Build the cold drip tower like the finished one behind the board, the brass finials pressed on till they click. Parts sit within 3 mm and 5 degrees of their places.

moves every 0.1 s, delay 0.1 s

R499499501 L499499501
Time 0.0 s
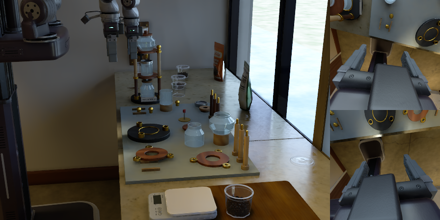C519 R452580636501600501518501402094e414463641 L465592709500600500518500402094e422481721

B501497500
B505488498
B510476497
R501501496 B515465495
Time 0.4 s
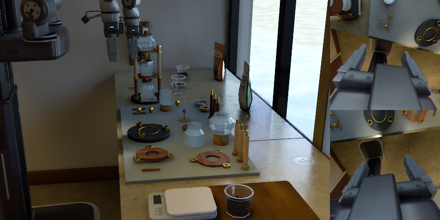C519 R452579634501600500518500402094e415463639 L466592707500600500518500402094e424481719

B520455494
B523448493
B524443493
B525441492
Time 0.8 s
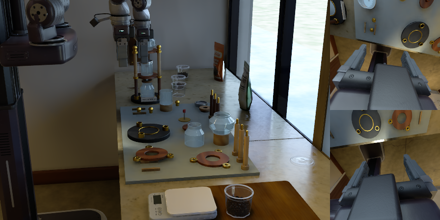C519 R464580613500600501516501401094e425463621 L479592686499600500516500401094e435481702

B525442492
B524445493
B521450494
B518458494
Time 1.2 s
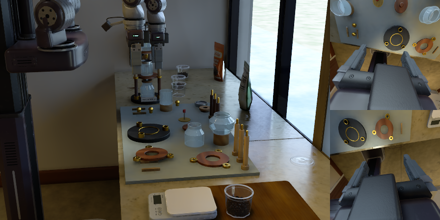C519 R477580588500600501514501401094e438463598 L493592661499600501514501401094e450481678

B514467495
L497499503 B509479497
B504491499
hold
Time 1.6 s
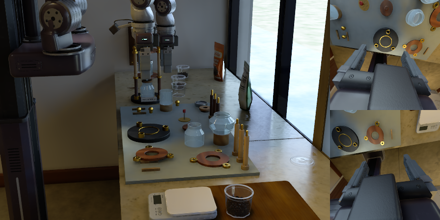C519 R483580575500600501512501401094e445463583 L501592647499600501513501401094e458481663

hold
hold
hold
hold
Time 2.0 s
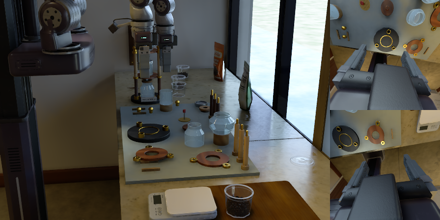C519 R483579577501600501513500401094e446463583 L500592649499600500513500401094e459481663

hold
hold
hold
hold
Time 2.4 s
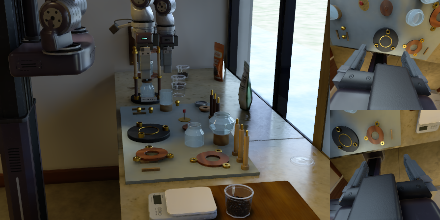C519 R483580576500600501512501401094e446463583 L500592648499600500513500401094e459481663

hold
R499504500e500505500 L499504500e500505500
R499512500e500513500 L499512500e500513500
R499519501e500520500 L499519501e500520500
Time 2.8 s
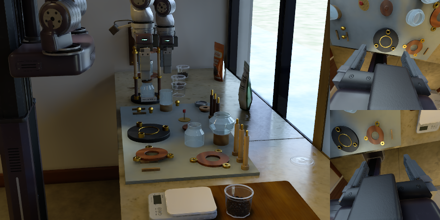C519 R483581576500600501513501401094e446464583 L500594648499600500513500401094e459482663

R499522501e501523500 L499522501e501523500
R499522501e501522500 L499522501e501523500
R499518500e498520500 L498519500e499520500
R499511501e497513500 L499511500e499513500
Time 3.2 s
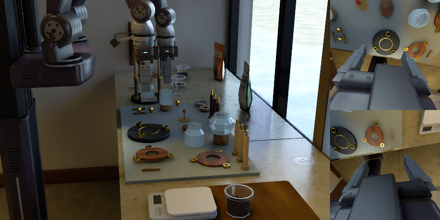C519 R483591576500600501512501401094e446473583 L500603648499600500513500401094e459491663

R498503501
L499499501
hold
hold
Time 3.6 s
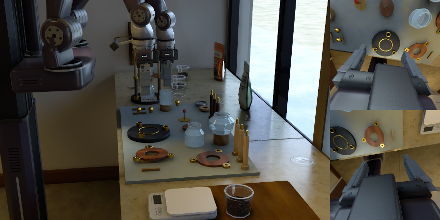C519 R483593576501600501513501401094e445476583 L500605648500600500513500401094e459494663

hold
L502495502
L505492504500500499500
L515494509499500498500
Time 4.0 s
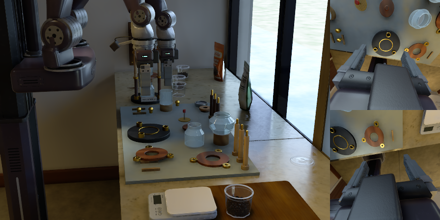C519 R483593576500600501513501401094e446476583 L501604649500600500513500401094e459494663

L526498514499500497483
L536503519499501496500
L543507522499502494460
L546510523499504493460
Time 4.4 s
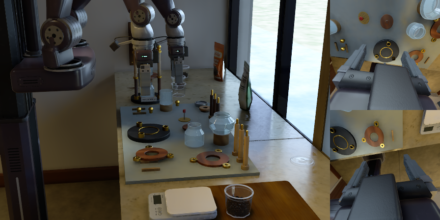C519 R483593576500600501512501401094e446476583 L514604655504600499512498401094e463496666

L547511523500506492460
L547512524501507491460
L546513524501507491484
L543514523501507492500
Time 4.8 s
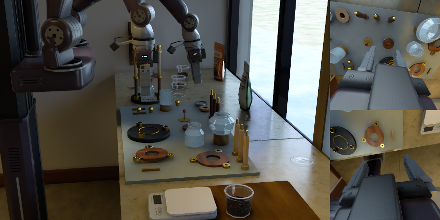C519 R483593576501600501512501401094e446476583 L534609665514599498503497400042e472506672

L540514521502506493500
L531515516502504494500
R499499500 L523514512501502495500
L513512507
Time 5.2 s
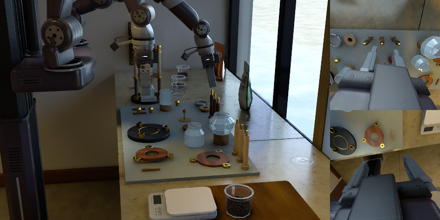C519 R483593576500600501512501401094e445476583 L549616673522598498495499400042e479518676

L506509503501501498500
hold
hold
hold
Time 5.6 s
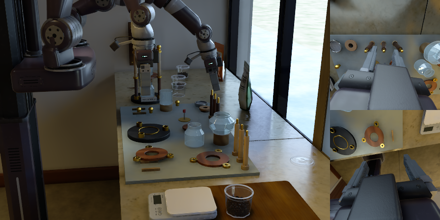C519 R483593576500600501512501401094e445476583 L552619674524597499494500400042e481523677

hold
hold
L498499501
hold
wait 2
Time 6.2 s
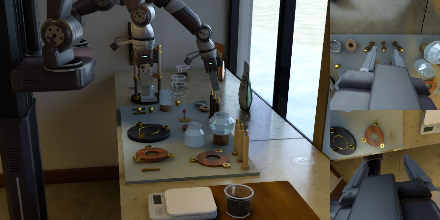C519 R483593576500600501512501401094e446476583 L552619674524597499494500400042e481523677

L499503501
L499507501499500500500
L499515501
L500522500
L499528500
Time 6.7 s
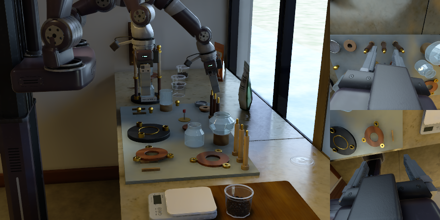C519 R483593576500600501512501401094e446476583 L552622674524597498494500400042e482526677

L499529500
L499526500500500499500
L499521500
L499514501
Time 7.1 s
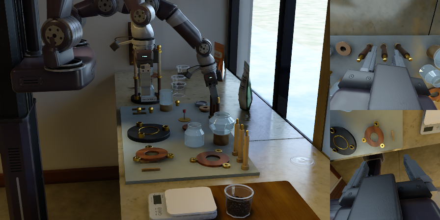C519 R483593576500600501512501401094e445476583 L552635674524597498494500400042e484535677

L499508501
L499503500
hold
L499499500
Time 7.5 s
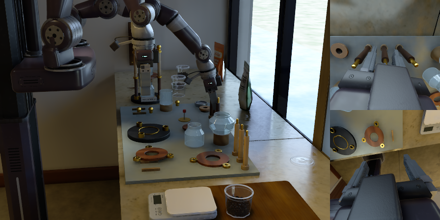C519 R483593576500600501512501401094e445476583 L552639674524597498494500400042e485539677

L498499501500500500468
hold
hold
hold
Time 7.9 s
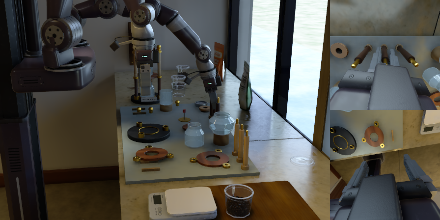C519 R483593576500600501512501401094e445476583 L552639674524597498494500400015e485539677

R499499501 L499498500
R501496502 L499495500500500500494
R505495505499498500500 L499490500
R511500512499496500500 L499483500
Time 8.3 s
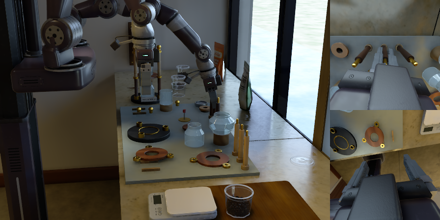C519 R484592577501600501513500401094e445476583 L552638674524597498494500400015e485538677

R518508519500495500497 L499479500
R526516526500495500500 L494477497500501500500
R531523530500495500491 L487478493500502500500
R533527532 L476482487500503500500
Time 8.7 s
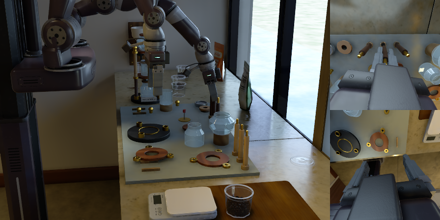C519 R493597585499600499520500402082e453479586 L550630673525597498493500400015e483531677

R533528532501499499494 L466487481500504501500
R532528532 L459490477500506501500
R532529532501501498500 L455493475500507501500
R533529533501503498500 L453495474500508501500
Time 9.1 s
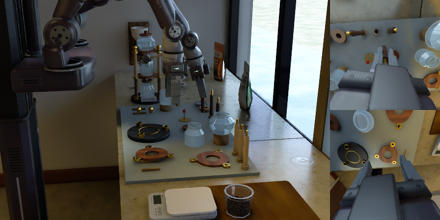C519 R507609599499600500521500402076e469490593 L536625665525597497486500401015e477518673

R533529532500503499500 L453496473500508501500
R531529530500502499500 L453496473499509501500
R528529527501502499500 L454497473499509501500
R522526522 L456499475500509500500
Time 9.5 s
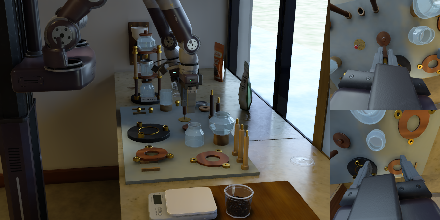C519 R520622612499600499518499402076e481505602 L517623653524597493474500403015e469508666

R515522516501501498500 L460501477500509500500
R509516509 L468505481500508501500
R504510504500501499500 L477509486500506501500
R501505502 L487511491
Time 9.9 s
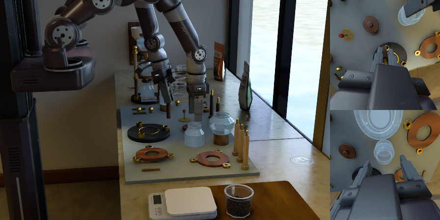C519 R526631617500600500516500401076e487516606 L502625645523597491463500407015e463505660

R500501501 L495508496
L498504499
hold
hold
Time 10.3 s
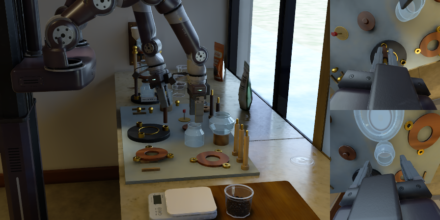C519 R527632618500600500516500401076e487517607 L500628643522597491462500408015e463507658

hold
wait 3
R498498500
hold
hold
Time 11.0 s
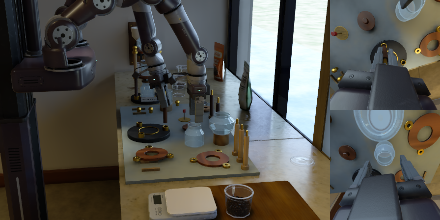C519 R526632618500600500516500401076e487517607 L500628643522597490462500408015e463508658

hold
hold
L499502500
L499504500
L499505500
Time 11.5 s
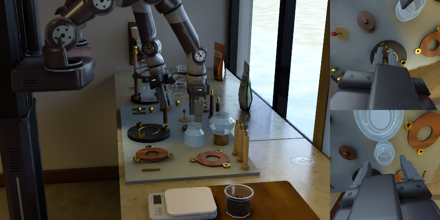C519 R526632618500600500516500401076e487517607 L500629643522597490462500408015e463508658

L499504500500500500500
L499504500
L499504500
L499505500
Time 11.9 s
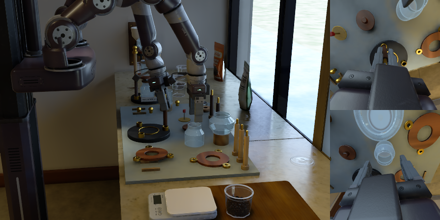C519 R526632618500600500516500401076e487517607 L500631643522597491462500408015e463510658

L499505500
L499504500
L499504500
L499504501
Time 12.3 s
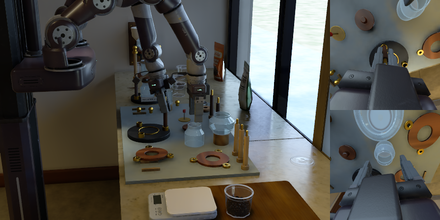C519 R526632618500600500516500401076e487517607 L500633643522597491462500408015e463513658

L499504500
L499504500
L499504500
L499503500
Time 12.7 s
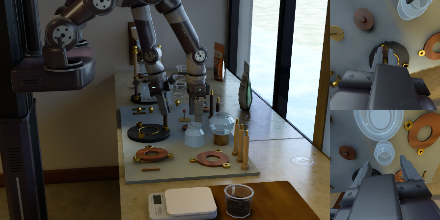C519 R526632618500600500516500401076e487517607 L500635643522597491462500408015e463515658

L499499500
hold
hold
hold
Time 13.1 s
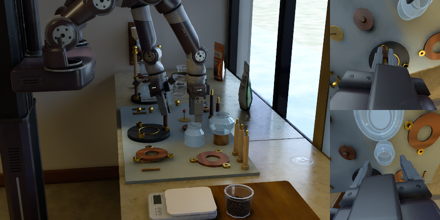C519 R526632618500600500516500401076e487517607 L500636643522597490462500408015e463515658

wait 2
R498503500 L499499500500500500513
R497508501
R497514501
R497517501
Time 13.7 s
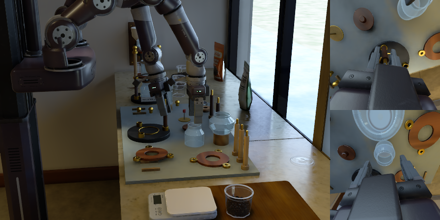C519 R526633618500600500516500401076e487518607 L500635643522597490462499408028e463515658

R497515500
R499509500
R499504500
hold
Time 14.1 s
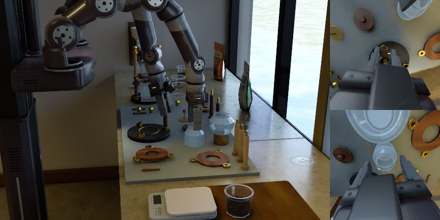C519 R525640618500600500516500401076e489523607 L500636643522597490462499408028e463515658

hold
R499499500500500500468
hold
hold
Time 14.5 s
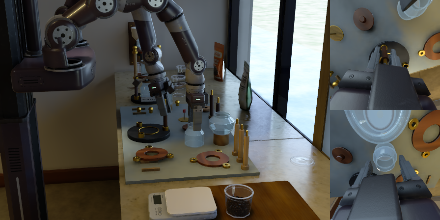C519 R525640618500600500516500401055e489523607 L500636643522597490462499408028e463515658

hold
R499496500 L499497500
R499492500500500500494 L499492500
R494486501 L499484501
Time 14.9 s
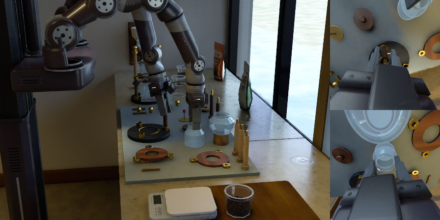C519 R525640618500600500516500401049e489523607 L500635643522597490462499408028e463515658

R485480501500501500500 L499475501
R474477498500503499500 L499468500501500500500
R462478493500505500500 L499464500
R453480489500507501500 L503468503500499500500
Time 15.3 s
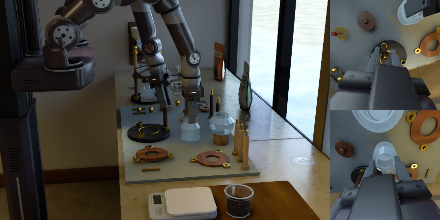C519 R520633617501600500514500401049e485515607 L501626643522597491462500408028e460507659

R450483487500509501500 L510476509500496500500
R452485491500508501500 L520485518500493501500
R457486499500506501500 L530490527501491501500
R464486513500502501500 L536495533501489501507
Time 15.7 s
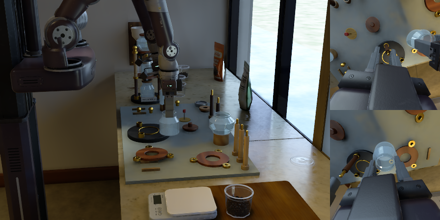C519 R500625613501600500502500400049e476502605 L505615647522597492467500406028e458500663

R472487528500497501500 L538498536501489501500
R478490540500493501500 L539499537501489502506
R482494548500491500500 L540499537501489501500
R486501547500491500500 L540500537500490501500
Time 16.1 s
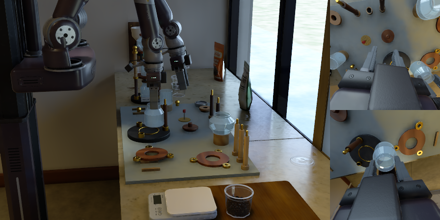C519 R488620622500600500505500400049e467496612 L521614662520598496482500402041e466504671

R488510541501492500500 L540500536500491501500
R492518531501495500500 L538502535501492501500
R496524519 L536503532501492500500
R498523509 L532505527501493500500
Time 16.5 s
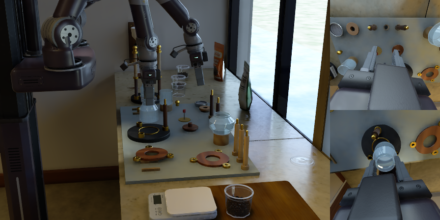C519 R483624639500600499516499401049e464501624 L538614677518598499495500400041e475513679

R498516503 L525508522501495500500
R499508501 L516509515
L508508507500499499500
L503506502500499499500
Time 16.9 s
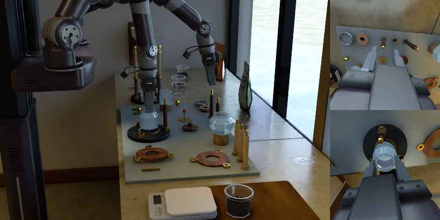C519 R482632642500600500516500401049e466507628 L549617687516599501502500400041e481524684

hold
hold
hold
hold
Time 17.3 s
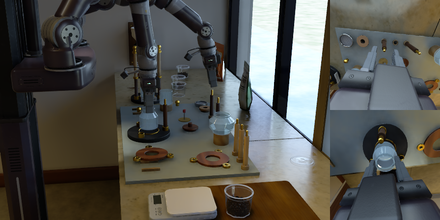C519 R482632642500600500516500401049e467507628 L550619688517599501503500400041e481526684

hold
hold
L500498499
hold
L499499499
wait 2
R499500499500500501500
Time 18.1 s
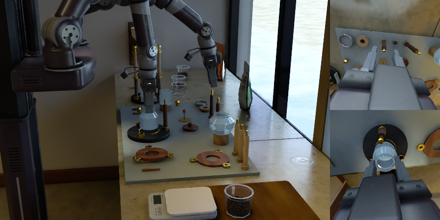C519 R482632642500600500516500401049e467507628 L550619688517599501503500400041e481526684

R498503499
R498504499499500501500
R499504499
R499504499500500500500
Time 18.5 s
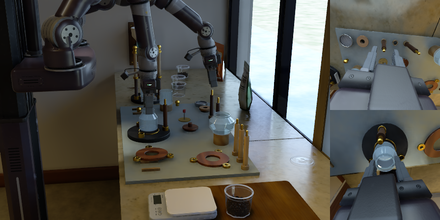C519 R482633642499600499516499401049e467509629 L550619688517599501503500400041e481526684

R499505499
R499504499
R499504500
R499503500
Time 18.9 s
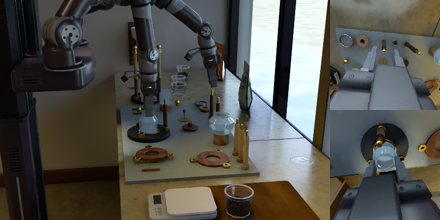C519 R482636641499600499516499401049e468511629 L550619688517599501503500400041e481526684

R500499500
hold
hold
hold
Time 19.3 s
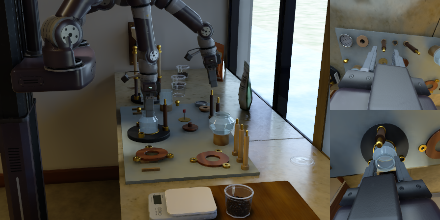C519 R482636641499600499516499401049e468511629 L550619688517599501503500400041e481526684

hold
hold
R499499499500500500512 L498503500
L498508500
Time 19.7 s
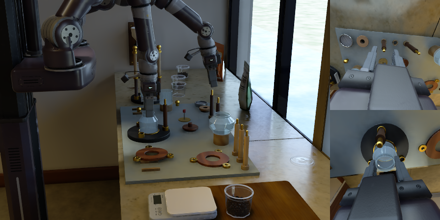C519 R482636641499600499516499401049e468511629 L550619688517599501503500400041e481526684

L498515500
R499499500 L498522500
L498527500
L499528499
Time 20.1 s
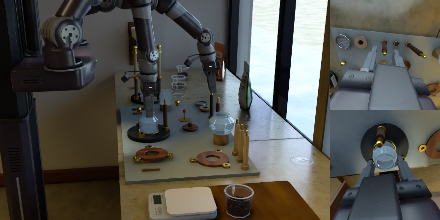C519 R482636641499600499516499401061e468511629 L550627688517599501503500400041e482530684

L499525499
L499521499
L499515500
L499508500
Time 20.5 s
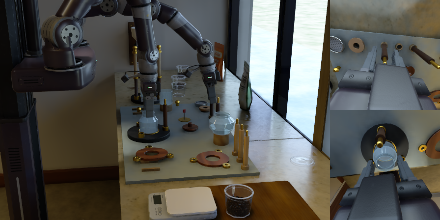C519 R482636641499600499516499401061e468511629 L550638688517599501503500400041e484539684

L499503500
hold
L499499499
L499499499500500500468
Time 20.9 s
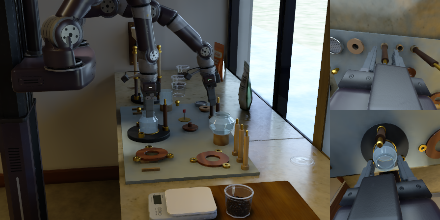C519 R482636641499600499516499401061e468511629 L550639688517599501503500400041e484541684

hold
hold
hold
L499498499
R499495499 L499494499
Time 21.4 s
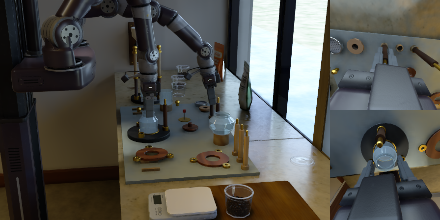C519 R482636641499600499516499401061e468511629 L550639688517599501503500400015e484541684

R499489498 L499489500
R502481495500501499500 L498482500
R506477489500502499500 L498476499
R514475479501504499500 L494472497
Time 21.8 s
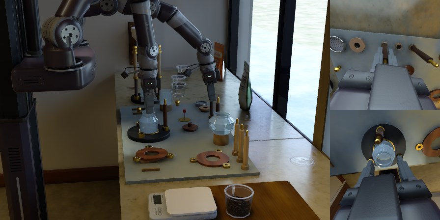C519 R483630640500600499515499401061e467507628 L550634688517598500503500400015e484538684

R521476468502506498494 L488471494500501500500
R527479461502507497500 L477474489500502500500
R529481458501507497492 L465480485500503500500
R529481457500506496500 L456488481500504501500
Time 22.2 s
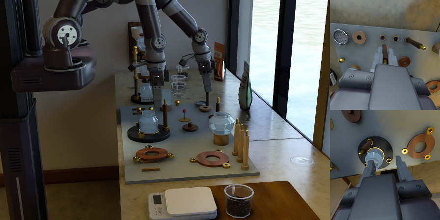C519 R493621627503600502507502400047e468499615 L543623685518598500501500400015e480524683

R530482457500505495495 L451493479500505501500
R531482457500504495500 L450497479500505501500
R532482457499503495500 L450499479500506501500
R532482456498503495500 L450500479500507501500
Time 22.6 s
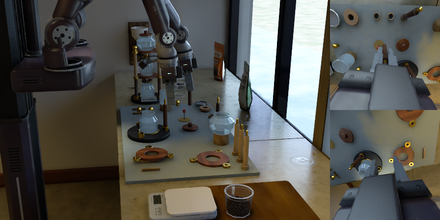C519 R506613609509600503500503400042e470494601 L523621676518598499495500400015e471511679

R531483456498503495500 L449500479500507501500
R529485458498503496500 L449500478500507501500
R527487461498503497500 L450500478499508501500
R523492466498503497500 L450501479499510501500
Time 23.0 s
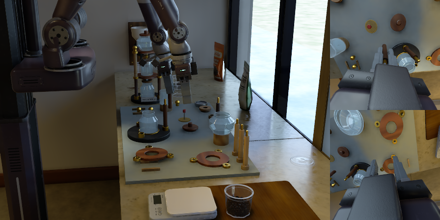C519 R518607593514599502497502400042e470492590 L505621668518598498486501401015e463503673

R519498473498503498500 L450502479500511501500
R511503484e505506494 L452503480500511501500e489493482
R505505492499501499500e505507496 L457505481500510501500e491497482
R501504497e503504499 L465508484500509500500e493503484
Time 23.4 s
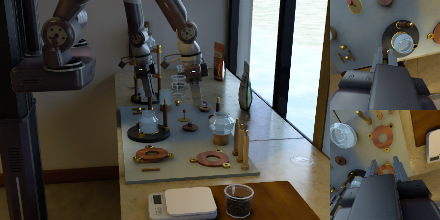C519 R526606582516599499493501400042e473494585 L483622659517598495470500405015e456499667

Re502502500 L474511488499507500500e497508486
L485511493499505500500e503509492
R500499501 L494509498
L498505500
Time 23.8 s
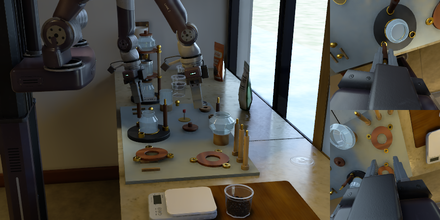C519 R526607581517599499493500400042e474495584 L474627654516598493461500408015e454501662

hold
hold
hold
hold
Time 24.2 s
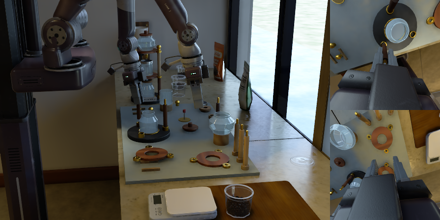C519 R527607581517599499493500400042e474495584 L474628654516598493461500408015e455502661

hold
L499500501
L499500502
hold
hold
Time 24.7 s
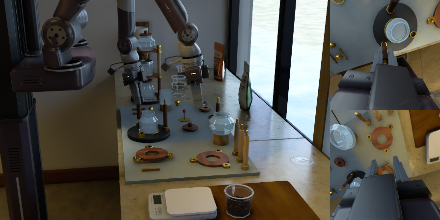C519 R527607581517599499493500400042e474495584 L474628654516598493461500408015e455502661

hold
L499501500
L499503500501500501500
L499504501
L500505501
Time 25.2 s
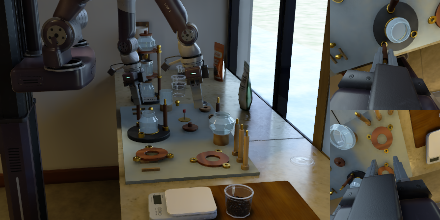C519 R527607581517599499493500400042e474495584 L474629654515599494461500408015e456503661

L499505501
L499505500
L499504500
L499505501
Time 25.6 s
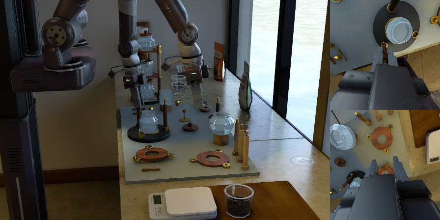C519 R527607581517599499493500400042e474495584 L474631654515599494461500408015e457505661

L499505501
L499505501
L499504501
L499504501
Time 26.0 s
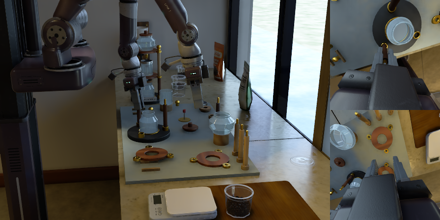C519 R527607581517599499493500400042e474495584 L474634655515599494461500408015e459508660

L499505500
L499505500
L499503501
L499499501
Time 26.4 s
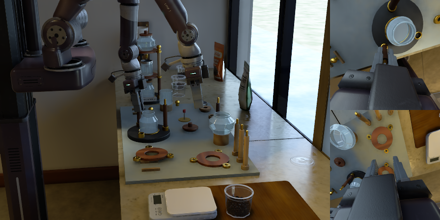C519 R527607581517599499493500400042e474495584 L474636654515599494461500408015e460510660

hold
hold
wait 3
L499499500500500500513
hold
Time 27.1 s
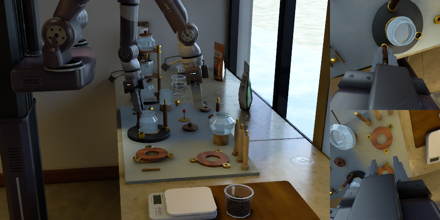C519 R527607581517599499493500400042e474495584 L474636655515599494461500408015e460510660

hold
L499500501
hold
R499496502 L499496501
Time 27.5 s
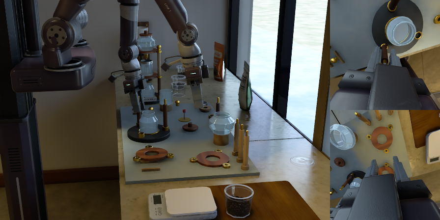C519 R527607581517599499493500400042e474495584 L474636655515599494461500408028e460510660

R500493505500499500500 L499492501
R504491514500496499500 L499484500
R508493526500493499500 L499475500
R511497538500491499500 L499466501
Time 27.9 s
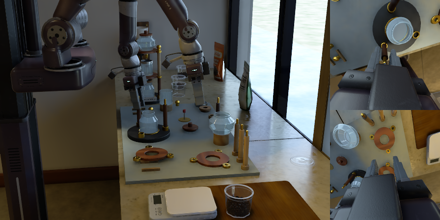C519 R528605585518598500497500400042e473494586 L474631654515599494461500408028e458506660

R514501547500489498500 L499462502
R516504551500487497500e504505514 L503465504e484470510
R517506553501487497500e504507513 L508473508500499500500e494478510
R517507553501488497500 L517484515501497500500
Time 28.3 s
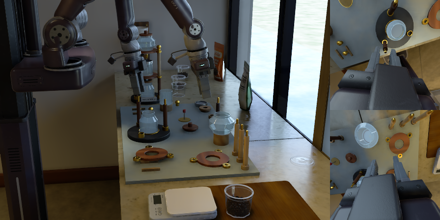C519 R534606605520598503513500401042e476497595 L475616656516599494461500408028e450493664

R517508553501489497500 L527495522501496501508
R517508553501489496500 L533504528502496501500
R517507553502490496500 L537511532502498500515
R514506547502492497500 L534513530
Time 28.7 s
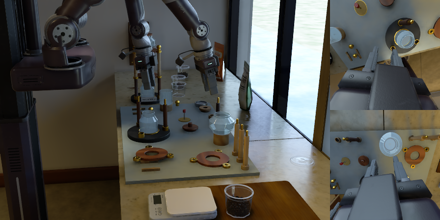C519 R542609627524597507530500404042e479504606 L487615665515599497466502406049e455492670

R510505537501494498500 L526511525502501500500
R508504529501495498500 L521509521
R508503527501495498500 L520509519502502500517
R510506533502494498500 L526512522502504500500
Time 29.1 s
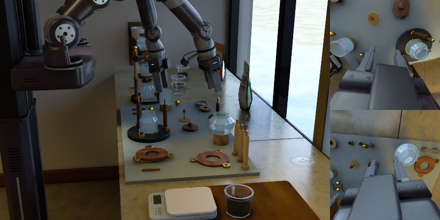C519 R547612642525596510538500407042e482511614 L498620675515599498465504406065e463498676

R513509539502494498500 L534515528502505500511
R512512537501495498500 L538517532501506500500
R509513530501495498500 L538518532500508500500
R505511518 L537518530499508500500
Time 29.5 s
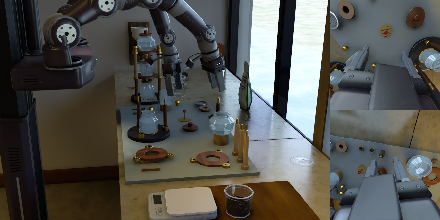C519 R552617658526596513545500411042e484522622 L512627687513599499457504410079e471507684

R502508508 L537517530498508499500
R500504502 L538517530498508499500
L538517529498508499500
L537518528498507498500
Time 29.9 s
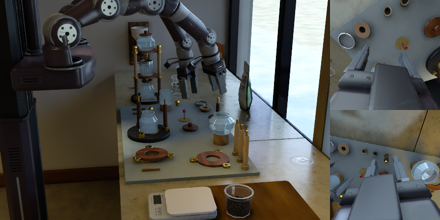C519 R553620662527595515547500412042e485528624 L529635700512599494446501416079e478521694

L533519526498506498500
R499499499 L527519520498505498500
L520517514499503498500
Re501504500 L512513509500502498500e506524506
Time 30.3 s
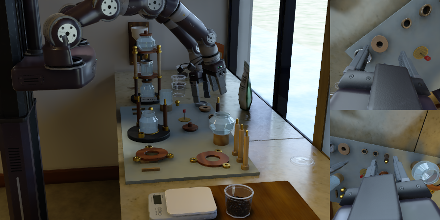C519 R553620662527595515547500412042e485528624 L541642709512599490440499420079e483540701

L505510504e505514502
L501506500
hold
hold
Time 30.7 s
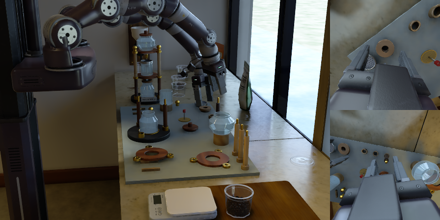C519 R553620662527595515547500412042e485528624 L544647712513599489439500421079e484547703

hold
hold
hold
R499499498 L499498498
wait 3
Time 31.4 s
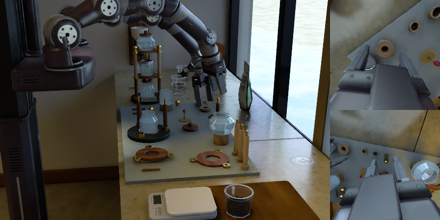C519 R553620661527595515547500412042e485528624 L544647712514598489439500421079e484547703

R499503499
R499508499
R499515499
R499522499500499499500
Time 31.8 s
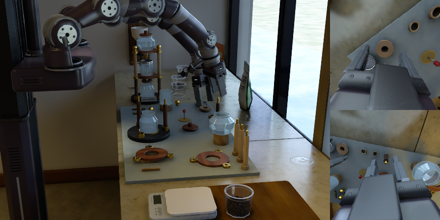C519 R553622661527595515547500412042e485529624 L544647712514598489439500421079e484547703

R499528498
R499528499
R499525499500500500500
R499521499
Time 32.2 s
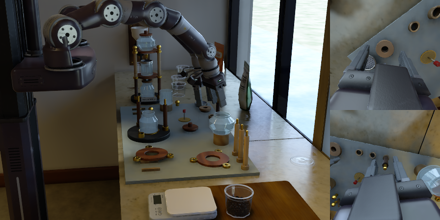C519 R553634661527595515548500412042e487538625 L544647712514598489439500421079e484547703

R499515499
R499509499
hold
R498500499
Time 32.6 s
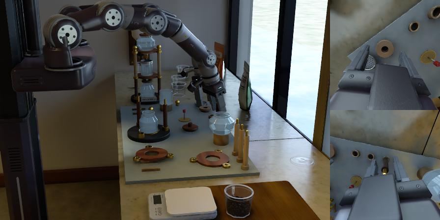C519 R553640661527595515548500412042e487544625 L544647712514598489439500421079e484547703

R498499499500500500468
hold
hold
hold
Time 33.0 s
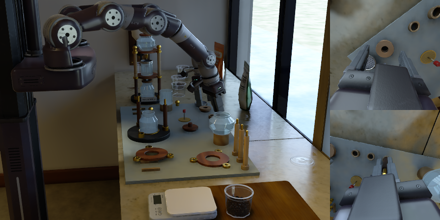C519 R553640661527595515548500412015e487545625 L544647712514598489439500421079e484547703

R499498499
R499494499500500500495
R499489499500500500504
R499482499
R498476498
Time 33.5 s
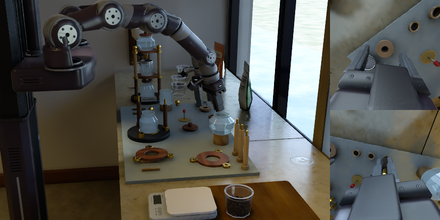C519 R553638661527595514548500412015e487543625 L544647712514598489439500421079e484547703

R491475493
R484476487500501500500
R475480477500502500500
R469484467500503500500
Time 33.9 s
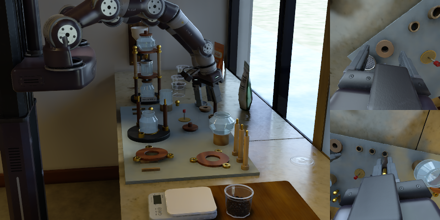C519 R549628658528595515547500412015e485531624 L544647712514598489439500421079e484547703

R468488459500504501500
R469490455500506501500
R469491453500507501500
R467491454499507501500
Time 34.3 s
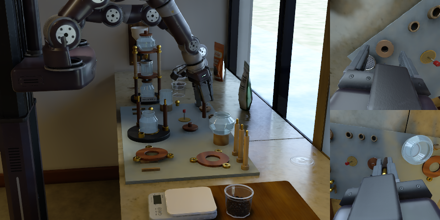C519 R536623640529595513540500409015e480514616 L544647712514598489439500421079e484547703

R463491458499506501500
R458491465500504501500
R452491477500501501500
R447491489500498501500
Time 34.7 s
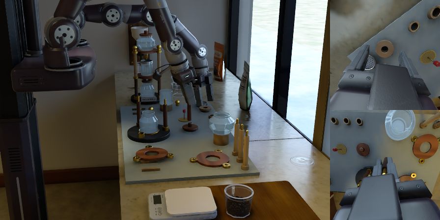C519 R520619624530595511534500406015e473503607 L544647712514598489439500421079e484547703

R445492499500495501500
R444494506500492501500
R445497509500490501500
R446502509500490501500 L499499499
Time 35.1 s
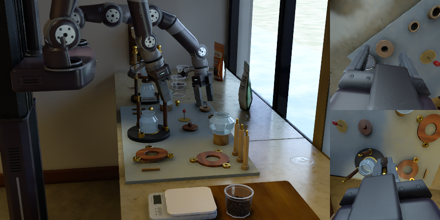C519 R497615624529595513542499409015e462495607 L544647712514598489439500421079e484547703

R453510507500490501500
R462518504501492501500
R474524502501494501500
R485525502
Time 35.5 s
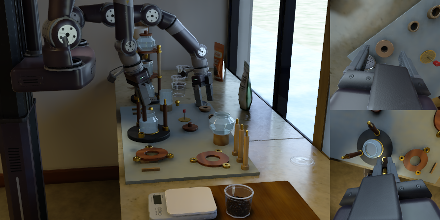C519 R481619626527595515552499415015e457496611 L544647712514598489439500421079e484547703

R493520501500498500500
R497512500
R498505499
hold
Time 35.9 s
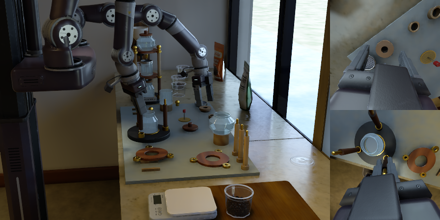C519 R477628626526595516555500416015e461503615 L544647712514598489439500421079e484547703

hold
hold
R500500500
R500503500
R500505499
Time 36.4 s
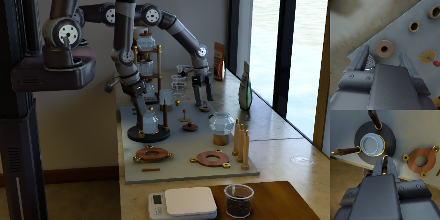C519 R477629626526595517555500416015e461504615 L544647712514598489439500421079e484547703

R499505499
R499504500
R499504500
R499504499
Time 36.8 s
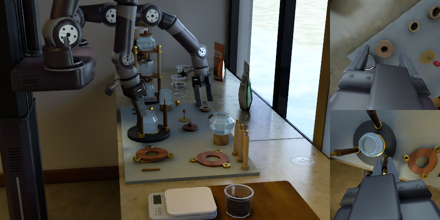C519 R477631626526595516555499416015e462506616 L544647712514598489439500421079e484547703

R499504499
R499504499
R499505500
R499505500
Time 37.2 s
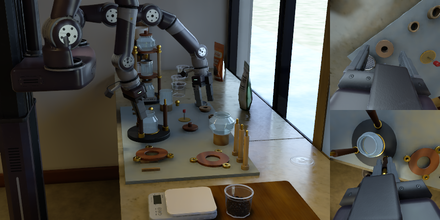C519 R477633626526595517555500416015e463508617 L544647712514598489439500421079e484547703

R500504499
R500504499
R499504500
R499503500
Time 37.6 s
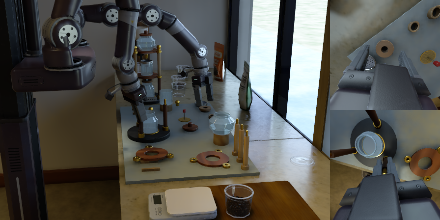C519 R477636626526595517555500416015e464511617 L544647712514598489439500421079e484547703

R499499499
hold
hold
hold
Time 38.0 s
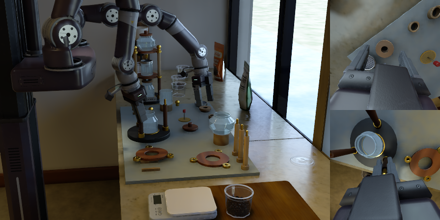C519 R477636626526595517555500416015e464511618 L544647712514598489439500421079e484547703

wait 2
R499499499500500500513 L499502499
L500507499
L500512499
R500500500 L499515499
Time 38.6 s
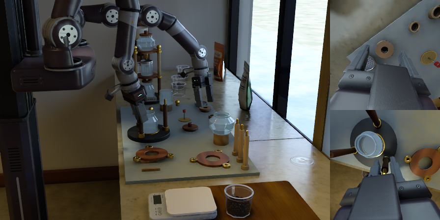C519 R477636626526595517555500416028e464511618 L545648712514598489439500421079e484549703

L499513499
L499508499
L499503499
hold
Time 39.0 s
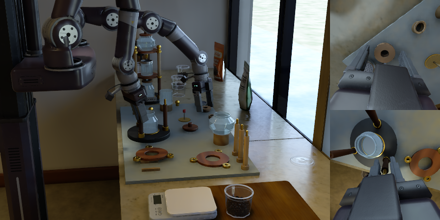C519 R478636626526595516555499416028e464511618 L545654712513599489439500421079e484555702

hold
L499499500500501500469
hold
hold
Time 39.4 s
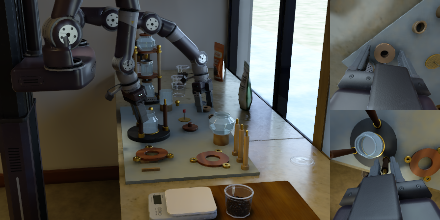C519 R478636626526595516555499416028e464511618 L545654712513598489438500422058e484555702

hold
R499498499 L499498499
R499495499 L499494499
R499490499 L498489498500499500500
R499481500 L493482493500497500500
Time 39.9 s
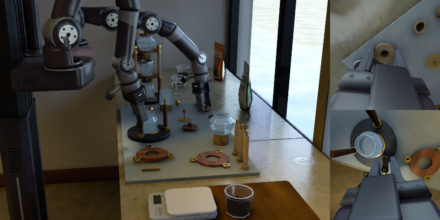C519 R478635626526595516555499416028e464510617 L545654712513598489438500422052e484555702

R499473499 L487478486500494500500
R498466498 L479475477500490500500
R499464498 L472475470500487500500
R501469494499501500500 L470477466500484501500
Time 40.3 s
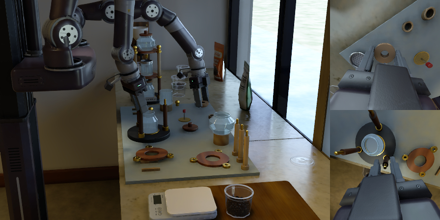C519 R477624626526595517555500416028e458500614 L540646706515598490445500416052e484539700

R502478489498502501500 L470480466500483501500
R505491481498504502500 L470482466500482501500
R508503473497507503509 L469482466499482501500
R510515465496508504500 L468481465499484501500
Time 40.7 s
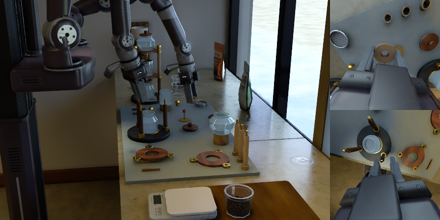C519 R479615622525596514552499415028e454491608 L527637692517598495467501405052e481522690

R511522460495508506511 L467480463500486501500
R511527458494507507500 L466481462500491501500
R511530458495506508500 L467481462499496500500
R510531459496506508500 L467481462499503500500
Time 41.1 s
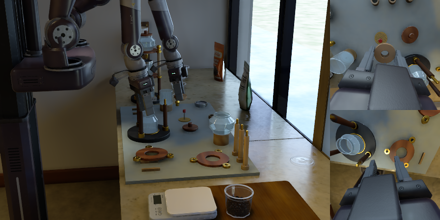C519 R483624606518598506543498410048e464498600 L514629677518598499487501401052e475509678

R509531460496506508500 L466480461500509501500
R509530463497505507500 L466481460500512501500
R508528467499504506503 L466482460500514501500
R506525475500503504500 L466486461500514501500
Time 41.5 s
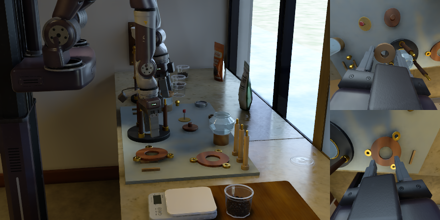C519 R488637590506600501536499407048e476510589 L500621661518598496477500403052e467499668

R504521483500503503500 L467492462500514501500
R503515490 L472502467500512500500
R501509496500501501500 L478511474500510500500
R501504500 L484519483500507500500
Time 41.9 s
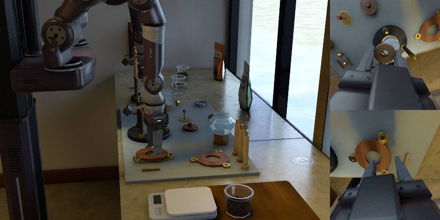C519 R490647582500600500532500405051e482519582 L487618646516598493459500409052e459495658

L491522490500504500500
L496519496
L498512499
Re495501500
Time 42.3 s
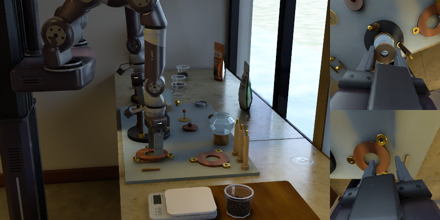C519 R490648581500600500532500405051e483521582 L483626641515599492453500412052e462502652

R498499500 L499501501
hold
hold
hold
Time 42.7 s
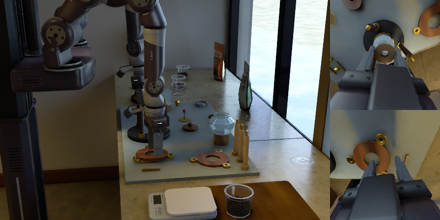C519 R490648581500600500532500405051e483521581 L483628641515599492453500412052e462503651

hold
R499499502 L499499501
L499499502
R500499502
hold
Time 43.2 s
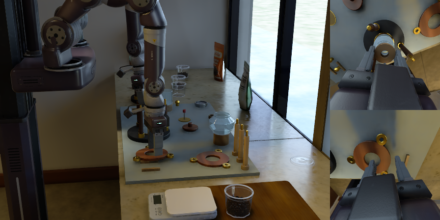C519 R490648582500600500532500405051e483521582 L483628641515599492453500412052e463503651

R499499501
hold
L499500501
Re495501501 L499503501
L499505501
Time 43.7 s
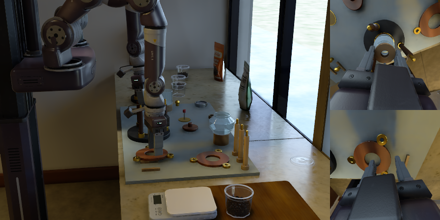C519 R490648582500600500532500405051e483521582 L483628642515599492453500412052e463503652

L499505501
L499504501
L499504501
L499505501
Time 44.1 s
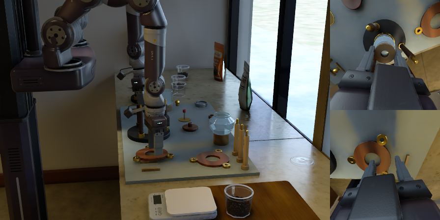C519 R490648582500600500532500405051e483521582 L483631642515599492453500412052e464505651

L499505501
L498505501
L498505501
L499503500
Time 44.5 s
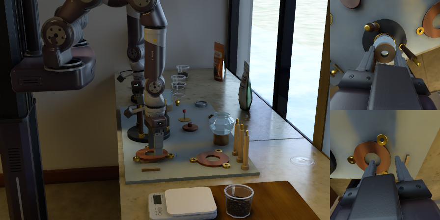C519 R490648582500600500532500405051e483521582 L483633642515599492453500412052e465507650

hold
L499499501
hold
hold
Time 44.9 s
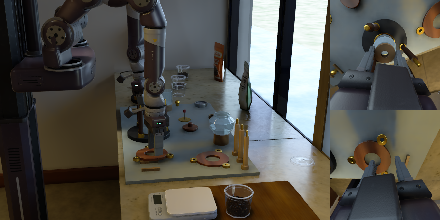C519 R490648582500600500532500405051e483521582 L483633642515599492453500412052e465508650

L499499500
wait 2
R499502501 L499499501500500500513
R499506501
R499511501
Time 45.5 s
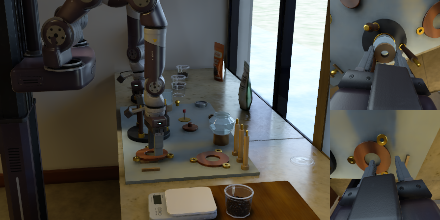C519 R490648582500600500532501405051e484521582 L483633642515599492453500412066e465508650

R498514500e505515500
R499512500e506513500
R499507501e504508500
R499503501
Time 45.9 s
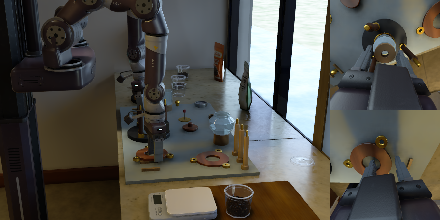C519 R490654582500600500532501405051e485526581 L483633642515599492453500412065e465508650

hold
hold
R499499501500499500478
hold
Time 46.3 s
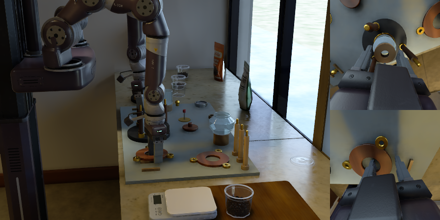C519 R490655582500600500532500405051e486527582 L483633642515599492453500412065e465508650

hold
hold
R499498500 L499499500
R499494500500500499494 L499495500
R499488501 L499489501
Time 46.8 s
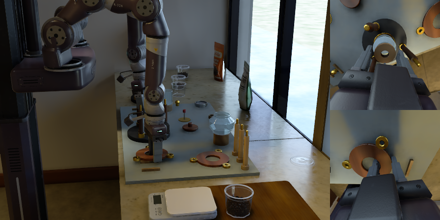C519 R490655582500600500533500406034e486527582 L483633642515599492453500412065e465508650

R498478501500501500500 L500483506
R499468502 L502481514
R499458505 L505484527501499501500
R499451509e490455508 L508489539503499501506e501494515
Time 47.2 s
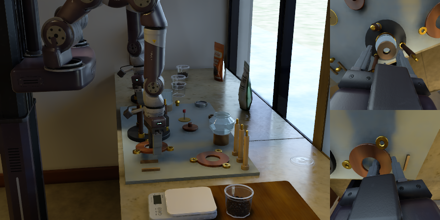C519 R490646582501600500532500405034e483519582 L484627644515598492453500412065e463502654

R498449514 L512493548504500502500
R498451518500498501500 L512496553503501503513
R498460523500495501500 L510499550503502502500
R499468526500493500500 L509499543503503502500
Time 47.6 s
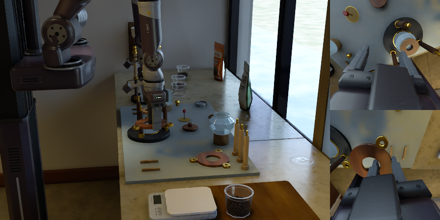C519 R490626587500600500533500406034e476499587 L488624662512599497453503412080e466499667

R499474529500493500500 L510498541503504503505
R499480535500491500500 L511498544502505503500
R498486543500488501500 L511498548501505503500
R499492550501486501500 L512498551501506504500
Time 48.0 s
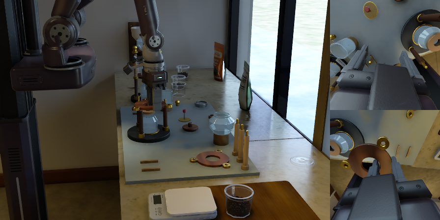C519 R490614599501600499543499410033e467490596 L492624680508600500448504415085e469499680

R499496553501485500500 L512499553501506504500
R498500553501485500500 L511501553501505503500
R498503550501487500500 L510503550501504503500
R498507541501490500500 L509505541501503502500
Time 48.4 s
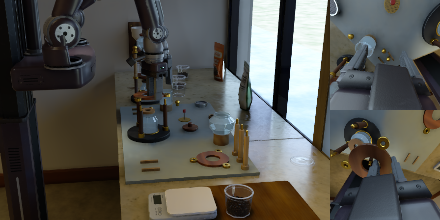C519 R489612621500600499561499421033e464490610 L497624702503600499441501419085e470502696

R499511531501492500500 L507508532
R499511518 L505508520501501501500
R499510507501498500500 L502508509
R499506500 L501505502
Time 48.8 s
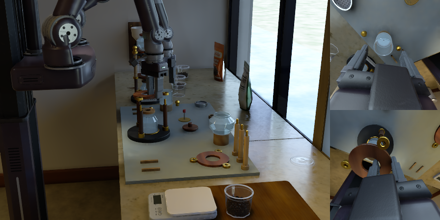C519 R489617635500600499570499428033e465495619 L500627716500600499438499421085e471507705

R499502499
hold
hold
L499499500
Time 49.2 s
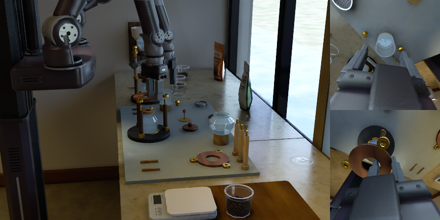C519 R489618635500600500570500429033e466496619 L500628717500600500438500421085e472508706

hold
R499499498
R499499497 L499498498
hold
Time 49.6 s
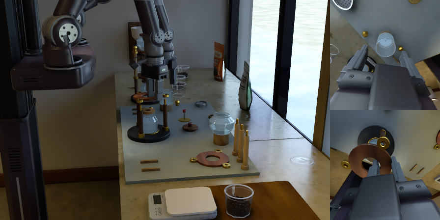C519 R489618635500600500570500429033e466496619 L500628717500600500438500421085e472508706

hold
hold
R499499500501499501500
R499499501504497503500
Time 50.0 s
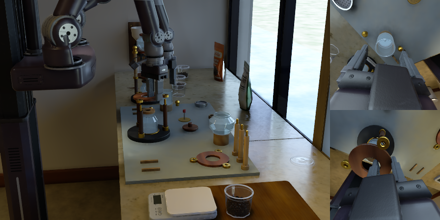C519 R489618635500600500570500429033e466496619 L500628717500600500438500421085e472508705

R500500501505496503500
R500502501
R499504500501499500500
R499504500
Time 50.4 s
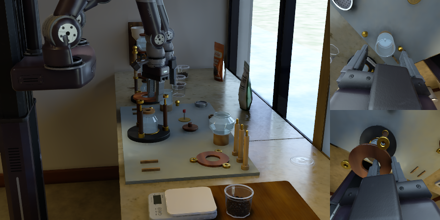C519 R489619635497600504573505432033e467497618 L500628717500600500438500421085e472508706

R499504499
R499504499
R499504499
R499503499
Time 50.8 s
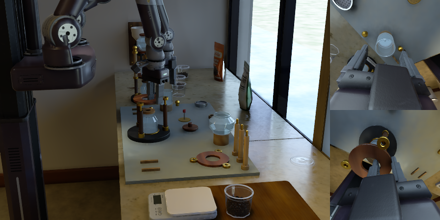C519 R489622635498600504573505432033e468499619 L500628717500600500438500421085e472508706

R499504499
R499504500
R499504500
R499504499
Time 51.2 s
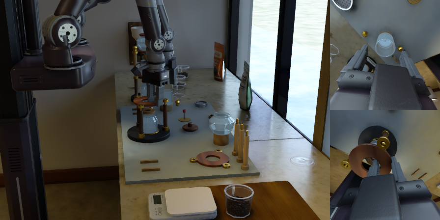C519 R489624635498600504573505432033e469501619 L500628717500600500438500421085e472508706

R499504499501500500500
R499504499
R499504499
R499504500
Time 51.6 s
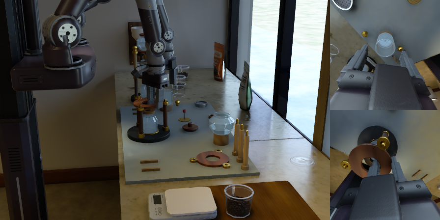C519 R489626635498600505573505432033e470502620 L500628717500600500438500421085e472508706

R499503500
R499499499
hold
hold
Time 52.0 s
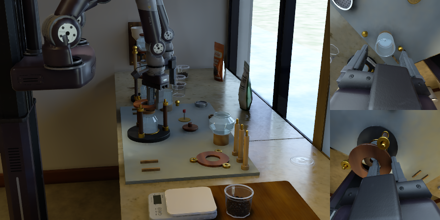C519 R489627635498600505573505432033e471503620 L500628717500600500438500421085e472508706

hold
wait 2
R499499499500500500512
hold
hold
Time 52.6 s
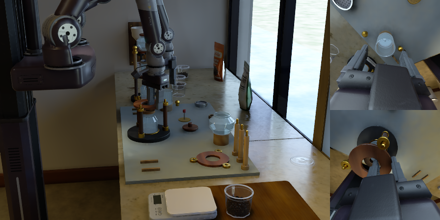C519 R489627635498600505573505432038e471503620 L500628717500600500438500421085e472508706

R499499500
hold
R499495499
R500490498
R504484495500502500500
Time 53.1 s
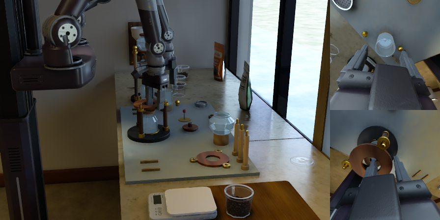C519 R489626635498600505573505432045e470502620 L500628717500600500438500421085e472508706

R510480491500505499500
R521483483500510498500
R531487475500514498500
R538492469501517497500
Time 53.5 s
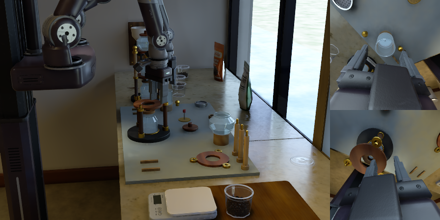C519 R494619631499600505568504427045e469497615 L500628717500600500438500421085e472508706

R541495467501518496497
R544496466500518496500
R544496465500518495500
R545496464500518494500
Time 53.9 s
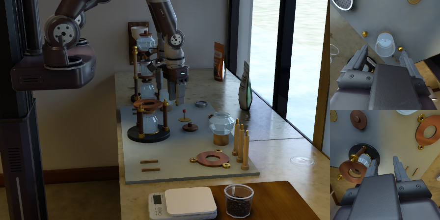C519 R511617619505600506547503412042e475498605 L500628717500600500438500421085e472508706

R545497464499518494500
R545497465499517494500
R546497465499516494500
R546497464499514495500
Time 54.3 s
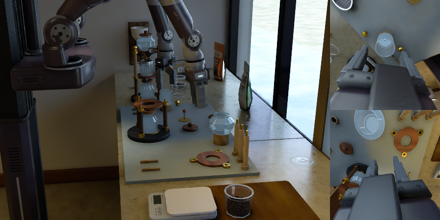C519 R531615604513599504523501403042e481502596 L500628717500600500438500421085e472508706

R545497464499514495500
R543498466499513495500
R540500468500511495500
R534504473500508496500
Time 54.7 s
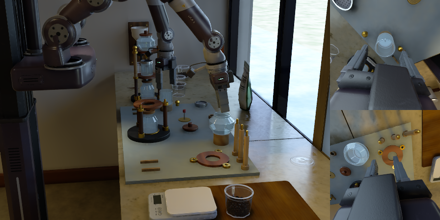C519 R550615589520598500503500400042e487510588 L500628717500600500438500421085e472508706

R527507478500506497500
R516508487499504498500
R508507494499502498500
R502504498
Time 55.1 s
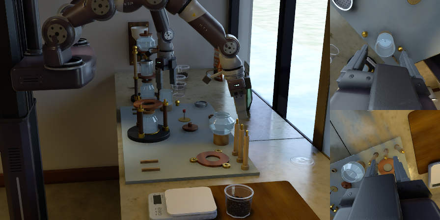C519 R562617580523597499494500400042e492520584 L500628717500600500438500421085e472508706

hold
R499500500
hold
hold
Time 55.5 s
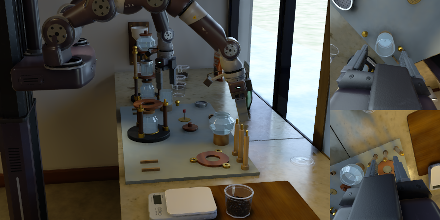C519 R563618580524597498493500400042e493521583 L500628717500600500438500421085e472508705

R499502501501500500500
R500507501
R500514500
R500521500
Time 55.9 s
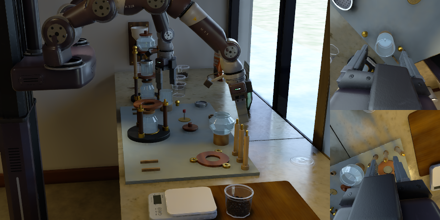C519 R563620580524597499493500400042e493523583 L500628717500600500438500421085e472508705

R499527501
R499528501500500499500
R499526500
R499521500
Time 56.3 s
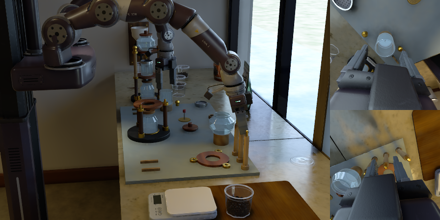C519 R563631580524597499493500400042e495531583 L500628717500600500438500421085e472508705

R499514500
R499508500
R499504500
hold
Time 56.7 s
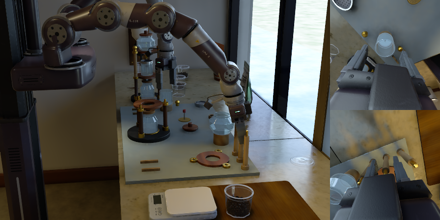C519 R563638580524597499493500400042e496537583 L500628717500600500438500421085e472508705

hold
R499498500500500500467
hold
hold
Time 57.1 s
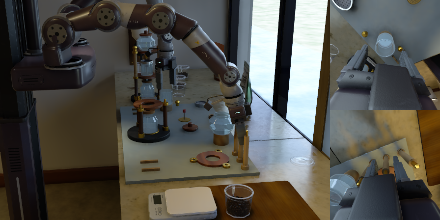C519 R563639580524597499493500400031e496537583 L500628717500600500438500421085e472508705

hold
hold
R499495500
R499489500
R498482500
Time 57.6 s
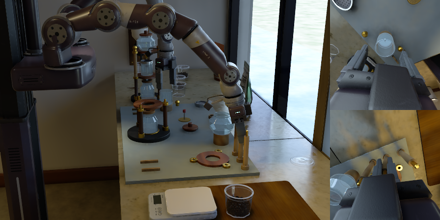C519 R563638580524597499493500400015e496537583 L500628717500600500438500421085e472508705

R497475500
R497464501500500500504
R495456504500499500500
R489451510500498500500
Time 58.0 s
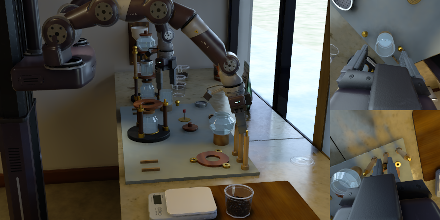C519 R563628580525597499493500400015e494528583 L500628717500600500438500421085e472508705

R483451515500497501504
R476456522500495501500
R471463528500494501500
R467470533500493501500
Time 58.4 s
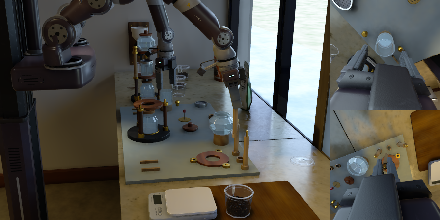C519 R557608586525597500498500400015e487509587 L500628717500600500438500421085e472508705

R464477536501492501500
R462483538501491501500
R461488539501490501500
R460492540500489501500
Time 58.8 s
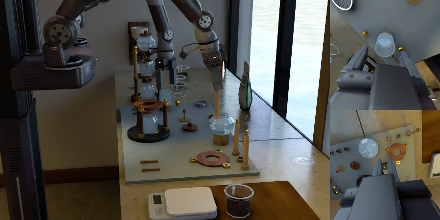C519 R542598601525597502509500400015e476495594 L500628717500600500438500421085e472508706

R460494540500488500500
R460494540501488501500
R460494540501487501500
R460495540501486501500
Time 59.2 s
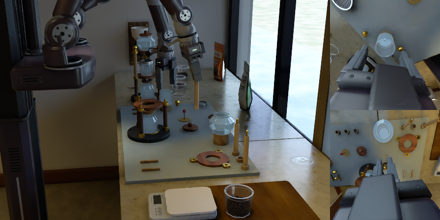C519 R526595618524597506525500403015e466488601 L500628717500600500438500421085e472508705

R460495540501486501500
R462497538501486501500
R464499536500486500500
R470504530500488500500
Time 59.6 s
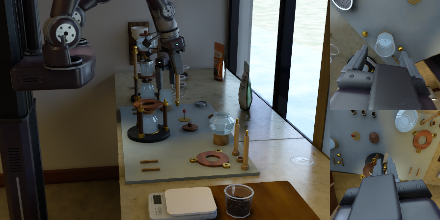C519 R510593634522597511544500410015e457483607 L500628717500600500438500421085e472508705

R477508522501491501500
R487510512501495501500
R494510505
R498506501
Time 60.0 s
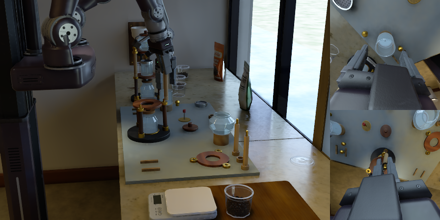C519 R500596644520597514556500417015e454484612 L500628717500600500438500421085e472508705

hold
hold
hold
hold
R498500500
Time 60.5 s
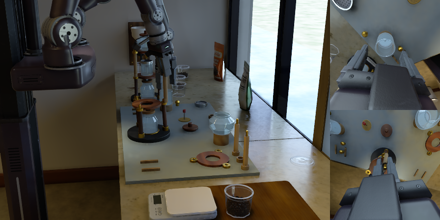C519 R500598644520597514556500417015e455485613 L500628717500600500438500421085e472508705

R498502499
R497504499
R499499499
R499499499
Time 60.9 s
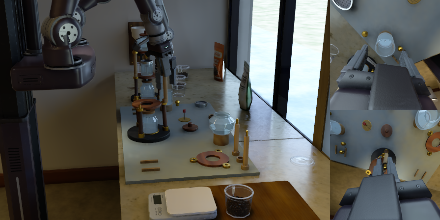C519 R500598644521597514556500417015e455485613 L500628717500600500438500421085e472508706

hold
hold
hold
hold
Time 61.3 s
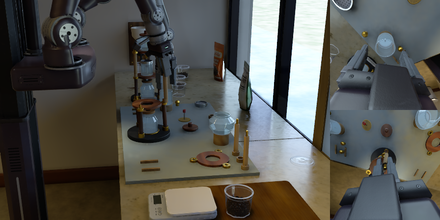C519 R500598644520597514556500417015e455485613 L500628717500600500438500421085e472508705

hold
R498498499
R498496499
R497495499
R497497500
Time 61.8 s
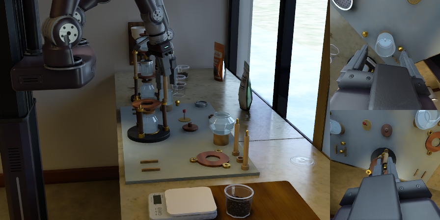C519 R500597644520597514556500417015e454484613 L500628717500600500438500421085e472508706

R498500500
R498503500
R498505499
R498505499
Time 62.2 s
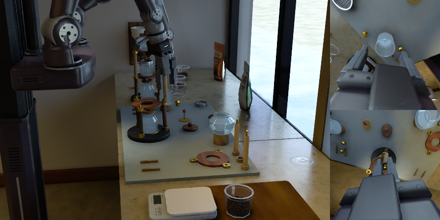C519 R499597644520597514556500417015e454484613 L500628717500600500438500421085e472508706

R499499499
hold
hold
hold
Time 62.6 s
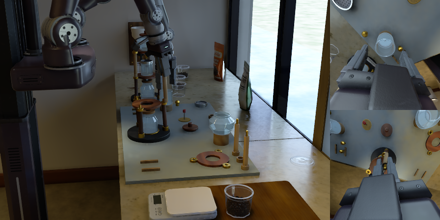C519 R499598644520597514556500417015e454485613 L500628717500600500438500421085e472508706

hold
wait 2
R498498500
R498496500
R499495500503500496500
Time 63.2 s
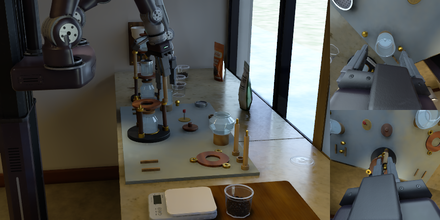C519 R499597644520597514556500417015e454484613 L500628717500600500438500421085e472508706

R501496500507500490500
R501500500507500490500
R500503500
R499504500
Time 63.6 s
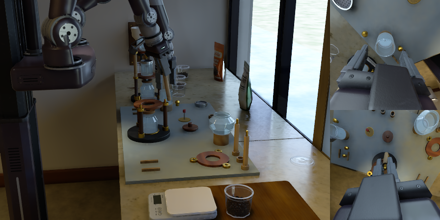C519 R500597644531593521556500417015e452483611 L500628717500600500438500421085e472508706

R499505500
R499505499
R499505499
R499504499
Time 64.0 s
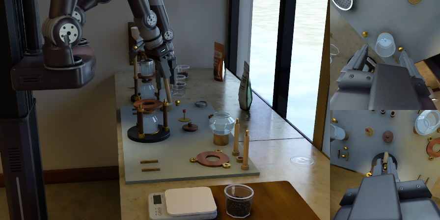C519 R500599645531593521556500417015e453485612 L500628717500600500438500421085e472508706

R499505499e499507500 Le501501500
R499505499
R498505499
R498504500
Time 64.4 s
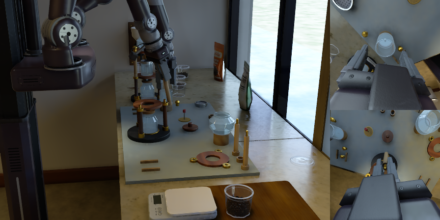C519 R500602644531593521556500417015e453487612 L500628717500600500438500421085e472508706

R498505500
R499505499
R499505499e497508499 Le501501500
R499505499e497508499
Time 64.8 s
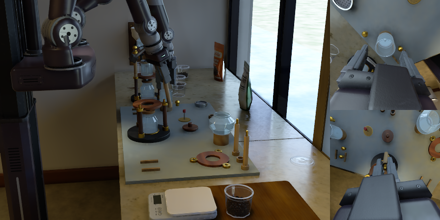C519 R500604644531593521556500417015e454489613 L500628717500600500438500421085e472508706

R498504499e499507500 Le501501500
R498505500e500506501 Le502500500
R499505500e501505501
Re502503501
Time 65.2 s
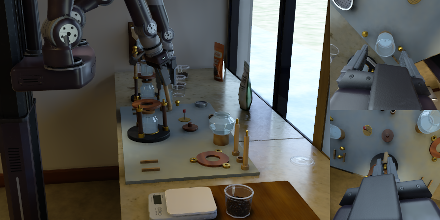C519 R500606644531593521556500417015e453492612 L500628717500600500438500421085e472508706

R498501499499500500500
Re498502501
hold
hold
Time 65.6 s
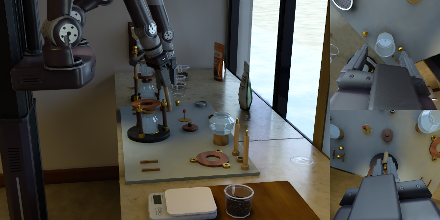C519 R500607644530593520556500417015e453493612 L500628717500600500438500421085e472508706

hold
R500498499
R500495499
R500494499
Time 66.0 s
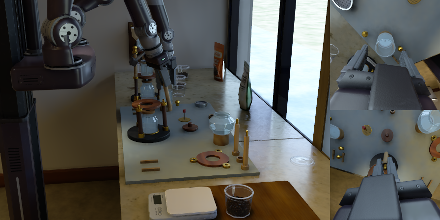C519 R500607644531593520556500417015e453493612 L500628717500600500438500421085e472508706

R500497499
R499501499
R499503499
R499503499
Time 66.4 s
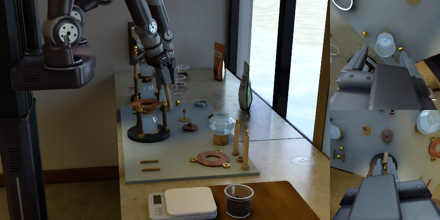C519 R500606644530593520556500417015e453492612 L500628717500600500438500421085e472508706

R499502499
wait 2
R499499500
hold
R500498500
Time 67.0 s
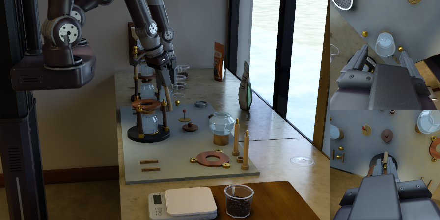C519 R500607644530593520556500417015e454493612 L500628717500600500438500421085e472508706

R501497500
R502493500500500501500e509490505 Le500501499
R503488501499500502500e515483509 Le499501500
R504485502498500503500
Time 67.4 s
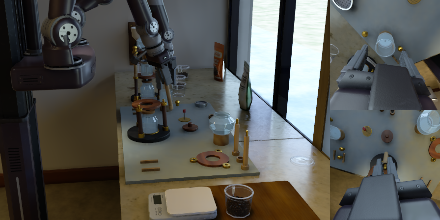C519 R501605645530593520556500417015e455491613 L500628717500600500438500421085e472508706

R504483502498500503500
R503482502498500504500
R503481502497500505500
R502481501497500505500
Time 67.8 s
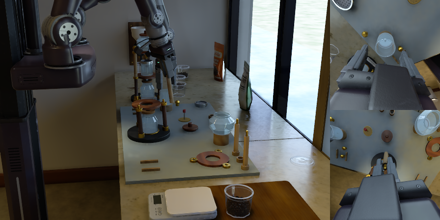C519 R503598646524596516556500417015e457485614 L500628717500600500438500421085e472508706

R500482500497500504500
R495485498497500504500
R490491495497500504500
R489497495497500504500
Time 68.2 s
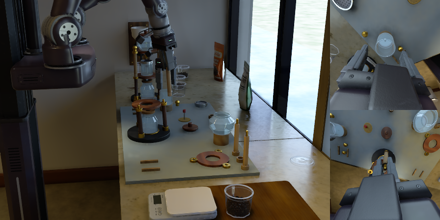C519 R502592646518598512556500417015e455482613 L500628717500600500438500421085e472508706

R491500496
R494500497
hold
hold
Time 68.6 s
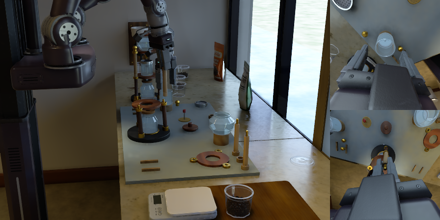C519 R499592645515598510556500417015e454481613 L500628717500600500438500421085e472508706

hold
R498500499
R496501499
R494501498
R494501498
R496501499
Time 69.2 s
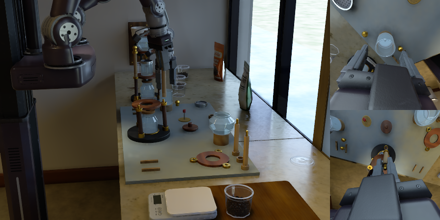C519 R498592644515598510556500417015e453481613 L500628717500600500438500421085e472508706

R498502499
R499504499
R500505499
R499504499
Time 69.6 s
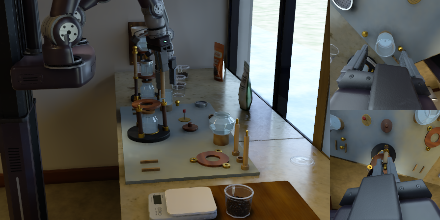C519 R497594644515598510556500417015e453482613 L500628717500600500438500421085e472508706

R499504499
R499504499
R499504499
R499504499
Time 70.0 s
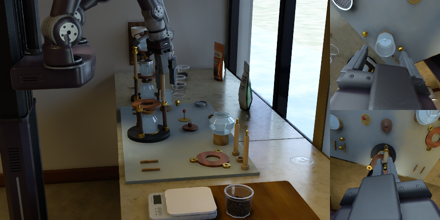C519 R497596644515598510556500417015e455483614 L500628717500600500438500421085e472508706

R499504499
hold
hold
hold
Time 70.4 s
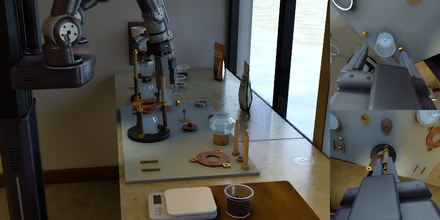C519 R497598644515598510556500417015e455484615 L500628717500600500438500421085e472508706

R500499500
R503499500500500501500
R504499499
R504499499499500501500
R503500499
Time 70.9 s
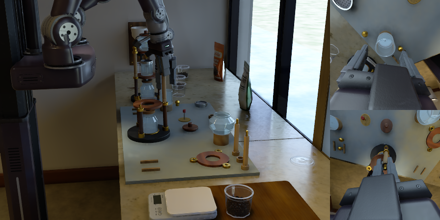C519 R498597644514598510556500417015e456484615 L500628717500600500438500421085e472508706

hold
R500501499
R499502499
R499502499
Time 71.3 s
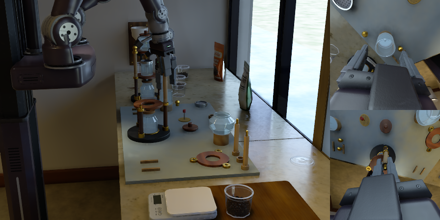C519 R500598644513599509556500417015e457485615 L500628717500600500438500421085e472508706

hold
R499499499
hold
hold
hold
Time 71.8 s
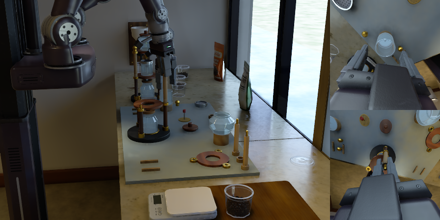C519 R500598644514599509556500417015e457485615 L500628717500600500438500421085e472508706

hold
hold
R499499499500500500513e497504498 L499504499
L498510499
L498516499
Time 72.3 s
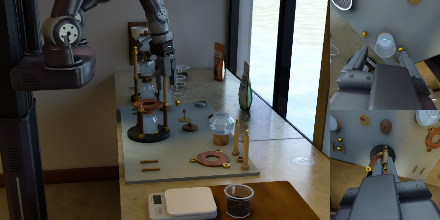C519 R500598644513599509556500417027e457486615 L500630717500600500438500421085e472509706

L499520499
L498519499
L499512499
hold
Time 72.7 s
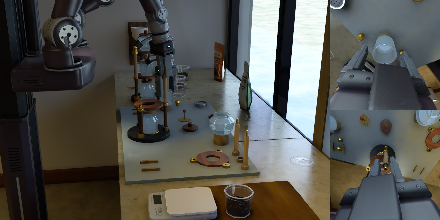C519 R500598644513599509556500417028e456486614 L500638717500600500438500421085e475516706

L499500499
hold
L500499499500500500469
hold
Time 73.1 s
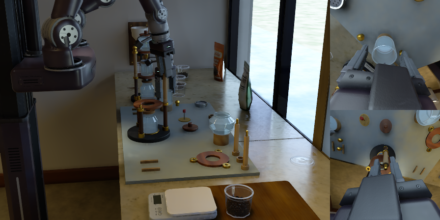C519 R500598644513599509556500417028e456486614 L500638717500600500438500421085e475517707

hold
L499499500
hold
R499495499 L499495499500500499494
R499489499 L499489499
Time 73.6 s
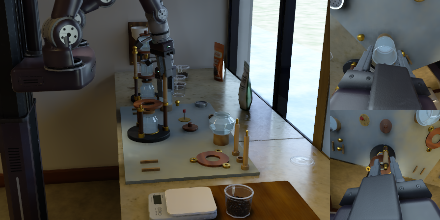C519 R500598644513599509556500417028e456486614 L500638717500600500438500421059e475517707

R499480499 L499482499
R499473498 L499476498
R504476494500502500500 L498472495
R512483488500505500500 L496471488
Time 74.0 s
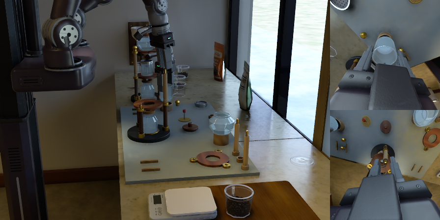C519 R500589644514599509556500417028e453482612 L500631716501600500438500421059e473511706

R523493479500508500500 L494473476
R531501472500511500503 L492475465500499501500
R536508467500512500500 L490476457
R539511465500513499505 L489477453
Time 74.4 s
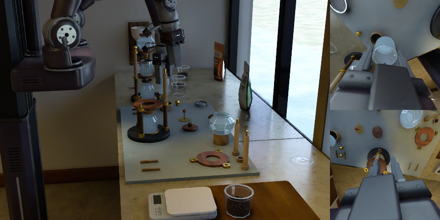C519 R509587637514599508546500411031e456482608 L498621708500600500439501421059e468501698

R540512464500513499500 L488479451499499500500
R540513464500512499504 L488480451499498500500
R540513465499511499500 L488481452499498501500
R541513465499511499500 L488481452499498501500
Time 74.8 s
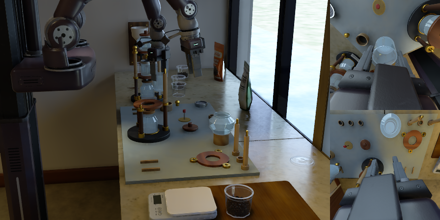C519 R528593621515599505528501404040e467489603 L493611685501600501440501420059e462492685

R541513465499511499500 L487480451
R540514465500510498500 L487480451
R539516466500509498500 L488481451
R537520467499508499503 L488483452499501500500
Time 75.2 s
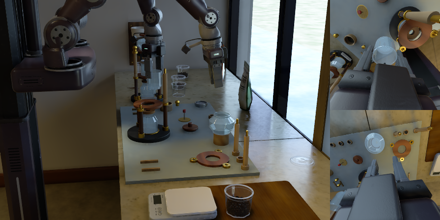C519 R546599606516599503513501401040e479499597 L488603665500600501442501419059e455486673

R533526472499507499500 L489487454499502500500
R527531478500505498500 L490493458499503501500
R518532485500503498500 L491503467499503501500
R510528492499502499500 L493512477499503500500
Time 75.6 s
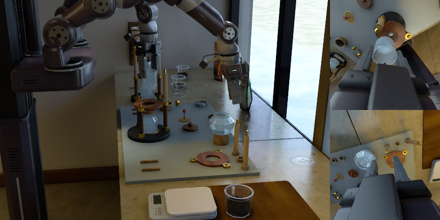C519 R559611595516599502505501400043e490514592 L484599646500600501439500421059e448483663

R504520497 L496519488499501500500
R501512500 L497522496
R499505501 L498518499
R499501501500500499500 L499511500
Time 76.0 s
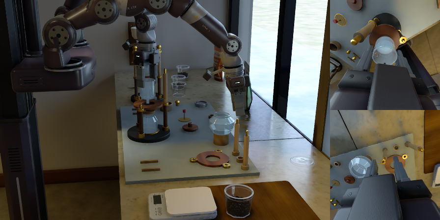C519 R561619593517599501503500400043e493523590 L483607641499600500438500422059e452488657

L499504501
hold
hold
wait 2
L499499500
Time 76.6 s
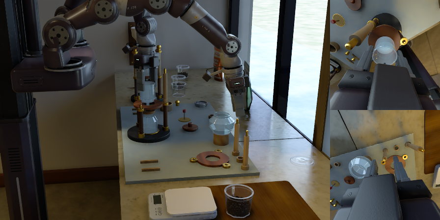C519 R561619593517599501503500400043e493523590 L483609641500600500438500422059e454490656

R498498502
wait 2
L499499501
R499499501
hold
L499501502
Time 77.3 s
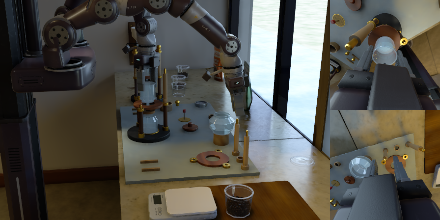C519 R561619594517599501503500400043e493523591 L483609641500600500438500422059e454490656

L500503502501500500500
L500504502
L499504501
L498504501
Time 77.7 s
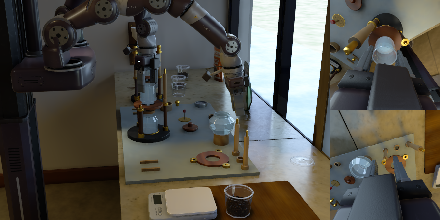C519 R561619594517599501503500400043e493523591 L483611642500600501438500422059e455491656

L498504501
L499504501
L499504501
L499504500
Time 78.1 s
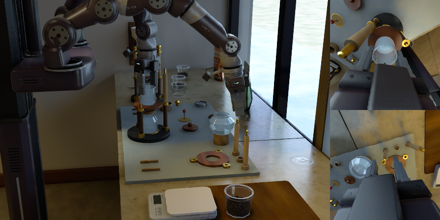C519 R561619594517599501503500400043e493523591 L483613642499600501438500422059e456493655

L499504500
L499503501
L499499501
hold
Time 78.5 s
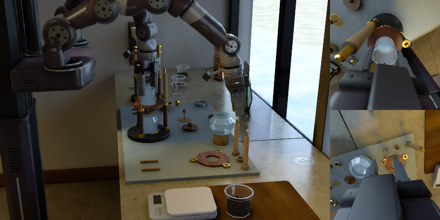C519 R561619594517599501503500400043e493523591 L483614642500600500438500422059e457494655

hold
hold
L498499501
hold
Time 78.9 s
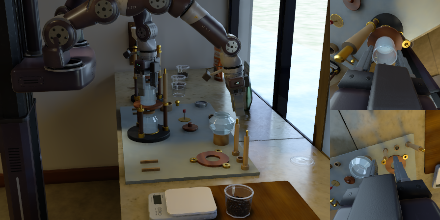C519 R561619594517599501503500400043e493523591 L483614642500600501438500422059e457494655

hold
R499502501 L499499501500500500513
R499507501
R499515501
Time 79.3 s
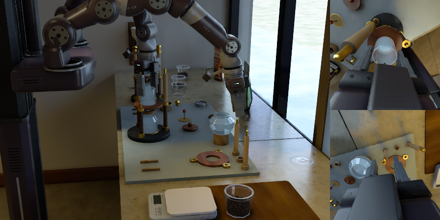C519 R561620594517599501503500400043e493523591 L483614642500600501438500422072e457494655

R499522500
R499526500
R499528501
R499525501
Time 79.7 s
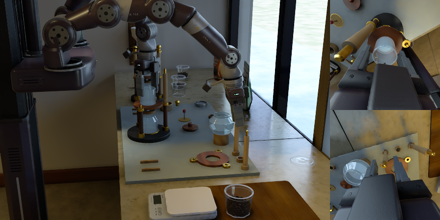C519 R561630594517599501503500400043e495530591 L483614642500600501438500422072e457494655

R499520501
R499514500
R499508501
hold
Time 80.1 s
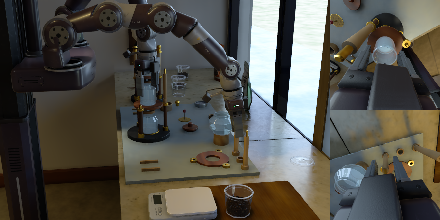C519 R561638594517599501503500400043e496537591 L483614642500600501438500422072e456494655

R499500501
R499499500
R499499500500500500467
hold
hold
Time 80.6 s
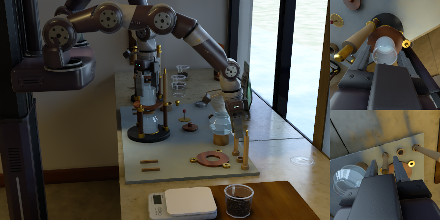C519 R561639594517599501503500400038e497538591 L483614642500600501438500422072e457494655

hold
R499496501 L499497500
R499491501500500499495 L499493500
R498484501500500499504 L499486501499500500500
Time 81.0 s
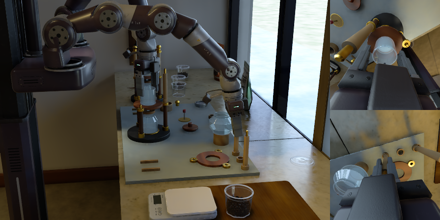C519 R561638594517599501503500400015e497538591 L483614642500600501438500422072e456493655

R498477500500500500500 L499478502
R497468500 L502478508500498501500
R494459500 L507484516500496500500
R487453501 L510491528500494500500
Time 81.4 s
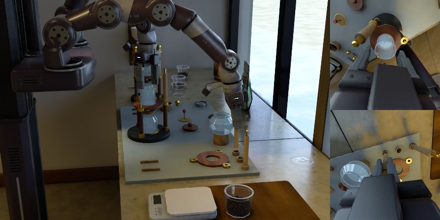C519 R561629594518598501503500400015e495530591 L484606643499600500439499421072e453489658

R478451501 L509497540500492500500
R469454502 L507500548500491500490
R462459504500499501500 L504502552501491500500
R456466505 L504505553501491500489
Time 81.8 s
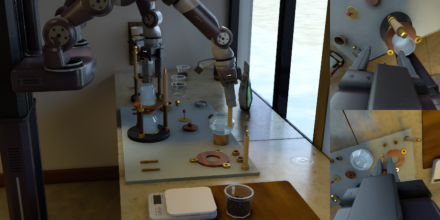C519 R553610594519598501503500400015e487510591 L488604658499600499448499415062e454487668

R452472506500498501500 L506507552501491499500
R449477508500497501500 L512509546501493499491
R448482510500497501500 L519512536
R448485514500495502500 L526517525501501500497
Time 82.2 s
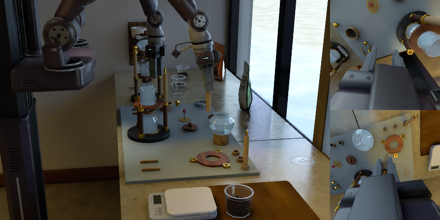C519 R534598596519598501506500400015e472492592 L491607679499600499458499409042e458489680

R449488519500493502500 L534523515501505499500
R451490525500491501500 L538528506501508499500
R454491531501489501500 L539533499501509499500
R458491536501486501500 L535536494501510499500
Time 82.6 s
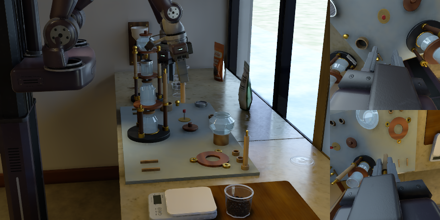C519 R513592604518598502515499401015e457482595 L505616687499600499453499412039e469500684

R462491541500484501500 L529538491500510499500
R466490545500483501500 L521536491500508499500
R469490547501482501500 L513531493500506498500
R471491547501481501500 L506523496500504498500
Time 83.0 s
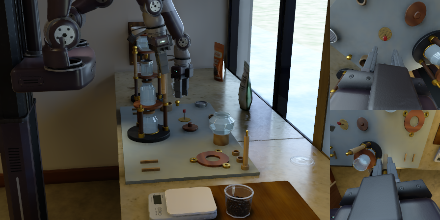C519 R497588620517598505536499407015e446478600 L517632684498600500442499419039e479517683

R471492547501481501500 L502516498500503499500
R471493547501481501500 L500509498
R469497545501481501500 L500503499
R470505540501483501500
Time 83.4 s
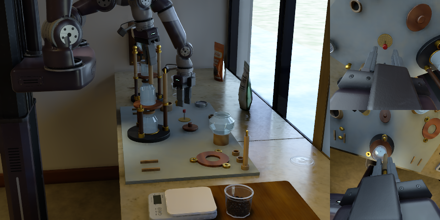C519 R485585640514598510560499420015e440476605 L519639683499600500438499421039e482524682

R474513533501486501500
R480520524501490501500
R487525515501494501500
R493524507501497500500
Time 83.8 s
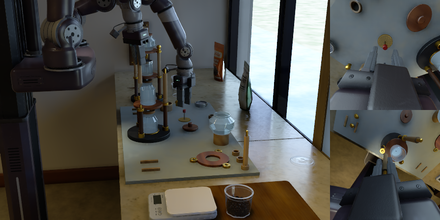C519 R474590654511599512575500434015e439479613 L519640683499600500438499421039e482524682

R497517503
R498509501
hold
hold
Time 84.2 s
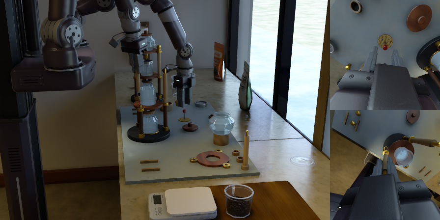C519 R473598656511598513577500436015e442482618 L519640683499600500438499421039e482524682

hold
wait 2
R500499498
hold
hold
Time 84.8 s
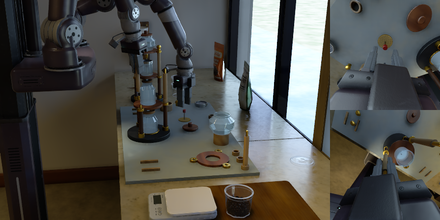C519 R473598656511598513577500436015e442482618 L519640683499600500438499421039e482524682

hold
R499500500
R498502500
R497504500
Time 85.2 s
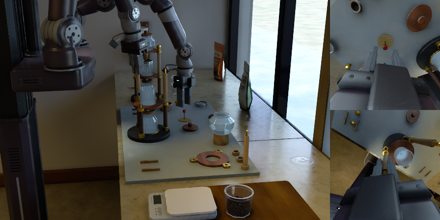C519 R473598655511598513577500436015e442482618 L519640683499600500438499421039e482524682

R498504500
R499504499
R499504499
R499505499
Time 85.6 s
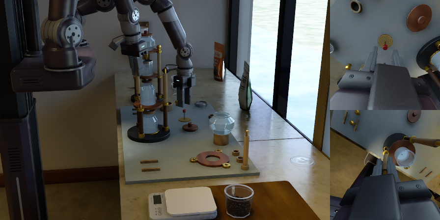C519 R473600655511598513577500436015e443483619 L519640683499600500438499421039e482524682

R499505500
R499504500
R498504500
R498504499
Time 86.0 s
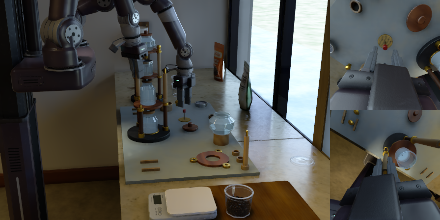C519 R473602656511598513577500436015e444485620 L519640683499600500438499421039e482524682

R499504499
R499504499
R499504499
R499504499
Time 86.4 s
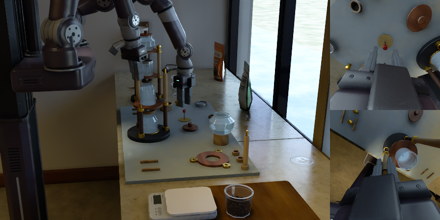C519 R472604655511598513577500436015e445486621 L519640683499600500438499421039e482524682

R499504500
R499504500
hold
R499499499
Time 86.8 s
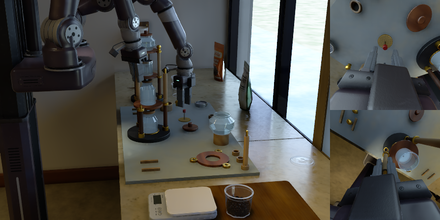C519 R473606656511598513577500436015e446487623 L519640683499600500438499421039e482524682

hold
hold
hold
hold
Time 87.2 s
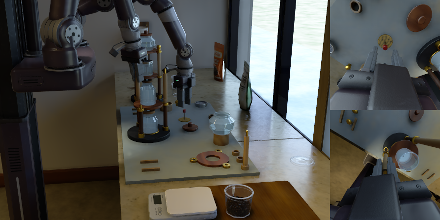C519 R473606655511598513577500436015e446487622 L519640683499600500438499421039e482524682

hold
R499499500500499500513 L499503499
L500507499
R499500499 L500513499
L500516499500500499500
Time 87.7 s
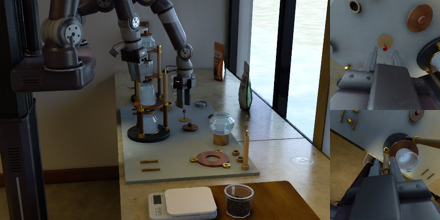C519 R473606656511598513577500436028e446487622 L520641683499600500438499421039e482525682

L499514499
L499508499
L499504499
hold
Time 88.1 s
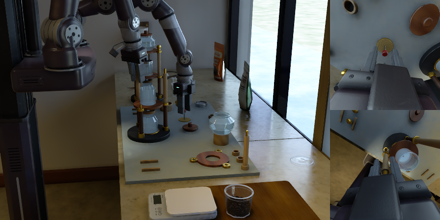C519 R473606655511598513577500436028e446487622 L520647683500600500438500421039e484530682

R499499500
L500498500500500500461
hold
hold
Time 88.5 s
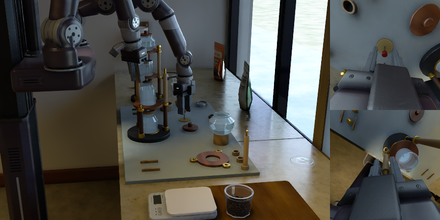C519 R473606655511598513577500436028e446487622 L520648683500600500438500421031e484531682

hold
R499498499
R499495499 L499495499
R499489499 L498489499
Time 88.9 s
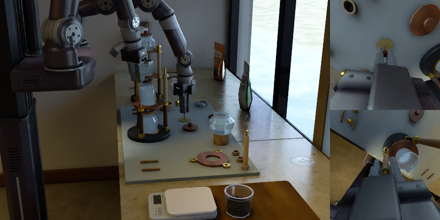C519 R473606655511598513577500436028e446487622 L520647683500600500438500421012e484531682

R499480499 L496478500500499500500
R498472499 L491470500500497500500
R499464499500501500500 L483462500500495500500
R500461498 L473459501500494500500
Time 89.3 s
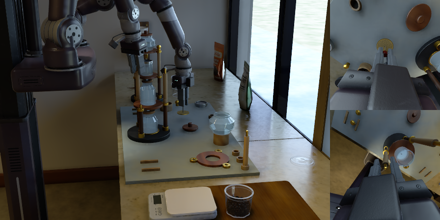C519 R472596655511598514577500436028e442482618 L517638683500600500441500419012e481523682

R505467493500503500500 L465459501500493501500
R512477487500506500500 L460462500500492501500
R522487478500510500500 L457465497500493501500
R529496471500514500500 L458466493500494501500
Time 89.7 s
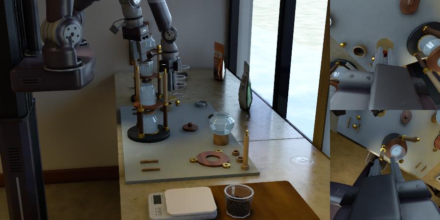C519 R476584652512598514573501432028e437477609 L503621683501600500450500414012e472504682

R534504466500516499500 L462466485500496502500
R536510463500517499503 L468465477
R537513462500517499500 L477466467500501501500
R537513463499516498503 L486467460500504501500
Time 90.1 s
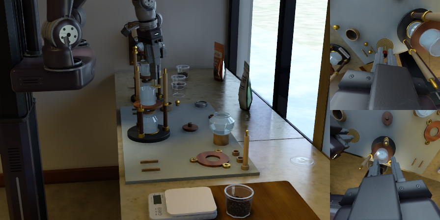C519 R491586638514598511555502417031e443477605 L488607676501600500454500411012e458489678

R537514463499516498500 L494468455500507501500
R537514463500515498503 L497470454499508501500
R537514463500514498500 L497473455499508500500
R537513463499514498503 L495479458499507500500
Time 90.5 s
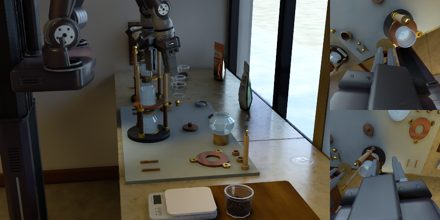C519 R507592622517598508535501406037e453482602 L486594657500600501446501416012e447481670

R536513463499514498500 L492489465499507501500
R536513463499513498500 L492499473499506501500
R537514464499512498500 L494511481
R537514464500511498500 L496519489
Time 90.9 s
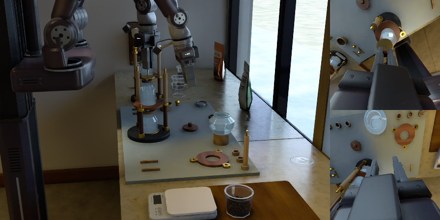C519 R523598607520598504517501401040e465488597 L484591644500600500438500421012e443480664

R537514464500510498500 L498518495
R537513464499510498503 L499512498
R536513464499509498500
R536513463499508498500 L498500501
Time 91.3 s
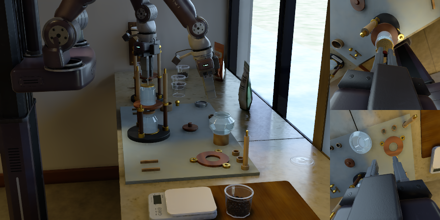C519 R539604591522598501502501400043e476497590 L483598641500600500438500421012e447484660

R536514463499508498500
R535514464499508498500
R534515467499507499500
R531516470499506499500
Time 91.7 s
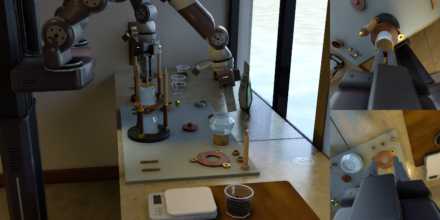C519 R555610576523597499491501400043e485509583 L483598641500600500438500421012e447484660

R524516476499504498500
R517515482499503498500
R509512490
R504509496
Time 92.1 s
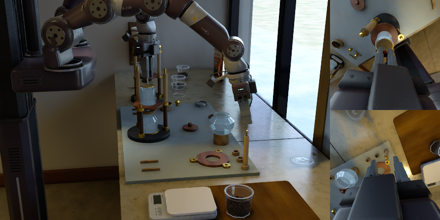C519 R564617567523597497485500401043e492523577 L483598641500600500438500421012e447484660

hold
hold
R499499501
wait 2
R499499501500501500500
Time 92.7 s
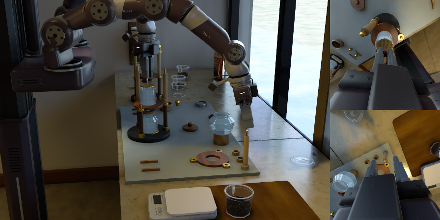C519 R565619566524597497485500401043e493526576 L483598641500600500438500421012e447484660

L499500501
hold
hold
L498499501
hold
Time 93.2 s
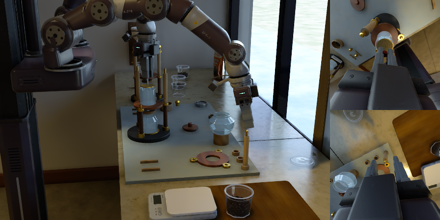C519 R565619566523597496484500401043e493526577 L483598641500600500438500421012e447484660

hold
L499500502
L500502502
L500504502
L499505502
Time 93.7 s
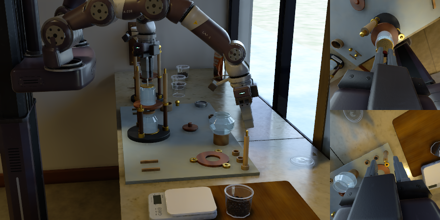C519 R565619566523597497484500401043e493526577 L483598642500600500438500421012e447484660

L499506501
L499505501
L499505501
L498507501
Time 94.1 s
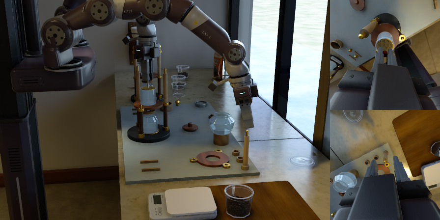C519 R565619566524597497484500401043e493526577 L483601642500600500438500421012e449486660

L499508501
L499508501
L499507501
L498507501
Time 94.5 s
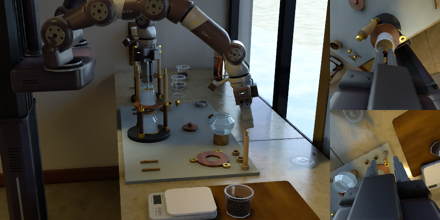C519 R565619566523597497484500401043e493526577 L483603642500600500438500421012e450487659

L498508501
L499508501
L499508501
L499508501
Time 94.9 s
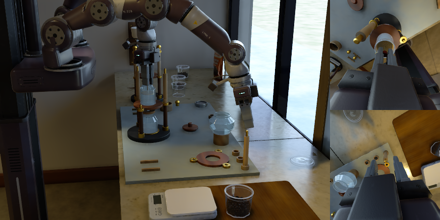C519 R565619566524597497484500401043e493526577 L483605642500600500438500421012e451488658

L498508501
L498507501
L499507501
L499508501
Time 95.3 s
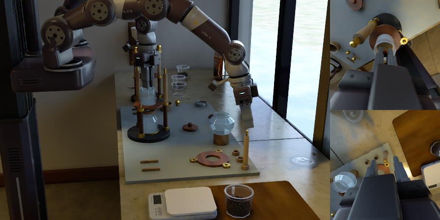C519 R565619566523597497484500401043e493526577 L483608642500600500438500421012e453490657

L499508501
L499508501
L498508501
L498508501
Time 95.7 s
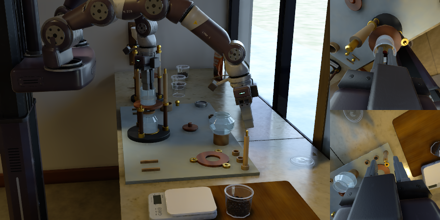C519 R565619566524597497484500401043e493526577 L483610642500600500438500421012e454492657

L499507501
L499507501
L498508501
L498508501
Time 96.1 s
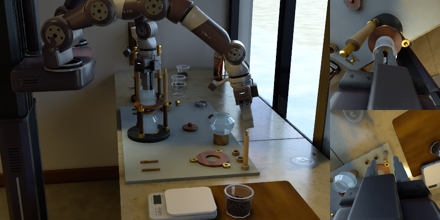C519 R565619566524597497484500401043e493526577 L483613642500600500438500421012e455493656

L499507501
hold
hold
hold
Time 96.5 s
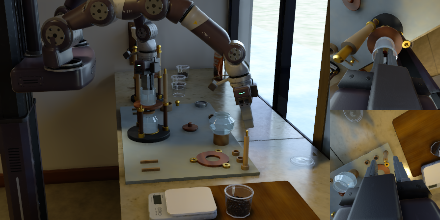C519 R565619566524597497484500401043e493526577 L483614642500600500438500421012e456494655

R500503501 L499501501
R500507501 L499498501500500500510
R499514501 L499498501500500500506
R498520501
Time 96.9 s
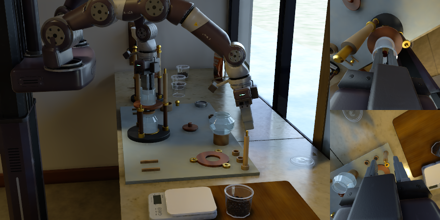C519 R565621566523597497484500401043e493527577 L483614642500600500438500421023e456494656

R498526501500500499500
R499527501
R500524501
R499520501
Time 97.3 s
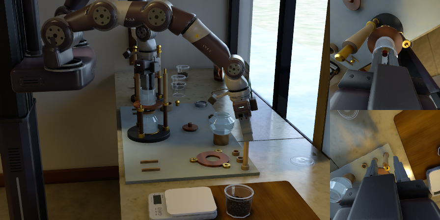C519 R565631566524597497484500401043e495535576 L483614642500600500438500421018e456494656

R499513501
R499507500
R499503500
hold
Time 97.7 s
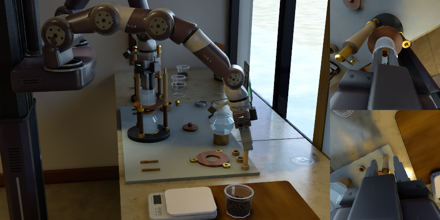C519 R565638566524597496484500401043e496540576 L483614642500600500438500421018e456494656

hold
R499498501500500500467
hold
hold
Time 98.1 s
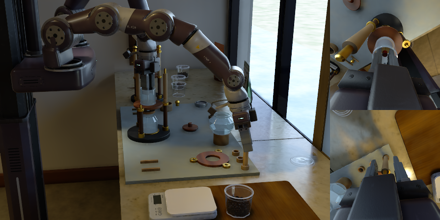C519 R565639566524597497484500401035e496541576 L483614642500600500438500421018e456494656

hold
R498498501 L499498501
R498494501500500500495 L499494501
R499489501500500500504 L499489501
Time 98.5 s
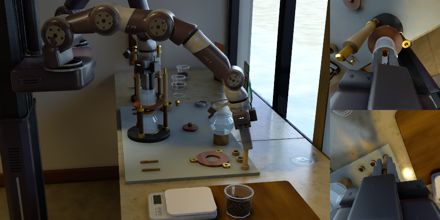C519 R565638566524597497484500401015e496541576 L483614642500600500438500421018e456494656

R499481501 L499480501
R498476501 L499474503500499499500
R491473506500499500500 L503476509500497499500
R484473511500498500500 L510482516500493499500
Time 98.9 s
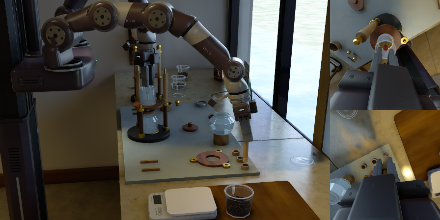C519 R565631566524597497484501401015e495535576 L484605643501600500439500421018e452489658

R473475519500497500500 L517493527500489499500
R465478525500496501500 L522504535499485498507
R459480529500495501500 L525512541499483498500
R457482530500494501500 L527518543500483497516
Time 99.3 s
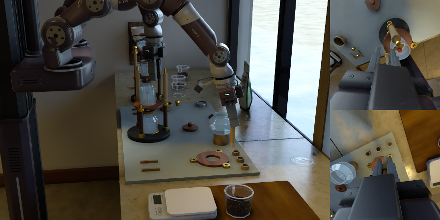C519 R555622573525597497488500401015e489518580 L490603652502600499451500413025e453487665

R456483531500494501500 L528520544500483496500
R456483530501493501500 L528521543500483496519
R455483531501493501500 L527521543500483495500
R455483531500492501500 L527521544500484495516
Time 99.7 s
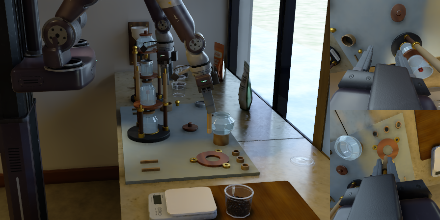C519 R535613587525597500499500400015e479503586 L504612672507600499478501403060e463494675

R456483530500491501500 L528521544500485495500
R456484530501491501500 L528522544500486495507
R456484530501491501500 L528522544501486495500
R456484531500489501500 L528521543501487495500
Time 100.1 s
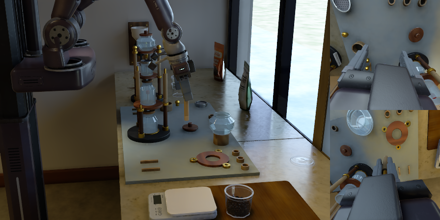C519 R516606599525597503511500401015e467492593 L516622691513599500499500400083e471504686

R456484531500488501500 L528521543501487495500
R456483531500487501500 L527521544501488495500
R455483531500486501500 L527521544501489495500
R455485531501485501500 L527521543501490496500
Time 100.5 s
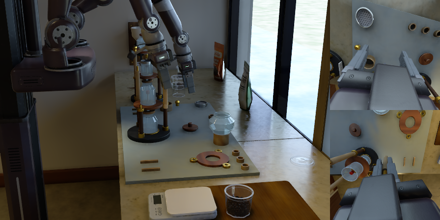C519 R498599612524597506528499404015e453483598 L528631710518598504518500402083e477516696

R458488529501485501500 L526522540501491496500
R462491527500485501500 L524523536501492496500
R468497522500487501500 L519522528501494497500
R475503517501490501500 L513519520501496498500
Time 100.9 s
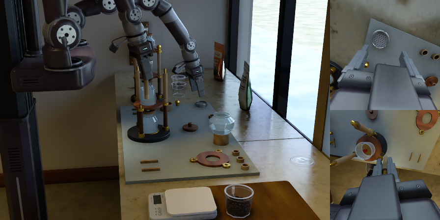C519 R482594623522597511548499412015e440478600 L538640726521597506530500405083e480532705

R486507510501494501500 L508514512501497498500
R494508504 L503510505
R498505501 L501505501
hold
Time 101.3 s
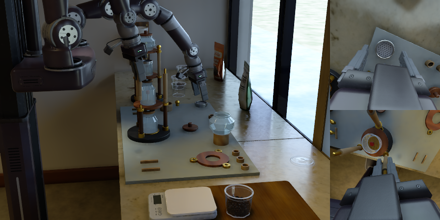C519 R477597627520597513554500416015e439478602 L541646731523597508533500406083e481542708

hold
hold
hold
R499500500
L500499498
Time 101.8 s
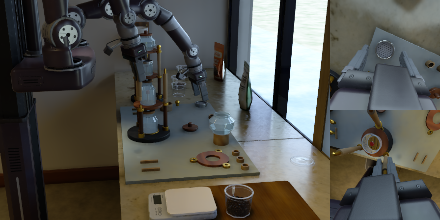C519 R477598627520597513554500416015e440479602 L541646731523597508533500406083e481542708

hold
hold
hold
R499500499
R499503499
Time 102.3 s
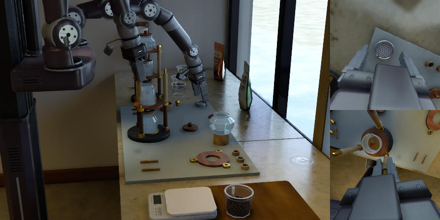C519 R477598627520597513554500416015e440479602 L542646730523597508533500406083e481542708

R499505499e507502505
R500505499e510501506 Le499501500
R499505500
R499505500
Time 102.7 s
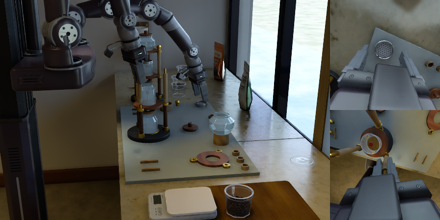C519 R477600627520597513554500416015e442479604 L542646730523597508533500406083e481542708

R498505500
R499504500
R499504500
R499505499
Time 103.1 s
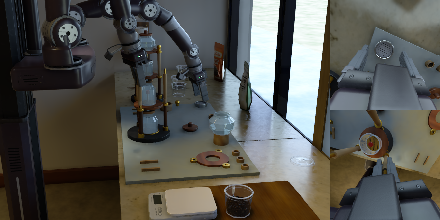C519 R477602627520597513554500416015e445481605 L542646730523597508533500406083e481542708

R499505499
R499505500
R499505500
R499505499
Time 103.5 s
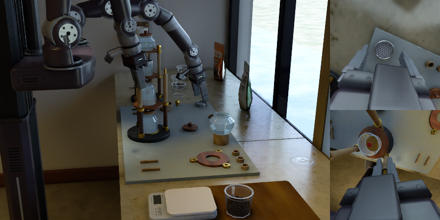C519 R477605627520597513554500416015e447482607 L542646730523597508533500406083e481542708

R499503499
R499499499
hold
hold
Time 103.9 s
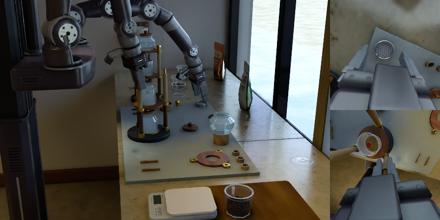C519 R477605627520597513554500416015e447483607 L542646730523597508533500406083e481542708

hold
hold
hold
hold
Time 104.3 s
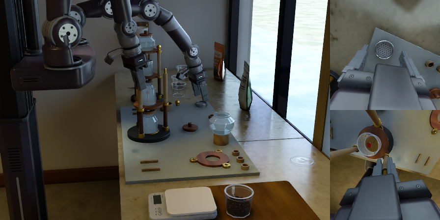C519 R477606627520597513554500416015e447483607 L542646730523597508533500406083e481542708

hold
hold
hold
R498500500501500500513 L499503499
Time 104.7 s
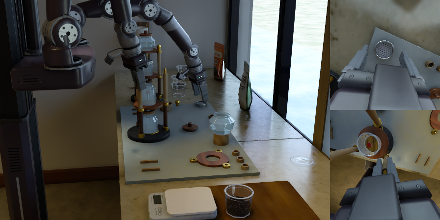C519 R477606627520597513554500416015e447483607 L542646730523597508533500406083e481542708

L498507499
L498513499
L499516499
R499499499 L499514499
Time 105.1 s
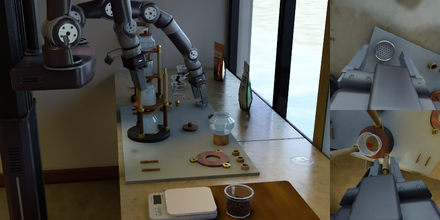C519 R477606627520597514554501416028e448483607 L541651730523597508533500406083e481545708

L499509499
hold
hold
L499499500
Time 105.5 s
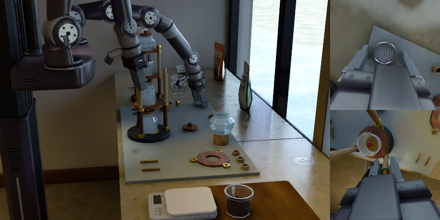C519 R477605627520597514554501416028e448483607 L541654730523597508533500406083e481550708

L499499500500500500471
hold
hold
L499499499
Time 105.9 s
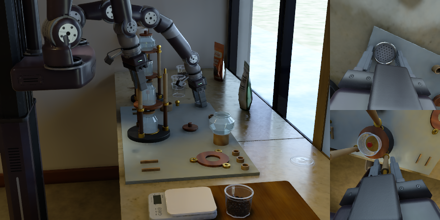C519 R477605627520597514554501416028e448483607 L541654730523597508533500406059e481550708

L499498499
R499495499 L499494499
R499488499 L499487499
R499477499499500499500e482487489 L498477498
R499468499e471483482 L497467496
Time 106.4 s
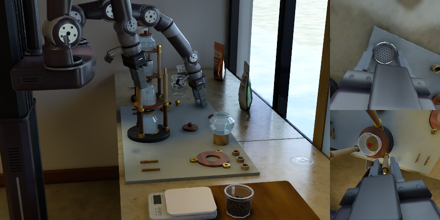C519 R477603627520597514554501416028e447481607 L541652730523597508533500406059e481548708

R498463498e467484479 L492457489500502500500
R499464497500501501500e471486481 L488452482500503500500
R506473492500504501500e486489488 L484453475500504501500e495471493
R513486487500508501500e501493495 L480458470500505501500
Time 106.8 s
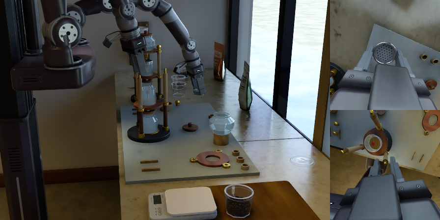C519 R477591627521597513554500416028e433474598 L539638727524597508532500405059e480529706

R521502481499512502500e504498499 L476463464500506500500e489449481
R527514475499515502503 L474466461500507501500
R530525471499517503500 L471471458499508501500
R532530469499518503508 L471474457499508501500
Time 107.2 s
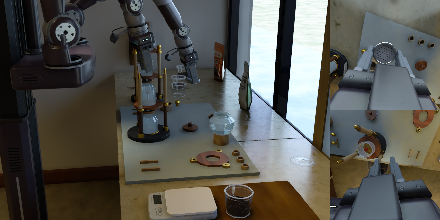C519 R485588619520598510540501408029e437475597 L529620712524597506523500403059e474510698

R532533469499518503500 L471476456500509501500
R532534469500518503507 L471475456500510501500
R532534468500517503500 L471475456499511501500
R532534468499516503505 L470475456499511501500
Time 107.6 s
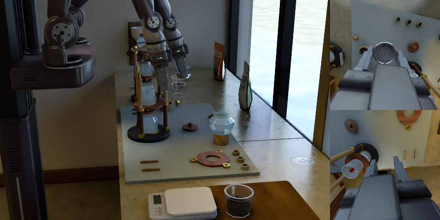C519 R499602607515599505515503401044e457484597 L518609694525597503511501401059e465496687

R532534469499516503500 L470476456500512501500
R531534470499515503500 L471476456500513501500
R531534470499514504500 L471475456499514501500
R532534469499513504500 L471475456499514500500
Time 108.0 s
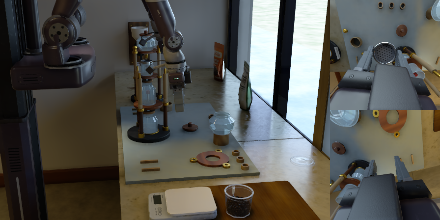C519 R513617594510600502492502400049e474498591 L506599676525597499493501400059e453485678

R532535470499512503500 L470477455499515501500
R530536471500511502500 L469481455500516501500
R527537474500510502500 L470488457500516501500
R524537478499508502500 L472498460499515501500
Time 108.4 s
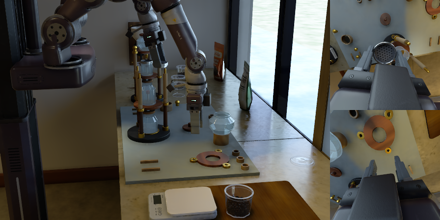C519 R527632582503600501474502403049e487516583 L494590657524597494472501404059e440478672

R518535485499506501500e519538490 L477512468499513501500e495500492
R511530491500504500500 L483523477499510501500e509512484
R504522496 L490528485499506500500e517515483
R502513498 L494528492e519516485
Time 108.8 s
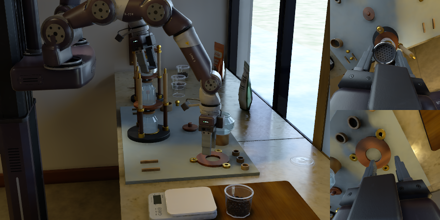C519 R535646575500600501465501406049e494532579 L485594643521597490455500411059e438479666

L495521497500501500500e514514490
L497513499e509509494
Le505505497
L499501501
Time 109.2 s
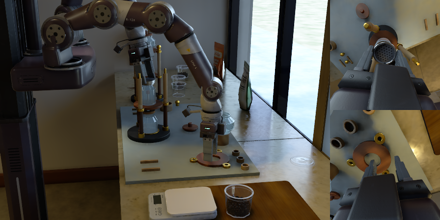C519 R536650574500600501465501406049e495535578 L483603641521597489453500412059e444484661

R499500501 L499500501
hold
R499499501
hold
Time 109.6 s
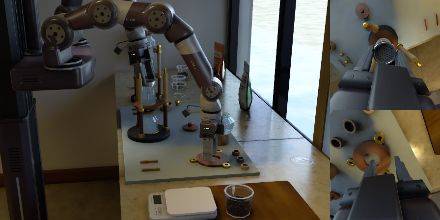C519 R536650574501600501465501406049e495536578 L483604641521597489453500412059e445485661

L498499501
R498498502 L498499502
hold
hold
hold
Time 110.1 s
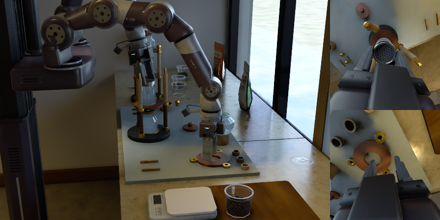C519 R535650574501600501465501406049e495535578 L483604642521597489453500412059e445485661

L499500500
L499503501
L499505501
L499504501
L499504500
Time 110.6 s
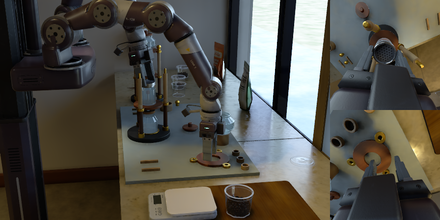C519 R535650574501600501465501406049e495535578 L483605642521597489453500412059e446486661

L499504500
L499504501
L499504501
L499504500
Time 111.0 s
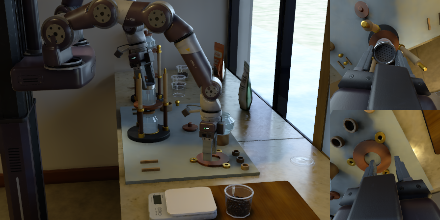C519 R535650574501600501465501406049e495535578 L483608642521597489453500412059e447487660

L499504500
hold
L498501501
hold
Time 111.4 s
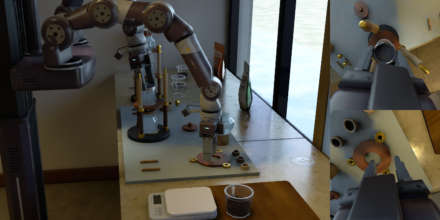C519 R535650574501600501465501406049e495535578 L484609642521597489453500412059e448488660

hold
hold
hold
R500502500499501500500 L498500501
R500506500 L498499501500500500513
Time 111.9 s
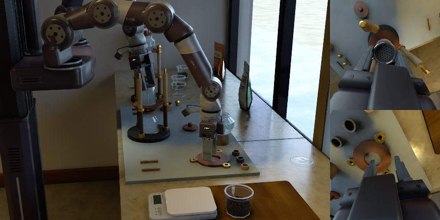C519 R535650574501600501465501406049e495535578 L484609642521597489453500412059e448488660

R500512500
R499515499
R499512500
R499507500
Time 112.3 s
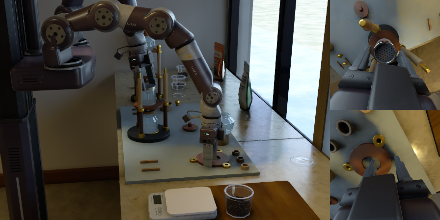C519 R535656574500600500464500407049e495540578 L483609642521597489453500412072e448488660

hold
R499500501
R499499501500500501480
hold
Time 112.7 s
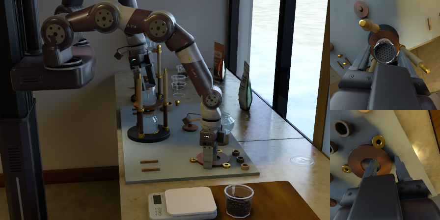C519 R536657574500600500464500407049e495542578 L483609642521597489453500412072e448488660

hold
hold
L499499500
R499494501499500499494 L499494500
R499488501 L499489501
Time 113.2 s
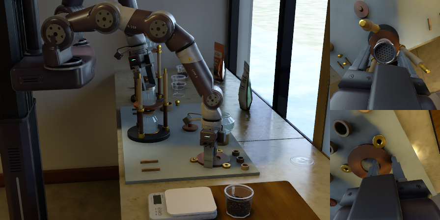C519 R536657574499600500464500407035e496543578 L483609642521597489453500412072e448488660

R499478501 L499481504500499500500
R498468502501499500500 L501477508500498500500
R497457504501497500500 L505482518500494500500
R495450505500496501500 L509490529500490501500
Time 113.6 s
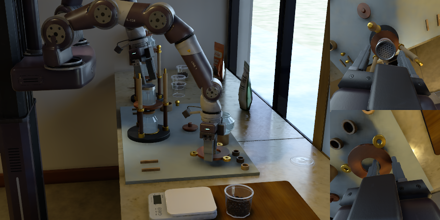C519 R535649574500600500465500406035e494534579 L484602643521597489454500411072e444483663

R494446508500495501500 L513501541501486501500
R492446511500493501500 L517509549501483501494
R489447515500492501500 L517515552501482502500
R486449518500491501500 L517518553501482502493
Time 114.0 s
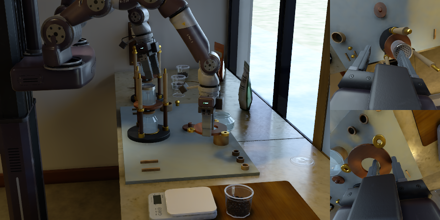C519 R533628577500600500472500404035e489516581 L489601658521597494472500404066e447483670

R482452522500490501500 L516519553501483502500
R480454525500489500500 L516519553501483501493
R477458529500487501500 L515519553501484501500
R475462532501486501500 L515519553501485502496
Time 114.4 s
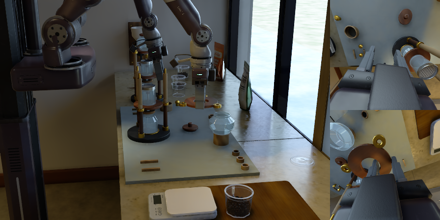C519 R527607586501600499487499401035e479498587 L497609679519598499497500400052e456490680

R472467536501484501500 L516519553500485502500
R471471538500483501500 L516519552500485502500
R470476539500483501500 L515519551501487502500
R470479539501482501500 L515520550501488502500
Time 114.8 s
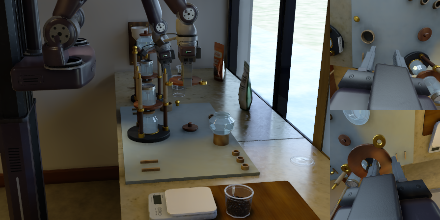C519 R516593600501600499510499400035e466486594 L503618701515599502519499402048e464498693

R470481538501481501500 L516522549500488501500
R470481537501482501500 L515525547500489501500
R471483537501482501500 L512531540501491501500
R472485537501482501500 L510535532501493501500
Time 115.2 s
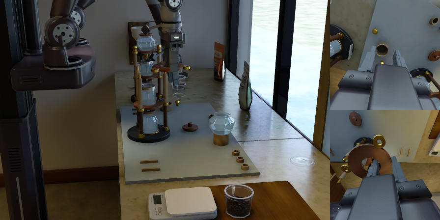C519 R503585616501600499535499406035e455479600 L510627722511599503535499406048e470510706

R473491534501483501500 L506533521501496500500
R475497531501484501500 L503529512501498500500
R481507523501488501500 L501521504
R488514515501492501500 L500513500
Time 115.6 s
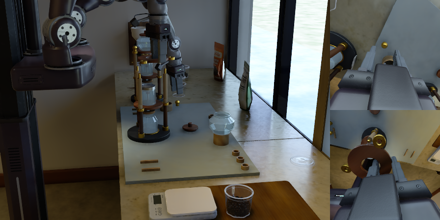C519 R493581630500600499555499417035e447477605 L513639731509599504541500409048e474525713

R494515507
R497511502500498500500 L499501499
R499505499
hold
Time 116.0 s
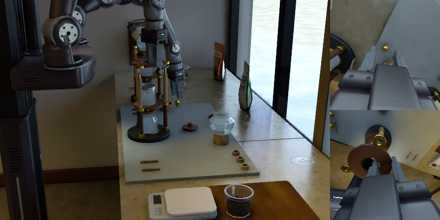C519 R489587635500600499563500423035e449479609 L513645732509599505541500409048e475528713

hold
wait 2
R499499498 L500499499
R499500497 L500499498
hold
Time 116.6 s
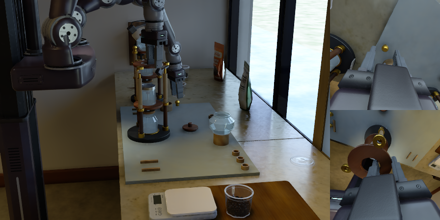C519 R489588635500600499564500423035e449479609 L513645732509599505541500409048e475528713

hold
hold
R498499499501500500500
R497501499
R496503498
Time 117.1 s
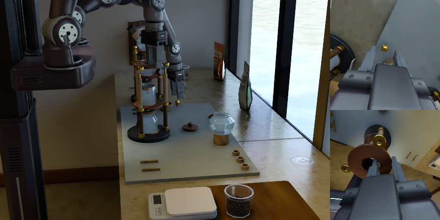C519 R489588635500600500564500423035e449479609 L514645732509599505541501409048e475528713

R497504499500499500500
R498504499
R499505499
R499505499
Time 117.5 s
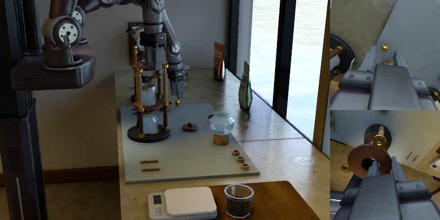C519 R488590635500600500564500423035e450480609 L513645732509599505541501409048e475528713

R499505499
R499505499
R499505499
R499504499
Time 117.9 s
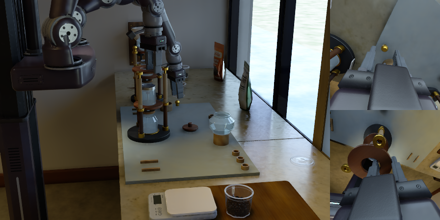C519 R488593635500600500564500423035e451481610 L513645732509599505541501409048e475528713

R499504499
R499505499
R499505499
R499504499
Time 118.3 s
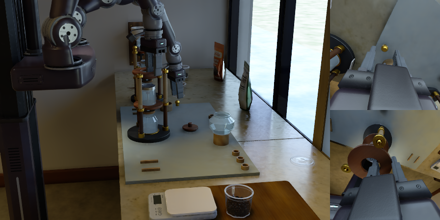C519 R488595634500600500564500423035e453482611 L513645732509599505541501409048e475528713

R499502499
R499499499
hold
hold
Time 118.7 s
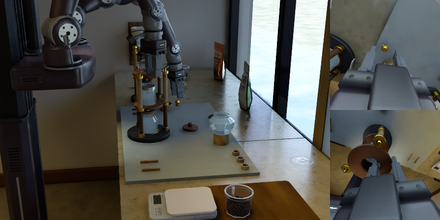C519 R488596634500600500564500423035e453482611 L513645732509599505541500409048e475528713

hold
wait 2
R499499499500500500511
L499503499
L499508499
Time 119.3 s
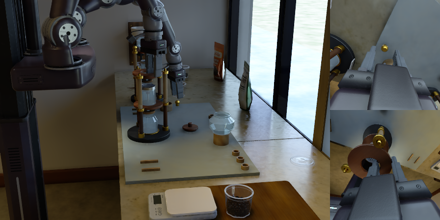C519 R488596634500600499564500423045e453482611 L514645732509599505541501409048e475528713

L499515499
L499518499500499499500
L499515499
L499509499
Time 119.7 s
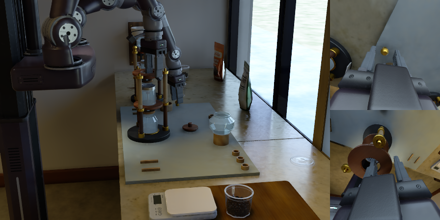C519 R488596635500600499564500423046e453482611 L513652732509599505542500409048e476534713

L499503499500500500500
hold
hold
L500499500500500500460
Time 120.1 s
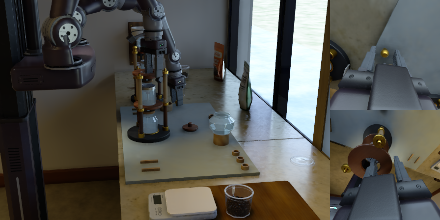C519 R488596634500600499564500423046e453482611 L513653732509599504542500409048e476536714

L500499500500500500460
L499499499500500500467
hold
R498499499 L499498499
R498495499 L499494499
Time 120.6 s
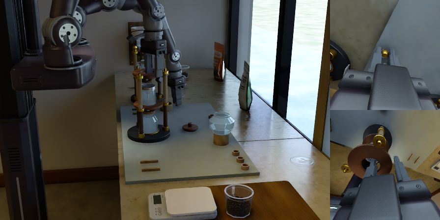C519 R488596635500600499564500423046e453482611 L513653732509599504542500409020e476536714

R499490498 L499488498
R502485495501502500500 L498480492500502500500
R506484489501505500500 L497473484500504500500
R512488480501509499500 L496467473500506500500
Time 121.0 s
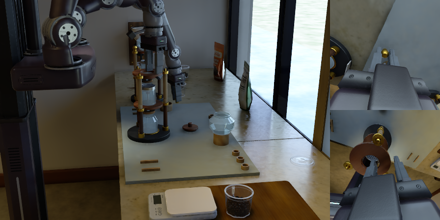C519 R489591634500600500563500422046e451481609 L513648730510599504540500409020e476532713

R518495471501513498508 L494464464500507500500
R523500465501515497500 L493464459500509500500
R525504462501517497522 L493464457499510501500
R526506460501518496500 L492465456499511501500
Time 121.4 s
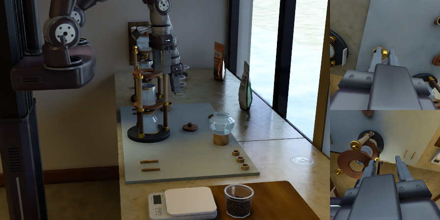C519 R498590621503600502547501412067e453479603 L511633715511599504530500404020e474517704

R527507460500518495512 L492465456499511501500
R528507460500517495500 L492465456500511500500
R528508459500517495500 L492465457500512500500
R529509457500517495500 L492466457499512501500
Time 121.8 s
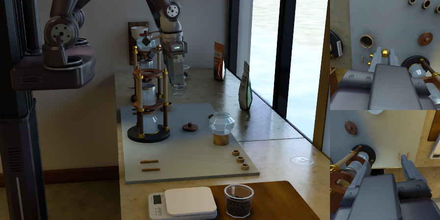C519 R510593605508600502523500403081e459482596 L508618697511599502514501401020e468503691

R530511457500516495500 L493466456499512501500
R527515460500514495500 L493465456499512501500
R524518465500512496500 L493465456499513501500
R517520475500509497500 L492465456499513500500
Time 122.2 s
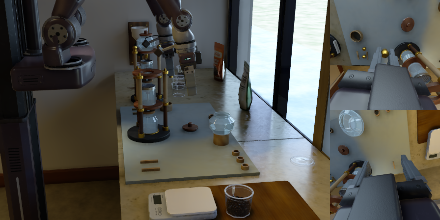C519 R522599587514599501501500400081e467487588 L505604678511599500496500400020e460491681

R511521484499506497500 L492465457499513500500
R505517493 L491466457500513501500
R501511498 L492467457500513501500
L493470460499512500500
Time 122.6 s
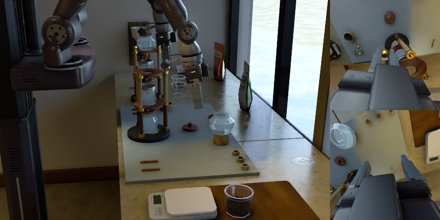C519 R526607581517599499493500400081e473494584 L502590660511599499477501403020e450483672

L494475464499511500500
L494484470499509501500
L495492477499507501500
L497501487
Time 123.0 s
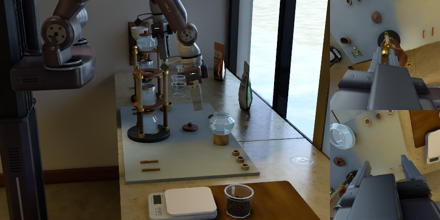C519 R526607581517599499493500400081e474495584 L500581646510599496463500407020e444480667

L499506496
L499504500
R499499501
hold
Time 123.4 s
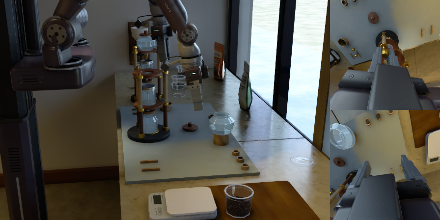C519 R526608581517599499493500400081e474495584 L500583643509599496462500408020e445481666

hold
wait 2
R499499501 L499500501
R499499502
hold
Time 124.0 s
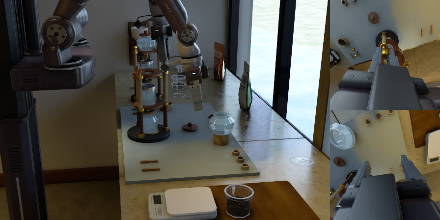C519 R526608581517599499493500400081e474495584 L500583643509599496462500408020e445481666

hold
L499499501
hold
L499500501
L498503502
L498504502
L499504501
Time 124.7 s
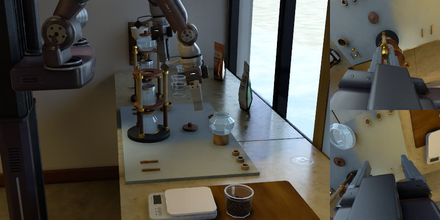C519 R526608581517599499493500400081e474495584 L500584644509599496462500408020e445481666

L499504501
L499504501
L499504501
L499504501
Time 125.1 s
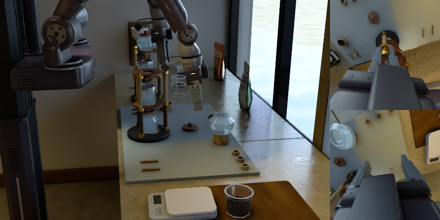C519 R526608581517599499493500400081e474495584 L500586644509599496462500408020e446482665

L499504500
L498505500
L498504501
L499504501
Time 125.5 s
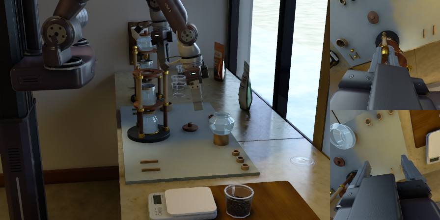C519 R526608581517599499493500400081e474495584 L500588644509599496462500408020e448483665

L499504501
L499504501
L499503501
L498499501
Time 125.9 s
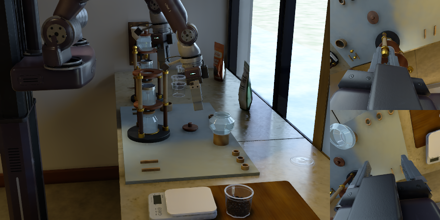C519 R526608581517599499493500400081e474495584 L500590644510599496462500408020e448484665

hold
hold
hold
hold
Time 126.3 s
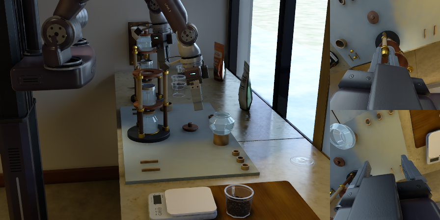C519 R526608581517599499493500400081e474495584 L500590644509599496462500408020e448484665

hold
L499500500
L499503500
L499506501
L498509501
L498511501
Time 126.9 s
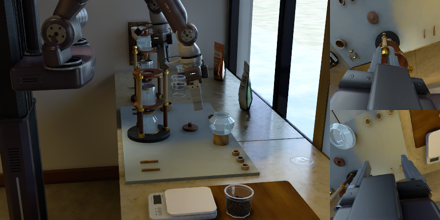C519 R526607581517599499493500400081e474495584 L500590644510599496462500408020e449484665

L498512501
L498513502
L498514502
hold
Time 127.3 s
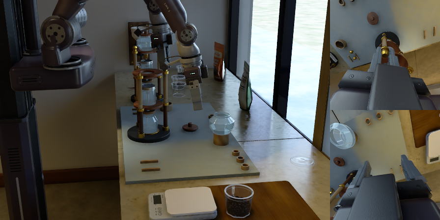C519 R526607581517598499493500400081e474495584 L500590644511599495462500408020e449484664

hold
L497513502
hold
hold
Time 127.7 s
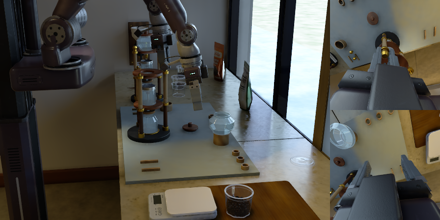C519 R526607581517598499493500400081e474495584 L500591644511599495462500408020e449485664

hold
L499500501500500501500
L498500501501500501514
L499500501
hold
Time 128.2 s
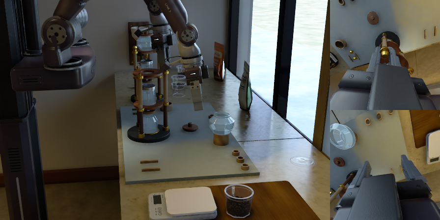C519 R527608581517599499493500400081e474495584 L500591644510599496462500408034e449485664

hold
hold
L499495501
L500490501
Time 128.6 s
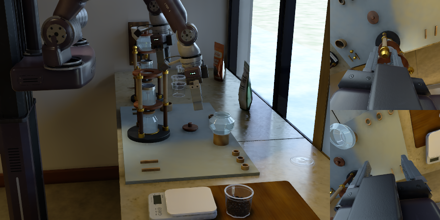C519 R526607581517599499493500400081e474495584 L500591644510599496462500408034e449484664

L499481501
L498475502
L497477509500498500500
L495485517501496501500
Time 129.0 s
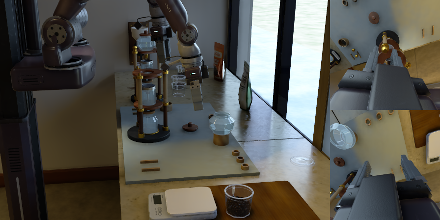C519 R526608581517599499493500400081e474495584 L500583644510599496462500408034e445481666

L493497528501494501500
L491508536501492501500
L488518542501491501500
L487523545501490502506
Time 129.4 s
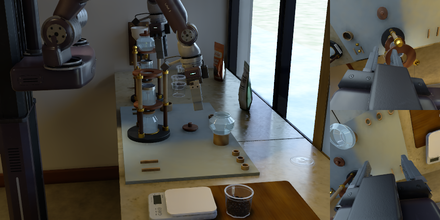C519 R526608581517599499493500400081e474495584 L497583657509600498471501404034e442479671

L487526546501488502500
L487527546501488502504
L487528545501488502500
L487529544501487502503
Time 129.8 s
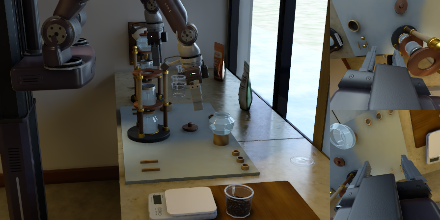C519 R526608581517599499493500400081e474495584 L492594676506600499487500401044e446481678

L487532542501487502500
L487534540501488502500
L489537537501489502500
L490540534501490501500
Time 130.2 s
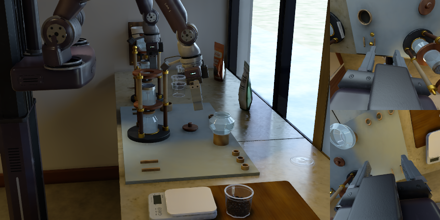C519 R526608581517599499493500400081e474495584 L487608693503600500505500400047e453487687

L491544530501491501500
L491546525501493501500
L493546519501495501500
L494544513500496501500
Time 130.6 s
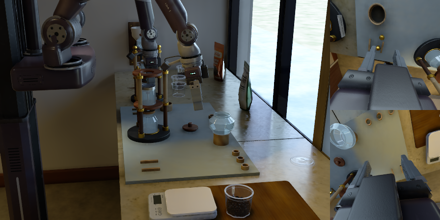C519 R526608581517599499493500400081e474495584 L483627705500600501517501401047e463501697

L496537508
L498529504
L499520502
L499512501
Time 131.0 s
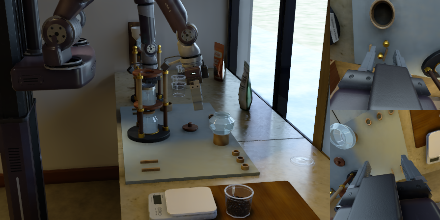C519 R526608582517599499493500400081e474495584 L482642708499600500520501402047e470515703

L499504500500500500500
hold
hold
L499500500
hold
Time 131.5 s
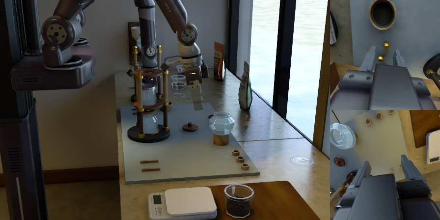C519 R526608581517599499493500400081e474495584 L482644708499600500520501402047e471518703

L500502499
L501506498
L501512498500500499500
L501518499
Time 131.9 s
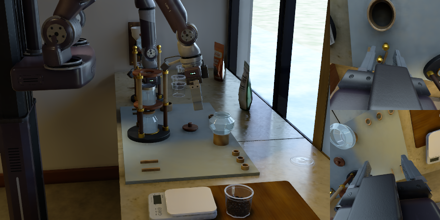C519 R526608581517599499493500400081e474495584 L482646708499600500520501402047e471520703

L500519499
L499514499
L499508500
hold
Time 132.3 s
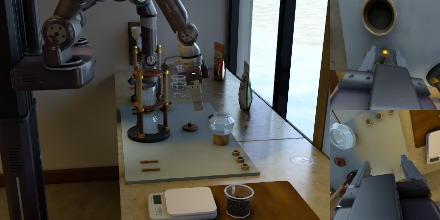C519 R526608582517599499493500400081e474495584 L483653707499600500520500402047e473527703

hold
hold
L500499499500500499460
L500499500500500499460
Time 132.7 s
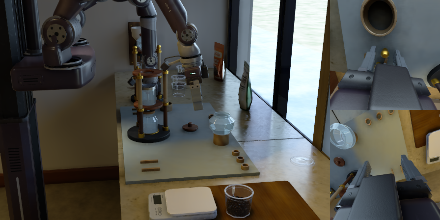C519 R526608581517599499493500400081e474495584 L483654707500600500520500402047e473528703

L499499500500500500467
hold
L499497500
L499492500
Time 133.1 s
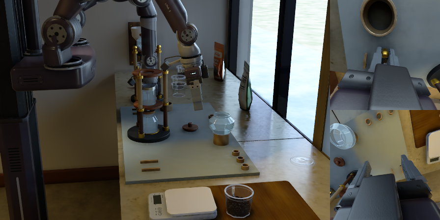C519 R526608581517599499493500400081e474495584 L483654707500600500520500402020e473527703

L499483499500499500500
L499474499500497500500
Re500501500 L499463498500496500500e494466496
L499454495500496500500
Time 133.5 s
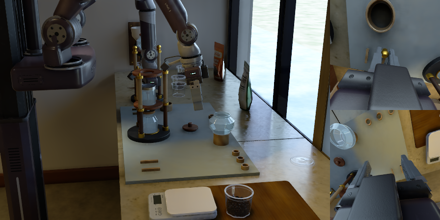C519 R526608581517599499493500400081e474495584 L483645707500600500522500403020e472521703

L499449491500495500500
L498447487500495501500
L498447484500496501500
L497449479499497501500
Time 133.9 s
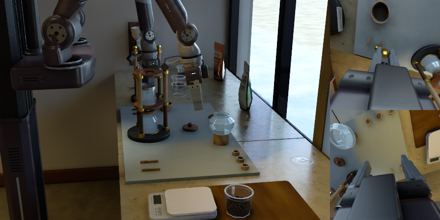C519 R526608581517599499493500400081e474495584 L483624703501600501529501404020e464502698

L497452474
L497454470499499501500
L496458465
L496461461499502500500
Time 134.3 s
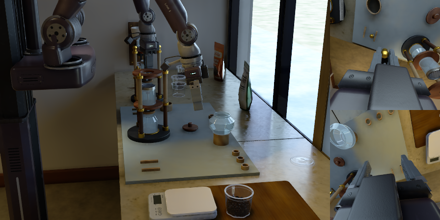C519 R526608581517599499493500400081e474495584 L482606694500600501531501405020e452486688

L496466457499504500500
L495470453499505501500
L495474451499506501500
L495478449499508500500
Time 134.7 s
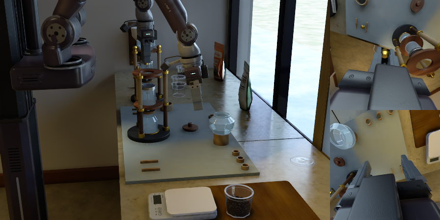C519 R526608581517599499493500400081e474495584 L480590673500600501526501403020e440477679

L495480448499508500500
L495480448499508501500
L495481448499508501500
L495483447498508500500
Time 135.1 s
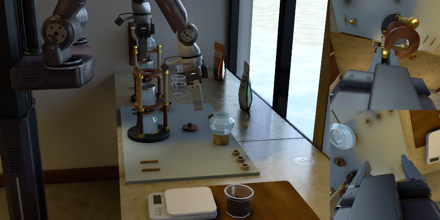C519 R526608581517599499493500400081e474495584 L479581652500600502515501401020e434475671

L495487450498507500500
L495493455499507501500
L496502464499506501500
L497512475
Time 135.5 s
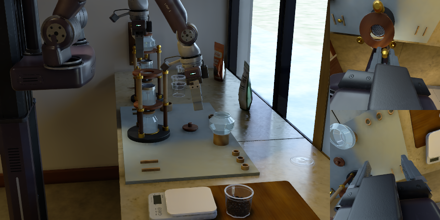C519 R526608581517599499493500400081e474495584 L477577632500600501504501400020e433475663

L498516486
L499514494
L499508499
hold
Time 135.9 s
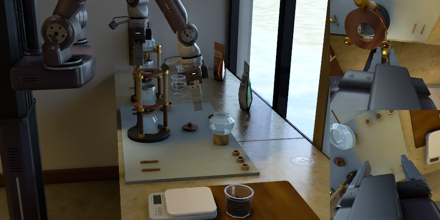C519 R526608581517599499493500400081e474495584 L477583626499600500503500400020e436479658

hold
hold
L499501500
L499503501
L499505501
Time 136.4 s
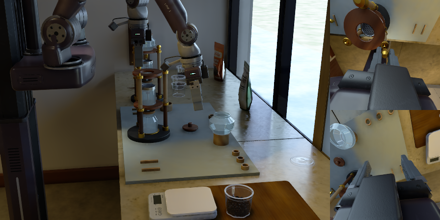C519 R526608581517599499493500400081e474495584 L477584626499600500503500400020e437479658

L499505501
L499505501
L499505501
L498505501
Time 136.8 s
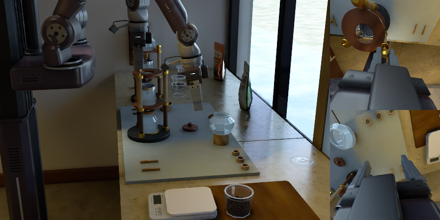C519 R526608581517599499493500400081e474495584 L477586626499600500503500400020e438480657

L498505501
L499505501
L499505501
L499504501
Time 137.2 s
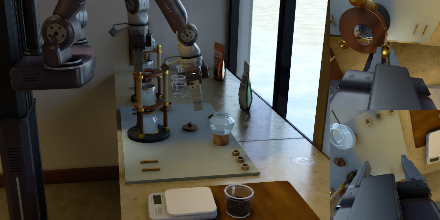C519 R526608581517599499493500400081e474495584 L477589626499600500503500400020e439481656

L499504501
L499503501
L498499501
hold
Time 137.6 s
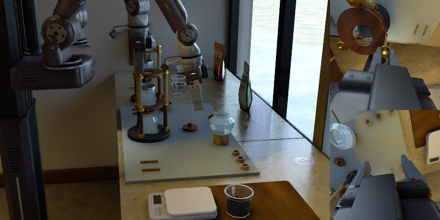C519 R526608581517599499493500400081e474495584 L477590626500600500503500400020e440482655

hold
hold
hold
hold
L499500501
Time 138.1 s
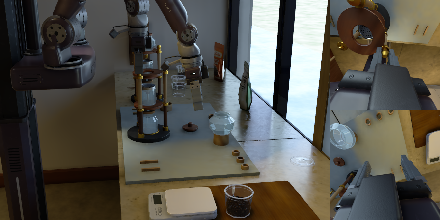C519 R526608581517599499493500400081e474495584 L477590626500600500503500400020e440482655

L499502501
L499505501
L499508501
L499510501
L499511501
L498512502
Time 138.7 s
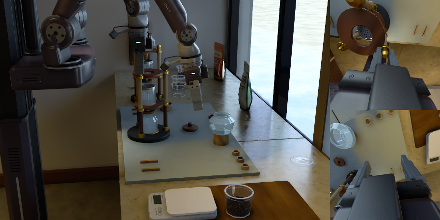C519 R526607581517599499493500400081e474495584 L477590626500600500503500400020e440482655

hold
L498512502
L498513502
hold
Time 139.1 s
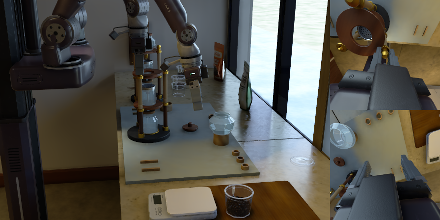C519 R526608581517599499493500400081e474495584 L477591626500600500503500400020e440482655

hold
hold
L499499501500500500500
L498500502501500500514
hold
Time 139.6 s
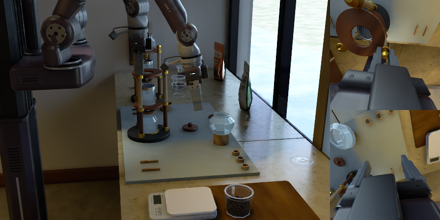C519 R526608581517599499493500400081e474495584 L477591626500600500503500400020e440482655

hold
hold
L498498501
L499494501
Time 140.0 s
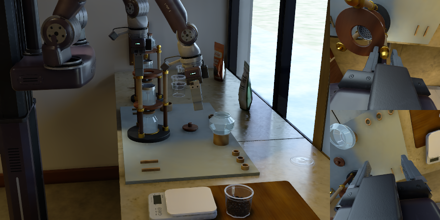C519 R526607581517599499493500400081e474495584 L477591626500600501503501400034e440482655

L499488501
L499479502500501500500
L499473505
L498475514500500500500
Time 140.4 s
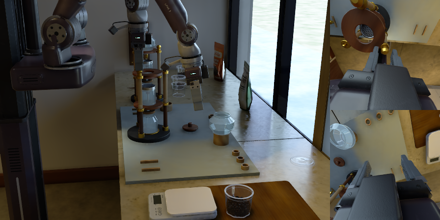C519 R526608581517599499493500400081e474495584 L477585627500600500502500400034e438480657

L496481525500498500500
L496491539500497500500
L495499549500496501500
L494506554501495501500
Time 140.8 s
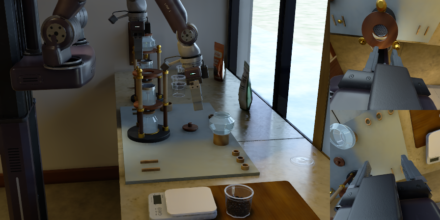C519 R526608581517599499493500400081e474495584 L476579639500600500505500400034e432475665

L494511555501494500505
L494513556501494500500
L494513556501494500509
L495514555502493500500
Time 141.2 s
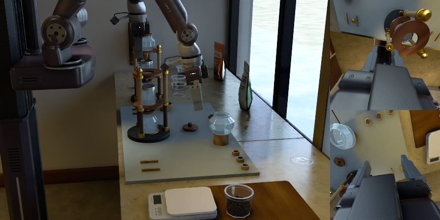C519 R526608581517599499493500400081e474495584 L474583662500600499513499401043e430473674

L494517554502493500503
L494523552502494500500
L494528549501494499500
L495533545501496499500
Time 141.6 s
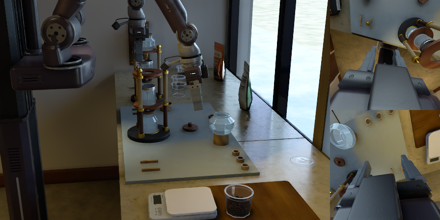C519 R526608581517599499493500400081e474495584 L472592684499600500522500403046e433475682

L495538541502498500500
L495543535
L496547530501501500500
L497550524501503499500
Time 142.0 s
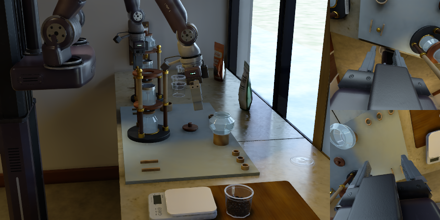C519 R526608581517599499493500400081e474495584 L470609700499600500525500403046e446484692

L497552519501505499500
L497552513501506499500
L498549509501506499500
L499541505501505500500
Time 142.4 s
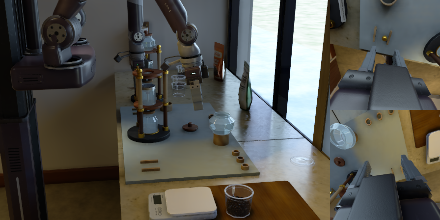C519 R526608582517599499493500400081e474495584 L469631707499600500518500402046e460502702

L499532502501504500500
L499521501
L499512500500501499500
L500505500
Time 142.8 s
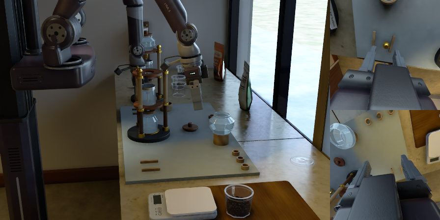C519 R526607581517599499493500400081e474495584 L469643708499600501513501401046e459516703

hold
L499500500
hold
Re496503500 L499500500
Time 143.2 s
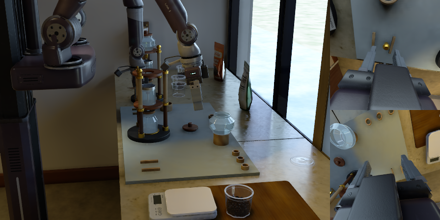C519 R526608581517599499493500400081e474495584 L469644708499600501513501401046e460518703

L500504499
L500509498499501500500
L500515497
L499520498500500499500
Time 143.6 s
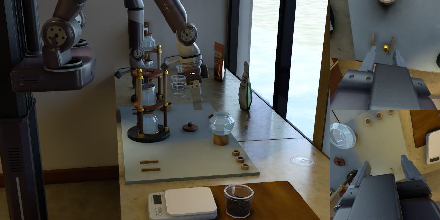C519 R526607581517599499493500400081e473496585 L469647708499600500512500401046e461520704

L499517499
L499510499
L499504500
hold
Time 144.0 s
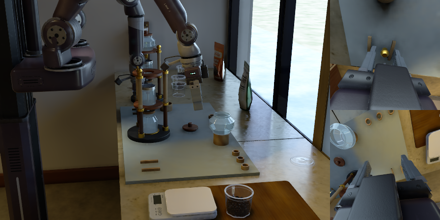C519 R526607581517599499493500400081e473496585 L469654707500600500512500401046e461527703

hold
L499500500500499500460
L499500499500499500460
L499499499500500500468
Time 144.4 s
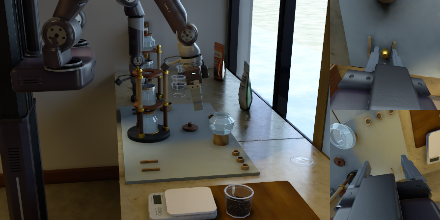C519 R526608581517599499493500400081e473496585 L469654707500600500513500401021e461527704

hold
L499498500
R501496502500499500500 L499495500
R503493507500496500500 L499489500
R509495516499492500500 L499479498500498500500
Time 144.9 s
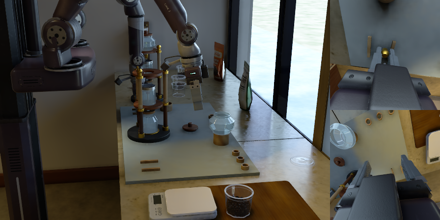C519 R526607582517599499493500400081e473496585 L469653707500600500513500401020e461526703

R515499524499488500500 L499469495500497500500
R518505528500484500500 L500460490500497500500
R519508530501482500500 L500454483500497501500
R518510530501482500500 L500453476
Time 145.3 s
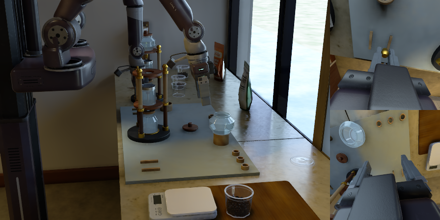C519 R533607591517599501511499401081e476498589 L469641705501600500516500401020e460514701

R518511530501482500500 L500454471499499500500
R518512530501482500500 L500456467499499500500
R518513530501481499500 L501457464
R519514531501482499500 L501458463
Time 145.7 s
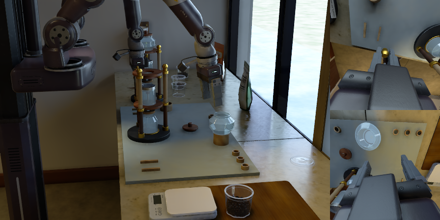C519 R541612604515599506537500407081e482506595 L470621694501600501519500402020e452496690

R519516531501483499500 L501459462499499501500
R517517527501486499500 L501459462
R512517521501489499500 L501458463
R507514513500493499500 L501459463499501501500
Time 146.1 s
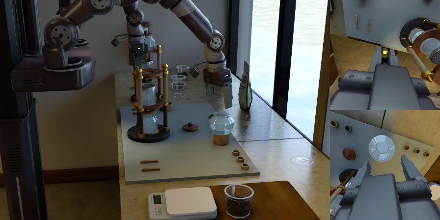C519 R549619617513599510558500419081e488517601 L471604679501600501520501402020e440484680

R503510506 L501460463499502500500
R501504502 L501464465499503500500
L501469469499503501500
L501479474499504501500
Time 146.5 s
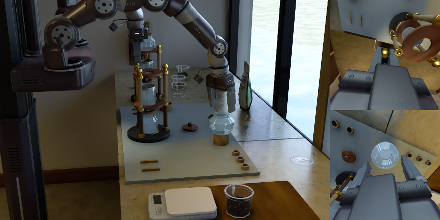C519 R551624620513599511563500422081e490522603 L472587664501600501517501402020e428477676

L501489479499504500500
L500498488
L499504495
L499504499
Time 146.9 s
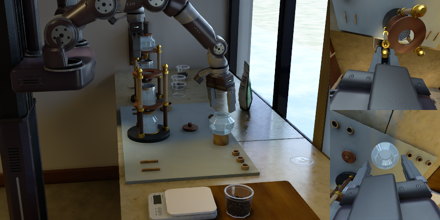C519 R551624620514598511563500422081e490522603 L473582655500600500513500401020e426476674

Le510495496
Le509494496
hold
L499500500
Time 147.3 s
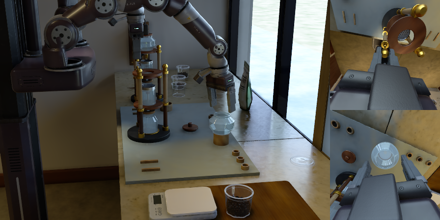C519 R551624620514598511563500422081e490522603 L473583655500600500513500401020e428476673

L499502500
L499504500
L499505500
L499505500
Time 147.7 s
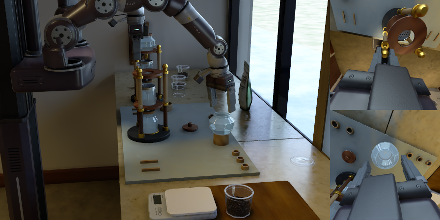C519 R551624620514598511563500422081e490522603 L473584655500600500513500401020e428476673

L499505500
L499504500
L498504500
L498505500
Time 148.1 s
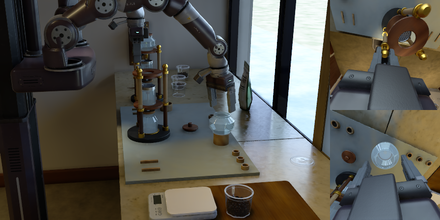C519 R551624620514598511563500422081e490522603 L473586655500600500513500401020e430477672

L499505500
L499504500
L499504500
L499504500
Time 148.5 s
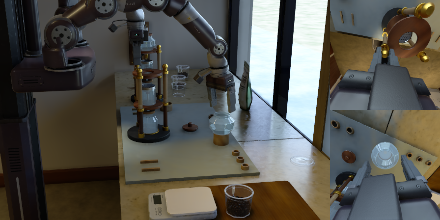C519 R551624620514598511563500422081e490522603 L473589655500600500513500401020e431478671

L499504500
L499504500
L499499500
hold
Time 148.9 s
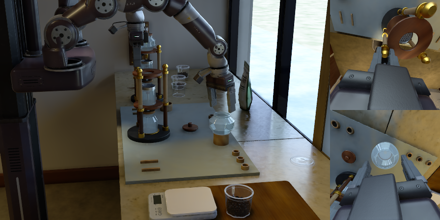C519 R551624620514598511563500422081e490522603 L473590655500600500513500401020e432478671

hold
hold
hold
hold
L498500501
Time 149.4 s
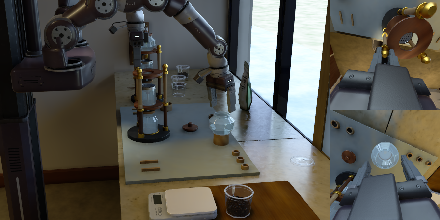C519 R551624620514598511563500422081e490522603 L473590655500600500513500401020e432478671

L499502501
L499505500
L498508500
L498509501
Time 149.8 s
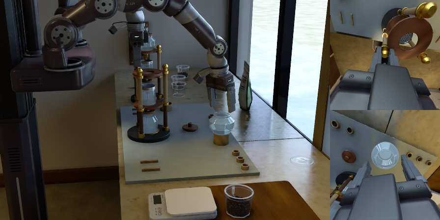C519 R551623620514598511563500422081e490522603 L473590655501600500513500401020e433478671

L498510501
L498511501
L498512501
hold
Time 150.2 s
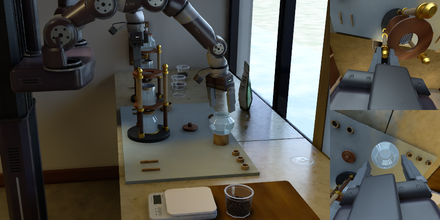C519 R551624620514598511563500422081e490523603 L473591655501600500513500401020e433479671

hold
L497511501
hold
hold
hold
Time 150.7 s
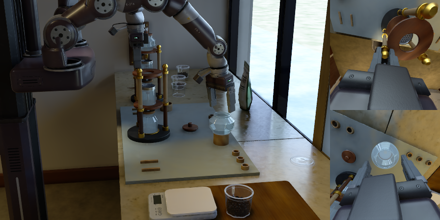C519 R551624620514598511563500422081e490523603 L473591655501600500513500401020e433479671

R500503500 L498504501
R500507501 L498499501500500501514
R500513501 L498498501
R499515501
R498513500
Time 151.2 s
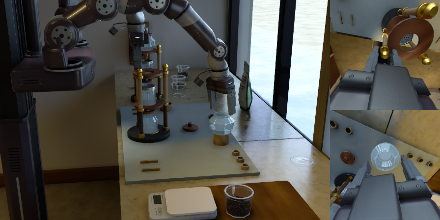C519 R551627620513599511563500422081e491525603 L473591655500600500513500401034e433479671

R499508500
hold
R499501500
hold
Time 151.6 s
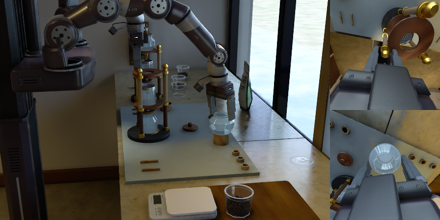C519 R551631620514599511563500422081e492528603 L473591655500600500513500401034e433479671

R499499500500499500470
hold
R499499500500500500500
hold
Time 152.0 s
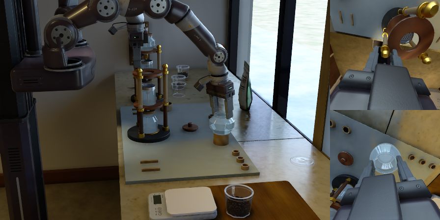C519 R551630620513599511564500423059e492528603 L473591655500600500513500401034e433479671

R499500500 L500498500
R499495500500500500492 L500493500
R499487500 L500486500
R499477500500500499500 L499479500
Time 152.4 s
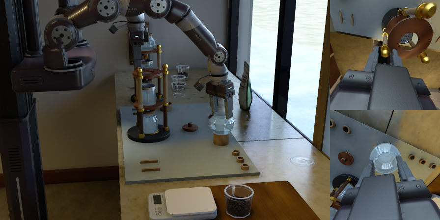C519 R551630620513599511563501423059e492527603 L473590655500600500513500401034e432478671

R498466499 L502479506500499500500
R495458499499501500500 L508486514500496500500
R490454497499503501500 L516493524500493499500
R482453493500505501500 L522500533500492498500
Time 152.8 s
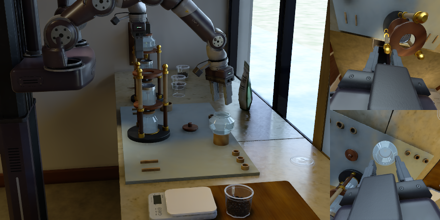C519 R550615620514598511562499422051e488517602 L476582659500600499517499401034e428476674

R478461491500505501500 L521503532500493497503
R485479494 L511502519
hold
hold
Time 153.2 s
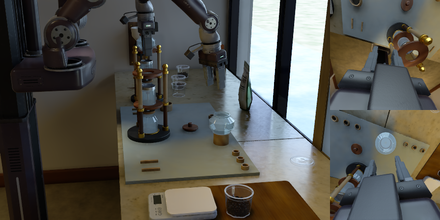C519 R544602617514598510558500419051e481504600 L482583669503600499525498403037e432476678

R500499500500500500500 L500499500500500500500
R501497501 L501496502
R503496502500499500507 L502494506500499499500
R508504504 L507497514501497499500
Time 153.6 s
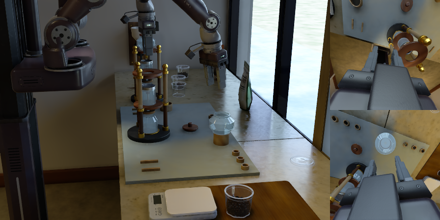C519 R545602617514598510558500419051e481504600 L483582670503600499525498403037e432476678

R512515505500499500525 L514503522501496498503
R513528506500498500500 L521511530500496498500
R511538505500497500500 L525516535500497497500
R507543504500497499500 L526520538501499496500
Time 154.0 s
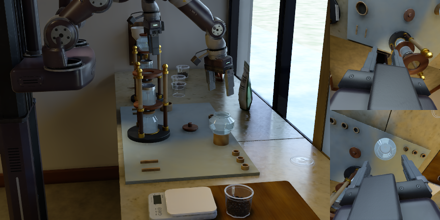C519 R549610620513599510561500420083e485511602 L490584680505600499530498405040e436478681

R503542502500497499500 L525521539502500495503
R500535500 L525522539503501494500
R499528499 L525522539503502495500
R498519499 L523523536503503496500
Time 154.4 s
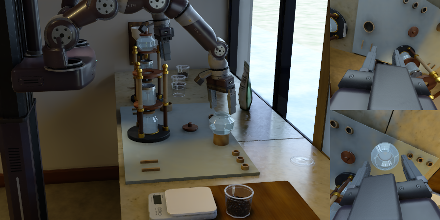C519 R551627620513599510563500422083e491524603 L502594696512599501529498404043e447484687

R498511500501500499469 L521523532503502496500
R499504500 L516521525503501497500
R499501499500500500500 L511518518502501498500
L506514510
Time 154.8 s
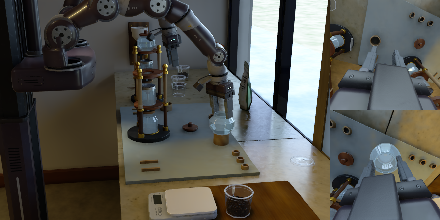C519 R551630620514598511563500422058e492527603 L510603709515599504527499404043e456492694

L503509504501500498500
R499503499500500500492 L501504501501500499500
hold
L500499499
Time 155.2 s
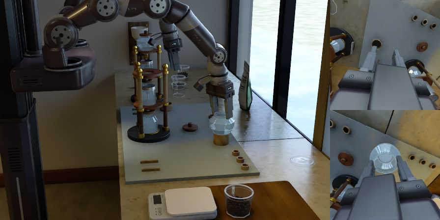C519 R551630620514598511563500422059e492528603 L511607711516599504526500403043e459496696

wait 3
L500499499
L500499498
hold
hold
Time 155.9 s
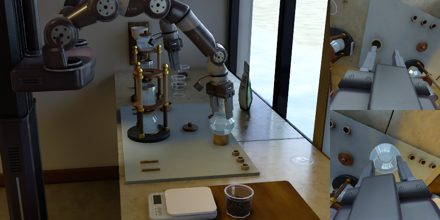C519 R551630620514598511563500422059e492528603 L511606711517599504526500403043e459496696

hold
R499499499
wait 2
R499499500
R499499500500500500510
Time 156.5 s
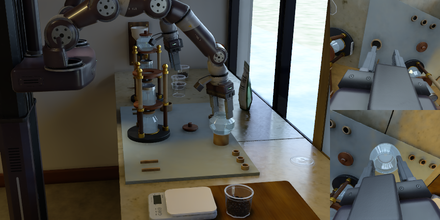C519 R551630620513598511563500422059e492527603 L511607711516599504526500403043e459496696

R499499500500500500507
hold
hold
R499499499500500500486
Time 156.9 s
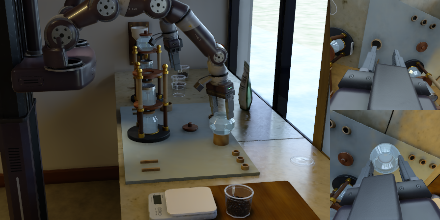C519 R551630620513598511563500422066e492528603 L511606710517599504526500403043e459496696

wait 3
R499499500500500500492
hold
hold
R499498500
R499494500
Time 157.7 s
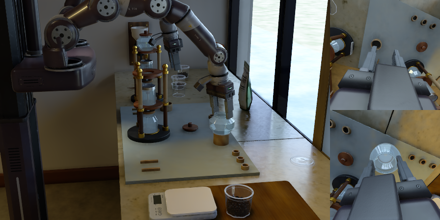C519 R551630620513598511563500422059e492528603 L511606710517599504526500403043e459496696

R499489500
R499485499
R499484499
R498487499
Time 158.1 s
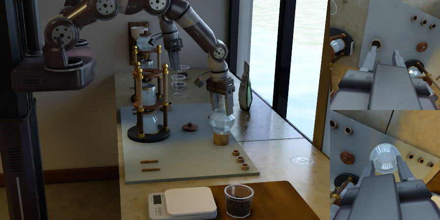C519 R551626620513598511563500422059e491525603 L511606711516599504526500403043e459496696

R499490500
R499494500
hold
hold
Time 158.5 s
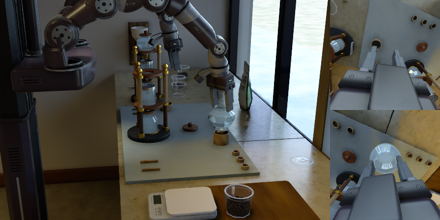C519 R551623620513599511563500422059e490522602 L511607711516599504526500403043e459496696

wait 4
R499498499
hold
hold
R498493500
R498486499499500499500
R498475499499501499500
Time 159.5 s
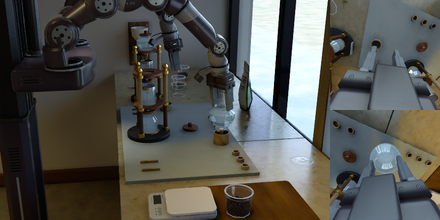C519 R551622620513598511563500422059e490522602 L511607710516599504526500403043e459496696

R494466498500502500500
R487457495500503500500
R478454491500505500500
R469455488500507500500
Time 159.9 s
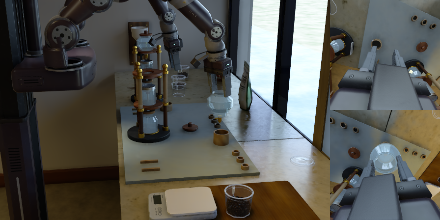C519 R548607619515598510560499420059e485511602 L511607711516599504526500403043e459496696

R462460485500508501500
R457464484500508501500
R455467485500508501500
R453468488500508501500
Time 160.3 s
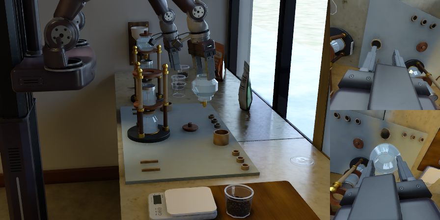C519 R532591613516598509551499414059e471493598 L511606710516599504526500403043e459496696

R453468494500507501500
R454468503500504500500
R457467513
R461467524500499501500
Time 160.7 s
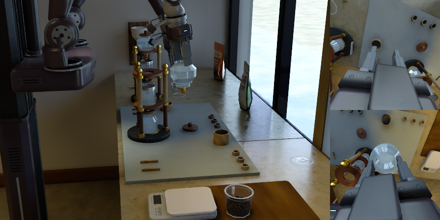C519 R513578612517598507544499410059e452479595 L511606710516599504526500403043e459496696

R465468531500496501500
R468470536499493500500
R470471538499492500500
R470473537500491500500
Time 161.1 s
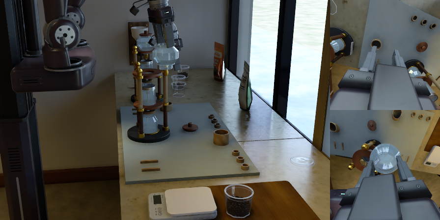C519 R499565626516598507550498413059e436473596 L511607711516599504526500403043e459496696

R469477534501491501500
R470487528501491501500
R474497522501492501500e493494501 Le499500500
R481512515501495501500
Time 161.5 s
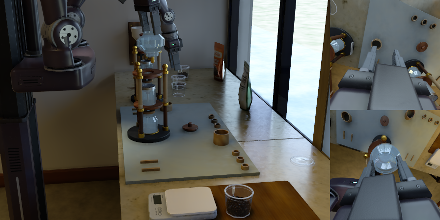C519 R486558639515598509560498420059e428471596 L511607711516599504526500403043e459496696

R488525510501497501500
R494531505
R497528501
R498520499
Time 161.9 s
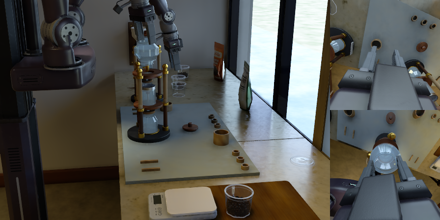C519 R482568642513599511563500423059e430471599 L511607711516599504526500403043e459496696

R498512499
R498505499
hold
hold
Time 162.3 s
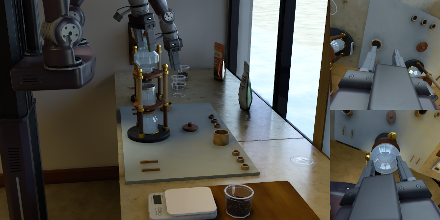C519 R482573642514599511563500423059e433473601 L511606711517599504526500403043e459496696

hold
R500500500
R500502500
R501503500
R500503499
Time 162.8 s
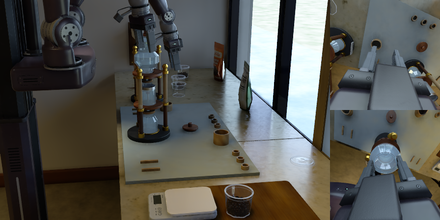C519 R482574642513599510563500423059e433473601 L511607711517599504526500403043e459496696

R499503499
R499503499
R499503500
R499503500
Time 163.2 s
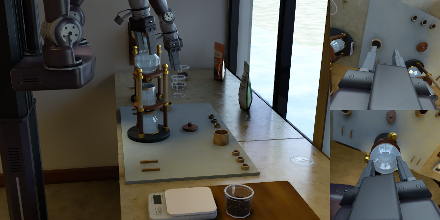C519 R483576642513599510563500422059e434473602 L511607711517599504526500403043e459496696

R499503500
R499504499
R498503499
R499499499
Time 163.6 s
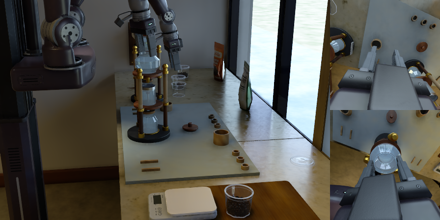C519 R483578643514599511563500422059e435474603 L511606711517599504526500403043e459496696

hold
hold
hold
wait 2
R499499499500500500512
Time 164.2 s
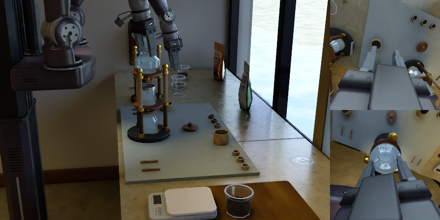C519 R483578643513599511563500422059e436474603 L511606711517599504526500403043e459496696

hold
hold
hold
R498499499
R498496499 L500497497500501500500
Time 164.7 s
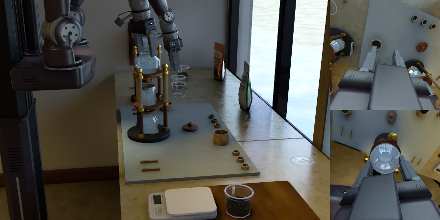C519 R483578643513599510563500422071e436474603 L511607711517599504526500403043e459496696

R499490499 L500494493
R499482496500501500500 L502498485500504500500
R500477492500502500500 L504505476500507500500
R501480482500505500500 L507513467500509501500
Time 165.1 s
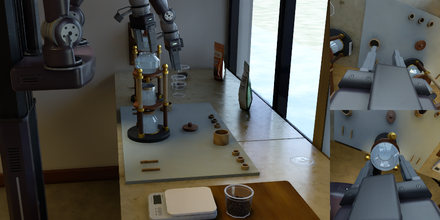C519 R483572642513599510562500422071e433473601 L512606706517599504522500402043e459496694

R503487471500509500503 L509520460500510501500
R505498460500513500500 L509525456500511501500
R506507451500516500505 L509527456499512501500
R506512448500518500500 L509527456499512501500
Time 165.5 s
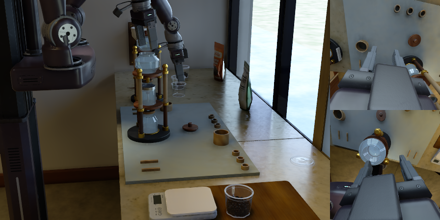C519 R485569628515599509550501414079e428471595 L516615690515599502507501400043e465502686

R505514449499519500505 L509528456500512501500
R505515451499519500500 L509528456500511501500
R505516452499519500500 L509528457499510501500
R505518452499519500500 L509528459499510501500
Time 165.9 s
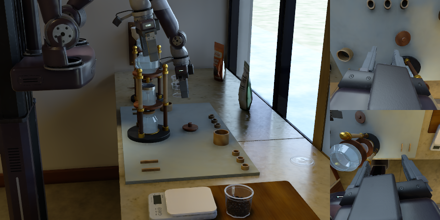C519 R488575607516599506525501403084e428471591 L521628671512599500490501400043e472513676

R504521452499519499500 L508528463500509501500
R504526454498518499500 L506526470500507501500
R504532457498517500503 L504522479499505500500
R503538465499514500500 L502516488499503499500
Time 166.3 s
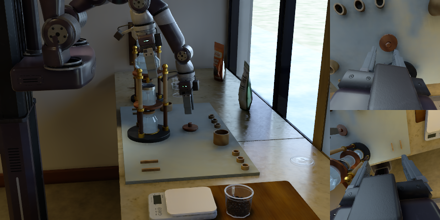C519 R490585587517599500499501400084e434473589 L524639657510600499479501402043e477526667

R503541473499511499500 L501511495
R501538482499507499500 L500506498
R500532490
R498523496
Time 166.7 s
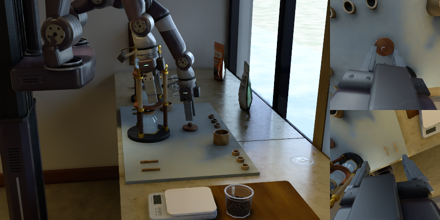C519 R492601577516599498485500401087e450481583 L525644654510599498477500403043e478531664

R498515499
R499507500500501500500
R499502500
hold
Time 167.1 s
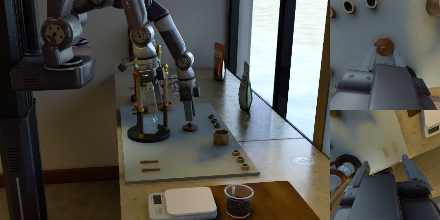C519 R492607576516599497484500401087e456485582 L525644654511599498477500403043e478531664

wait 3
R499499501 L499499501
L499499502
R499499501
hold
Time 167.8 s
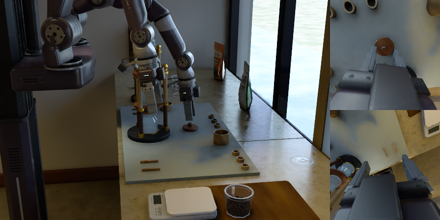C519 R492607576516599497484500401087e456485582 L525644655511599498477500403043e478531665

hold
L499503501
L499508501
L499514501500500501500
L499518500
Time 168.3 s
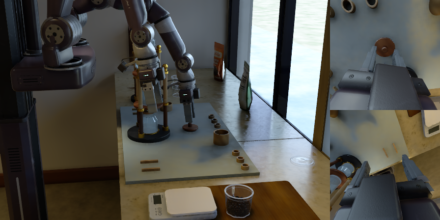C519 R492607576516599497484500401087e456485582 L525646655510599498477500403043e478532665

L498516501
L499510501
hold
L499500500
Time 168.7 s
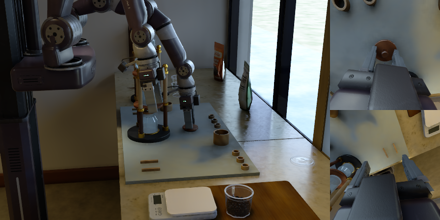C519 R492607576516599497484500401087e456485582 L525652655509600498477500403043e479538665

L499499500500501499469
hold
L499499500500500500500
hold
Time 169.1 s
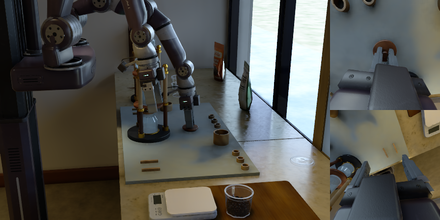C519 R492607576516599497484500401087e456485582 L525652655510599498476500403017e479539664

L499498501
L499494501
L500488501
L499478502
L497468505500499500500
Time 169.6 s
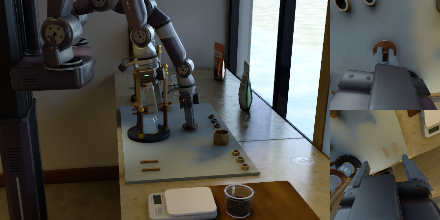C519 R492607576516599497484500401087e456485582 L525650655510599498476500403017e479537665

L495457510500498500500
L494450515500497501500
L492448520500495501500
L490449524500495501500
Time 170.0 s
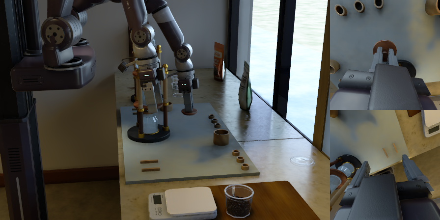C519 R492607576516599497484500401087e456485582 L523633658510599498479500402017e475521667

L488450525500495501500
L487449524500494501500
L487448521501495501500
L487447516501497501500
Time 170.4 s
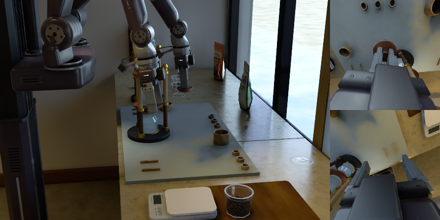C519 R492607576516599497484500401087e456486582 L519612668511599498487499401017e467503674

L487446507
L487445498500501500500
L487447487500504500500
L486450478500506501500
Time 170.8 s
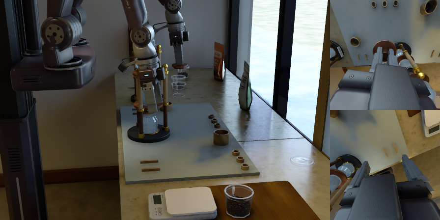C519 R492607576516599497484500401087e456486582 L514590671511599499489500401017e454488677

L481456471500509501500
L477462466500511501500
L469471463500512501500
L463479463499513501500
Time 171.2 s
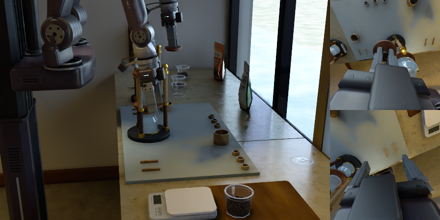C519 R492607576516599497484500401087e456486582 L506571660511599498477501403017e442480674

L460486467499514501500
L460491472499513501500
L465498480499510501500
L472504487500508501500
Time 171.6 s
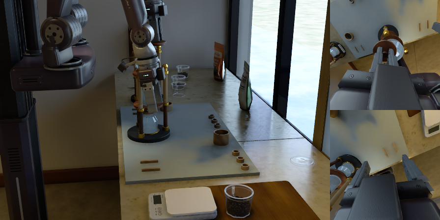C519 R492607576516599497484500401087e456486582 L491565646510599496459500409017e430475672

L484507493
L493508497
hold
hold
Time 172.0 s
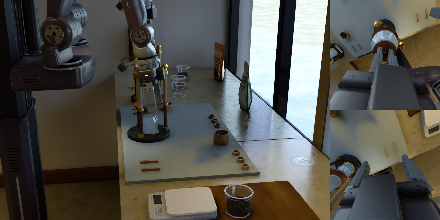C519 R492607576516599497484500401087e456486582 L484567642509600496453500412017e426474672

L499500501
hold
hold
L499501500
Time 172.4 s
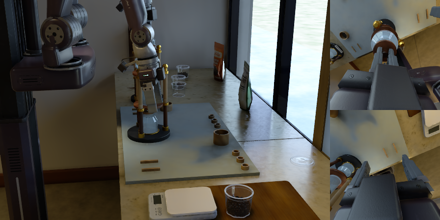C519 R492607576516599497484500401087e456486582 L483568642509600495453500412017e426474672

L498503501
L498505501
L498504501499501499500
L499504500
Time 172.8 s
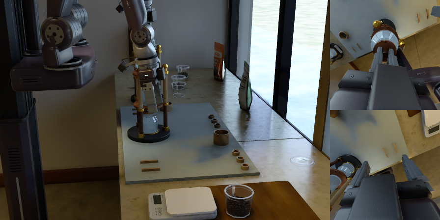C519 R492607576516599497484500401087e456486582 L483570642509600495453500412017e427475671

L499504501500500500500
L499505501
L499505501
L499505500
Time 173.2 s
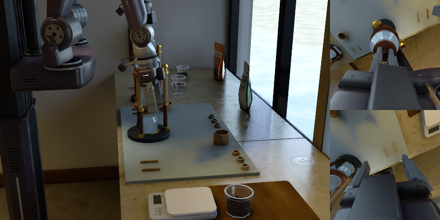C519 R492607576516599497484500401087e456486582 L483572642509599495452500412017e428475671

L499504500
L499502501
hold
hold
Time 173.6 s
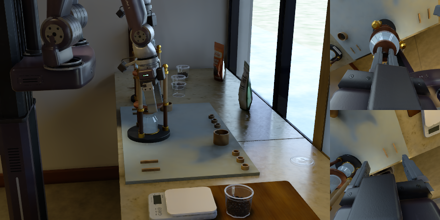C519 R492607576516599497484500401087e456486582 L483573642509599495452500412017e428476670

L498501501500500500513
hold
hold
L499501501
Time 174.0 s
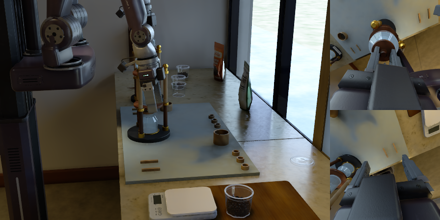C519 R492607576516599497484500401087e456486582 L483573642509599495452500412030e428475671

L500500501
L499496501
L499490501
L500480502
L502472504500498499500
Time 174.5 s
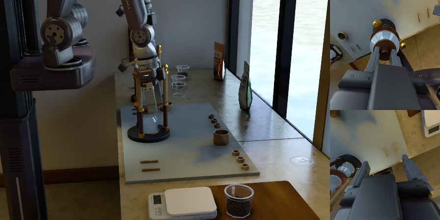C519 R492607576516599497484500401087e456486582 L483572642509599495452500412030e427475671

L507471512499495499500
L512475521499492499510
L517484533500488499500
L522494543500485498516
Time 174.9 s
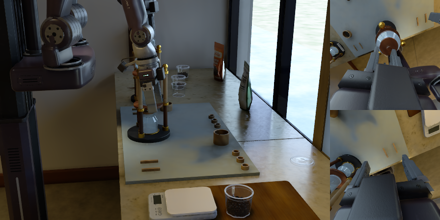C519 R492607576516599497484500401087e456486582 L486561647510599495458499409040e424473675

L521502546500483498500
L516508546500484497512
L503511541500486497500
L489513536501489497500e491496508
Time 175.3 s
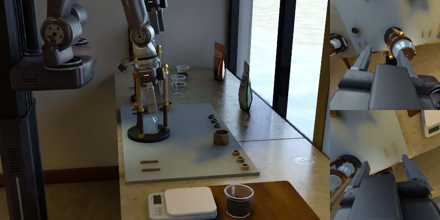C519 R492607576516599497484500401087e456486582 L495561665514599496480499402068e426473678

L473514530501491497500
L459515526501492497500
L454516523500492498500
L455516522500492499503
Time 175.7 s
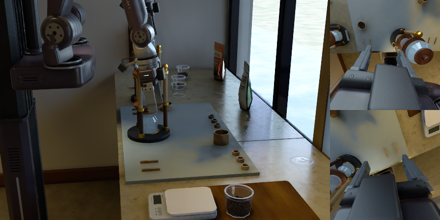C519 R492607576516599497484500401087e457485582 L488566677518598498493499400068e417471682

L464517519501492499500
L475517516501492499500
L486515512501495500500
L493511507500497500500
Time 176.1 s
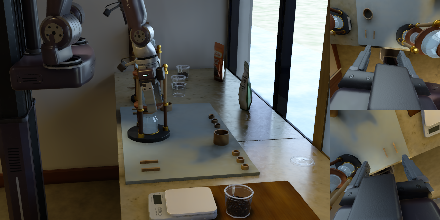C519 R491607576516599497484500401087e457485582 L470574686521598501506499400071e407471682

L497506503
hold
hold
hold
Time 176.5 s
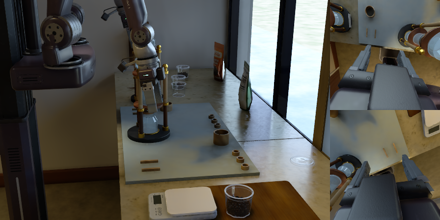C519 R492607576516599497484500401087e457485582 L469577688521598501509499400071e408471682

hold
hold
hold
hold
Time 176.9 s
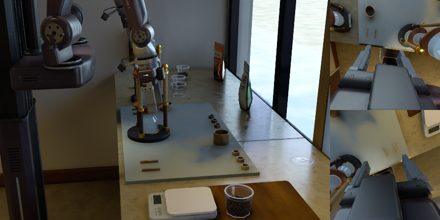C519 R492607576516599497484500401087e457485582 L469577688521598501509499400071e408471682

hold
hold
hold
hold
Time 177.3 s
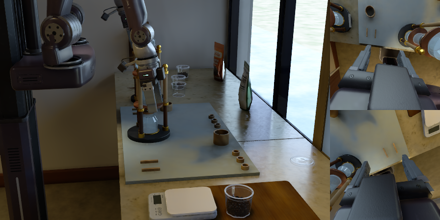C519 R492607576516599497484500401087e457485582 L469577688521598501509499400071e408471682

done
